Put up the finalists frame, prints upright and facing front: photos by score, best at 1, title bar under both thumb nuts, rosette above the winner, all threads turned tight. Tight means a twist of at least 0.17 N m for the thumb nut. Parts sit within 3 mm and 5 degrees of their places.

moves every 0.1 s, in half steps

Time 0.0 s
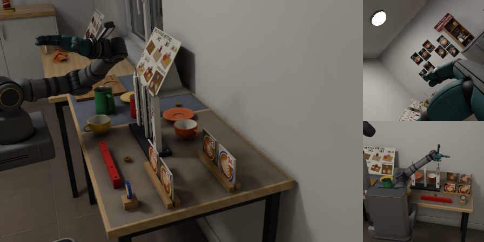C526 R414560494486482403403484517081t513490603i518589604m503590605e398618580

hold
B501495498
B503483494
B505468489
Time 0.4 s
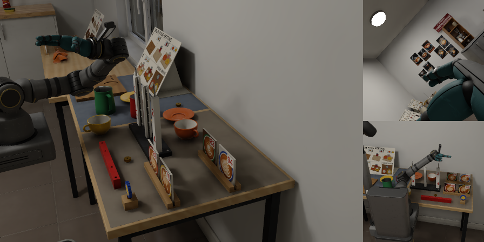C526 R415559491484482403403484518081t513490603i518589604m503590605e400618577

B507455484
B509447481
R502500498 B509445480
B508450482
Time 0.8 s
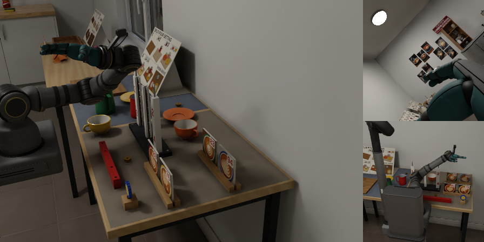C526 R426560467479483404404484524081t513490603i518589604m503590605e414618556

B506461486
B504476491
hold
hold
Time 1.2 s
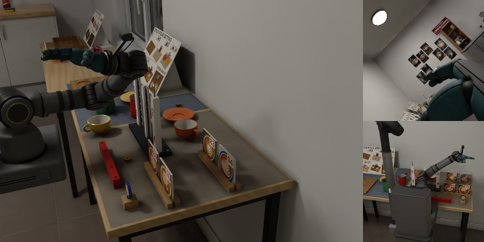C526 R429560458477483404405484526081t513490603i518589604m503590605e421618545

hold
hold
hold
hold
hold
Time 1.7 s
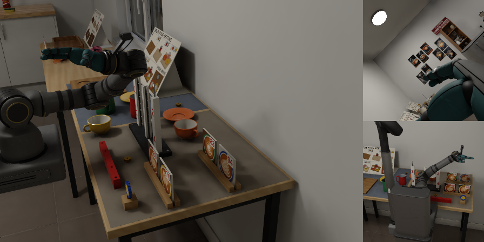C526 R429560458477483404405484526081t513490603i518589604m503590605e421618545

R500502500
R500514500e500514500
R500532500e500532500
R502550498e500548500
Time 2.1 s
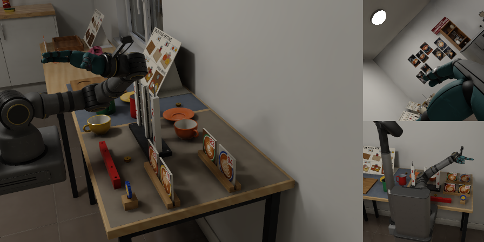C526 R429563458477483404405484526081t513490603i518589604m503590605e421620545

R502558498e500556500
R500556498e500556500
R500542500e500546500
hold
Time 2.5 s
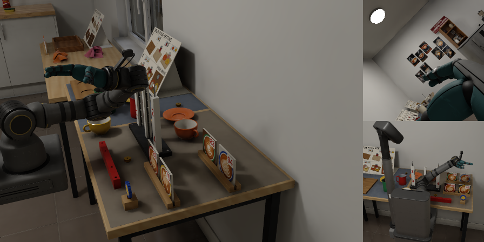C526 R429571458477482404405484526081t513490603i518589604m503590605e421628545

hold
hold
hold
R520502504513488515500t500504501i500496501m500496500
R537504507525478530500t500510501i500490501m500490500
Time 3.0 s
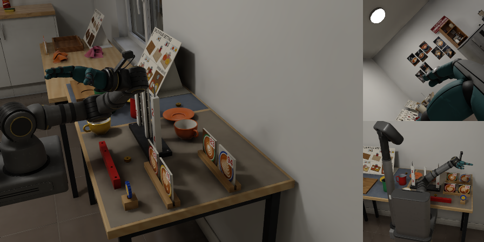C526 R430572458478483404405482525081t513490603i518588605m503589605e421630546

R553506513536468544500t500511501i500488501m500488500
R559506513542466550500t500513500i500488500m500488500
R561508516541464552500t500511500i500489500m500488500
R559508515541464552500t500511500i500489500m500488500
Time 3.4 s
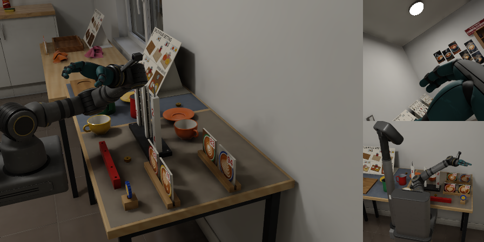C526 R439573460498501400410456501057t513505605i518573606m503575605e414626554

R559508515542462550500t500513500i500489500m500488500
R557508517542462550500t500512500i500489500m500488500
R557510517544462550500t500504500i500497500m500499500
R557512517544464550500t501515497i500490498m500495499
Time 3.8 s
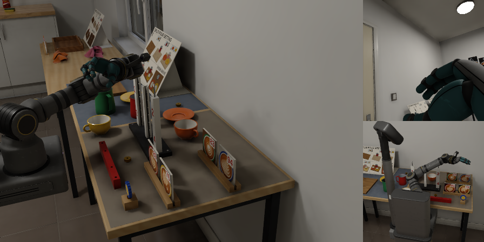C526 R449575463514526404429436472032t513517605i518561606m503562605e406616562

R557514517542464550500t500502500i500497500m500497500
R554514519542464550500t500507499i500493499m500496499
R554514521542462550500t501516495i499488497m500492498
R556516523540460550500t500498500i500502500m500499500
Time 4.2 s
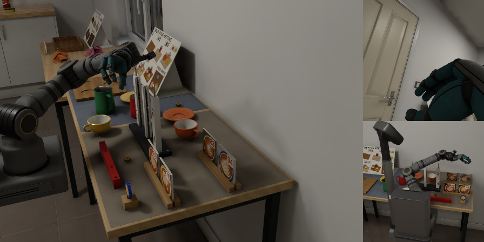C526 R458579467521552417456429445017t513526603i517553604m503558604e398602563

R562524528530452545500t500494501
R571534537520444542500
R574542545513438537500
R576548551511434535500
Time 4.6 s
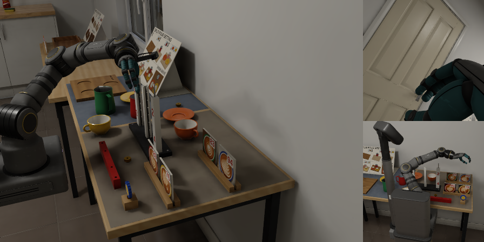C526 R468584472527569432492432428025t513521604i518558605m503558605e390591562

R573552555509434533500
R571556557509434533500
R569558559509434533500
R567562562509432533500
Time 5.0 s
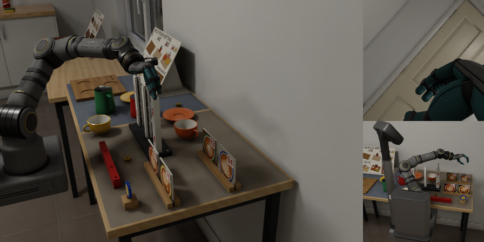C526 R480593482534578447531437429026t513520604i518559605m503558605e383582558

R564564564509432533500
R562566566511432533500
R562566566511432535500
R562566566511432535500
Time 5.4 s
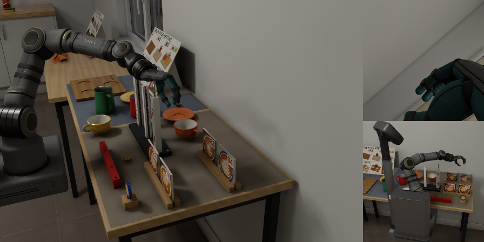C526 R490604493535587464566450444026t513520604i518559605m503558605e381571547

R564566566509432533500
R564562568509434533500
R564558568511434531500
R564556568511434531500
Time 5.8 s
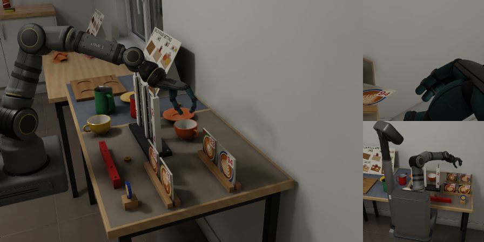C526 R500616505527594480590468471026t513520604i518559605m503558605e387565530

R564556566511432531500
R564560566511432531500
R566564566513432533500
R566568566513434533500
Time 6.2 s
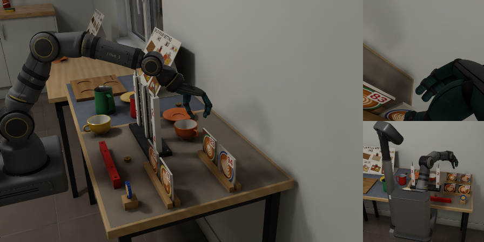C526 R510625516514599491599486506026t513520604i518559605m503558605e400569520

R559580558513440529500
R546590546512452523500
R530572527509468515500
R515544513505484509500
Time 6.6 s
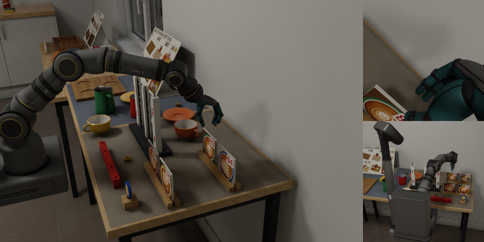C526 R518638525501600499594499533026t513520604i518559605m503558605e416582515

hold
hold
hold
hold
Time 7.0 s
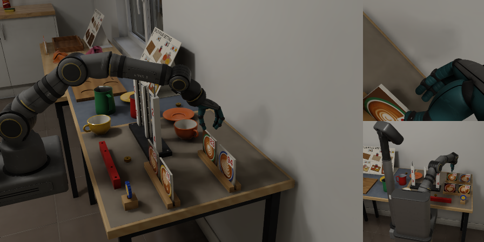C526 R518640526500600500593500536026t513520604i518559605m503558605e417584514

R498522500
R496544502
R498564502
R498570500
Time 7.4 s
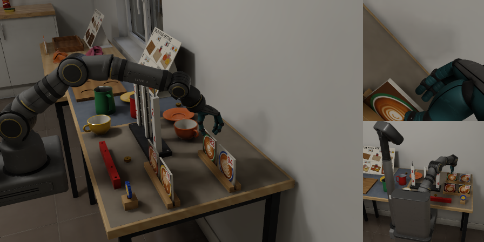C526 R518646526500600500593500536026t513520604i518559605m503558605e418584514

R500570498
R498568498
R500548500
hold
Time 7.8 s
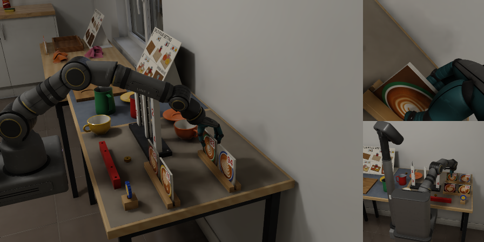C526 R518656526500600500593500536026t513520604i518559605m503558605e420587513

R500510500
hold
hold
hold
Rt500505500i500496500m500496500
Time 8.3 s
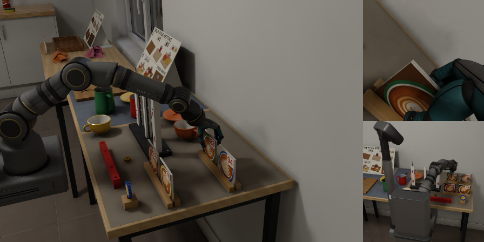C526 R518657526500600500593500536026t513520604i518559605m503558605e420587513

hold
Ri500496500m500495500
Rt500504500i500496500m500495500
Ri500496500m500495500
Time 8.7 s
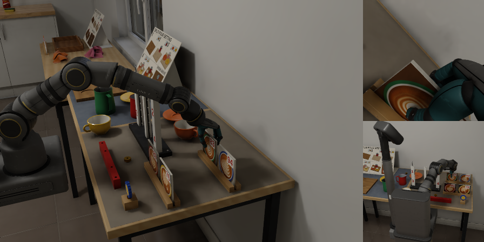C526 R518657526500600500593500536015t513525604i518554605m503552605e420587513

Rt500503500i500496500m500495500
Rt500503500i500496500m500495500
Rt500504500i500496500m500495500
Ri500496500m500495500
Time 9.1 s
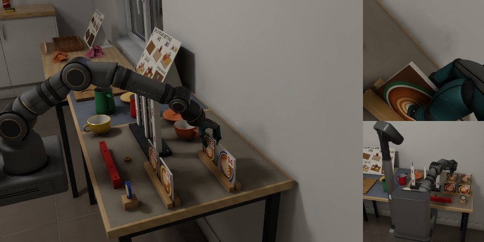C526 R518657526500600500593500536006t513529604i518549605m503547605e420587513

Rt499504500i500495500m500495500
Rt499499500i500495500m500500499
Ri500495500m500501499
Rt500504499i500499499m500498499
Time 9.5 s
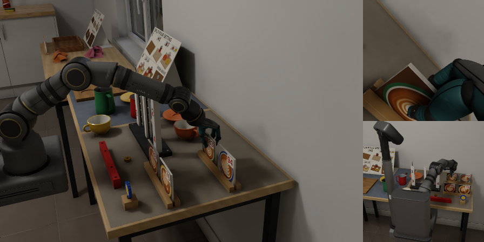C526 R518657526500600500593500536005t513528605i518545606m503546605e420587513

Rt501510497i500497498m500496499
Rt501513497i499496498m500495499
Rt501511497i499495498
R500476500
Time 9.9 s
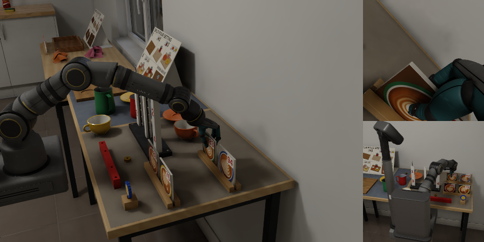C526 R518657526500600500593500536002t513531605i517545605m503545606e420587513

R500434498t501509497m501495498
R500394500
R500370498
R498362502
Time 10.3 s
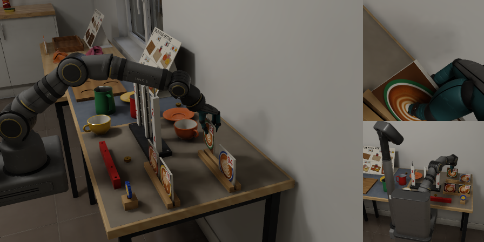C526 R518641526500600500593500536002t513531604i517545605m504544606e417584514

R491362507
R478366518
R463374533
R445386547
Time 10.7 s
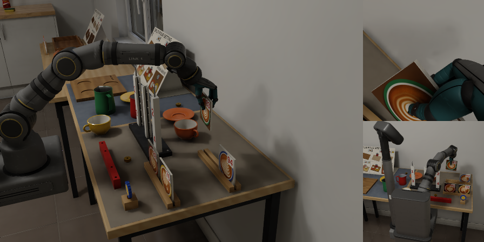C526 R515620529500600500593500536002t513531604i517545605m504544606e414580515

R430402562
R419416573
R412426578
R410432580
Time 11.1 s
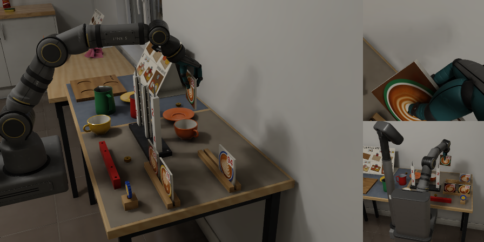C526 R502607541500600500593500536002t513531604i517545605m504544606e403570519

R408440582
R406448586
R402456587
R399466589
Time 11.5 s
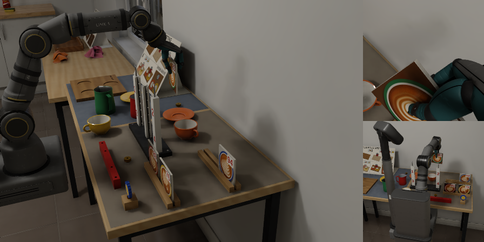C526 R487599554500600500593500536002t513531604i517545605m504544606e390564520

R399474591
R399484591t500509497i500495498m500495497
R399492591
R397498591
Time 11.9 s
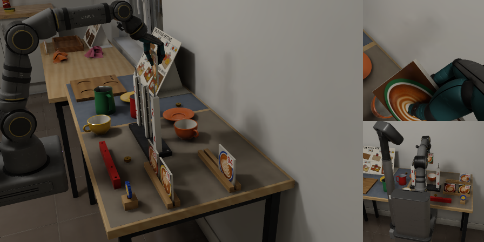C526 R470596569500600500593500536001t513531604i517545605m504544605e380560519

R397500593
R415502576
R445500549
hold
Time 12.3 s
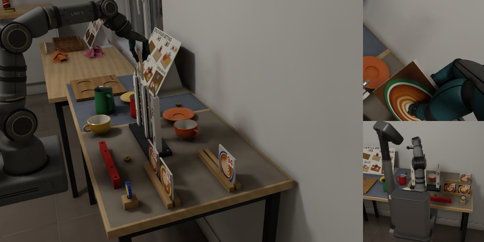C526 R457596580500600500593500536001t513531604i517545605m504544605e374559518

hold
R500500500
hold
R502502498500496500500
R502512498498486500500
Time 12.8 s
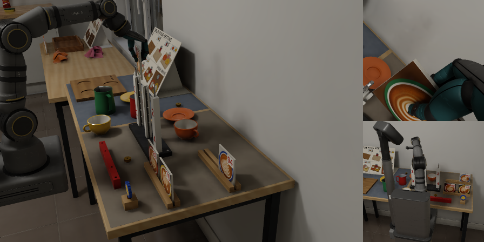C526 R457596581500600500593500536001t513531604i517545605m504544605e374559518

R502524500498474500500
R502530500498476500500
R502530500
R502526498
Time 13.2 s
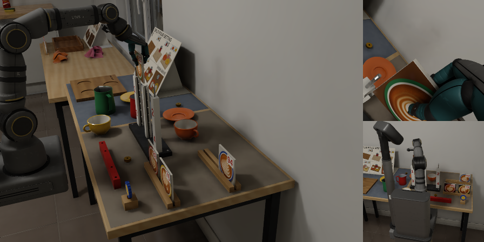C526 R457601581500600499588500547001t513531604i517545605m504544605e374559518

R500524498
hold
hold
hold
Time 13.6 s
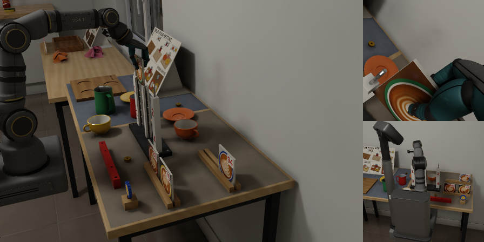C526 R457604581500600499588500547001t513531604i517545605m504544605e374559518

R502500498
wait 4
R502498498
hold
hold
R502538498
R502574498
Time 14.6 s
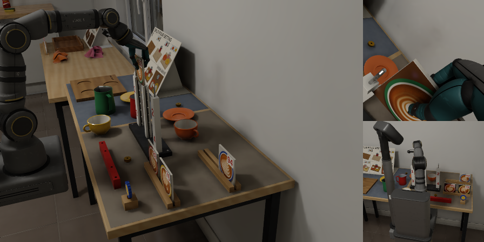C526 R457605581500600499588500547001t513531604i517545605m504544605e374559518

R502606498
R502616500
R500620498
R500620498
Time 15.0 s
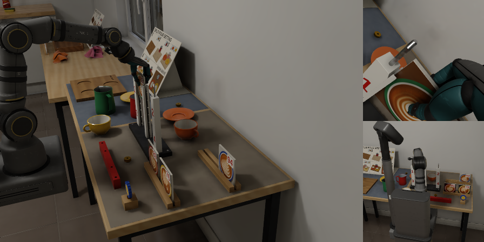C526 R457622581500600499588500547002t513530605i517545605m504544605e375560519

R500620498
R500620498
R500620500
R500614500
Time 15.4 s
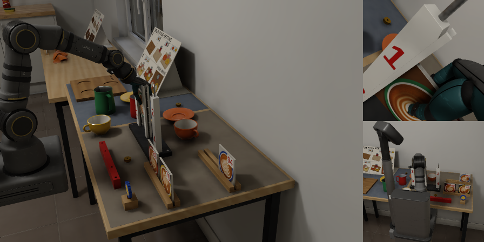C526 R457641581500600499588500547001t513530605i517545605m504544605e380561523

R500590498
R500560498
R500532498t499509497i500496498m500495497
hold
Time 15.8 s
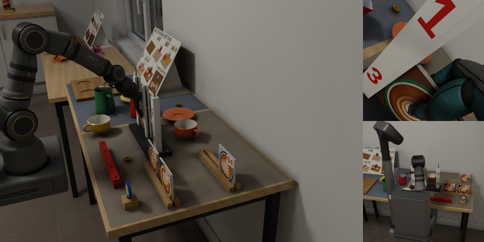C526 R457654581500600499588500547002t513530605i517545605m504544605e383563527

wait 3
Rt499504499i500498500m500498499
R502498498t500499500i500499500m500499500
Ri500501500m500501500
Rt500498500i500502500m500502500
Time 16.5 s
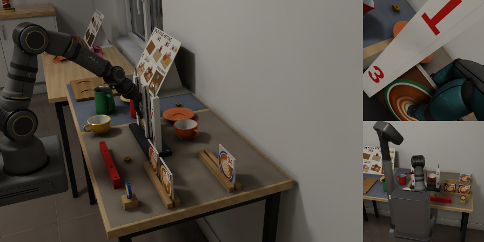C526 R457654581500600499588500547004t513529605i518546605m503545605e383563527

Rt500498500i500503500m500503500
Rt500497500i500503500m500503500
Rt500492500i500509500m500510500
Ri500510500m500511500
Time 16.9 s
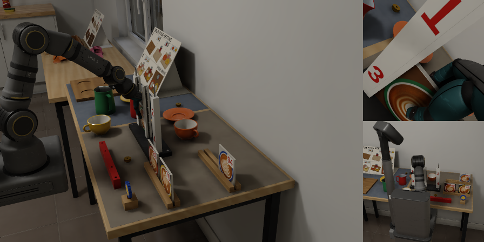C526 R457654581500600499588500547015t513524605i518552605m503551605e383563527

Rm500510500
hold
hold
hold
R500474500
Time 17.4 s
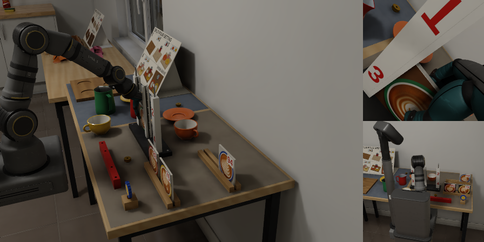C526 R457654581500600499588500547026t513520605i518558605m503559605e383563527

R500430500
R502386500
R500360498
R500350498
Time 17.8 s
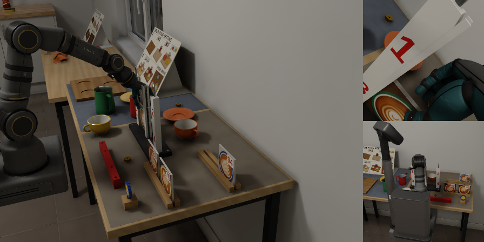C526 R457640581501600499588500547026t513520605i518559605m503559605e379561522

R500348498
R500348496
R501350492
R499364470500500496500
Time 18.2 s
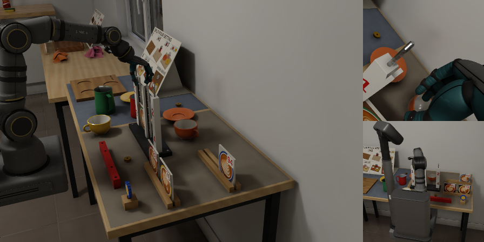C526 R457616581501600499588500547026t513520605i518559605m503559605e374559518

R498392436501502488500
R495434399504502478500
R495480375505504472500e419502422
R495516361505504470500
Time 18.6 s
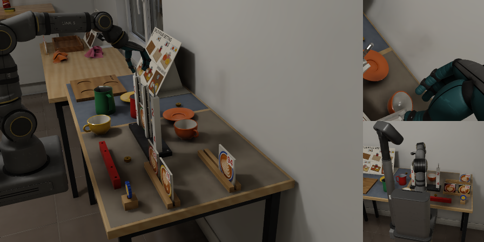C526 R457602568510599501588491546026t513520605i518559605m503559605e365558510

R495536357505504470500
R497544355507504470500
R499546355507506469500
R507548356505506470500
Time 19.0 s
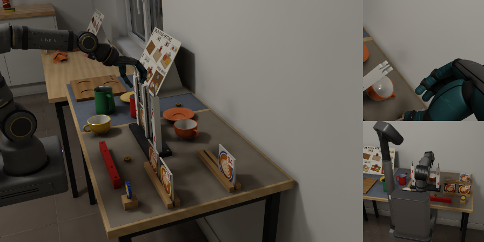C526 R457608545527596504586474543026t513520605i518559605m503559605e352562497

R515548357505506470500
R525548360504506482500
R537548363500506502500
R547550366498504520500
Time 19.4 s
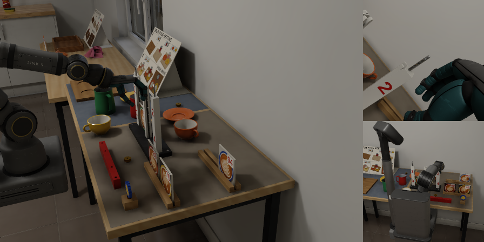C526 R460616522538592505584463540026t513520605i518559605m503559605e348566486

R558550369495504530500
R564550369497506534500
R570548372495506534500e599506467
R574546372495506534500e605514468
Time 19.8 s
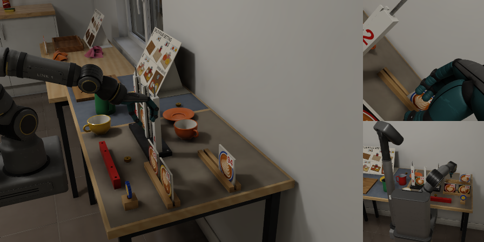C526 R469624502522597504590478539026t513520605i518559605m503559605e361567479

R578546375495506534500e612526464
R573558384495506532500
R561580403496506526500
R543582430496504520500
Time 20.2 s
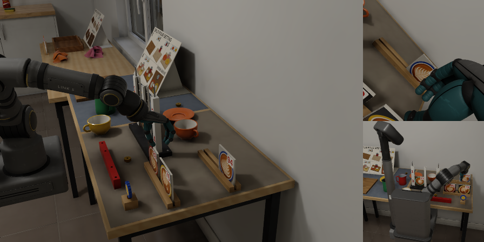C526 R480632483505600502593495537026t513520605i518559605m503559605e378573472

R524560460
hold
hold
hold
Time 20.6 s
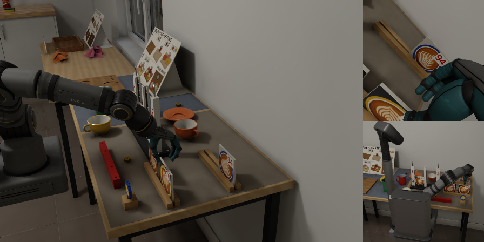C526 R483640478500600501593500536026t513520605i518559605m503559605e383576470

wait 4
R502498502
hold
hold
R500520504
R499542506
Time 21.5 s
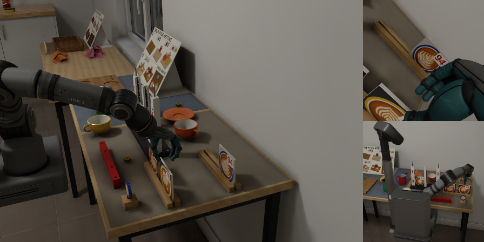C526 R483640478500600500593500536026t513520605i518559605m503559605e383576470

R499562506
R500568504
R500570502
R500566500
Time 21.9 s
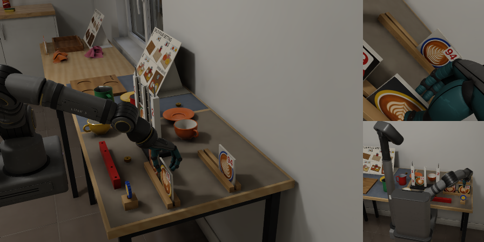C526 R483651479500600500593500536026t513520605i518559605m503559605e385579468

R502548500
hold
hold
R500502502
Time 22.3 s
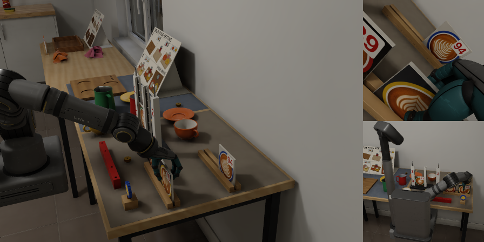C526 R483657479500600500593500536026t513520605i518559605m503559605e387581466

hold
hold
Rt500506500i500495500m500495500
hold
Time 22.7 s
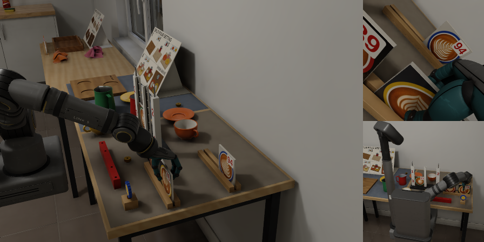C526 R483657479500600500593500536022t513522605i518557605m503557605e387581466

Rt500506500i500495500
Rt500505500i500495500m500495500
Rt500505500i500495500m500495500
Rt499505500i500495500m500495500
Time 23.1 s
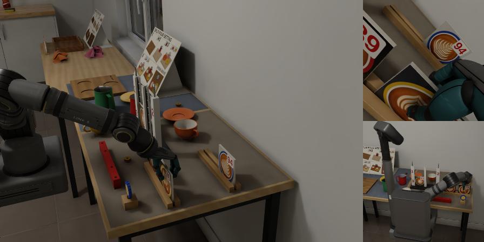C526 R483657479500600500593500536011t513528605i518551605m503552605e387581466

Rt499505500i500495500m500495500
Rt500505500i500495500m500495500
Rt500506500i500494500m500495500
Rt500503499i500498500m500499500
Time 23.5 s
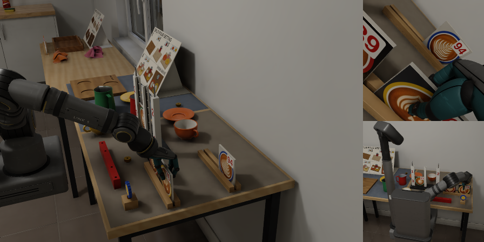C526 R483657479500600500593500536003t512531606i518546606m503547606e387581466

Rt501507497i499497498m500499499
Rt501512495i499494497m500498498
R502474500
R502428500i500493497m501496498
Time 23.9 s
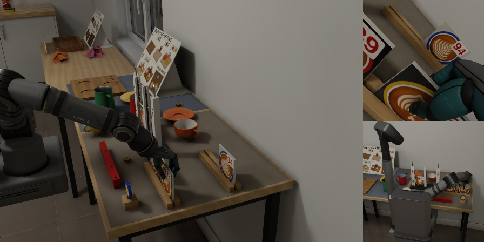C526 R483655479500600500593500536002t512533604i517547606m503548605e387581466

R502384500
R500360500t501510497
R497352506
R497350516
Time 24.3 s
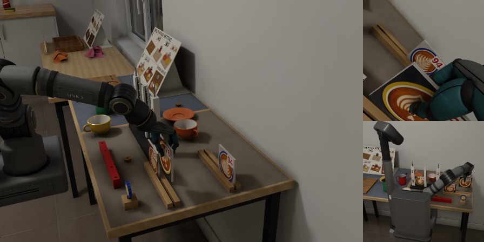C526 R483633479500600500593500536002t512533605i518546605m504547605e383576470

R493354533e484460547
R491362553e487460555
R485372573
R482382591
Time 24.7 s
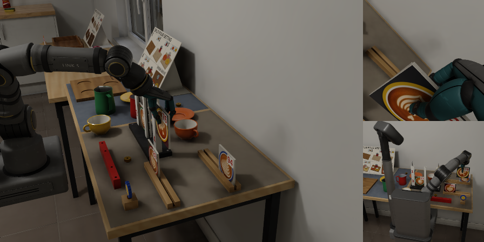C526 R481611487500600500593500536002t512533605i518546605m504547605e380569478

R478390602
R478394608
R478398610
R477404614
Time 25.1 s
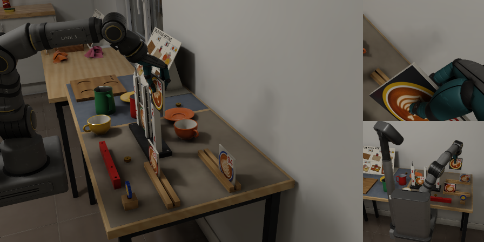C526 R477594504500600500593500536002t512533605i518546605m504547605e378564489

R477410620
R474418626
R474428630
R472436634
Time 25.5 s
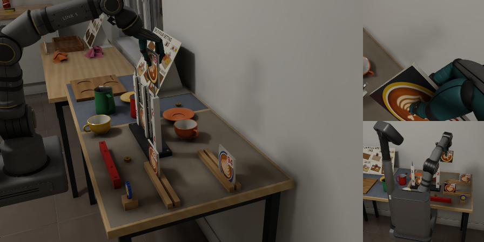C526 R473581524500600500593500536002t512533605i518546605m504547605e377561498

R471448638
R471460642
R474492632
R478538612
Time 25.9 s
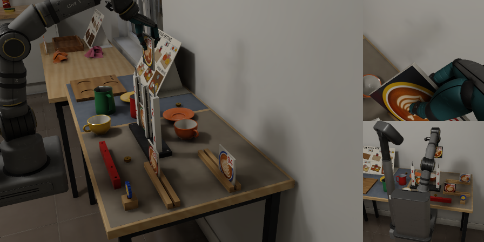C526 R469576546500600500593500536002t512533605i518546605m504547605e379560505

R482578583500498500500e451490576
R492602547
R498606520t502511496i499494498m500495498
R504582502
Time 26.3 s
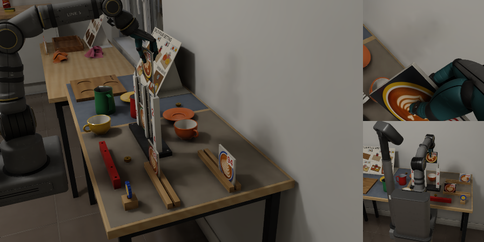C526 R467592555500600500593501537002t513533605i518547605m504547605e371559517

R504548496
R502520496
hold
hold
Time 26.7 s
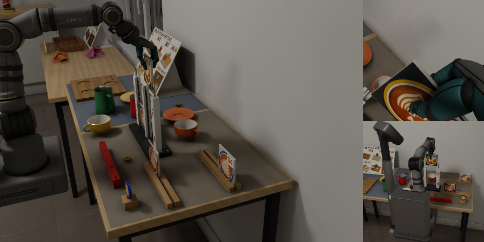C526 R467596554500600500593500537001t513533605i518547606m504547605e369559521

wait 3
R500500498
hold
hold
R502500498
hold
hold
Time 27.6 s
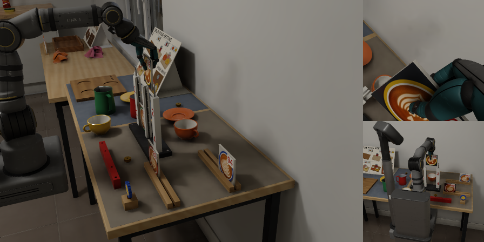C526 R467596554500600500593500537001t513533605i518547606m504547605e369559521

hold
R500512500500496496500
R498524502501492492500
R498530502
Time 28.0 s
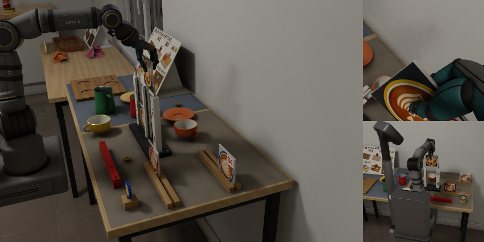C526 R467598554502600500592498539001t513533605i518547606m504547605e368560522

R498528500t501510497i500492498
R500526498
R500524498
hold
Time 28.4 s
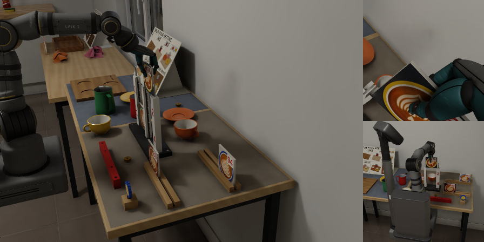C526 R467603554504600500592497540002t513532605i518546606m504547605e366560523

R502508498
hold
hold
hold
R502538500
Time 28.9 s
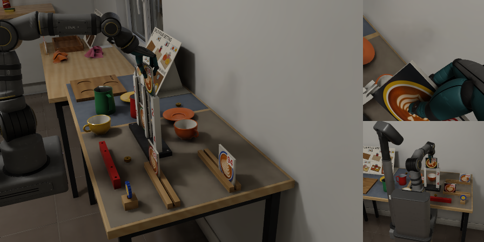C526 R467603555504600500592497540002t513532605i519546606m504547605e366560523

R502576500
R502606498
R500614498e518496480
R500604498
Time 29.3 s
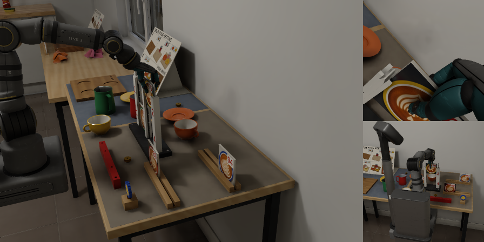C526 R467619554503600500592497540002t513532605i519546606m504547605e367560522

R500590500
R500578498e542498442
R502578500
R502590500
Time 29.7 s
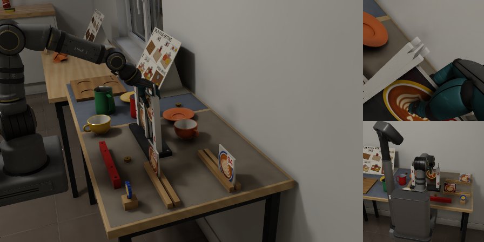C526 R467632554503600500592497540001t514532605i519546606m504547605e373559514

R502608502
R502620502
R500606502
R500576502
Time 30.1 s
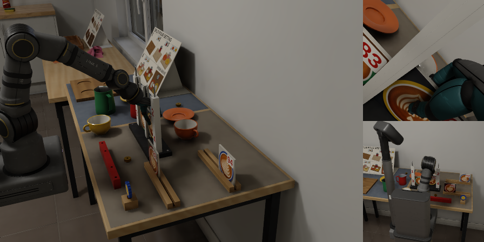C526 R467650554503600500592497540002t514532605i519546606m504546605e385561507

R498544502
Rt499511496i499493497m500497498
hold
hold
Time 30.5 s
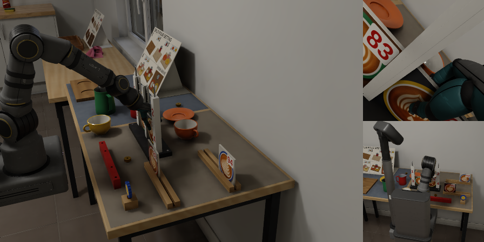C526 R467654555503600500592497540001t513533605i518547606m504547605e387562509

hold
Rt500510497m500497499
R502500498t500505499i499497499m500498500
Rt500499500i500501500m500501500e503502490
hold
Rt500498500i500502500m500502500
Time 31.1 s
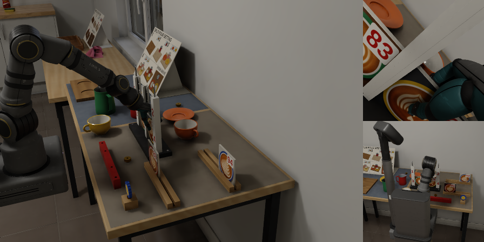C526 R467654555504600500592497540004t513531605i518548606m504548605e388562508

Rt500498500i500502500m500502500
Rt500497500i500503500m500504500
Rt500492500i500508500m500509500
Rt500490499i500509499m500510500
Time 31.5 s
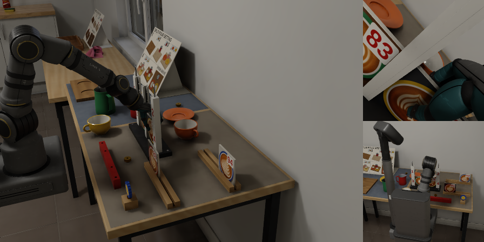C526 R467654555503600500592497540015t513526605i518553606m504554605e388563508

Rm500507500
hold
Rt500498500
hold
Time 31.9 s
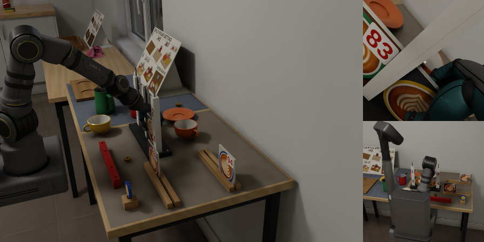C526 R467654555503600500592497540026t513520604i518558605m504559605e388563508

R502470498
R502426498
R502384498
R500362500e439486484
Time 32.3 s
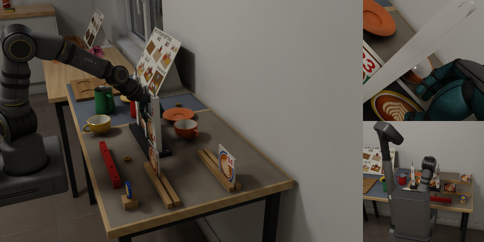C526 R467642554504600500592496539027t513520605i518558605m504559605e383561506

R498354502e448490479
R498350502e463496468
R498346500e477500464
R498344500e489502467
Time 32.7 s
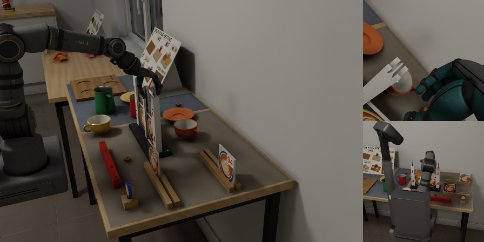C526 R467618555504600500592497540027t513520605i518559605m504559605e376560502

R500344498
R502346496
R518364484498500500500
R540390461492500497500e521500530
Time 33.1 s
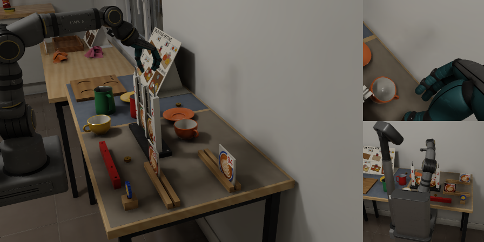C526 R468595553504600500592497540027t513520605i518559605m504559605e376560500

R564436440486502495500e539506518
R581490423483502492500e553514495
R592538414479502492500
R597564410479502492500
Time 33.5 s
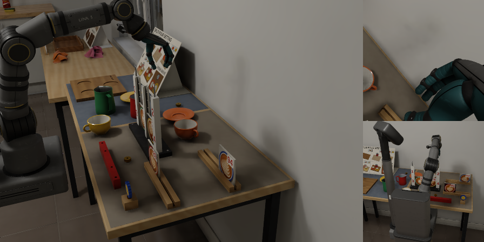C526 R480593541507599491592497540027t513520605i518559605m504559605e383562501

R597574410477502492500
R597576410479502492500
R597578409479502492500
R597578409479502492500
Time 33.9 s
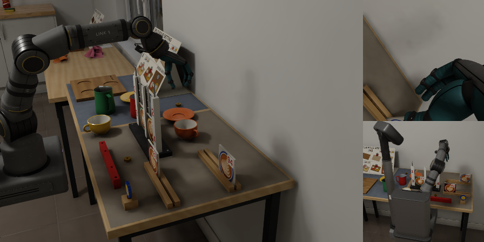C526 R496604527511597479592498539027t513520605i518559605m504559605e394567496

R597578409479504492500
R597578410479504492500
R597578410479502492500
R597576410479502490500
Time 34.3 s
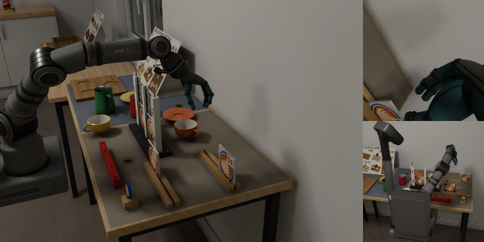C526 R509615514513594469593500537027t513520605i518559605m504559605e405575493

R597576410479502490500
R597576410479502490500e571586492
R588586418481502492500e567590492
R573604430483502492500e555590487
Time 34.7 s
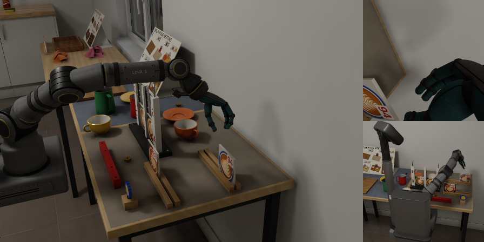C526 R526629498517589457593500537027t513520605i518559605m504559605e417588492

R549598450e539572486
R527568472
R511532487
hold
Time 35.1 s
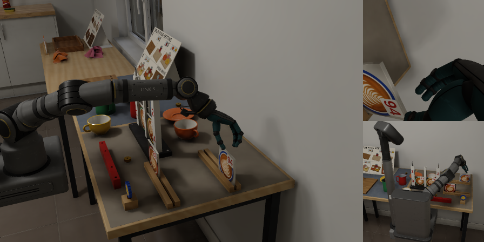C526 R531640493518587454593500536027t513520605i518559605m504559605e422597490

hold
hold
R500526500
R500554502
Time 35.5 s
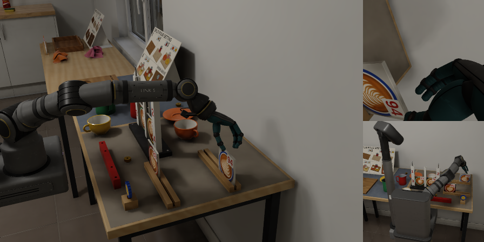C526 R531642493518587454593499536027t513520605i518559605m504559605e422597490

R500578502
R500582502
R500562502
hold
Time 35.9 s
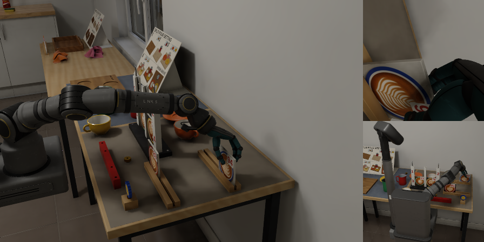C526 R531654493518587454593499536027t513520605i518559605m504559605e423600489

hold
hold
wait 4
R498498500
hold
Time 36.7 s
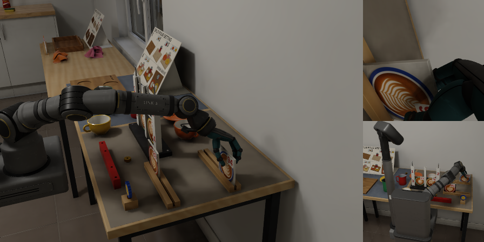C526 R531654494518587454593499536027t513520605i518559605m504559605e423601489

hold
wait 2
Rt500506500i499496500m500495500
hold
hold
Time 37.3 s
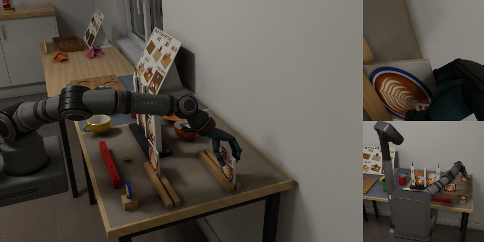C526 R531654493518587454593499536020t513523605i518556605m504556605e422601489

Rt500505500i500496500m500495500
Rt500504500m500495500
Rt500504500i500496500m500495500
Rt500505500i500496500m500495500
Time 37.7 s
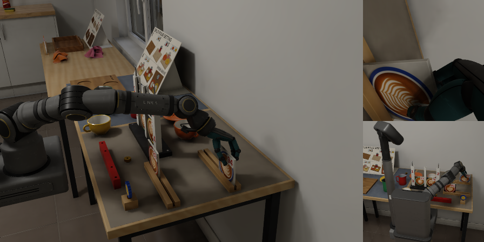C526 R531654493518587454593499536011t513528605i518552605m504550605e422601489

Rt500505500i500496500m500495500
Rt500505500i500496500m500495500
Rt500502500i500496500m500499500
Rt500500499i500496500
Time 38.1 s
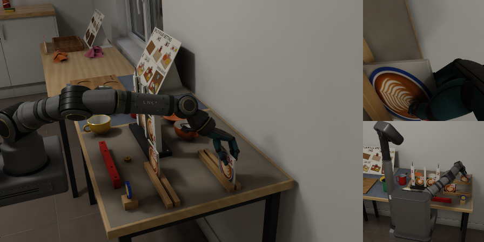C526 R531654494518587454593499536004t513531605i517548605m504547606e422601489

Rt500500499i500495500
Rt500506498i500499499m500497498
Rt501511497i500497498m500496498
Rt501514496i500496497m500495498
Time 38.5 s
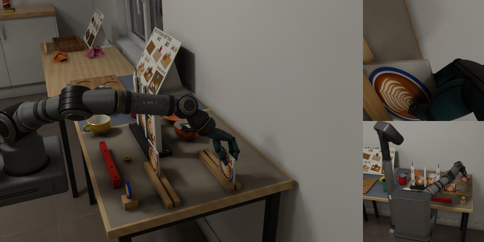C526 R531654493518587454593499536003t513531604i518547605m504546605e422601489

Rt501512497
R500476500
R500432500t501510497
R500390500498500500500
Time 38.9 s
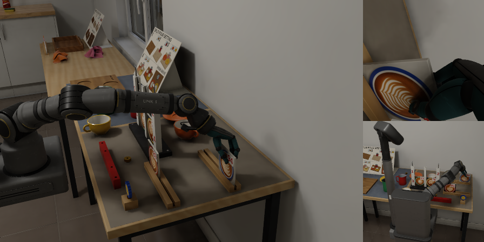C526 R531651493518587454593499536002t513533605i518547605m504547606e422600489

R500366500
R495358506
R489358513
R475366528
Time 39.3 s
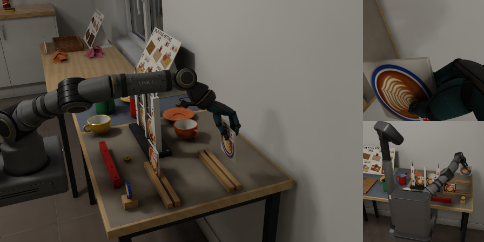C526 R530629494518586453593500536002t513533605i518547605m504546605e421595492

R460378546
R442396567
R428414582
R419430593
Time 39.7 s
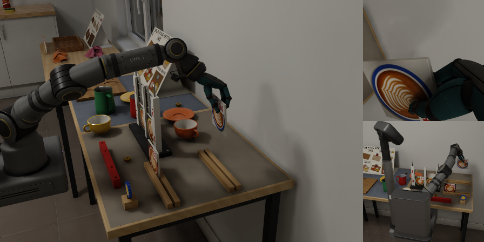C526 R523612503519586453593499536001t513533605i518547605m504546605e416586494

R415438599
R412444600
R412448600e443442527
R410452600e445448531
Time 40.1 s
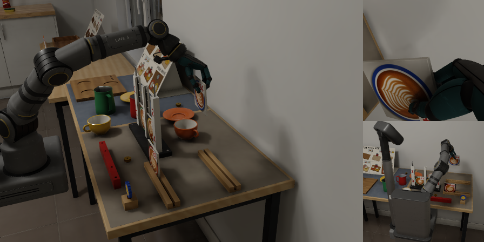C526 R509602519519586453593499536001t513533605i518547605m504546605e407575497

R410458604e447452535
R408464606
R408468606
R408474606
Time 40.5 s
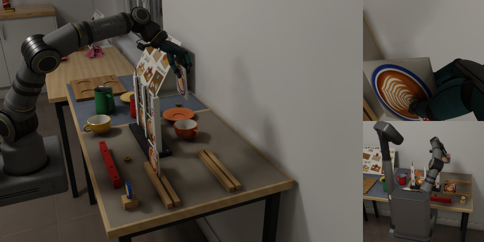C526 R494596536519586453593499536001t513533605i518547605m504546605e398568502

R408480606
R408486608
R408492606
R406496608
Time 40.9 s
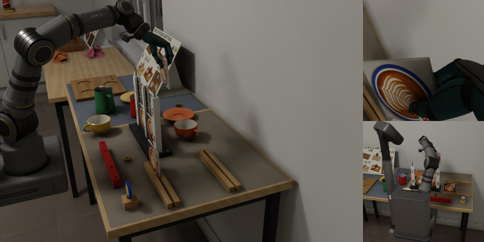C526 R479593553519586453593499536001t513533605i518547605m504546605e393564508

R406500608
R406500608
R408502608
R423502589
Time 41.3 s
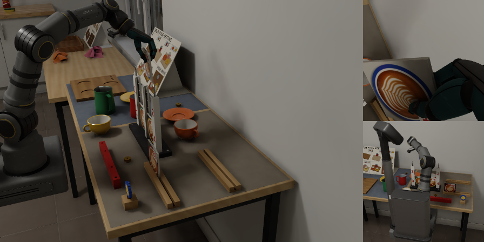C526 R466593568519586453593500536001t513533605i518547605m504546605e392564514

R451500556
R478500524
hold
hold
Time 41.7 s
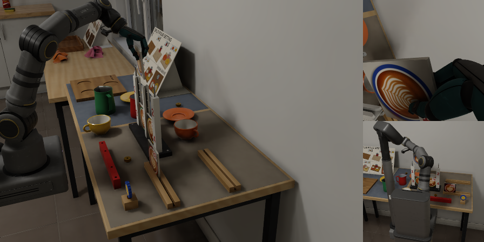C526 R458594578518586453593500536001t513533605i518547605m504546605e393565518

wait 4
R502500498
Rt499510496m500495497
hold
hold
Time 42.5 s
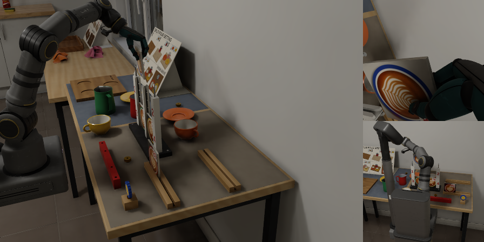C526 R458594578518586453593500536001t513532605i518547605m504546605e393565518

R502510498501492508500
R502522498501486512500e497498490
R502530498499486512500
R500528498
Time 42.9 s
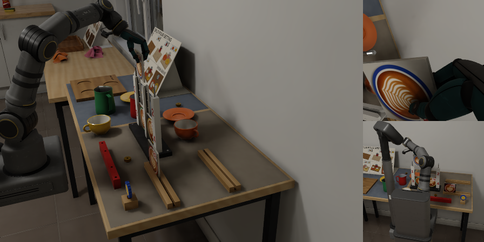C526 R458597578517587454591505542001t513532605i518547605m503546605e393565517

R500526498
R500524498
hold
hold
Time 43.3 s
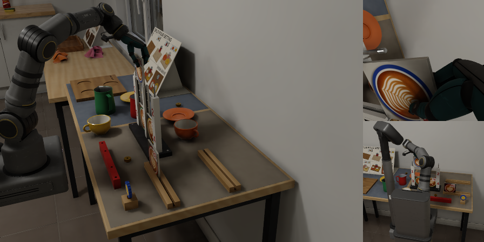C526 R458601577517587454590505543001t513532605i518547605m503546605e392565516

hold
hold
R502530498
R502558500
R502582498
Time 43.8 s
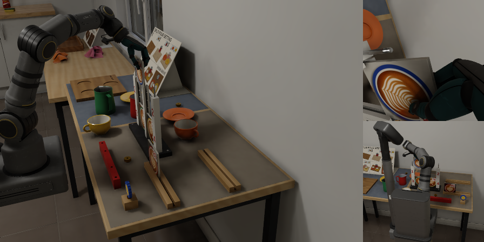C526 R458604577517587454590505542001t513532605i518547605m503546605e393565516

R500590500
R500592498
R500590500
R500572500
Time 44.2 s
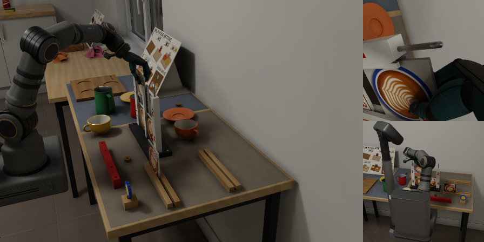C526 R458619578517587454590505542001t513532605i518547605m503546605e395566515

R500550500
R500526498
hold
R502504498
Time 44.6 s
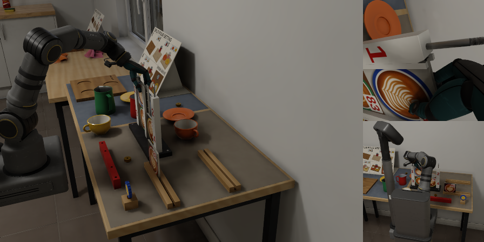C526 R458625578517587454590505543001t513532605i518547605m503546605e396566515

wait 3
Rt500505498i499497499m500498499
Rt500501500i500500501m500500501
Rt500499500i500501500m500501500
Rt500498500i501502500m500502500
Ri500502499m500502499
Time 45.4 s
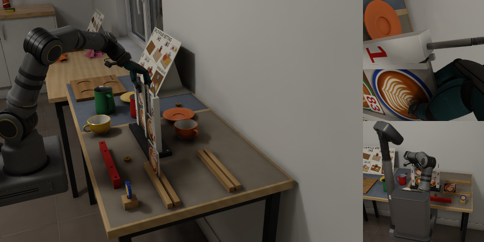C526 R458625578517587454590505543005t513530605i518548605m503547605e397567515

Rt500497500i500503500m500503500
Rt500491500i500509500m500509500
Rt500490500i500509501m500510501
Rm500508500
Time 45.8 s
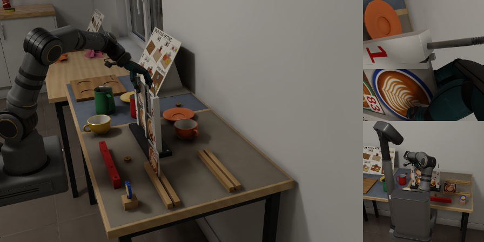C526 R458625578516587454590505543019t513524605i518555605m503555605e397567515

Rt500496500
hold
hold
R500474498
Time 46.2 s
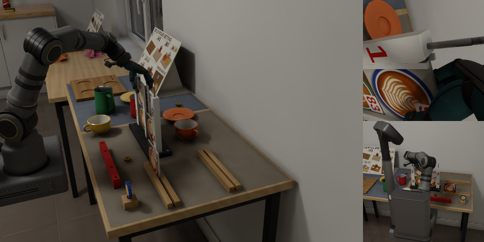C526 R458625578516587454590505543026t512520605i518558606m503558605e397567515

R500428498e478488500
R500386498e472486499
R500360498e474488504
R503356484
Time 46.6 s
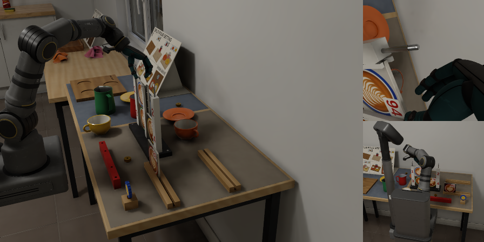C526 R458608577517587454590505542026t512520605i518558606m503559605e393565515

R508362461500500500500
R515384427
R520416393500502498500e409470482
R521454377e359468523
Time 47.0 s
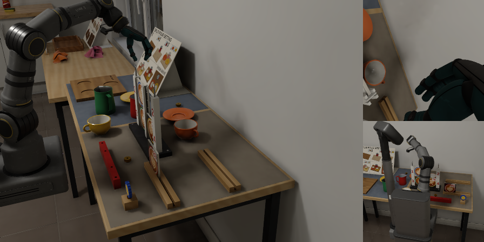C526 R460591566517588455590505542026t512520605i518558606m503559605e386562512

R523484380498504498500e347480566
R525500384500506496500e373494575
R527512380e412504556
R528526370503504494500e441506531
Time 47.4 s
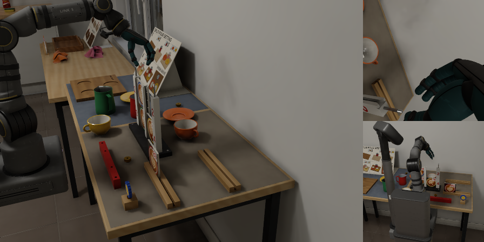C526 R464591547517587454591504540026t512520605i518558606m503559605e365559522

R527540364500504496500e458506516
R527556364500504496500e472506518
R526568368500506496500e488506519
R526578372e501504516
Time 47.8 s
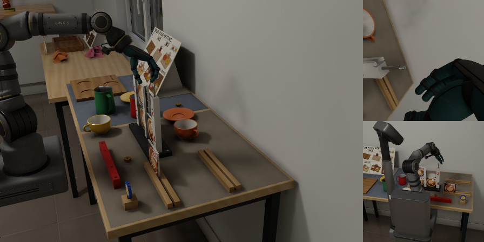C526 R468600525518587454592501538026t512520605i518558606m503559605e359560525

R523590384500506496500e511500507
R520604395e522498498
R515622419e529496493
R511634443
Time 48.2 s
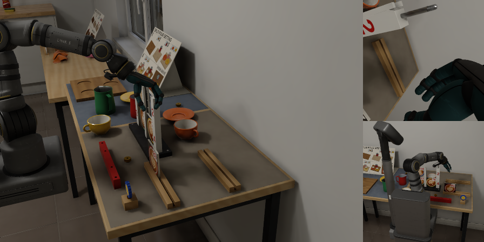C526 R471617509518587454593500536026t512520605i518558606m503559605e362560525

R507638469
R503634486
R500612498500500498500
R500572502
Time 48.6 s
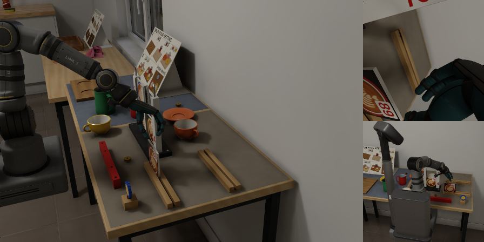C526 R472637506518587453593500536026t512520605i518558606m503559605e370560523

hold
hold
hold
hold
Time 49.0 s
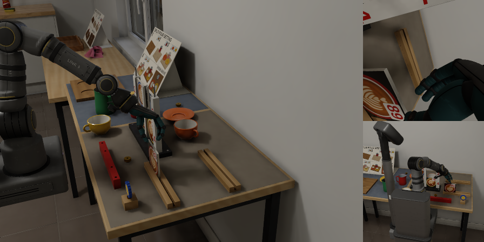C526 R472640507519587454593499536026t512520605i518558606m503559605e372560523

R502528502
R502554502
R502578502
R500584500
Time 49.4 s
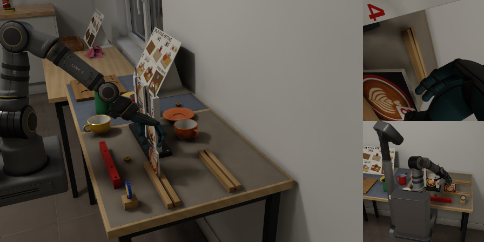C526 R472648507519586453593499536026t512520605i518558606m503559605e375561525

R500564500
hold
R500514500
hold
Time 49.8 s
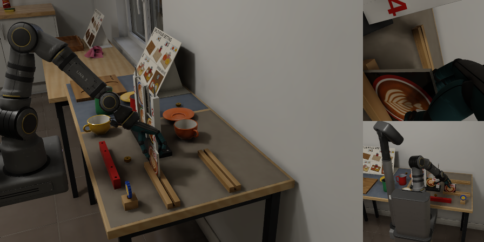C526 R472654507519587453593499536026t512520605i518558606m503559605e380563528

hold
hold
Rt500507500i500494500m500495500
hold
Rt500507500i500494500
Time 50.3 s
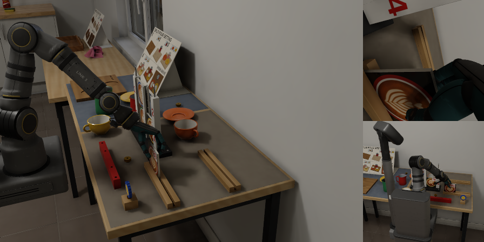C526 R472654507519587454593499536018t513524605i518555606m503555605e380563528

Rt500506500i500493500m500495500
Rt500505500i500494500m500495500
Rt500505499i500493499m500495500
Rt500506499i500493499m500495500
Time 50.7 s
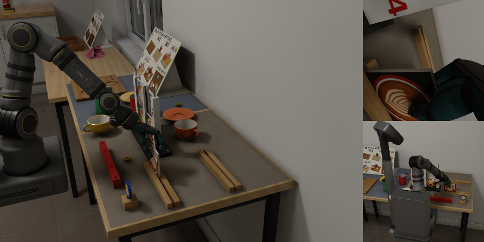C526 R472654507519587454593499536005t513530605i518547606m503549605e380563528

Rt500505500i500494500m500495500
Rt500499500i499499500m500495500
Ri499500499m500497500
Rt501506498i499495498m500499499
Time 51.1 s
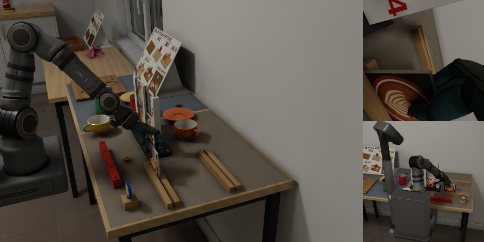C526 R472654507519587454593499536004t513529605i518546606m503545606e380563528

Rt501512497i500493498
Rt501514496i500492498m500499499
Rt501512496
R502480500m500497498
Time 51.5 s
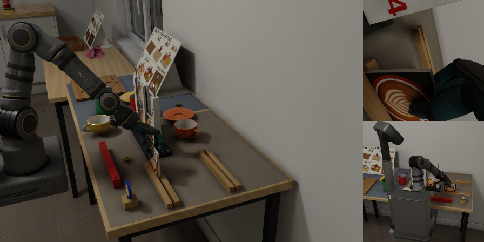C526 R472654507519587454593499536002t513532605i519546606m503547606e380563528

R502444500
R502408498i498491496
R500390498
R498386498e440490480
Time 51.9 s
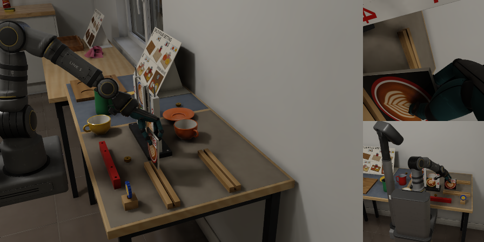C526 R472640507519587454593499536002t512532605i517545606m503547605e373560524

R500380498
R500366500
R500356502
R500350502
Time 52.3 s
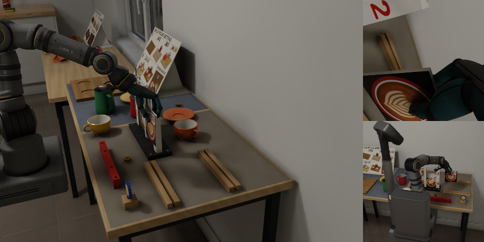C526 R472620507519587454593499536002t512532605i517545606m503547605e365560524

R499350510
R498352522
R496360542
R494372564
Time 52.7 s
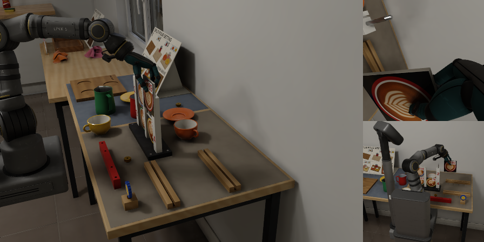C526 R471596511519587454593499536002t512532605i517545606m503547605e362561526

R492384586
R490398604
R489418618
R488442629500500502500
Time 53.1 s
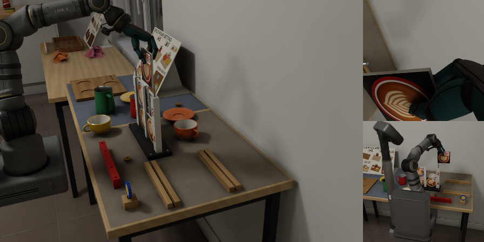C526 R470580528518587453593500536002t512532605i517545606m503547605e363561529

R489476636e518506524
R488512635t500510496i500492497m501497499e511512535
R489552618
R492592588
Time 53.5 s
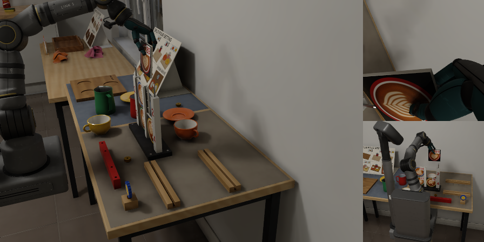C526 R467583549518587453593500536002t512531604i518545606m504547605e365563534

R497596554
R500568526
R499532508
hold
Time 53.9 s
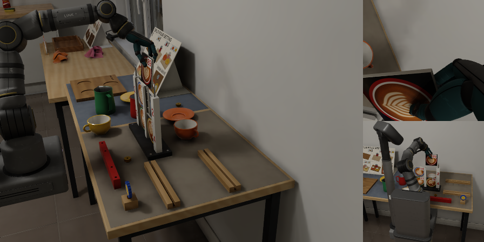C526 R467593554518587453593500536002t512531604i518545606m504547605e363565538

hold
R502500498
R502502498502500498500
R502514500505508488500
R502528502508514477500
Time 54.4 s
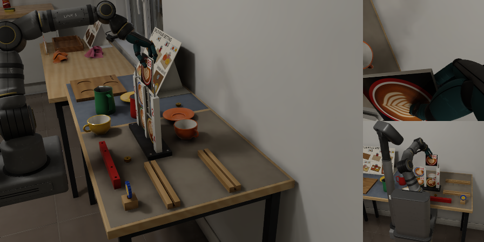C526 R467594554519587454593499536002t512531604i518545606m504547605e362565539

R502532502508514479500t502510497i499493498
R502530500
R502526496
R500524496
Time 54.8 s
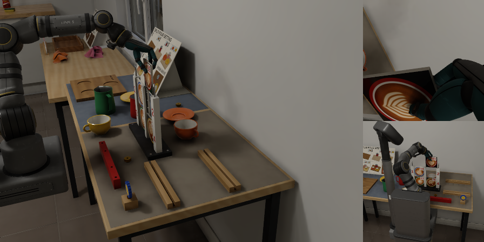C526 R467599554524586456595489530002t512531604i518545606m504547605e357567543

R500516498
hold
hold
hold
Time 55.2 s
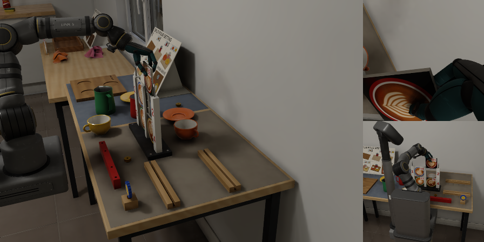C526 R467601554524586456595488530002t512531604i518545606m504547605e357568543

R502530498
R502558498
R502582498
R502588500
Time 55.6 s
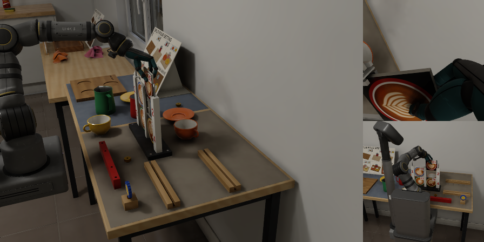C526 R467608554524586456595489530002t512531604i518545606m504547605e356569544

R502590498
R500588498
R500572498
R500552498
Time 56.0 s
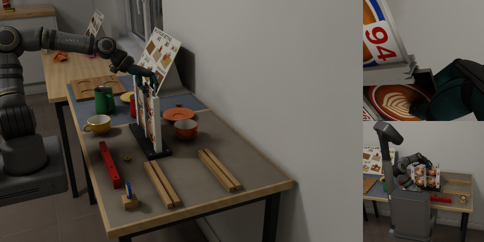C526 R467622554524586456595489530002t512531604i518545606m504547605e356571548

hold
R502512498
hold
hold
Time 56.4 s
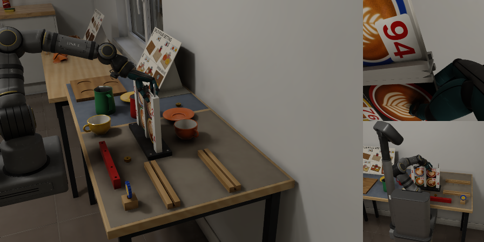C526 R467625554524586456595488530003t512530605i518545606m504547605e356572549

hold
Rt501505499i500497499m500498499
Rt501500500i501500500m500499500
Rt500499500i500501500m500501500
Rt500499500i500502500m500502500
Rt500498500i499502500m500503500
Rt500497500i499503500m500503500
Rt500492500i500511500m500508500
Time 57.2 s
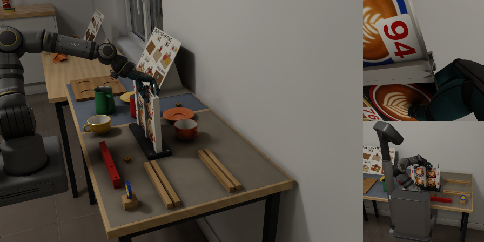C526 R467626554524586456595489530008t512528605i517547606m504550605e356572549

Rt501487500i500516500m500513500
Ri500514499m500512500
hold
hold
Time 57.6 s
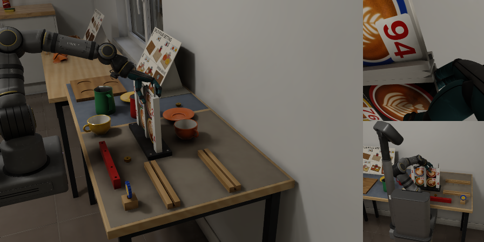C526 R467626554524586456595489530033t513516605i517562605m504562605e356572549

hold
hold
hold
R500476500
R500432498
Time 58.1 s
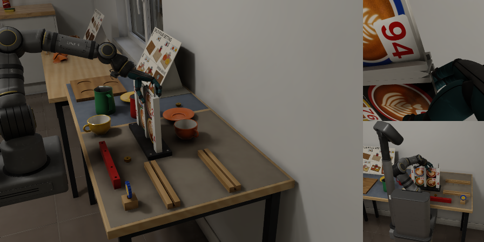C526 R467624554524586456595489530035t513515605i517563605m504563605e356572549

R487402485504510500500
R465398461508528503500
R440418436513548507500
R421444418517564510500
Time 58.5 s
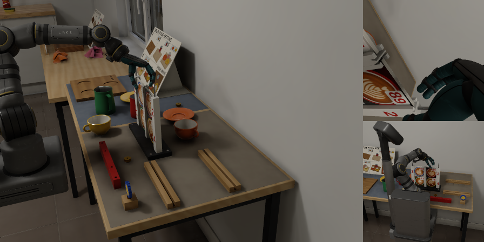C526 R461609548516589457598489514035t513515605i517563605m504563605e352570546

R417468416517576510500
R429488425516584505500
R447502441512590503500
R464510456508594499500
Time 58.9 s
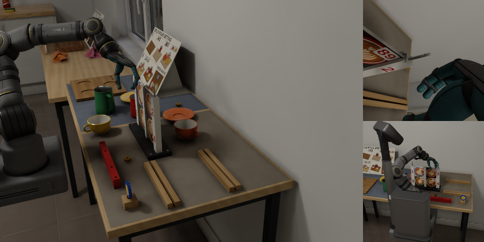C526 R449607537495593463595493469035t513515605i517563605m504563605e348575551

R475514468504596496500
R478516472502598496500
R480516472502598496500
R482518472503596494500
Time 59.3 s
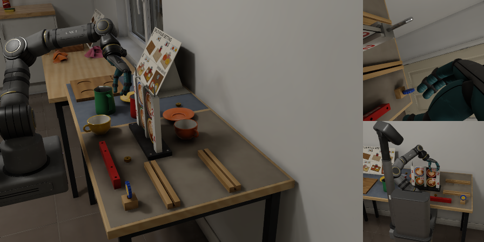C526 R445609532479594472565492424035t513515605i517563605m504563605e357583561

R482520472503596494500
R480522472503594494500
R480524472502596496500
R480524472504594496500
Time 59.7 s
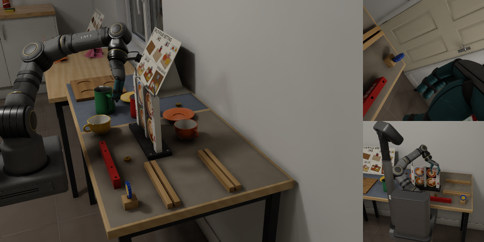C526 R441613529472595487517492402035t513515605i517563605m504563605e370588566

R480524474505596494500
R480524474505594494500
R480524474503596494500e568508486
R480526474504596496500e545446448
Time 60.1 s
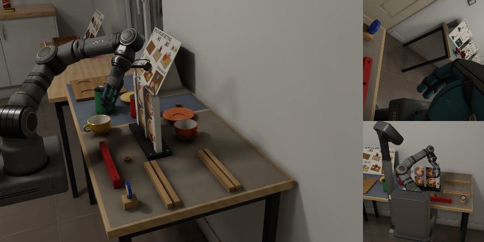C526 R438617525473596504465494406035t513515605i517563605m504563605e382592565

R482528476504596496500e522380392
R482528478504594496500e508352348
R482524482503594494500e506376346
R481524484501594492500e506424386
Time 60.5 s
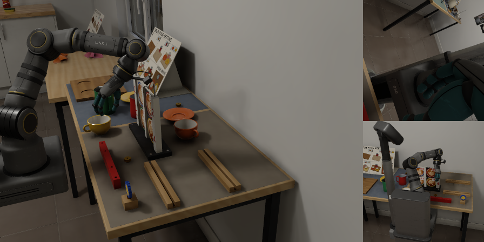C526 R435622522481596519423498437035t513515605i517563605m504563605e386573547

R481540484501580494500e504466438
R480572482500556496500
R482604482
R487626487
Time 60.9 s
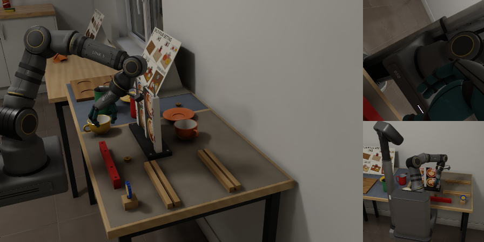C526 R432634520490597524407499463035t513515605i517563605m504563605e387569540

R493638491500504500500
R496642496
R498620498
R500576498
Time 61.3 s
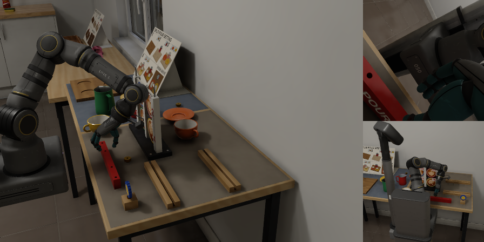C526 R432655520490597524407499464035t513515605i517563605m504563605e393575545

R500536498
hold
R500502498
hold
R500502498
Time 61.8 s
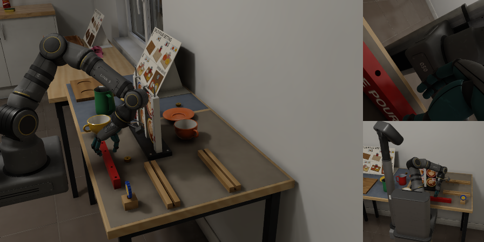C526 R432658519490597524407500464035t513515605i517563605m504563605e395577546

R500522498
R500542500
R502556500
R502556500
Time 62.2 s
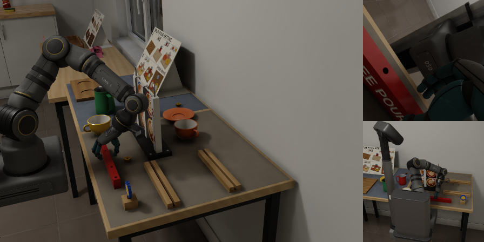C526 R432663519490597524407499464035t513515605i517563605m504563605e397579547

R502540498
hold
hold
hold
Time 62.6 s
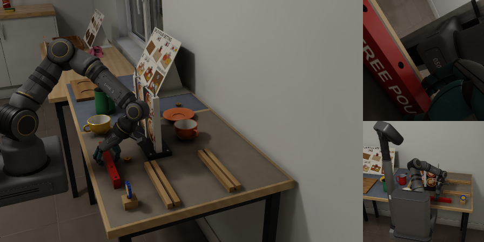C526 R432668519490597524407500464035t513515605i517563605m504563605e399582548

hold
Rt500505500i501498500m500497500
Rt500507500i501495500m500495500
Rm500495500
Rt500506500i500495500m500495500
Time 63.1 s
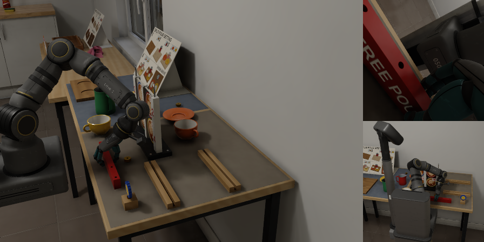C526 R432668519490597524407500464026t513521605i518560605m504559605e399582548

Rt500505500i500495500m500495500
Rt500505500i500495500m500495500
Rt500499500i500495500m500494500
Rt500503499i500499500m500499499
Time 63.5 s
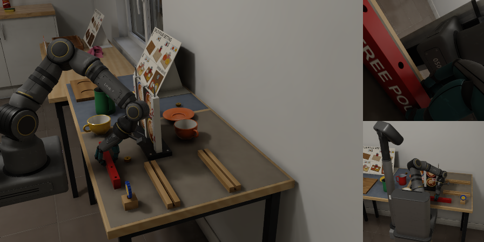C526 R432668519490597524407500464020t513522605i518555606m504554606e399582548

Rt501509497i499496498m500498498
Rt501516495i499495498m500497498
Rt501516495i499493497m500496498
Rt501514496i500492498m500495498
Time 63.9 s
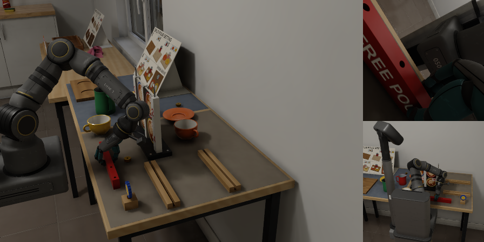C526 R432668519490597524407500464017t513525604i517555605m504555605e399582548

hold
hold
Rt502513497
Rt502513496
hold
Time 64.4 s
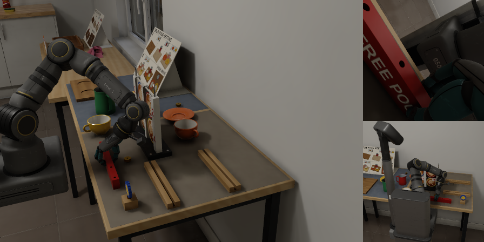C526 R432668519490597524407500464017t513525604i518555605m504555605e399582548

hold
Rt501513496
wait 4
R500454500
R500406500
R500368500
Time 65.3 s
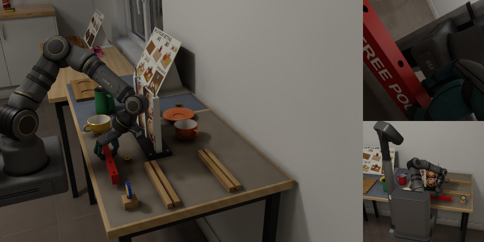C526 R432660520490597524407500464017t513525604i518555605m504555605e397579547

R500354498
R500352498
R500354498
R500364504e463468470
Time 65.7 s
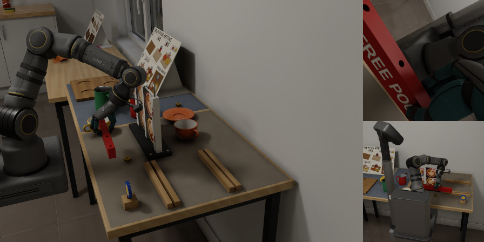C526 R432637519491597524407500464017t513525604i518555605m504555605e388570540

R501378510e471474469
R501398514500496502500e476464437
R503424514500478500500e480466430
R503450510500460500500e483474442
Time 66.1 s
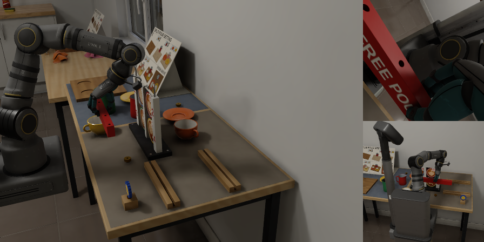C526 R432621522489597523409500458017t513525604i518555605m504555605e383565532

R503468510500448500500
R503476510500442500500
R503480510500440500500
R503480510502438500500
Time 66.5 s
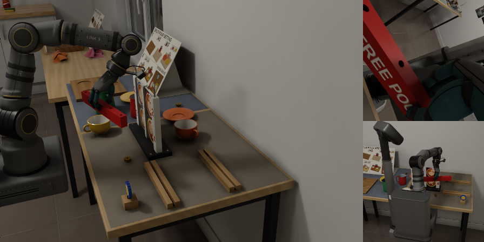C526 R432617523483597519427500432017t513525604i518555605m504555605e381563528

R503482510500438500500
R503482512500440500500
R503482512500440500500
R503482512500440500500
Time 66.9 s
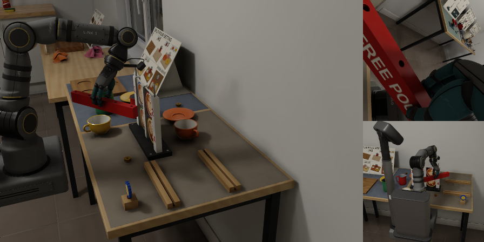C526 R432614525477597512453500411017t513525604i518555605m504555605e378561525

R503482512500440500500
R503482514500438500500
R503482514500440500500
R503484514500440500500
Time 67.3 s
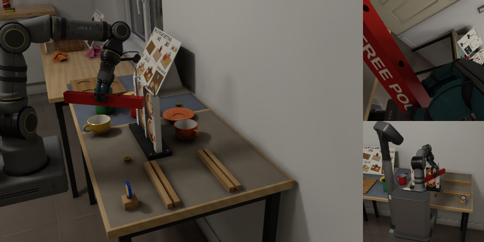C526 R432612527475597504486500401017t513525604i518555605m504555605e375560520

R503484514500440500500
R503484514500440500500
R503484516500438500500
R503484516500438500500
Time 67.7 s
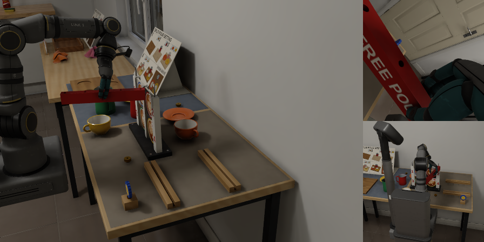C526 R433610529475597496515500401017t513525604i518555605m504555605e372559513

R503484516500440500500
R503484516500440500500
R503484516500440500500
R503484516500440500500
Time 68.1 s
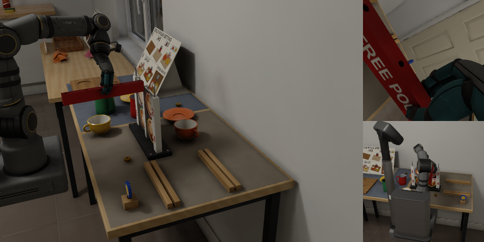C526 R433607532478597487551500414017t513525604i518555605m504555605e371559506

R503484514500440500500e501508444
R505484514500440500500
R505484514500438500500
R505486514500440500500
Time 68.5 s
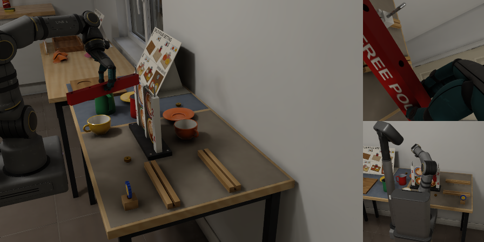C526 R433605534484597480577500436017t513525604i518555605m504555605e371560497

R505486514500440500500
R505486514500440500500
R505486514500440500500e509520445
R506484517500440500500
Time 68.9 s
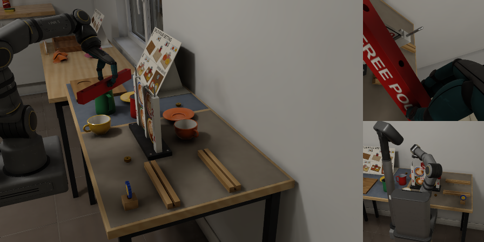C526 R434603536491597476594500465017t513525604i518555605m504555605e371563489

R516474528500440500500
R528462543500442500500
R550448565500446500500
R571440581500450500500e525482561
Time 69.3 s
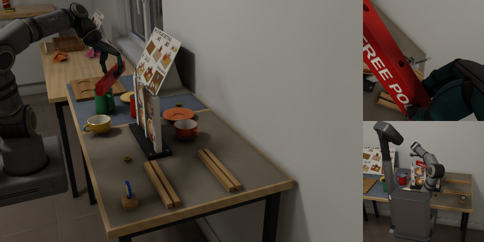C526 R439597543499597474600500496017t513525604i518555605m504555605e373564486

R584438590502452500500e522476586
R590440593502452500500e515476602
R585450584502454500500e502480609
R577460577500456498500e480484627
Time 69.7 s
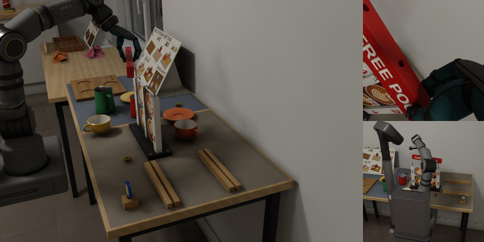C526 R453588558503597474598502522017t513525604i518555605m504555605e376560502

R566488564502464496500
R555532553503474494500
R541554536503484494500
R528548519
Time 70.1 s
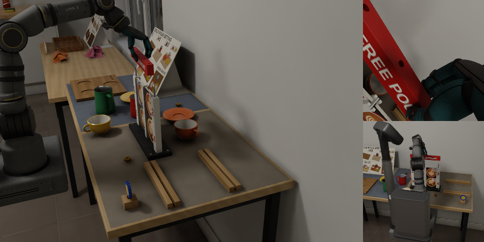C526 R461593566509596475593501536017t513525604i518555605m504555605e371559519

hold
hold
hold
hold
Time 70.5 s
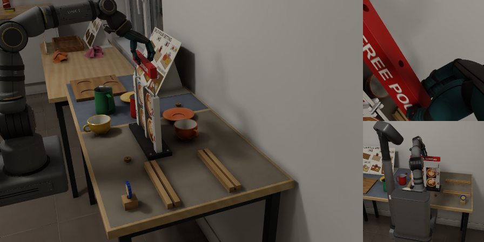C526 R462595567510597476593500536017t513525604i518555605m504555605e371560521

R500514498504498500500
R498526498506494501500
R498524498
hold
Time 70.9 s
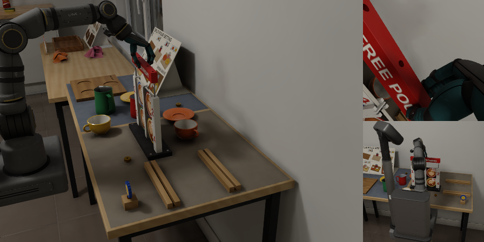C526 R462598566510597478592499539017t513525604i518555605m504555605e372559517

R500506500
hold
hold
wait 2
R502500498500498502500
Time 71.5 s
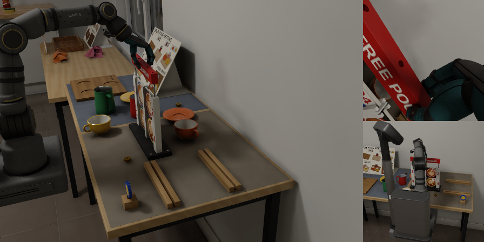C526 R462599567510597479592499539017t513525604i518555605m504555605e372559516

R502502498
R502508498
R502512500
R500514500
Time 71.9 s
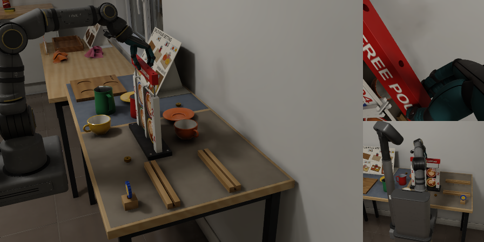C526 R462600567510597479592500540017t513525604i518555605m504555605e372559517

R500512500
hold
hold
hold
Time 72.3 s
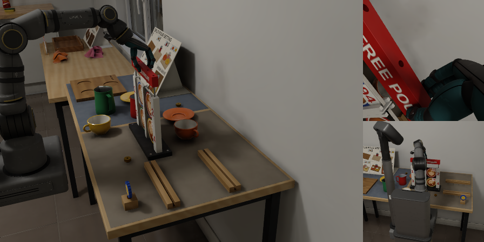C526 R462601567510597478592500540017t513525604i518555605m504555605e372559516

hold
R502510498
R502520498
R502530498
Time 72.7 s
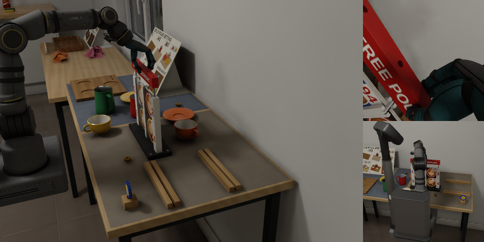C526 R462603567509597478592500540017t513525604i518555605m504555605e372559516

R500534498
R500534498
R500534498
R502528500
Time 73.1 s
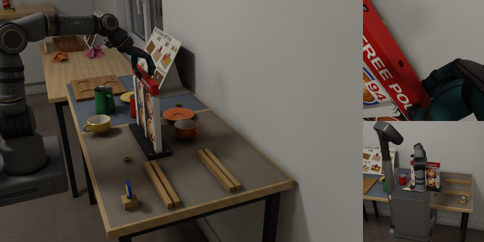C526 R462609566509597478592500540017t513525604i518555605m504555605e372559516

R502522500
R502514500
hold
hold
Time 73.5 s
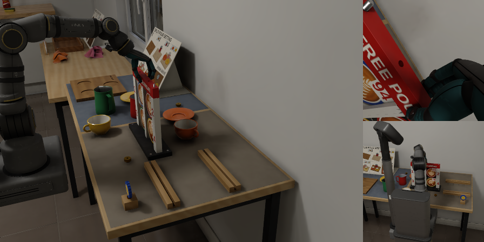C526 R462611567510597478592500540017t513525604i518555605m504555605e372559517

hold
Rt501510497i500494498m500496498
Rt500503499i500498499m500499499
Rt500499500i500501500m500501500
Rt500499500i500501500m500501500
Rt500498500i500502500m500502500
Rt500498500i500503500m500503500
Rt500493500i500506500m500506500
Ri500504500m500504500
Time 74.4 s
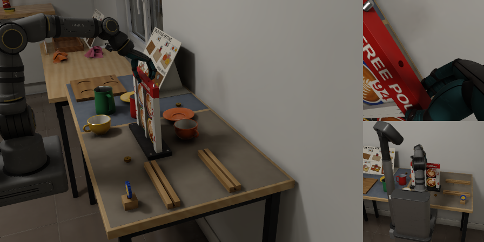C526 R462611567510597479592500540025t513521605i518559605m504559605e372559517

Rm500503500
hold
R500494498
R500460498
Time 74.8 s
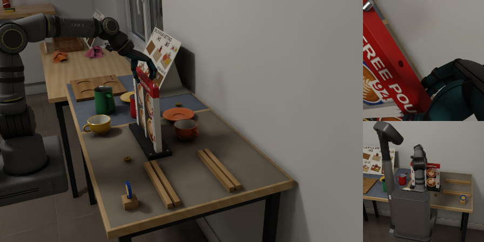C526 R462611567510597478592500540033t513517605i518562605m503562605e372559517

R500430500t499500500
R500432500
hold
R502482498
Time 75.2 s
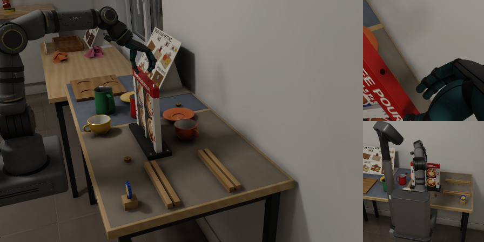C526 R462602567510597479592500540033t512516605i518562605m503562605e372559516

hold
hold
hold
R500496498
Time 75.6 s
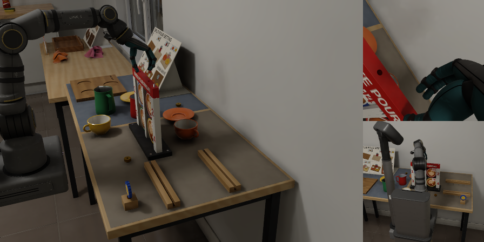C526 R462601567510597478592500540033t512516605i518562605m503562605e372559516

R500482498e500482500
R500464500e500464500
R502446500e500448502
R502440500e500442502
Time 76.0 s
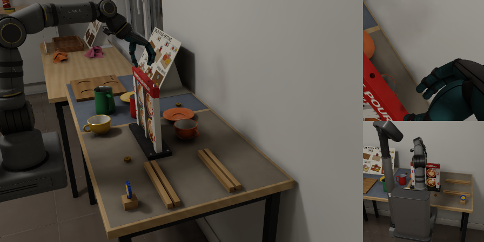C526 R462595567510597479592500540033t512516605i518562605m503562605e372555516

R502442498e500442500
R502454498e500450500
hold
hold
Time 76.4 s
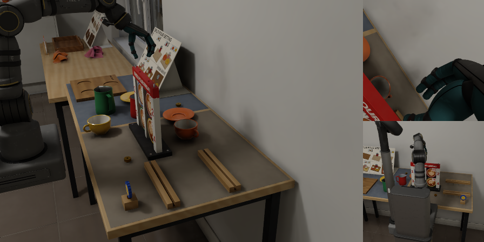C526 R462589567510597479592500540033t512516605i518562605m503562605e372547516

hold
hold
B500502500
B503510500
B507524500
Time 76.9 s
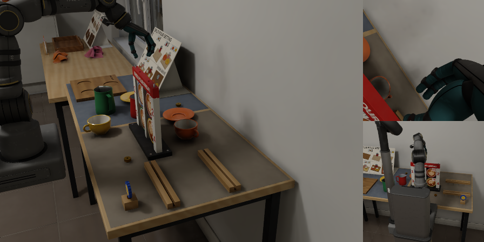C526 R462588567510597479592500540033t512516605i518562605m503562605e372546518

B511539500
B514550501
B515555501
B515554500
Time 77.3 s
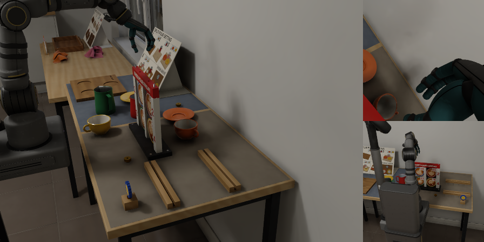C526 R460588588510597479592500540033t512516605i518562605m503562605e370546538

B513547500
B510537500
B506523500
hold
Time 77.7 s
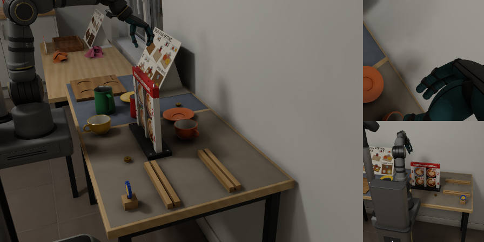C526 R458588605510597478592500540033t512516605i518562605m503562605e368546554

hold
hold
hold
R500500504
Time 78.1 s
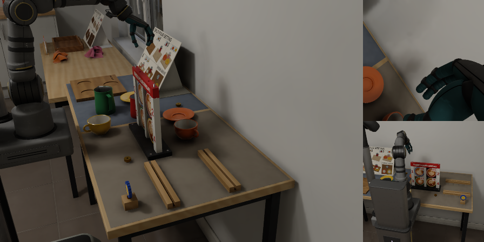C526 R458588604510597479592500540033t512516605i518562605m503562605e368546554

hold
hold
Ri499501500
Rt500495501i499507502m500494497
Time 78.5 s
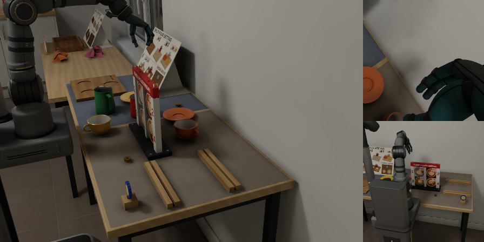C526 R458588605510597478592500540033t512516605i518562605m503562605e368546554

Rt500486501i497516501m500482486
Rt500478500i496520500m501475468
Rt501478498i496520497m502482467
Rm501492473
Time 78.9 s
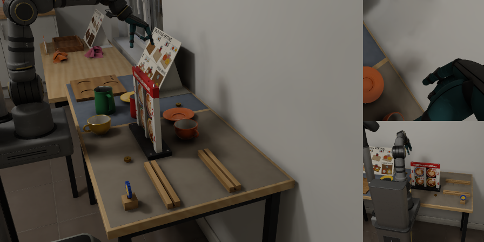C526 R458588605510597479592500540054t513495605i514585605m505537573e368546554

Rm501498489
Rt500497499m500499494
Rm500500496
Rm500500497
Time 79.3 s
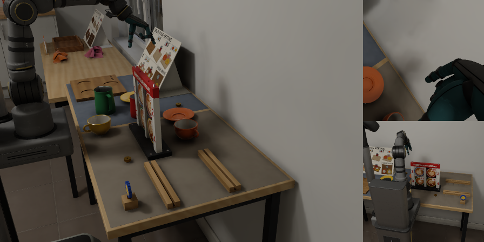C526 R458588605510597479592500540060t513490603i513588604m505537563e368546554

hold
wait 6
R518524522513502491500t500508501i500492501
R534548545524504480500t500513501i500486501
R548570563533506473500t500515501i500484501
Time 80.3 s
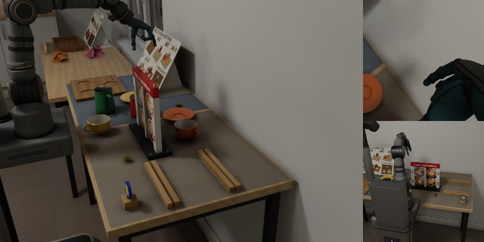C526 R461592609515598485592492538046t513499604i513578605m505536562e368546556

R554576571537506467500t500513500i500486500
R555580573539506467500t500512500i500493500
R555580573539506469500t500507500i500494500
R559582576532506479500t500502500i500499500
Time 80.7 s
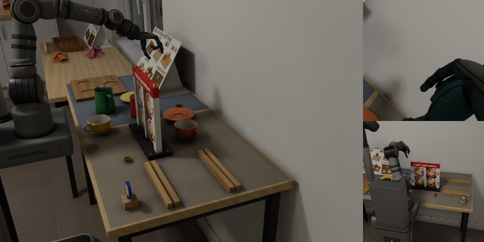C526 R470605622531595504590469531028t513511604i513568605m505536562e366549570

R563584578523508494500t500504500i500494500m500500499
R569588585509508513500t499500500i500498500m500501500
R572592587497508530500t500502500i500497500m500501500
R572596587492508541500i500501500m500500501
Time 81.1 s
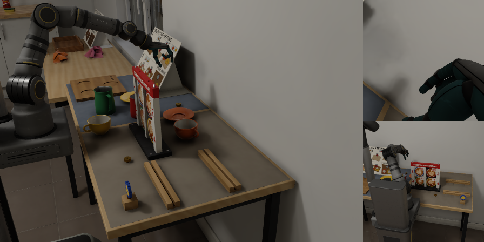C526 R480618635525597506593474525026t513512604i513565605m505537562e376558585

R569600583490508547500
R558610570492506543500
R545620556493504533500
R531632537496502522500
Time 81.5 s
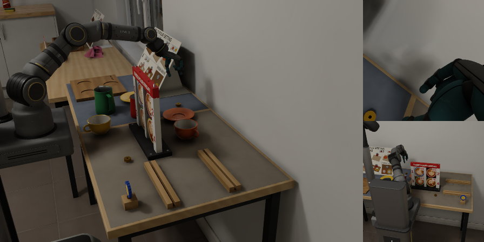C526 R489636647503600500597497523026t513513604i513566605m505537563e396577593

R518642522
R509648511
R504642502
R502602500
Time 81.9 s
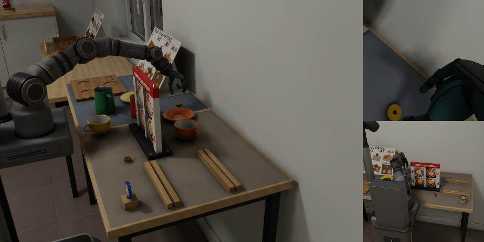C526 R490659649500600499597500522026t513513604i513566605m505537563e402592596

R500556498
R500520498
hold
hold
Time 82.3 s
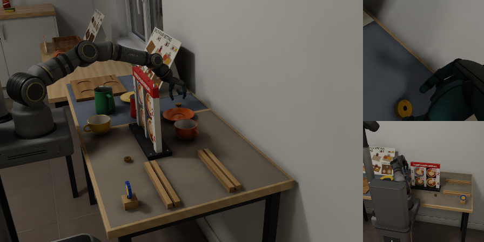C526 R490663649500600500597500522026t513513604i513566605m505537563e403595597

hold
R500516500
R500532500
R500542500
R500540498
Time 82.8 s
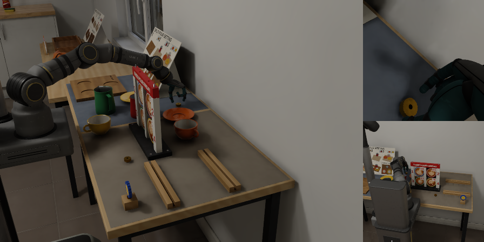C526 R490667649500600500597500523026t513513604i513566605m505537563e403597598

R500528498
hold
hold
hold
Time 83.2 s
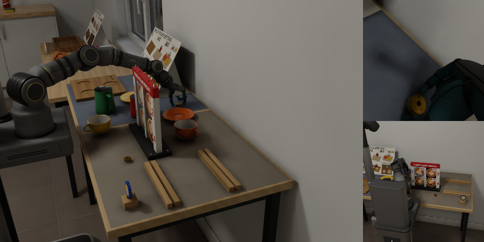C526 R490671649500600500597500523026t513513604i513566605m505537563e404599598

hold
Rt500503500i500498500
Rt500505500i500495500
hold
Rt500504500i500496500
Rt500504500i500496500
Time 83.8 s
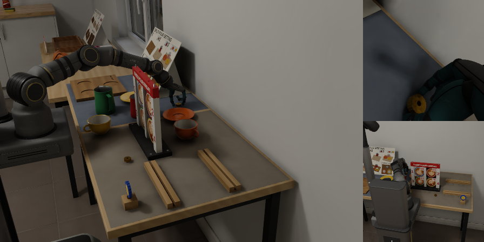C526 R490671649500600500597500523019t513517605i513561605m505537563e404599598

Rt500504500i500496500
Rt500504500
Rt500504500i500496500
Rt500504500
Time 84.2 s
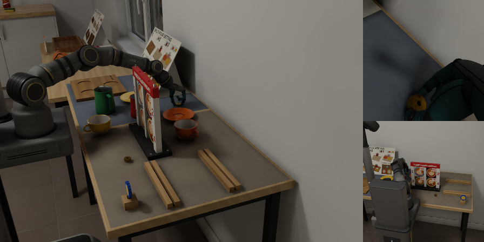C526 R490671649500600500597500523012t513522605i513557605m505537563e404599598

Rt499500500i500496500
Rt500503499i500498499m500500499
Rt500507498i500494498m500500497
R500492498t501508498
R500452498t501508498i501494499m500500497
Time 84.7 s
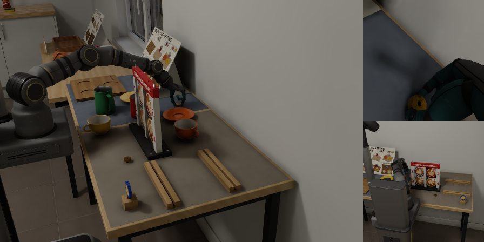C526 R490671649500600500597500523011t513523604i513556605m505537561e404599598

R500406500m500500497
R500370500
R500354498i500493498m500500497
R500350496i500492498
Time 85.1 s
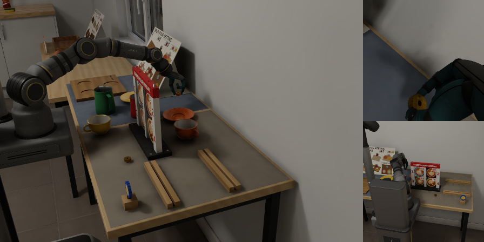C526 R490654649500600500597500523010t513524604i513556605m505537558e402591596

R499348494m500500497
R489352487
R478354476500496500500
R460366458500484500500m500500498
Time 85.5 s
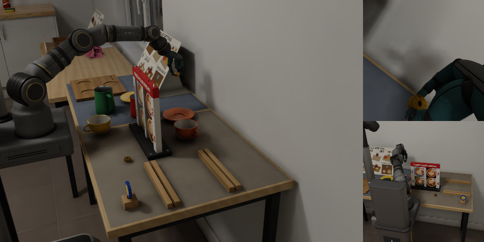C526 R489630648500600500597500523010t513523604i512556605m505537555e400581593

R443380441500470500500
R425398425500460500500
R413414416500456502500
R406424409500456502500
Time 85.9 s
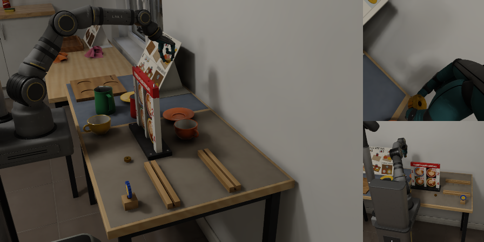C526 R479613637501600500592499540010t513523604i512556605m505537553e390562581

R406428407500456502500
R407434401500454502500
R413444394500454502500
R420458382498452500500t499507498m500501499
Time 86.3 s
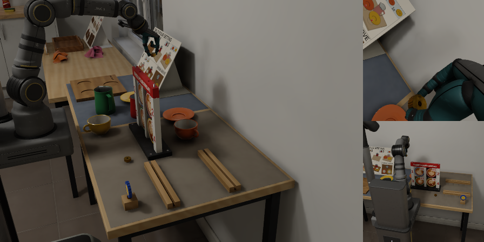C526 R464602622500600501579499561010t513523604i512556605m505537553e378549563

R429472373498452500500
R438488366500452502500
R450500369500456502500
R467506403500468502500
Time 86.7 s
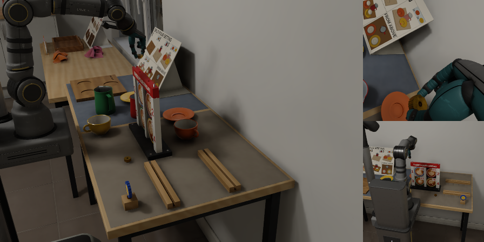C526 R453599601501600500561499579011t512523604i512556605m505538552e367546550

hold
hold
hold
hold
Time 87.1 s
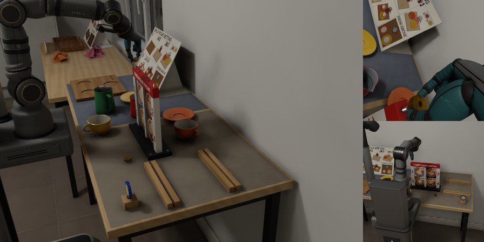C526 R451600595500600500554500584011t512523604i512556605m505538552e365546547

hold
R502502498
R502506498
R500510498
R500512500
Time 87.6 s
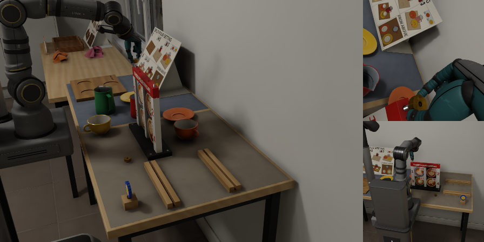C526 R451601595500600500554500584011t512523604i512556605m505538552e365546547

R500512500
R500512500
R502512500
R502512500
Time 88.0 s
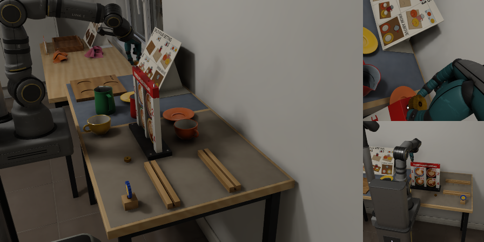C526 R451603595500600500554500584011t512523604i512556605m505538552e365546547

R502512498
hold
hold
R502502498
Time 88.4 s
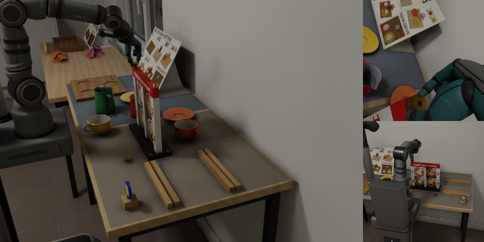C526 R451604595500600500554500584011t512523604i512556605m505538552e365546548

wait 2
Rt501505499i501495499
Rt500501500i500498500
Rt500499500i500501500
Rt500499500i500501500
Rt500498500i500502500
Rt500497500i500502500
Ri500502500
hold
R498500502m500499504
R485498511t500499500m500499505
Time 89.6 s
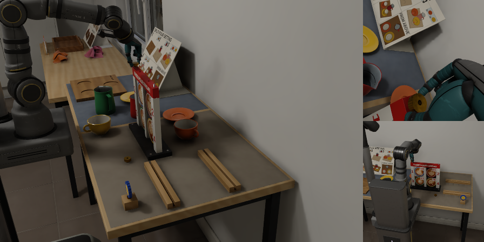C526 R451604595500600500554500584017t512519604i512560605m505538553e365546548

R471498513
R462498497t500499500m500500505e473500469
R468500477m500500505
R499500470m500500502
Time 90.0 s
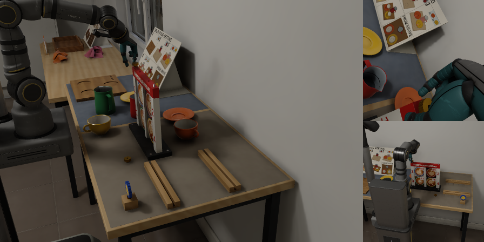C526 R446604595500600500554500584017t512519604i512560605m505537559e361546544

R531500473m500500502
R547500468m500500502
R553500465i499500500
R565502494
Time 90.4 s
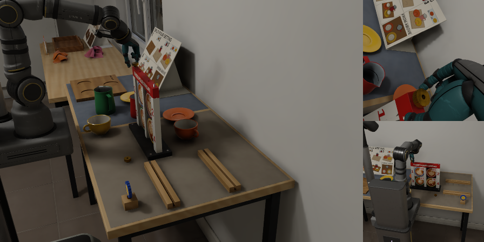C526 R450604591500600500554500584021t512519604i514569606m505536562e364546546

R557502535i499490499
R523500554500500500500
R486500547i500499500
R462500537
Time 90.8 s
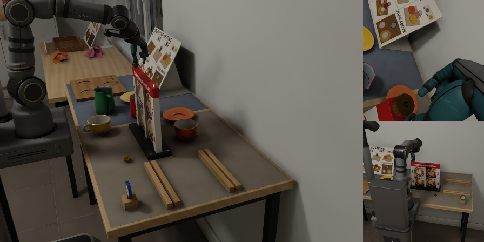C526 R456604596500600500554500584018t510517604i513560605m505536562e370546551

R453498534t503501500i500501500
R444500501t508503501
R445500463t510509501
R479500448
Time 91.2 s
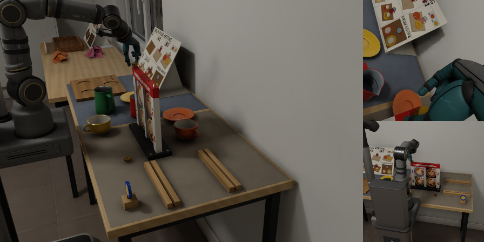C526 R447604597500600500554500584020t513516605i513561605m505536562e364546545

R518500453t501502500
R540500459t499500500
R550502462
R561502496i499494500
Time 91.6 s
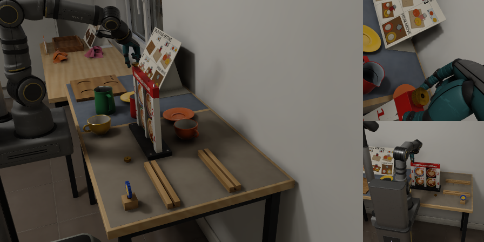C526 R450604591500600500554500584021t514519605i513569606m505537562e364546546

R555500537i499490499
R523500554
R486502547t499499500i500499500
R462500539i500501500
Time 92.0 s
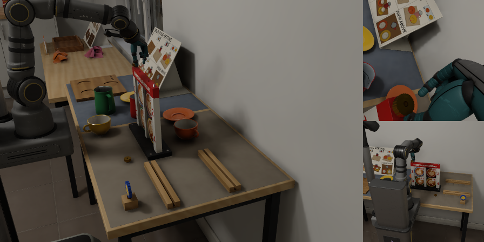C526 R456604596500600500554500584019t510516605i513559605m505537562e370546551

R453500534
R444500499t507504500
R445500461t509510499
R479500446
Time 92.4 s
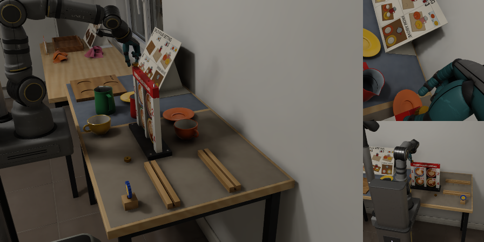C526 R447604597500600500554500584019t513517605i513560605m505537562e364546545

R518500453t501502499
R540500461t499499500
R551502465
R561500496i499494500
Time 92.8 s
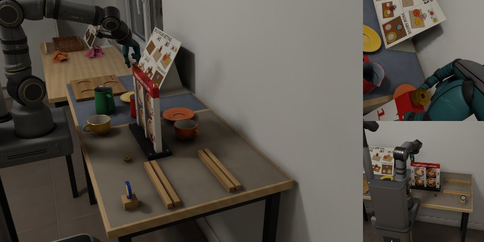C526 R450604591500600500554500584021t513518604i513569606m505537562e365546546

R555500537i499490499
R523500552
R486502545i500499500
R462500537i500501500
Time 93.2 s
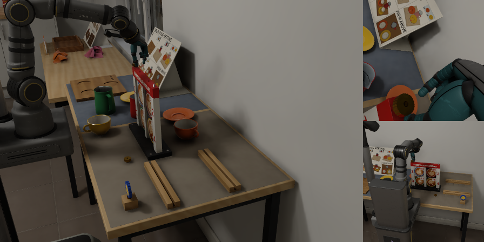C526 R456604596500600500554500584019t510516604i512559605m505537562e370546551

R453500534
R444500501t506505500
R445500463t508509500
R479500446t504507500
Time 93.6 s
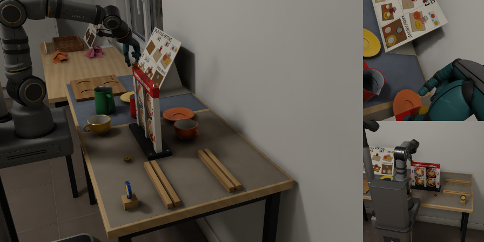C526 R447604597500600500554500584019t513517604i513560605m505537562e364546545

R518500453t500502500
R542500460t499500500
R551502465
R561500496
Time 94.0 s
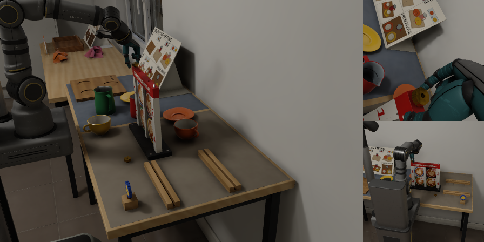C526 R450604591500600500554500584021t513519604i513568606m505537562e365546546

R555500537i500490499
R523500554i500495500
R486502547t500499500i500499500
R462500539
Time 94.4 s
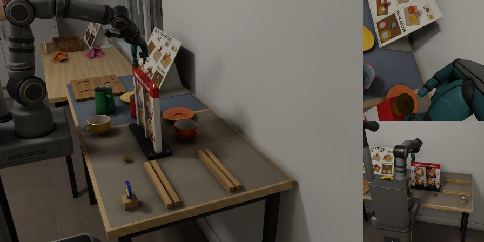C526 R456605596500600500554500584019t510517604i513560605m505537562e370546551

R453498534i500501500
R444500499t507504500
R445500463t509509500e452502437
R479500446
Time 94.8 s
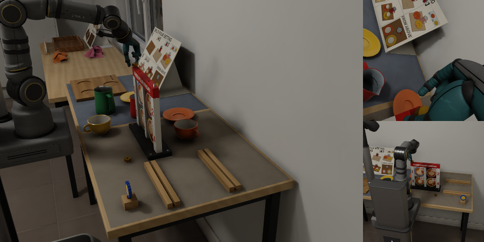C526 R447605597500600500554500584019t513516604i513560605m505537562e364546545

R516500453t501502500
R540502459t499500500
R551502465
R561500496i499494499
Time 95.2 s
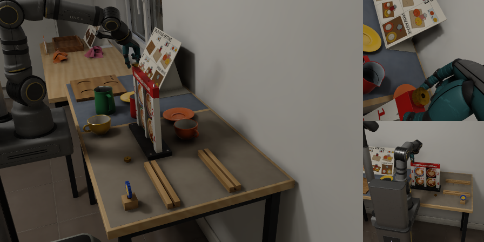C526 R450605591500600500554500584022t514518604i513569606m505537562e365546545

R555500537i499490499
R523500554t499500500
R486502545i500499500
R462500537i500501500
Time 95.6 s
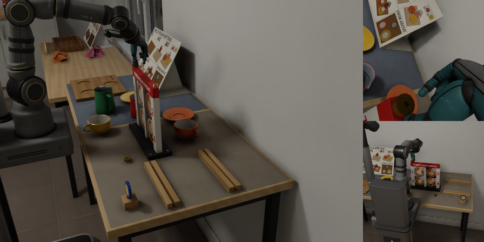C526 R456605596500600500554500584019t510516604i512559605m505537562e370546551

R453500534t503502500
R444500501t507504500
R445500463t509509500
R481500446
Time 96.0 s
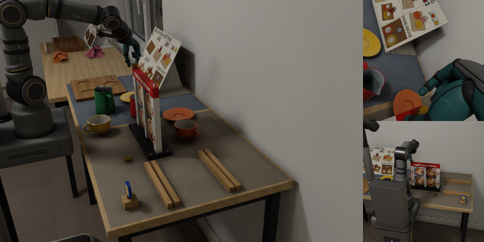C526 R447605597500600500554500584019t513517604i513561605m505537562e364546544

R516500453t500502500
R540500461t499500500
R551500465
R561500496t499499500i499493500
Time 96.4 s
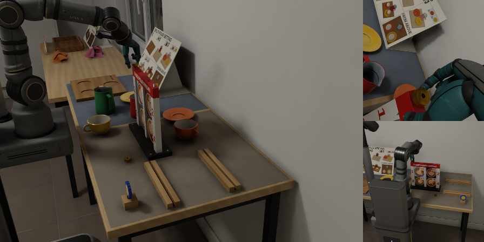C526 R450605591500600500554500584021t513519604i513569606m505537562e365546545

R561500536i499489500
R546502550i500495500
R527502539i500499500
Ri500501500
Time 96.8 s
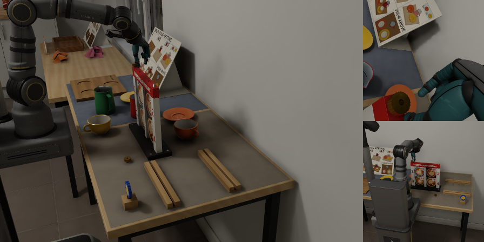C526 R458605595499600500554500584017t513518604i512559605m505537562e372547553

hold
Ri500501500
hold
hold
R480500500
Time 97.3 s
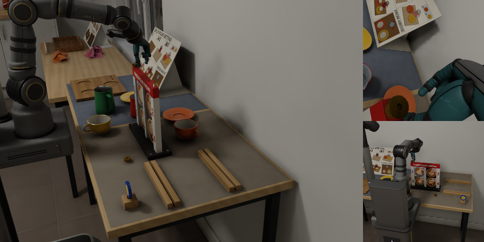C526 R458605597500600500554500584018t513518604i513560606m505537562e372547553

R461500506
R450500521
R449498531
R442498503t509501501
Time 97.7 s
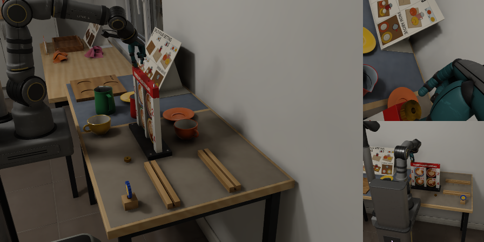C526 R452605598500600500554500584024t503511604i513560606m505537562e368546549

R441500464t513507501
R477500448t508508500
R514500453t501503500
R540500461t498501500
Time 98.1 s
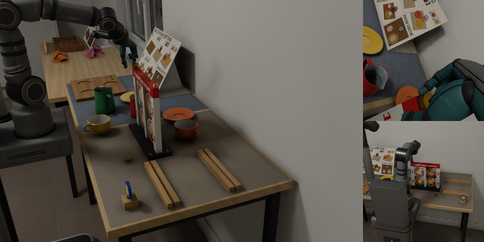C526 R446605593500600501554499584018t515518605i513562606m505537562e363546542

R550502462
R561502492i499495499
R559502532i499490499
R527500553
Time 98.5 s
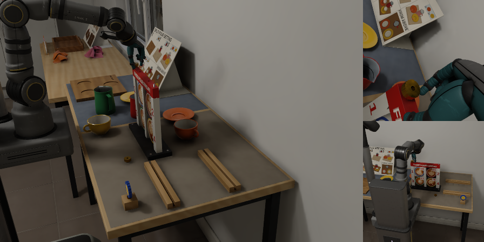C526 R455605591500600500554500584018t513518605i513561605m505537562e369546549

R490500547i500499500
R462498539i500501500
R453498536
R443500505t507503500
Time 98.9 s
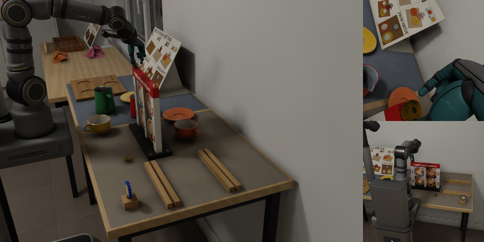C526 R452605598500600500554500584025t506511605i513560605m505537562e368546549

R443500465t509509499e457504426
R477500446
R514500453t501502500
R540502461t499499500
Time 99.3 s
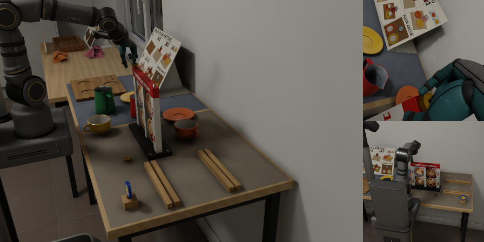C526 R446605593500600501554499584018t514519604i513563605m505537562e363546541

R550502462
R561500492i499494499
R559500534i499490499
R527500555
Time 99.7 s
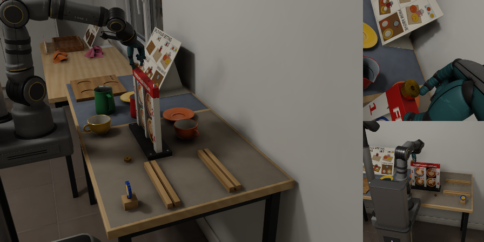C526 R455605591500600500554500584018t513518604i513561605m505537562e369546548

R488502547i500499500
R462500539i500501500
R453498534
R445500503t506504500
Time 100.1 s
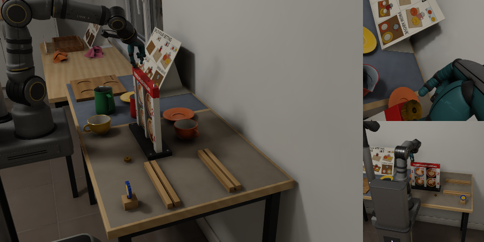C526 R452605598500600500554500584025t507511604i512560605m505537562e368546548

R445500465t508509500
R477500446t504508500
R514498453t501502500
R538500461t499500500
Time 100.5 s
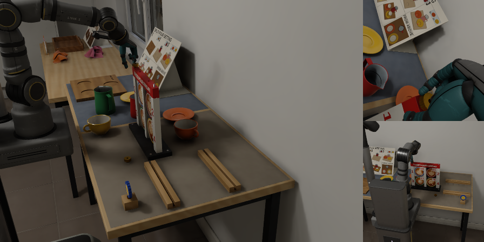C526 R446605593500600501554499584018t514519604i513563605m505537562e364546540

R550502462
R559502491t499499500i499494500
R557500533i500490499
R527500555i500494500
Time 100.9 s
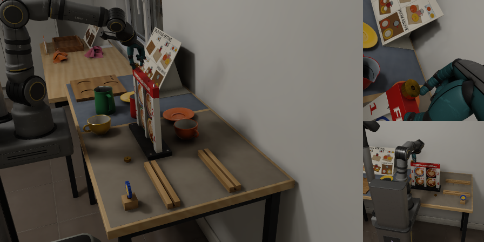C526 R455605591500600501554500584018t513518604i513561605m505537562e369546548

R490500547i500499500
R464500539
R453498534i500501500
R445500503t507504500
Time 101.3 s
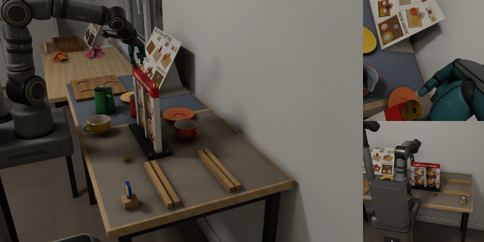C526 R452605598500600500554500584025t506511604i513560605m505537562e368546548

R443498465t509509500e462506414
R477500448e478506438
R514498453t501502500
R540500461t499500500
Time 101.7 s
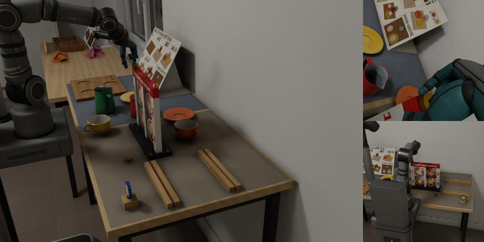C526 R446605593500600501554499584017t514519604i513561605m505537562e364547539

R550500462
R559502491t499499500
R557502533i499490499
R527500555
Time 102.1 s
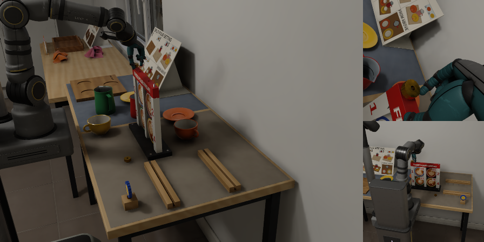C526 R455605591499600501554500584018t513518604i513561605m505537562e369546548

R490500547i500499500
R464498537
R453498536
R445498505t506504500
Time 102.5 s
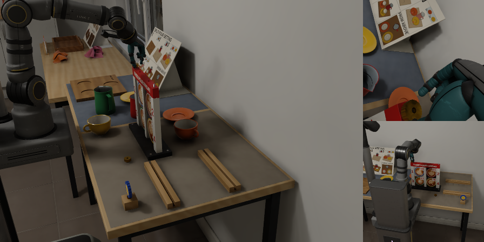C526 R452605598500600500554500584025t506511604i513560605m505537562e368546547

R445500465t508509500
R477500446t505508500
R514500453t501502500
R538500461
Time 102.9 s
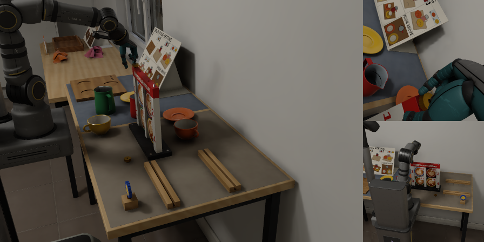C526 R446605593500600501554499584017t514520604i513563606m505537562e365547537

R550500462
R561500492t499499500
R559500532i499490499
R525500555i500493499
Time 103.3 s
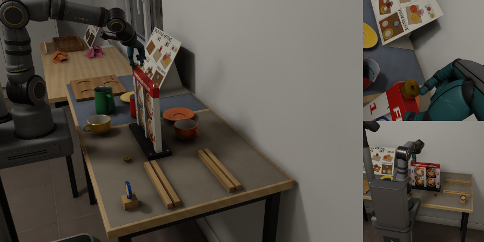C526 R455605591499600501554500584018t513519604i513561605m505537562e369546547

R488500547i500499500
R464498539
R456498538e488500451
R458498522t507503500e489502443
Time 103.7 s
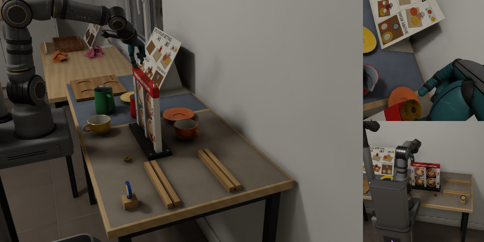C526 R452605598500600500554500584024t504512604i513560605m505537562e369546547

R462498497t511508500
R490500473t509511500
R515500463t502503500
R524500474t499500500
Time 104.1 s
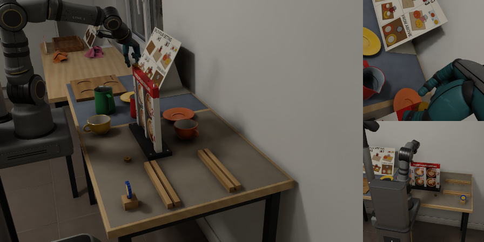C526 R449605596500600500554500584016t515520604i513560605m505537562e367547539

R517500488
Rt498499500
hold
R502500498
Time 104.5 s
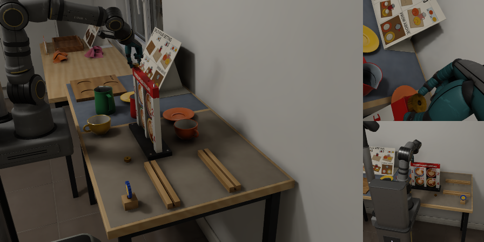C526 R451605595500600500554500584017t513518604i513560605m505537562e368547541

hold
Rt500505500i500494500
Rt500510500i501490500
Rt500509498i501491498m500500499
Rt502519494i503481493m500500497
Rt503530486i505470485
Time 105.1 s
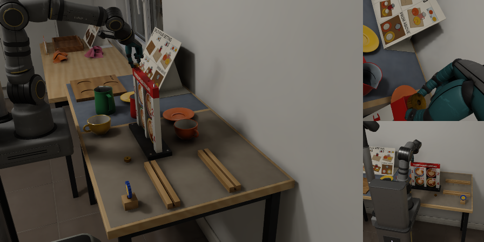C526 R451605595500600500554500584009t514524604i513555605m506537561e368547541

Rt504532484i506468483m500500497
R500498500500508500500t503533484i506468483m500500497
R500498500500520500500
R500498500500530500500m500500497
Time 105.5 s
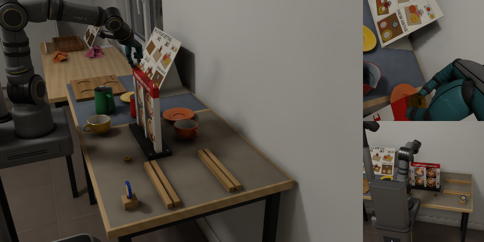C526 R451605595500600500559500581008t513525604i513555605m506537557e368547540

R502498500500538500500
R502498500500540500500
R502498498500542500500m500500498
R502498498500542500500
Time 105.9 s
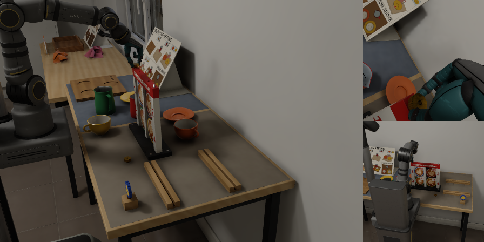C526 R451605595500600500575500566008t510525604i513555605m506537555e365547539

R502498498500542500500
R502498498500542500500t509532484m500501498
R504498496500544500500
R504498496500544500500
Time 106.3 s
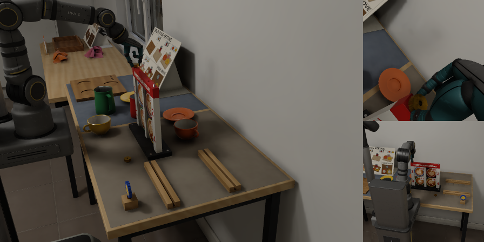C526 R451605595500600500588500547008t507525603i514554605m506538553e363546540

R502498496500544500500
R502498496500544500500t512532484i505469484
R502498496500544500500
R502498496500536500500
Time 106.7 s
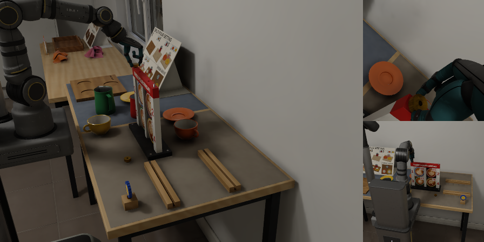C526 R451605595500600501597500525008t506525603i515554605m506538553e362546542

R502498496500524500500t515532484
hold
R503498494
Rt516533483
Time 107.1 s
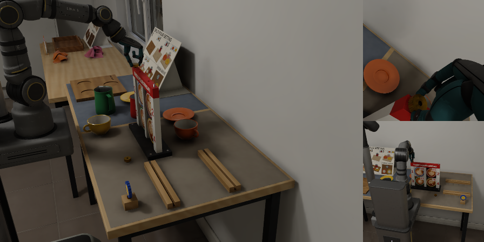C526 R451605595500600501598500518008t507525603i515554605m506538553e362546543

hold
R502498496498502500500
R502498496498510500500
R500498496500520502500t516534482
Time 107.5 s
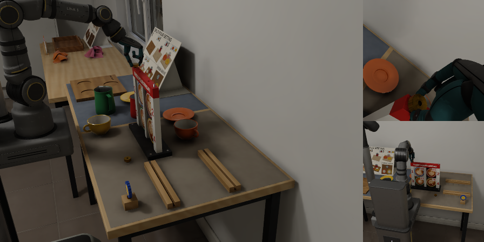C526 R451605595501600500599499516008t507525604i515554605m506538553e362546543

R500498496500528502500
R500498496500530502500
R502498496500524500500t517534482
hold
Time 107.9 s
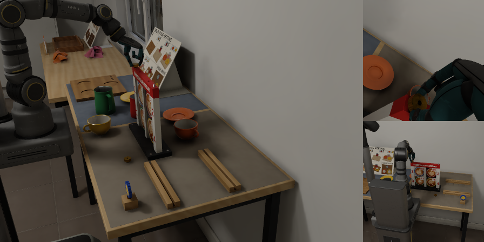C526 R451605595500600500600500503008t508525604i515554605m506538553e362546545

hold
hold
hold
R500500498500512500500t517534482i505470485
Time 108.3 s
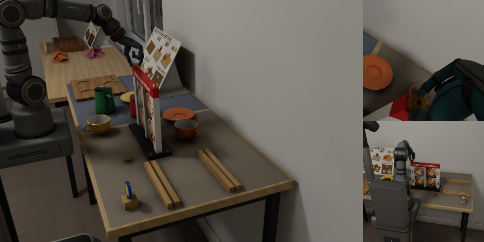C526 R451605595500600501600500501009t509525604i515554605m506538553e362546545

R500500498500522500500
R500500498500530500500
R500498498500530502500
R501498506500522500500i506472487
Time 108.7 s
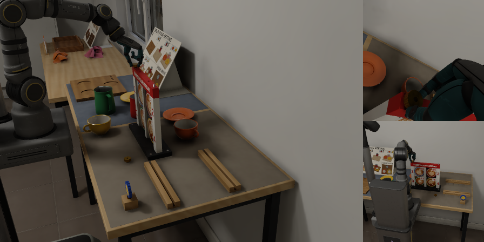C526 R451605593500600500599500487007t516525604i513552604m506538553e363546547

hold
Rt501531485i506472485
Rt500529486
Ri505473486
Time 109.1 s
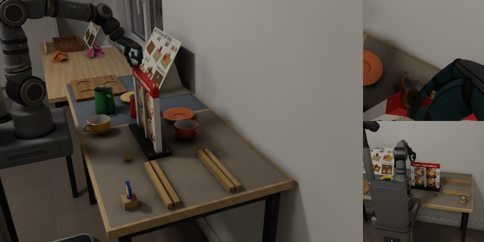C526 R451605593500600500598500482006t512527604i513552604m506538553e364546548

R503498514
R502500502500500500500t506528487i505474487
hold
hold
Rt507523489i505475487
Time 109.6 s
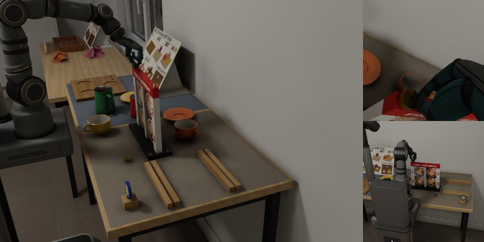C526 R452605591500600499598500481000t511543598i514546603m506538553e363546547

Rt505512494
Ri505477487
Ri505476487
Rt505511493
Rt504505496i504482492m500500501
R493500511t503490502i502498500m500500502
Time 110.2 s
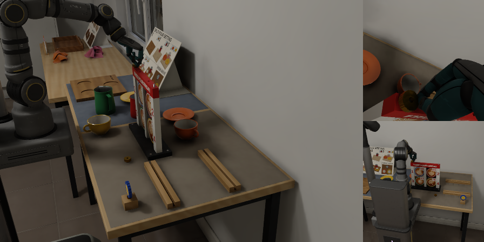C526 R452605592500600500598500481000t510544598i514545603m506538553e364546547

Rt502474504i500514503m500499505
Rt502471505i500519504m500499508
Rt503467506i499519502
Rt504468507i499509501m499500505
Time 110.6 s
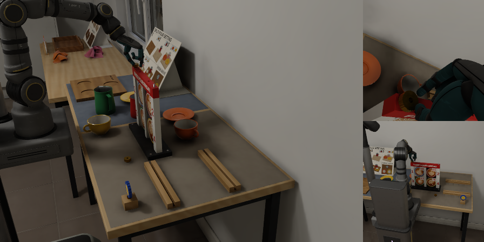C526 R451605592500600500598500482011t509525600i514562607m506536560e363546547

Rt506477503i499501499
Rt501498501m500500501
Rt500507500i500497499
Rt499510500
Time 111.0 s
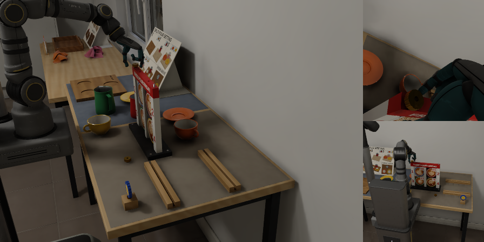C526 R451605593500600500598500482027t513510604i513563606m505537562e363546548

Rt499507500
hold
hold
R501498506502470500500t500502501i499499499
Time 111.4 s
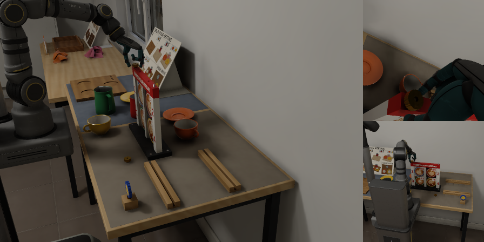C526 R451605593500600500598500482020t512516604i513562606m505537562e363546547

R503498510502442500500
R503498510502420500500
R502498504500414500500
R502498502500412498500
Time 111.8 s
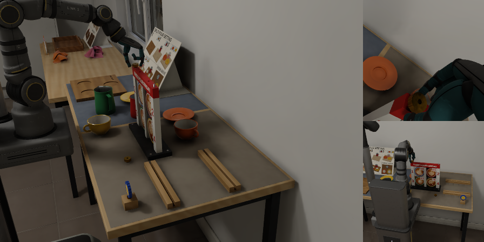C526 R451605595499600500598501518018t513518605i512561605m506537562e362546544

R502498500500412498500
R502498498500410498500
R502498498500414498500
R504498500502436498500
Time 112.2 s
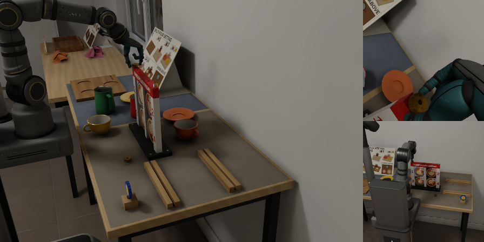C526 R451605595500600500579500562018t513518605i512561605m506537562e363546541

hold
hold
hold
R500500498
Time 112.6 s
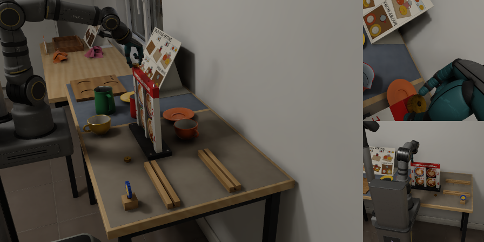C526 R451605595500600501568499573018t513518605i512561605m506537562e365546541

hold
Rt500506500i500495500
Rt500511500i501489500
Rt500509498i501492499
Rt500501500i500499500
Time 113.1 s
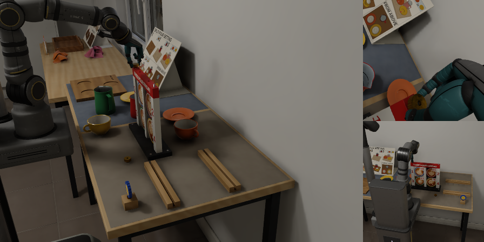C526 R451605595500600501568499573011t513523605i513556605m506536562e365546541

Rt501513496i502487496m500500499
Rt503526490i504475490m500500497
Rt504535483i506467483
Rm500500497
R502498500500504500500i505467482m500500497
R502500500500514500500
R502500500500524500500m500500497
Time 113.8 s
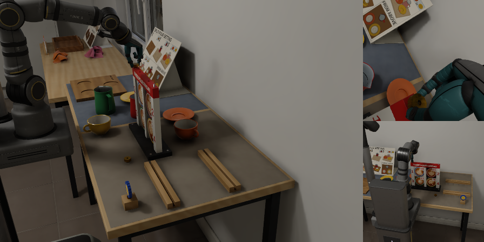C526 R451605595500600501570499572008t513525604i513555605m506537557e365546541

R502500500500530502500
R502500500500534502500
R502500500498534500500m500500498
R502500500498534500500
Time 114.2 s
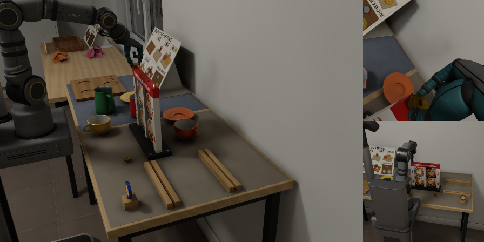C526 R451605595500600501581500559008t510525604i514555605m506537555e363546541

R502498498500534500500t508533484i505468483m500501498
R502498498500534500500
R502498496500534500500t511533483m500501499
R502500496500534500500
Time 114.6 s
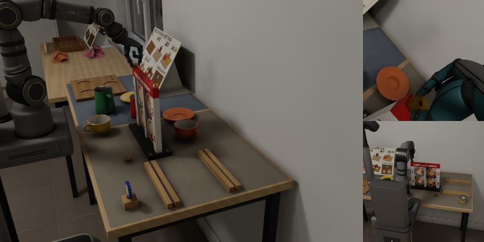C526 R451605595500600500590500543008t507525604i514554605m506538553e362546542

R502500496500534500500
R502498496500528500500t514533483
hold
hold
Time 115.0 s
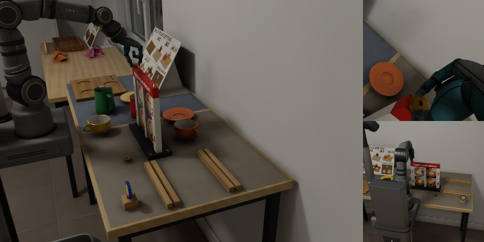C526 R451605595500600501596500528007t505526603i515554605m506538553e361546543

Rt516533483
hold
Rt518534482
R502500498500500500500
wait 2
Rt519534482i504469483
R502500498500500500500
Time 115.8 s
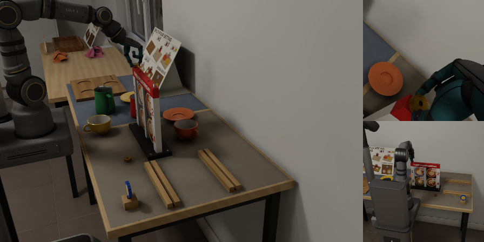C526 R451605595501600501596499528008t506526603i515554605m506538553e361546543

Rt520535481
hold
Rt495518490
Rt492500502i505475486
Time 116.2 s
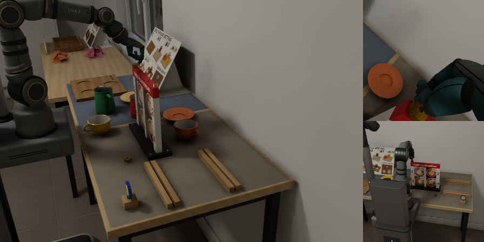C526 R452606596501600501596499528000t525556589i514546602m506538553e362546543

Rt492497505
hold
Rt495498502i505476485
Rt495495504i504480488m500500501
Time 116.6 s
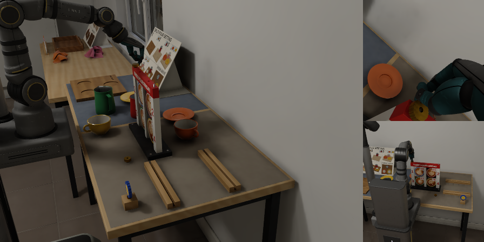C526 R452606596501600501596499528000t523555591i514546603m506538553e362546544

Rt493481510i501495497m500500502
Rt493469512i498512501m500499505
Rt493468512i497516501m500499508
Rt495468509i498515501
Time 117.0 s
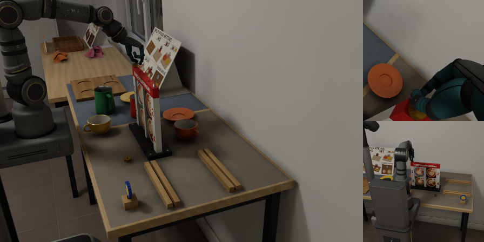C526 R452605596501600501596499528000t523543597i512558604m506537559e361546543

Rt489464508
Rt487461506i500503500
Rt485468501i500499500m499500501
Rt495495500
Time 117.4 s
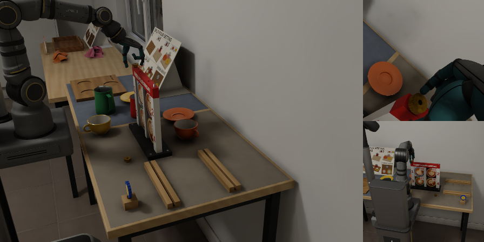C526 R451605595501600501596499528033t511504604i512564604m505537562e361546543

Rt500508500i500498500m500500501
Rt503513500
hold
hold
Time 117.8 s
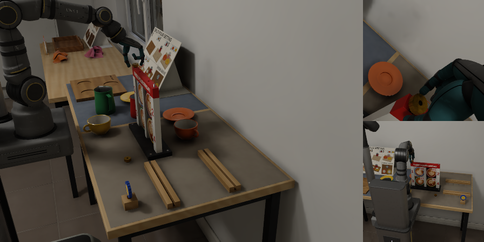C526 R451605595501600501596499528021t513516604i512562605m506537562e361546543

Rt501502500
Rt500502500i501499501
Rt500497500i501503501
R502498498500502502500
R502498496500504502500
hold
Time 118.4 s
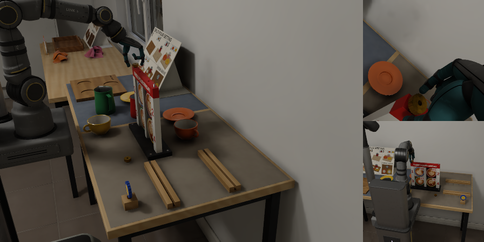C526 R451605595500600501596500527024t513514604i513565606m506537562e361546543

R500490496
R501456488500504498500
R498426474503512494500
R495432441510532481500
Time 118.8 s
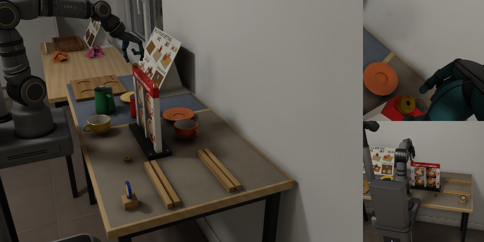C526 R451598593502600501597498523025t513513604i513565606m506537563e360546542

R490458411515554469500
R486488386520568460500
R485504376522576456500
R484520374522578456500
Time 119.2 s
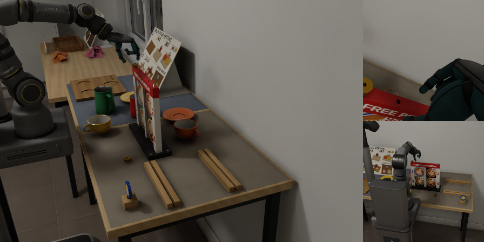C526 R449595575524597508596477486025t513513604i513565606m506537563e346549535

R485532376522578462500
R489546376515574485500
R493558379509572511500
R497570381507568531500
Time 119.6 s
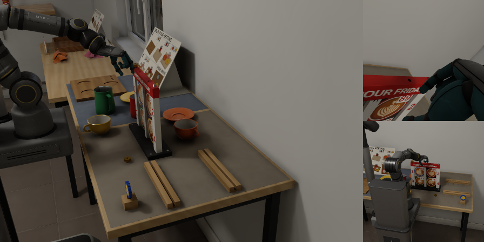C526 R448602556534594503580473447025t513513604i513565606m506537563e336552539

R499580385506568541500
R498588389508568543500
R500596396508566543500
R498606407506558539500
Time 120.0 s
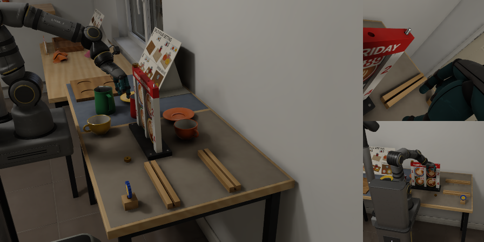C526 R447617538512599499559493420025t513513604i513565606m506537563e348547545

R499616424505548533500
R499626446502532520500
R499634466
R498638482
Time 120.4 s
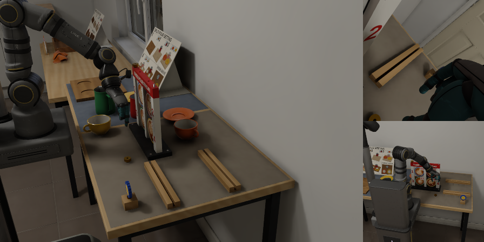C526 R446637529500600500545500411025t513513604i513565606m506537563e365546548

R499640492
R498642498
R498632500
R498594502
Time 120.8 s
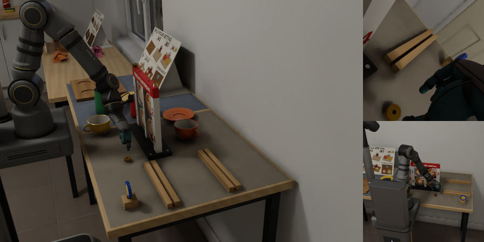C526 R446657528500600500544500410025t513513604i513565606m506537563e382549551

R500552502
hold
hold
hold
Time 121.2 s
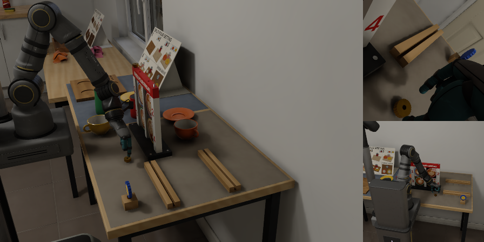C526 R446663529500600500545500410025t513513604i513565606m506537563e388551553

R500502500
R502516500
R504532502
R506542503
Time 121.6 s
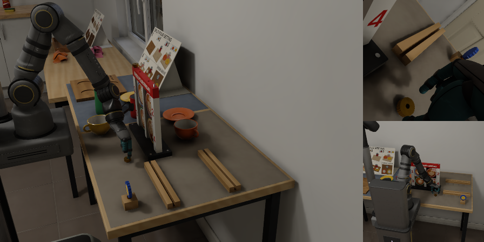C526 R446666529500600500545500410025t513513604i513565606m506537563e390552553

R504540502
R502528500
hold
hold
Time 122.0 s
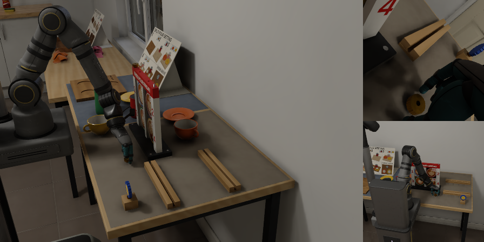C526 R446671529500600500545500410025t513513604i513565606m506537563e395555555

hold
hold
Rt500505500i500495500
hold
Rt500505500i500495500
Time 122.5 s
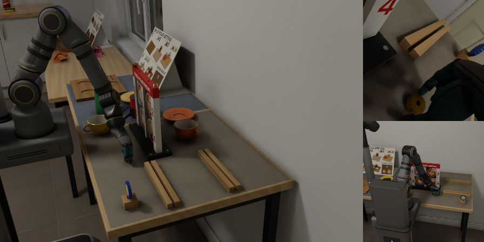C526 R446671529500600500545500411019t513517604i513561606m506537563e395555555

Rt500504500i500494500
Rt500504500i500494500
Ri500494500
Rt500504500i500494500
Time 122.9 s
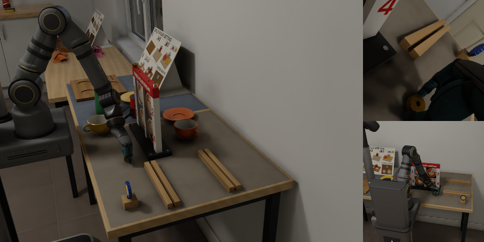C526 R446671529500600500545500410013t513520604i513556606m506537563e395555555

Rt500499500i500498500
Rt500504499i500495498m500500499
Rt500508498i501491497m500500497
R500476500t501509498
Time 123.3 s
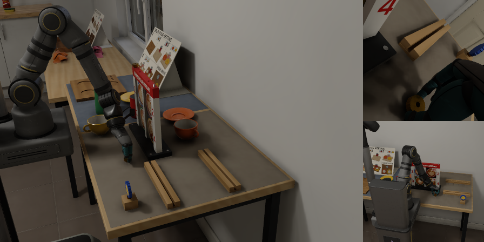C526 R446671529500600500545500411012t513521604i513554605m506537561e395555555

R502434500m500500497
R502392500m500500497
R500368500
R500358500m500500497
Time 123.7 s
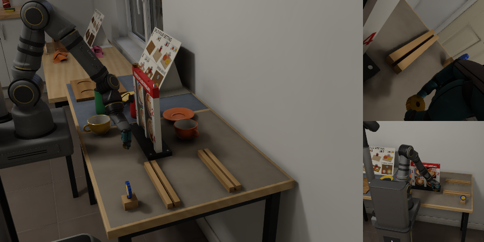C526 R447654529501600500545500410012t513521604i513554605m506537558e383549552

R500356500
R500356500
R500356500t500508498m500500498
R504356500
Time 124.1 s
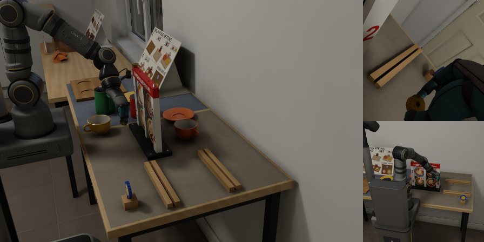C526 R446631529501600500545500411012t513521604i513554605m506537555e366546548

R508356503
R516368505500488502500m500500498
R521386508500464502500
R529406511500438502500
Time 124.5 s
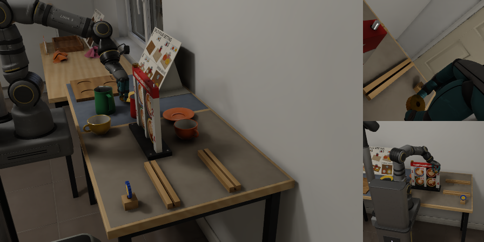C526 R449611530500600500553500416011t513521604i513554605m506537553e357546547

R535420511500420500500
R543432514500410500500
R549440515500406500500
R553452515500406500500
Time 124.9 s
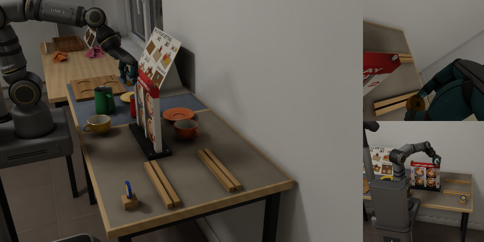C526 R455600532499600500587501450011t513521604i513554605m506537553e353546544

R555464517500406498500
R559480517500404498500
R562494520500404498500
R566508520500404498500
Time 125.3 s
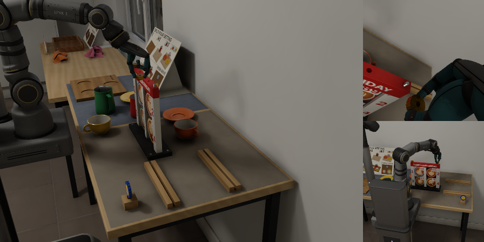C526 R464597535498600500600502500011t513521604i513554605m506537553e360546543

R568518522500406498500
R560520520500420496500
R541514514500448496500
hold
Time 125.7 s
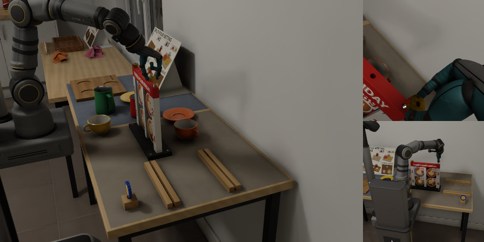C526 R473600538499600500592501539011t513521604i513554605m506537553e375547549

hold
hold
hold
hold
R502504502
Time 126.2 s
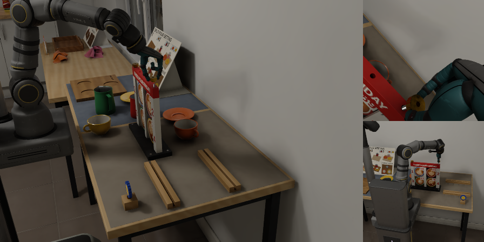C526 R473600538500600500591500541011t513521604i513554605m506537553e377547550

R504508504
R504512504
R504512504
R502512502
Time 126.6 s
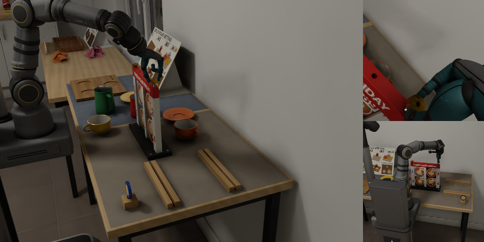C526 R473602539500600500591500541011t513521604i513554605m506537553e377548550

R502510500
R502510500
R500510500
R500510500
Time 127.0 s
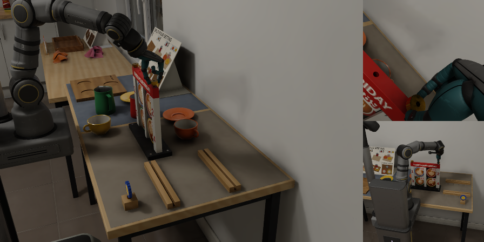C526 R473603539500600500591500541011t513521604i513554605m506537553e377548550

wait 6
R500500502
hold
hold
Rt500507499i501493499m500501500
Rt500503500i501497500
Rt500499500i500500499m500499500
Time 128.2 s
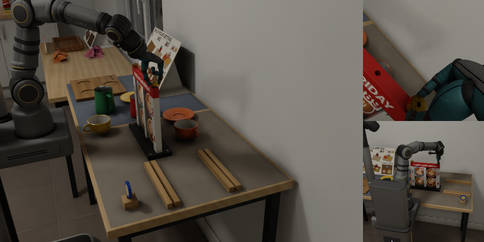C526 R473604539500600500591500541012t512521604i513554606m506538553e377548550

R502502502i500501500m500499500
Rt501498500i500502500
Rt501498500i500502500
Rt501497500i500503500
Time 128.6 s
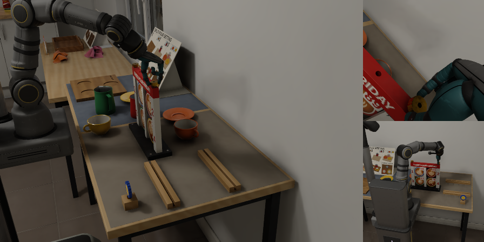C526 R473604539500600500591500541015t512519604i513556606m506537553e377548550

Rt500498500
Rt500499500i500503500m500500502
Rt500501500m500500505
Rt500501500i500502500m500499506
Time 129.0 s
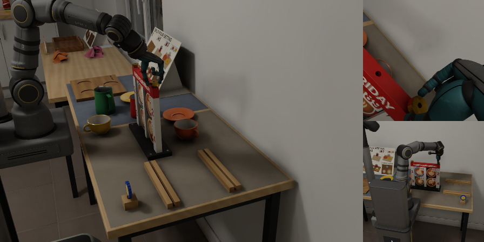C526 R473604539500600500591500541018t513517604i513559605m506536555e377548550

R493500511m499500505
R483500527m499500505
R468500523
R457500504m500500502
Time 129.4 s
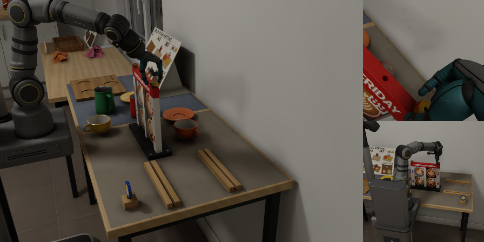C526 R471604542500600500591500541018t513518604i513561605m505536561e374547549

R474500481m500501501
R505500466500498500500
R520500454
R521500444
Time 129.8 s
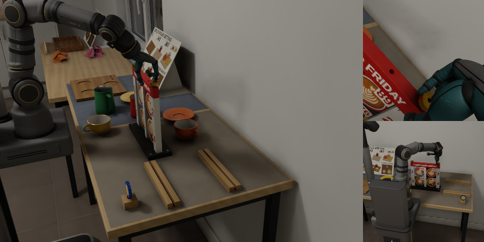C526 R469604539500600500591500542019t513518604i514562606m505537562e373547548

R542500456e562514530
R568502486i499492499
R558500525500502500500i500492499
R522502546i500498499
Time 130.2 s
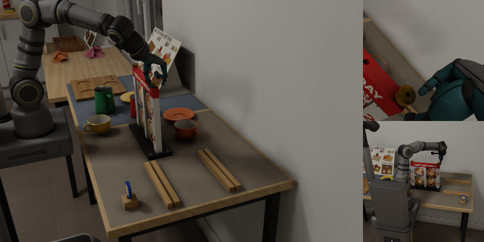C526 R477604535500600500591500542018t513518604i513560605m505537562e383549553

R493500554
R483500559i500501500
R462500541t507503501
R435500508t510509500
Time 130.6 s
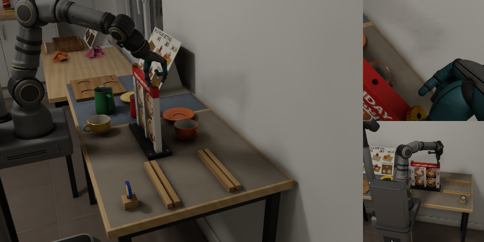C526 R475604543500600500591500541025t509511605i513560605m505537562e378548552

R446500475t508510500
R480500456t502503499
R509502449t499500500
R519502444
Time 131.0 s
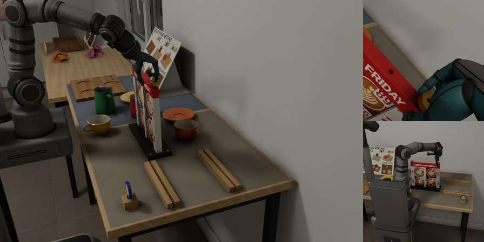C526 R469604539500600500591500542018t515519604i514563605m505537562e373547549

R540500458t498499500
R567500488i499492500
R556500525i499492500
R522502544i500498500
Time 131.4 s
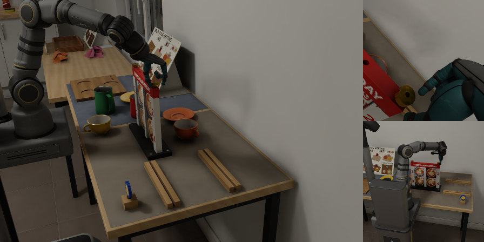C526 R477604535500600500591500541018t513518604i513560606m505537562e383549553

R493502554
R485500559i500501500
R462500541t507503501
R435500510t510508500
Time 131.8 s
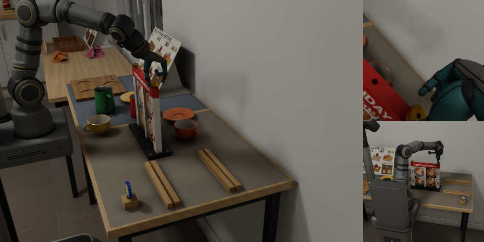C526 R475604543500600500591500541025t509511605i513560606m505537562e378548553

R446502475t507510500
R480500456t501503500
R509502449
R519500444t498499500e548510528
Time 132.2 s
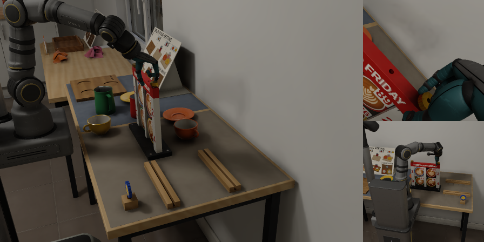C526 R469604539500600500591500542019t514519605i514564606m505537562e373547549

R540500458
R567500490i499491499
R556500527i500492499
R522502544i500498500
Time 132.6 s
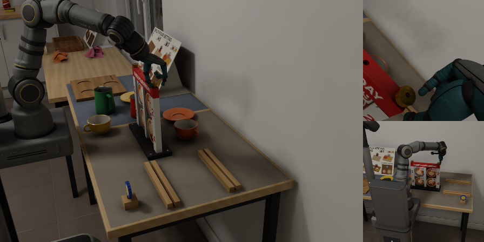C526 R477604535499600500591500541017t513518605i513560605m505537562e384550555

R493502552
R485500559i500501500
R462500541t507503500
R435500510t509509500
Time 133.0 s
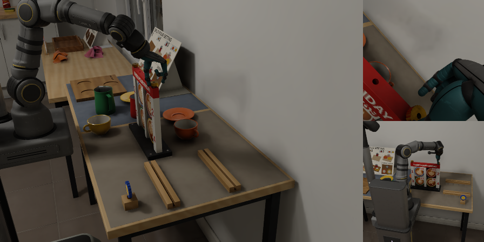C526 R475604543500600500591500541025t509511605i513560605m505537562e379548554

R446502475t507510499
R480502456t501503500
R509502449t499500500
R519500444e551512537
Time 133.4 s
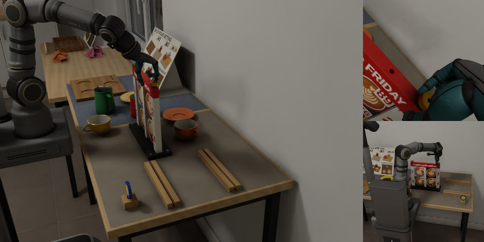C526 R469605539500600500591500542018t514519604i514563606m505537562e373547550

R540500456
R567500488t499499500i499492499
R558502525i500492499
R524504546i500498500
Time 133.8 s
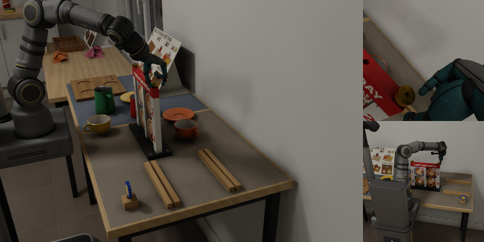C526 R477604535500600500591500541018t513518604i513560605m505537562e385550557

R493502554
R483500559i500501500
R462498541t507504500
R435500508t510509500
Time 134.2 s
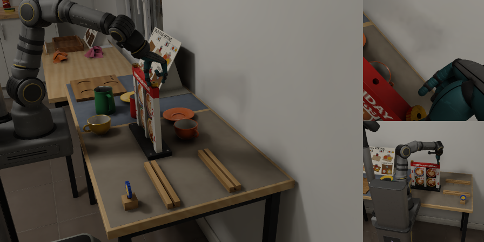C526 R475605543500600500591500541025t509511605i513561605m505537562e379549556

R444502475t507510499
R480502456t501503500e498500500
R509504449t499500500e544510544
R519502444t498499500
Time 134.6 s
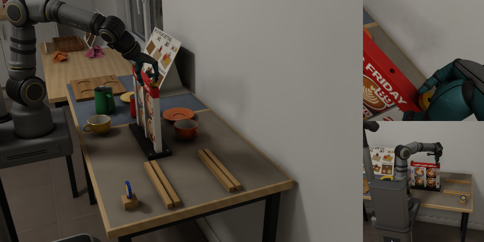C526 R469605539500600501591500542018t514519604i514563605m505537562e374547552

R542500456
R567500488t499499500i499492500
R558502525i499491499
R522504544i500498500
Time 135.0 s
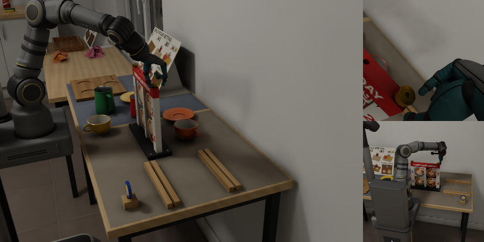C526 R477605535500600500591500541018t513518604i513560605m505537562e386551559

R493502554
R485500559
R475500548t507503500
R460498522t510509500
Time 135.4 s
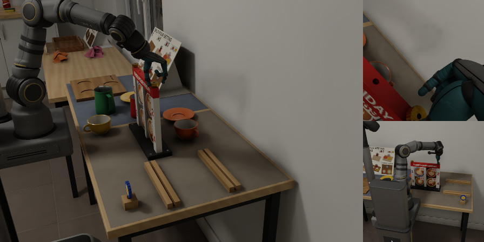C526 R475605543500600500591500541026t509510605i513560605m505537562e381549558

R443500491t507511500
R447504469502500502500t501504500
R479504464500500502500t499500500
R512502459t498499500
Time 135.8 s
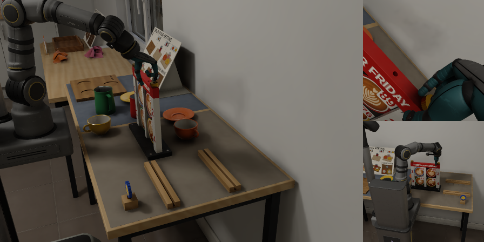C526 R467605540500600500591500541017t514519604i513560605m505537562e371546549

R523500452e563516562
R529500446500500498500t499499500e566522546
R555500465e581530542
R572502499i498491499e585538538
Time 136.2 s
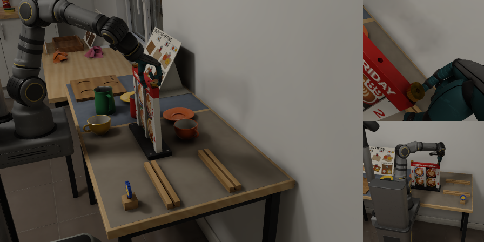C526 R472605534500600500591500541020t513518604i513564606m505537562e381549557

R564504520500500500500
Ri500499500
hold
hold
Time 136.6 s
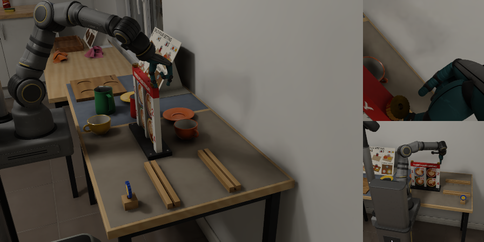C526 R480605536500600500591500542018t513518604i513561605m505537562e389553561

hold
R485500515
R471498527
R472500548
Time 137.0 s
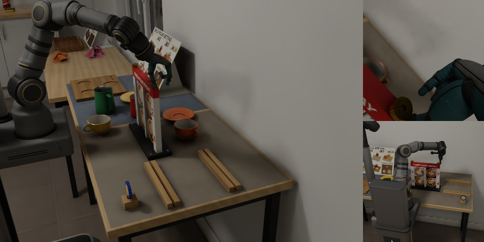C526 R478605538500600500591500541018t509518604i513561605m505537562e387552561

R479500556
R474500546t510502501
R464498523t513509501
R452502494t510512500e440478456
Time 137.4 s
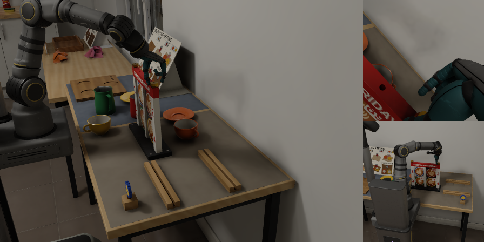C526 R474605544500600500591500542021t513515605i513561605m505537562e379549559

R444508475502500504500t502504500e465492507
R467504469500500502500t498500500e499504534
R503498466e531512535
R520498454
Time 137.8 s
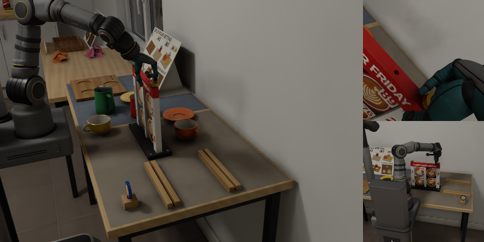C526 R468605540500600500591500542018t514519605i513561605m505537562e376548560

R521498442
R538498453
R566500486i499492499
R558502523i499491499
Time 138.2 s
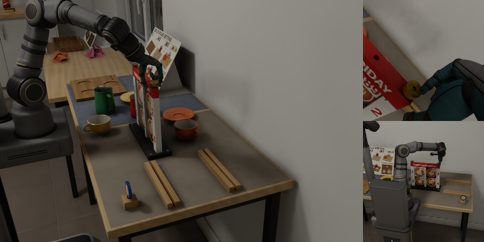C526 R473605534500600500591500541019t513518605i513562605m505537562e385551561

R526504545i500498500
R495502552
R487500559i500501500e463488513
R472500546e452484502
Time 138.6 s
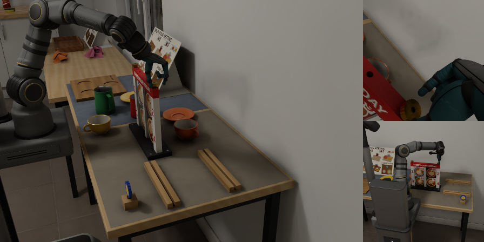C526 R476605540500600500591501541025t506511605i513560605m505537562e384551563

R448498517t508509499e432476480
R437502484t506512499e431476467
R463502462t501504499e467484461
R498504454t499500500e512498475
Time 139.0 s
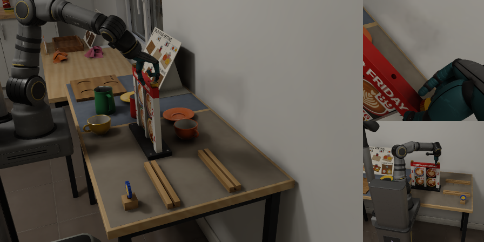C526 R468605541500600500591500541016t514520604i513560605m505537562e375548559

R517502445
R525500444
R551500467
R566502504t500499500i500491499
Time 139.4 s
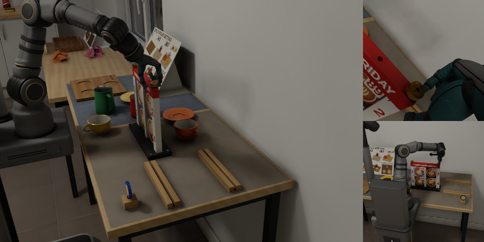C526 R472605534500600500591500542019t513519604i512564605m505537562e382550559

R545502536i500496500
R510504549i500499500
R489502555
R481500556e457486504
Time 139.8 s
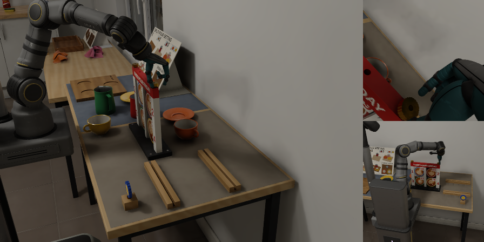C526 R476605539500600499591501541023t506513604i513560605m505537562e384551561

R465500535t508506500e448482493
R445498507t509511500e432478476
R442502477t504508500e441480468
R471502461t500502500e478492472
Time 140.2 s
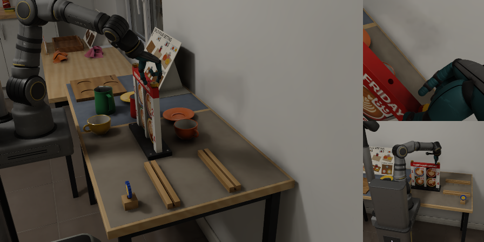C526 R469605543500600499591500541017t514519604i513561605m505537562e375548559

R504504456t498499500e521504488
R519502448
R525500446
R553500467
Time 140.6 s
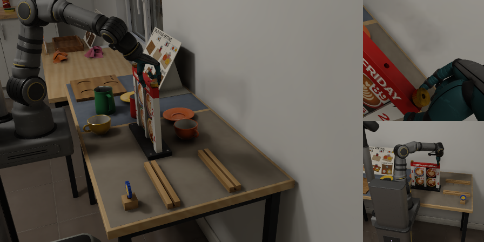C526 R470605536500600500591500542021t513518604i513568606m505537562e379549558

R566502504i499491499
R545502536
R510504549i500499500
R489500555
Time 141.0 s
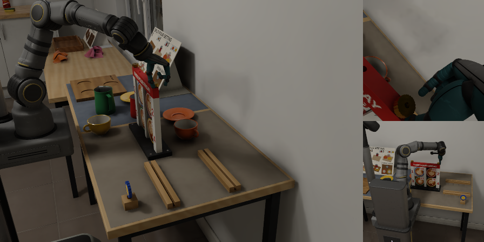C526 R477605538499600499591501541020t509516604i512560605m505537562e386552561

R483500557t504502500
R472500538t509506500e453482490
R457498512t510511500e439478468
R441504483t505509500e439480468
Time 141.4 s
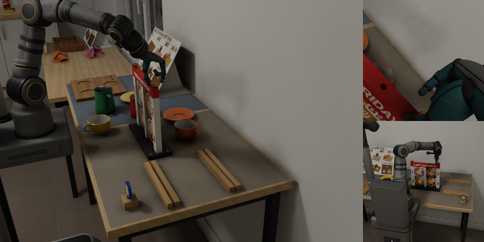C526 R473605544500600499591500541019t513517604i513561605m505537562e378549559

R455504470t500502500e463488483
R489502463t498499500e506500497
R516500455e536508503
R519500444e544512502
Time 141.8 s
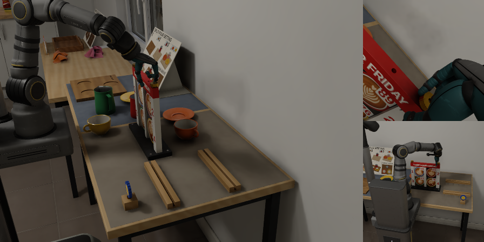C526 R469605540500600500591500542018t513519604i514561605m505537562e376548557

R533500449e557518511
R563500476e578532525
R563502514i499491499e566530530
R534504541i500497500
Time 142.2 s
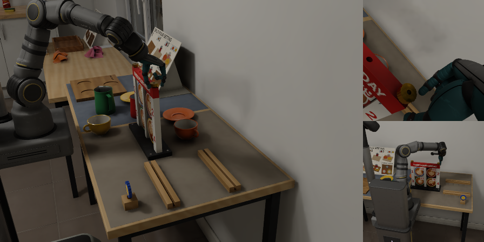C526 R476605535499600500591501542018t513518604i513561605m505537562e386552560

R499502550i500499500
R487500557
R479500552
R467500533t511505501
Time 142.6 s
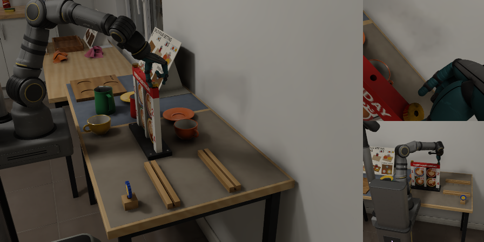C526 R475605542500600500591500541027t504509604i513560605m505537562e382550561

R453498506t512511500e435476460
R444500481e435478460
R459504470t500502500e459486462
R489504471t498499500e492496473
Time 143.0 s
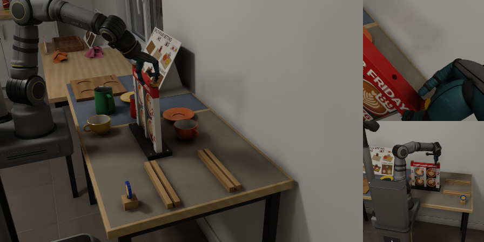C526 R468605542500600500591500541017t516519604i513560605m505537562e373547556

R517502467t497499500
R522500458
R519500446i499500500
R540500456
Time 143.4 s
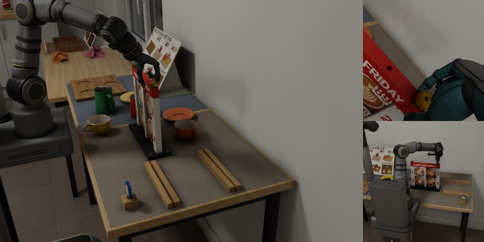C526 R469605539499600500591501542019t513518604i515564606m505537562e378548556

R568500486
R558502525i499492499
R522504546i500498500
R493502552
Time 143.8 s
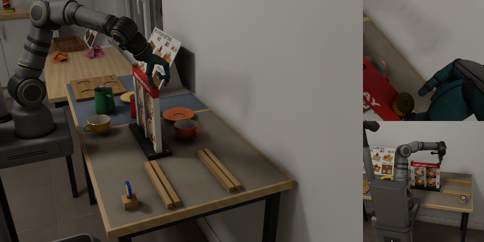C526 R478605537499600499591501541019t511517604i512560605m505537562e386552560

R485500559t502501500
R477500548t508502501e458484496
R465500527t514504501e450482481
R472500497t516511501e469488483
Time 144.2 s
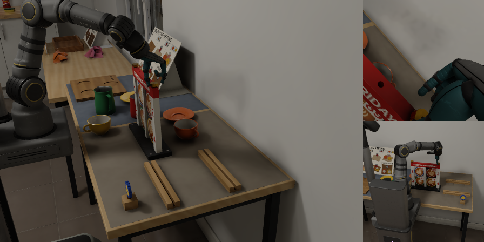C526 R474605544500600500591500542022t510514605i513561606m505537562e380549559

R491502465t506506500
R503500462t500501500
Rt497499500
R505500490
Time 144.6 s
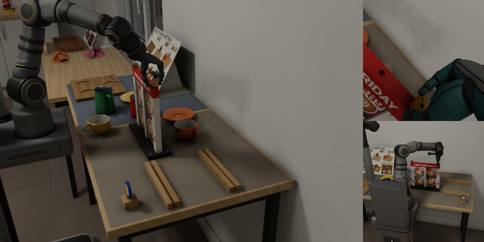C526 R473605539500600500591500541017t515519605i513561606m505537562e380549558

hold
hold
hold
Rt499505500i500494500
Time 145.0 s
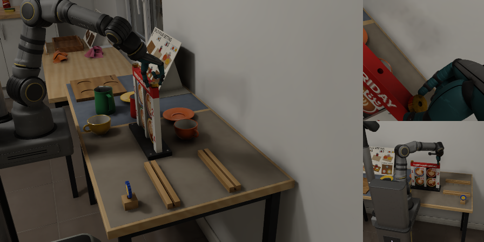C526 R473605539500600500591500541018t513518605i513561606m505537562e380549559

hold
Rt500506500i500494500
Rt500501500i500493500
Rt501511497i501489497
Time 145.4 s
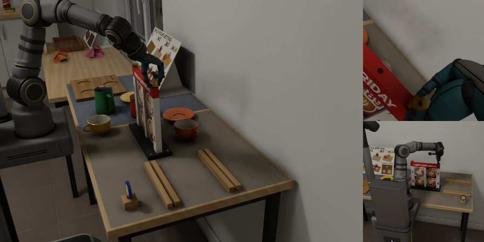C526 R473605539500600500591500541012t513521605i513555606m505537562e380549558

Rt502524491i504477490m500500497
R500500498t504535483i507467481
hold
R500498500500504500500t504534484i504467482m500500497
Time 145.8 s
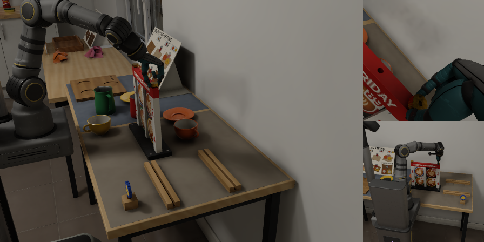C526 R473606539500600500591500541009t512523604i513553605m505537559e380549558

R500498500500516500500
R500498498500528500500t505534483i506468482m500500497
R500498498500538500500t505534484i506469483
R502500498500542500500t507532485i506469484m500500498
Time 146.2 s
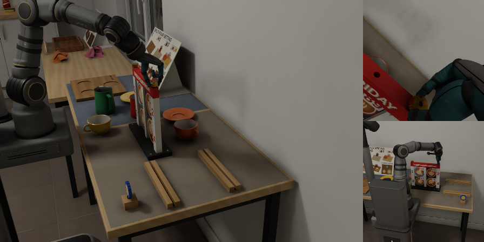C526 R473606539500600500596500528009t509524604i514553605m505537556e378548559

R502500498500542500500e483502529
R500500498500542500500t509531486i505470485m500500498
R500500496500542500500i505471486m500500498
R501498494500544500500t506529487i505472486
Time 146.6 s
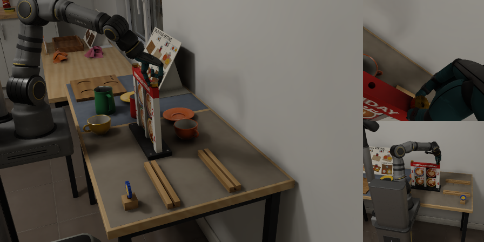C526 R473606540500600500600500505008t511524604i514553605m505537554e376549564

R501498494498544500500t506529488i505473487m500501498
R501498494498544500500t506528488
R501498492498544500500
R499498492500544500500
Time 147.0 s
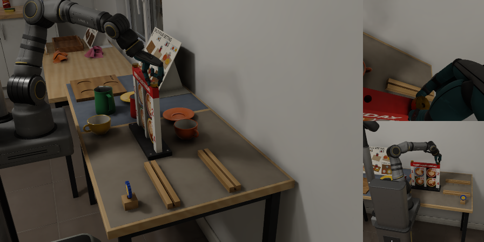C526 R473606540500600500598500482008t509524604i513553605m505538552e376552573

R499498492500544500500t509528489i505474488
R497498488498540500500t505525489
Rt498516492
Rt495502499i503482491
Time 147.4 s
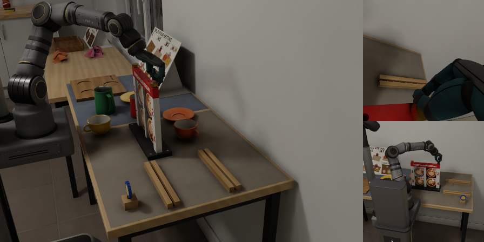C526 R475606540500600500593500463000t521546596i514547604m505538552e378557582

Rt495498501i503484492
Rt494497502i502485493
Rt493496503i500487494
Rt494495503
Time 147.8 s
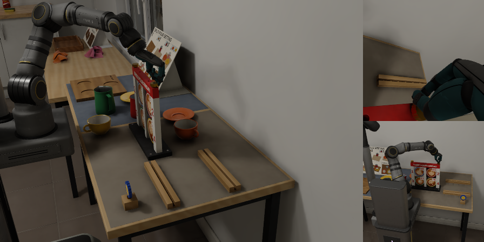C526 R475605540501600500593499462000t521544597i514548604m505538552e378557582

R489482489t494492503i502491496m500500502
R489464489t493483506i500502500m500497504
R489460489t492475507i499511501m500499508
R489470491t492476506i498512501m500499508
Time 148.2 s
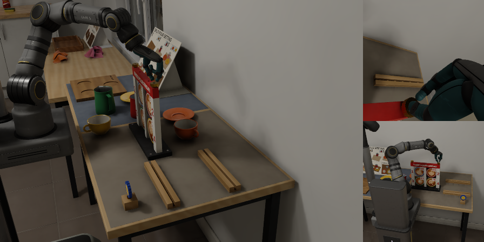C526 R473601539500600500593499462005t515527603i513554605m505536558e378557582

Ri499511501
Ri500505500m500501503
Rt500498500
Rm500500501
R502502498500492500500
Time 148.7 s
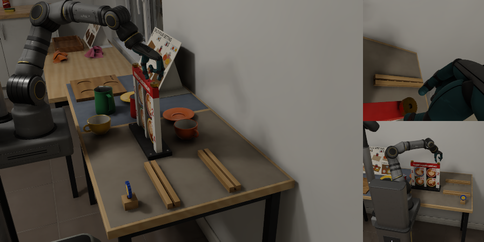C526 R473600539500600500593500462019t512518604i513561605m505537562e378557582

R502504498502468500500
R502504498502444500500e485460428
R502504498502426500500
R502508498500420500500
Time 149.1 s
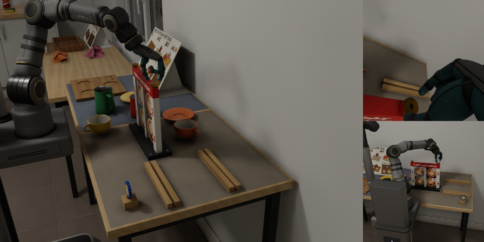C526 R473601539500600500599500485019t513518604i513561605m505536563e376552573

R502510498500424500500
R500512498500436500500
R500518500500458498500
R500524500
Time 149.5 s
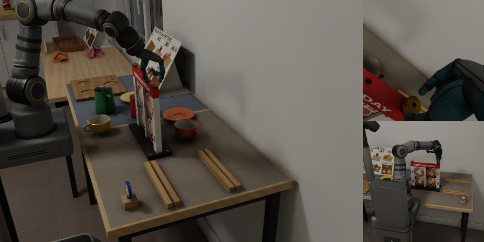C526 R473603539499600500598501522019t513518604i513561605m505536563e376548559

hold
hold
R502504500
hold
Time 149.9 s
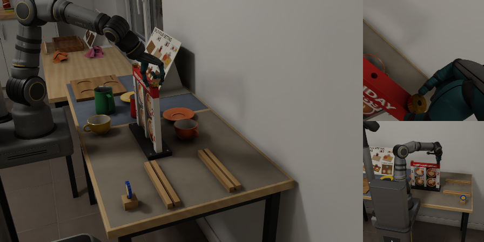C526 R473605539500600500597500525019t513518604i513561605m505536563e376548558

hold
Rt500502500
Rt500507500i500494500
Rt500511500i500489500
Rt500505500i500491500
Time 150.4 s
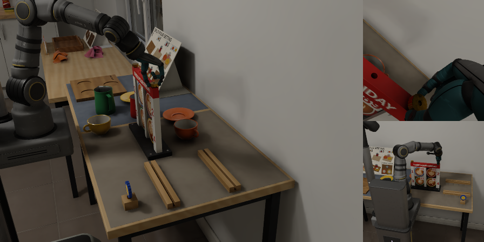C526 R473605539500600500597500525011t512522605i513556605m505536563e377548558

Rt501506499i501496499m500500499
Rt502518493i502485494m500500498
Rt504530486i505474487m500500497
Rt504533484i505472485
Rt505534484i506470485m500500497
R502498500500508500500t505534484
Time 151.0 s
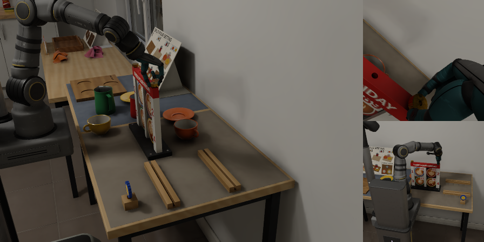C526 R473606539500600500597500525009t512524604i513554604m505536559e376548558

R502498500500518500500m500500497
R502498500500528500500e492502523
R500500500500532500500
R502500498500534500500t507534483m500500497
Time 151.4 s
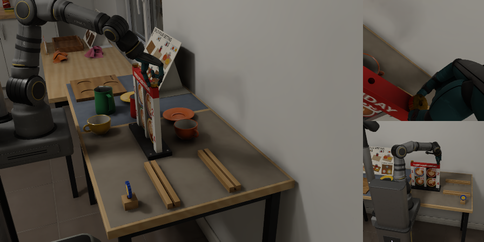C526 R473606539500600500599500511009t509524604i514554604m505536557e375548560

R502498498500534500500
R502498498500534500500
R502498498500534500500
R500498498500534500500t512534484m500501499
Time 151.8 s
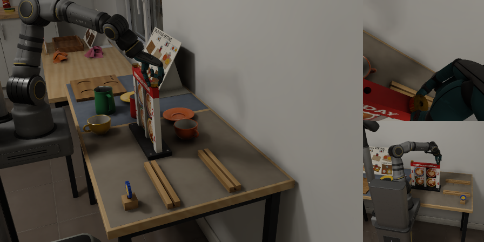C526 R473605539500600500600500493008t507524604i514554604m505537554e375550568

R500498496500534500500
R501498494500534500500
R501500494500534500500
R501500494500528500500
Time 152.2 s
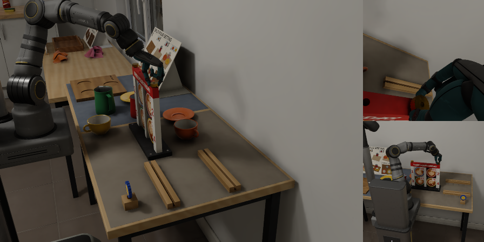C526 R473605540500600500597500475008t508525604i515553604m505538553e376553575

hold
Rt513534483m500500499
hold
hold
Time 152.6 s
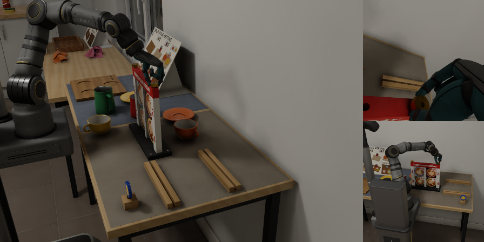C526 R473605540500600500596500471008t508525604i515553604m505538553e377555578

R500500498500500500500
hold
hold
Rt514534483
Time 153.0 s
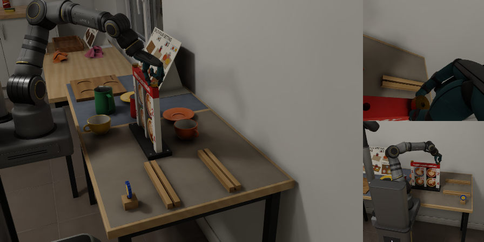C526 R473605540501600500596500471008t509525604i515553604m505538552e377555578

R500500498500500500500
hold
Rt497518490i505473485
R490498495t494506498
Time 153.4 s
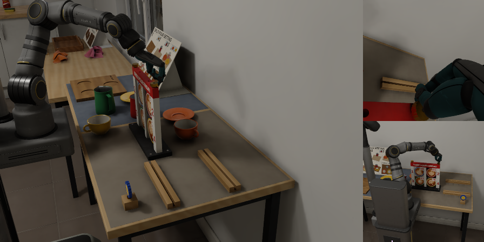C526 R475606540501600500596499471000t522552593i514546602m505537552e377555578

hold
hold
Rt496504498
Rt496501500i504480489m500500501
Rt494486506i501494497m500500503
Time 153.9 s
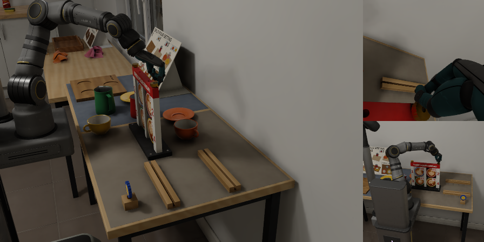C526 R475606540501600500596499471000t522551594i514547603m505537553e377555578

Rt494473509i498511502m500499508
Rt494469509i498516502m500499506
Rt494470508i498516502
Rt491469506i499510501m500500502
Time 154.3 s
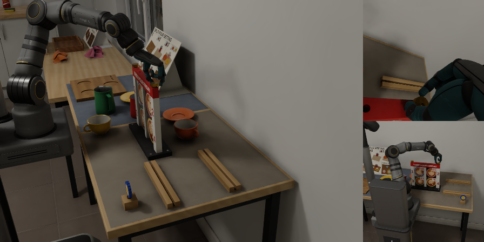C526 R473605540501600500596499471013t518523604i512563605m505536559e377555578

Rt492478502i500502500m500500502
Rt496494500m500500503
Rt499503500i501498500
Rt500507500
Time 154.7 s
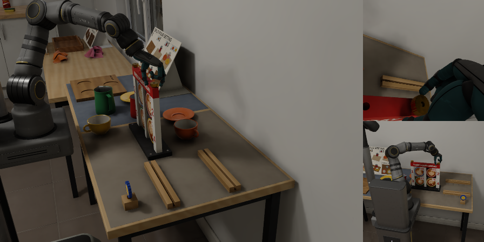C526 R473605540501600500596499471023t513513604i512563605m505536562e376555578

Ri500498500
Rt500503500
Ri500499500
hold
Rt500496500i501504500
R500498496i500504500
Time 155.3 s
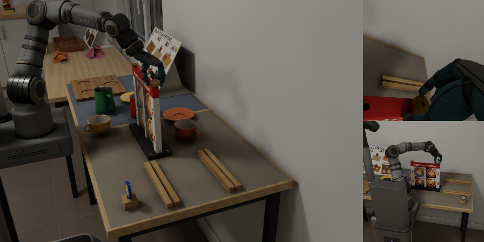C526 R473605540501600500596499471021t513516604i513563605m505536562e377555578

R501498492500502502500
hold
R501490494
R500458498
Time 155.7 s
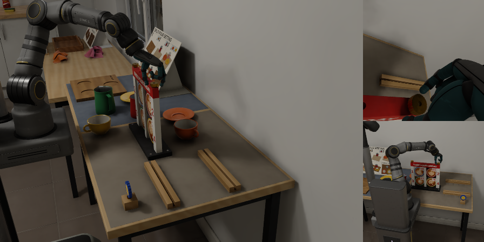C526 R473605539500600500595500470025t513513604i513565605m505536562e377555578

R500428498
R500434500
hold
hold
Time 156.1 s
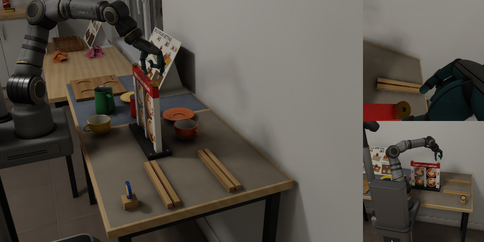C526 R473596539500600500595500470025t513513604i513565605m505536562e377554577

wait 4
Ri500501500
Rt500497501i501505501m500500505
Rt500489501i502512501m499503519
Rt500482500i504518500m498522537
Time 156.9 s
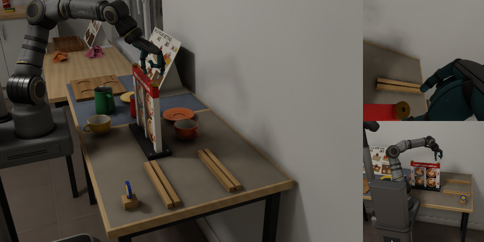C526 R473595539500600500595500470031t513510605i513570606m505536568e377554577

Rt500480498i504516499m498543538
Ri503513498m499550524
Rt500492498m500531507
Ri501503499m500518500
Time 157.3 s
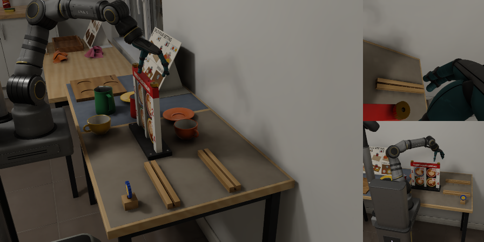C526 R473595539500600500595500470081t513491603i517588604m503583606e377554577

hold
Rm500505500
hold
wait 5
R501502492500498500500t500502501i500499500m500499500
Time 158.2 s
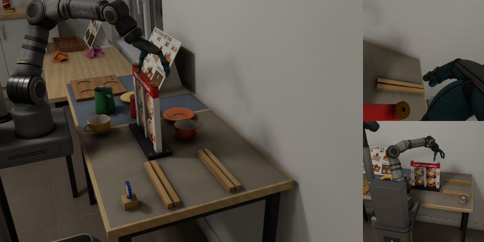C526 R473595539500600500595500470081t513490603i518588605m503590605e377554577

R492520457508490501500t500511502i500494501m500494500
R483540418516480501500t500517502i500489501m500488500
R478552394522474502500t500514501i500491500m500488500
R476552389524472500500t500509500m500488500e513474385
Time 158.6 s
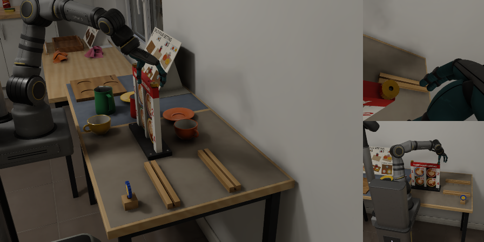C526 R470602527498600508598504480059t513505605i518575606m503578605e377550567

R476548393522472500500t500508499i500495499m500488500e533492409
R476548395522472498500t500510499i500492499m500488500e558510435
R476550391522472498500t500511500i500491500m500488500
R475556381524470500500t500504500i500490500m500495500
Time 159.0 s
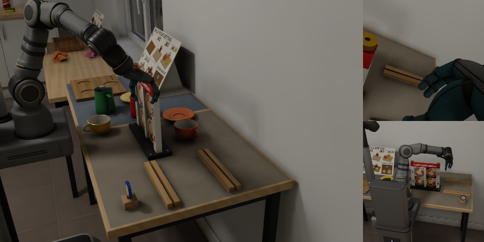C526 R466609511496598520600505497038t513515605i517567606m503564605e385550554

R474560371526468500500t500503500i500495500m500495500
R472566365528468501500t500503500i500494500m500496500
R470568363528468499500t500504499i500497499m500497499
R468570363530468499500t501515497i500490498m500494499
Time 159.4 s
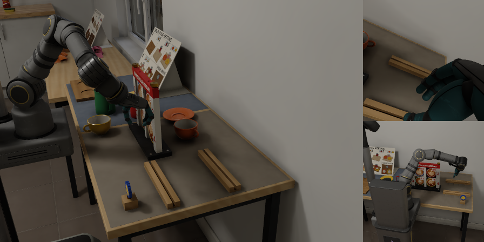C526 R462619491490594533599505516029t513519604i517560605m503560605e402561539

R468570367528468499500t500501500i500498500m500499500
R469578377528470501500t501509498i500493499m500496499
R472588393526472500500t499494501i500503501m500502500
R477606422518480500500
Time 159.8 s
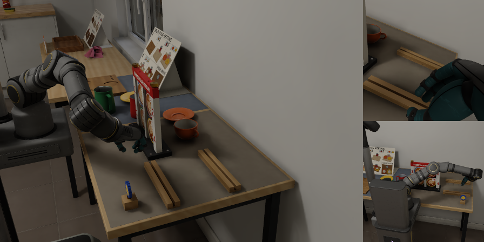C526 R458632472482588544594502533021t513524603i517556605m503558604e408582512

R483620450510488499500
R490598475t500497501
R497560490
hold
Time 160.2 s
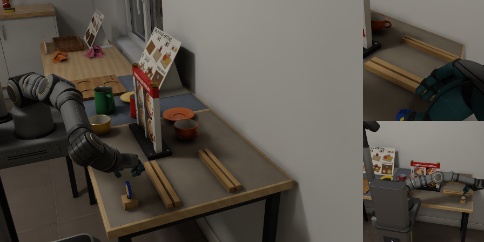C526 R456646467481586547593501537028t513519605i517559605m503559605e405597502

hold
hold
hold
R502520504
R501542506
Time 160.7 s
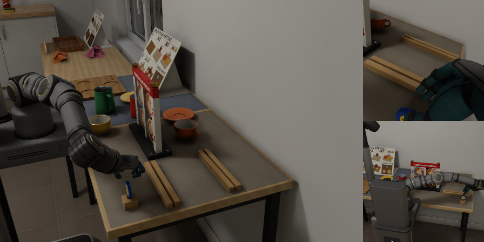C526 R456647467481587546593501536028t513519605i517559605m503559605e405598502

R501556506
R502558504
R500556502
R500552500
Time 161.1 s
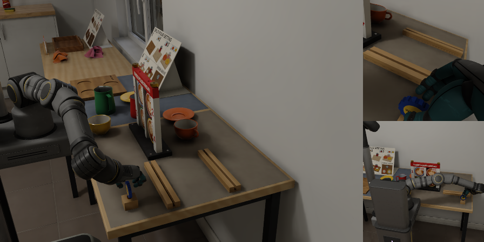C526 R456656468481587546593501536028t513519605i517559605m503559605e406601502

R500538500
hold
hold
hold
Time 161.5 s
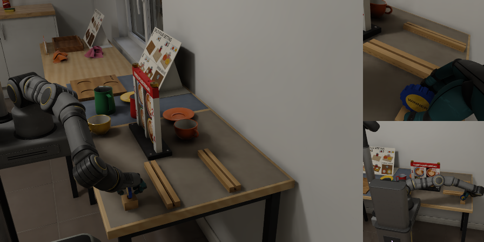C526 R456661468481587546593501536028t513519605i517559605m503559605e406604501

hold
Rt500504500i500497500m500498501
Rt500506500i500495500m500496501
Rt500506500i500495500
Rt500505500i500494500m500494500
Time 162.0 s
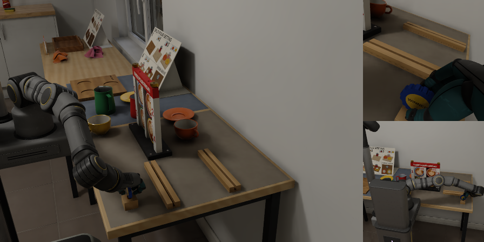C526 R456661468481587546593501536018t513524605i517555605m503556606e406604501

Rt500505500i500494500m500494500
Rt500505500i500494500m500494500
Rt500505500i500494500m500494500
Rt500505500i500494500m500494500
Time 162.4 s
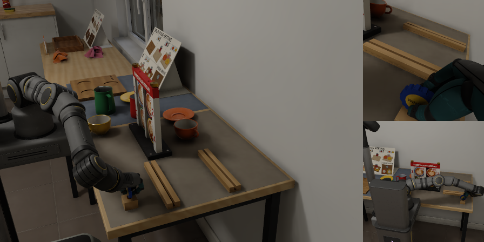C526 R456661468481587546593501536007t513529605i518548606m503549606e406604501

Rt500505500i500494500m500494500
Rt500502499i500497499m500498499
Rt500507498i500496498
Rt501511496i500494497m500497498
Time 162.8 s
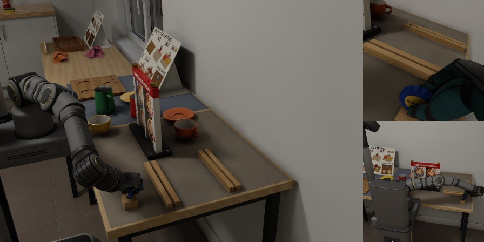C526 R456661468481587546593501536005t513530605i518546606m503547606e406604501

R500492502t501512496e506500505
R500454502t501512496i499492497m500495498e507480507
R500410502
R500376502m501495498
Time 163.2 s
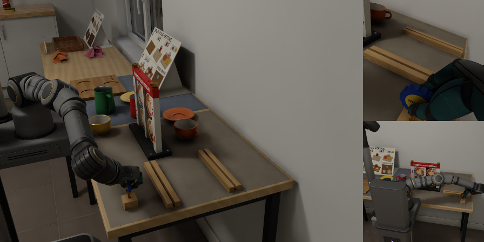C526 R456653467481587546593501536003t513531605i518547606m503547606e407601502

R500362502
R501358512
R502360524
R501372552
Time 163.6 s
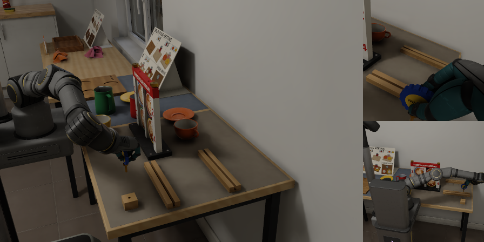C526 R456631469482587546593501536003t513531605i518546606m504547606e405591504

R501386578
R500408604
R501426623
R500440631
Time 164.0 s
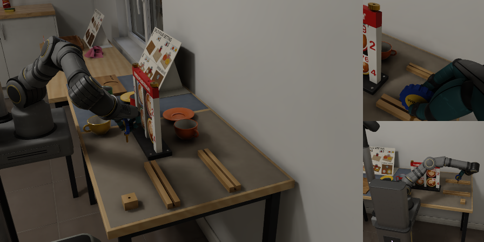C526 R457616485482587546593500536003t513531605i518546606m504547606e406573519

R502446635
R501448637
R501448637
R501448637
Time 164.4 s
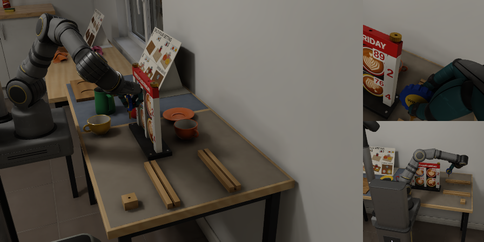C526 R457608507482587546593500536003t513531605i518546606m504547606e399559535

R502446635
R502446635
R500446633
R500448635
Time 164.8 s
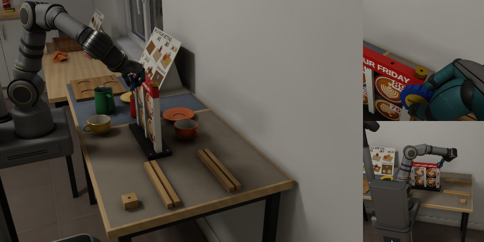C526 R457599529481587546593501536003t513531605i518546606m504547606e385550545

R502448633
R502448635
R502446635
R502446635
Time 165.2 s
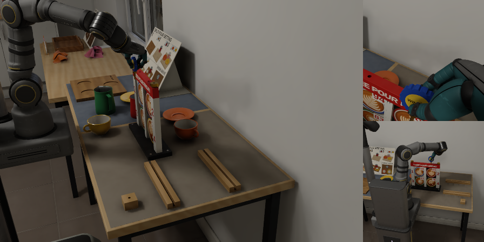C526 R457591550481587546593501536003t513531605i518546606m504547606e371546546

R502448635
R502454635502500498500
R502470631
R502516611
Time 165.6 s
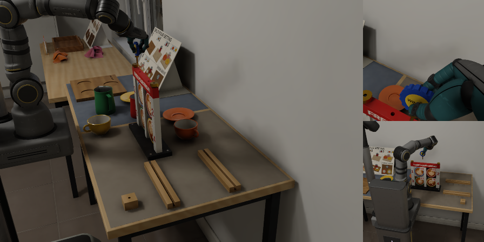C526 R457585571482587546593500536003t513531605i518546606m504547606e365546545

R501558580
R500564546
R500542520
hold
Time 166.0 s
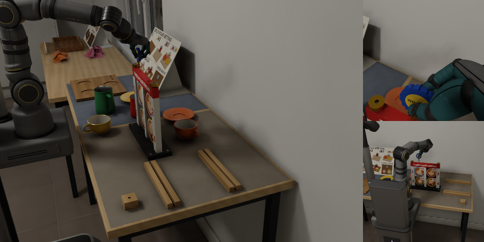C526 R457593579482587547593500536003t513531605i518546606m504547606e364546546

hold
R502502500
hold
R502502500
R502506500500502498500
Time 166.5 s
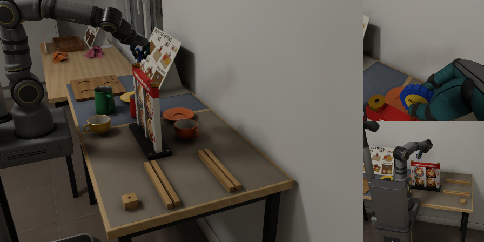C526 R457593580482587547593500536003t513531605i518546606m504547606e364546546

R502508500500504498500
R502510500500504496500
R502512500
R504514500500502498500
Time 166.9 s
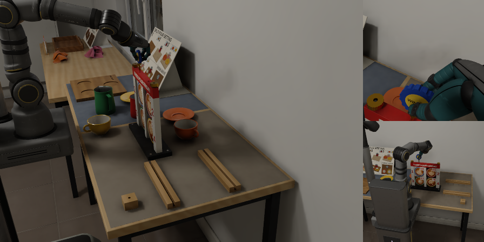C526 R457595580484587547594498535003t513531605i518546606m504547606e363546545

R502516500
R502516500
R502514498
R502514498
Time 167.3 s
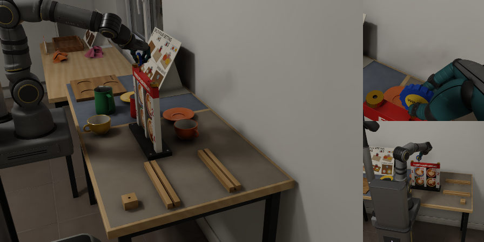C526 R457598580485587547594498534003t513531605i518546606m504547606e364546545

R502516498
R502516500
R500516500
R502514500
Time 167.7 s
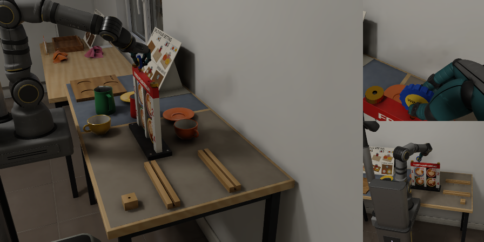C526 R457600580485587547594498534003t513531605i518546606m504547606e364546546

R500514500
R502514500
R500512500
Rt502511496
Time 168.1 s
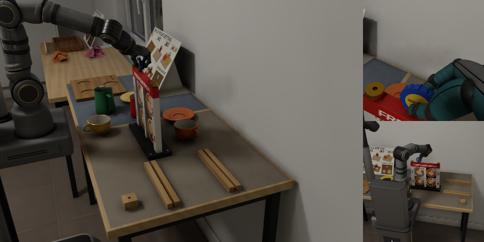C526 R457602580485587547594498534003t513531605i518546606m504547606e365546546

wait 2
R502502500t501508497i500494498m500497498
Rt500503499i500498499m500499499
Rt500499500i500501500m500501500
Rt500499500i500502500m500502500
R502500498t500498500i500502500m500502500
Rt500498500i500502500m500503500
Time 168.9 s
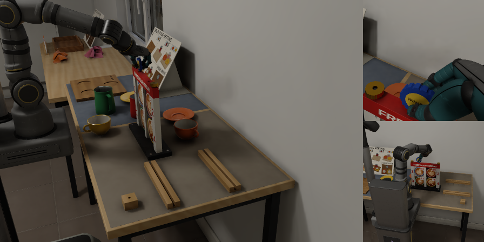C526 R457603580485587547594498534007t513529605i518548606m504549605e365546546

Rt500494500i500506500m500506500
Rt500490500i500511500m500510500
Rt499486500i500515500m500514500
Ri500512500m500512500
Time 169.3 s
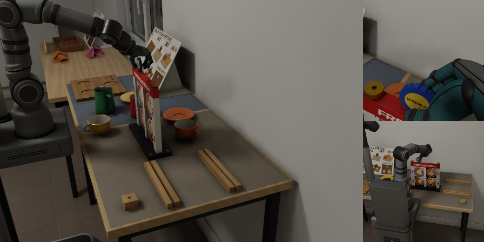C526 R457602580485587547594498534026t513520605i518558606m504558606e365546546

hold
hold
hold
hold
R500494500
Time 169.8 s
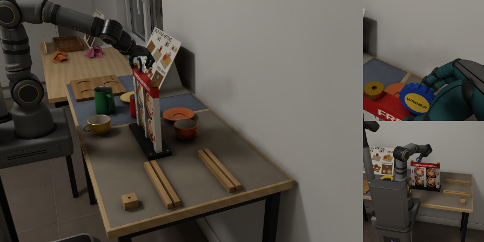C526 R457602580485587547594498534040t512513605i518565606m504566605e365546546

R500464500
R498430500
R488404495
R473394489
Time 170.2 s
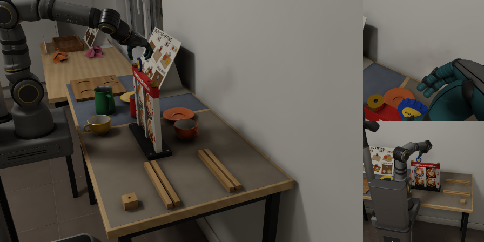C526 R456592579485587547594498534040t512513605i518565606m504566605e363546545

R446398477
R428408471
R440436474
R463466485
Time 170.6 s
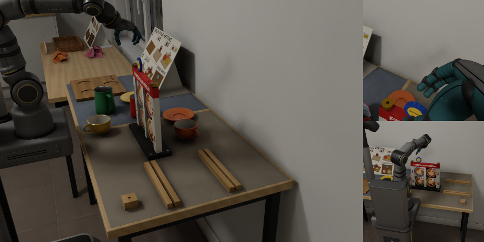C526 R447578575485587547594497534040t512513605i518565606m504566605e353547541

hold
hold
hold
hold
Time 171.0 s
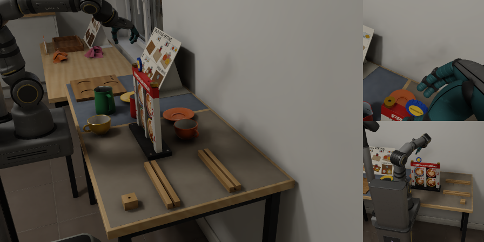C526 R446578575485587547594498534040t512513605i518565606m504566605e351547540

hold
hold
hold
hold
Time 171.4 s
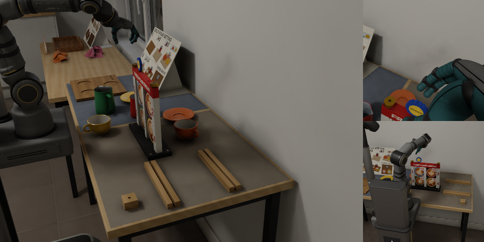C526 R446578575485587547594498534040t512513605i518565606m504566605e351547540

done
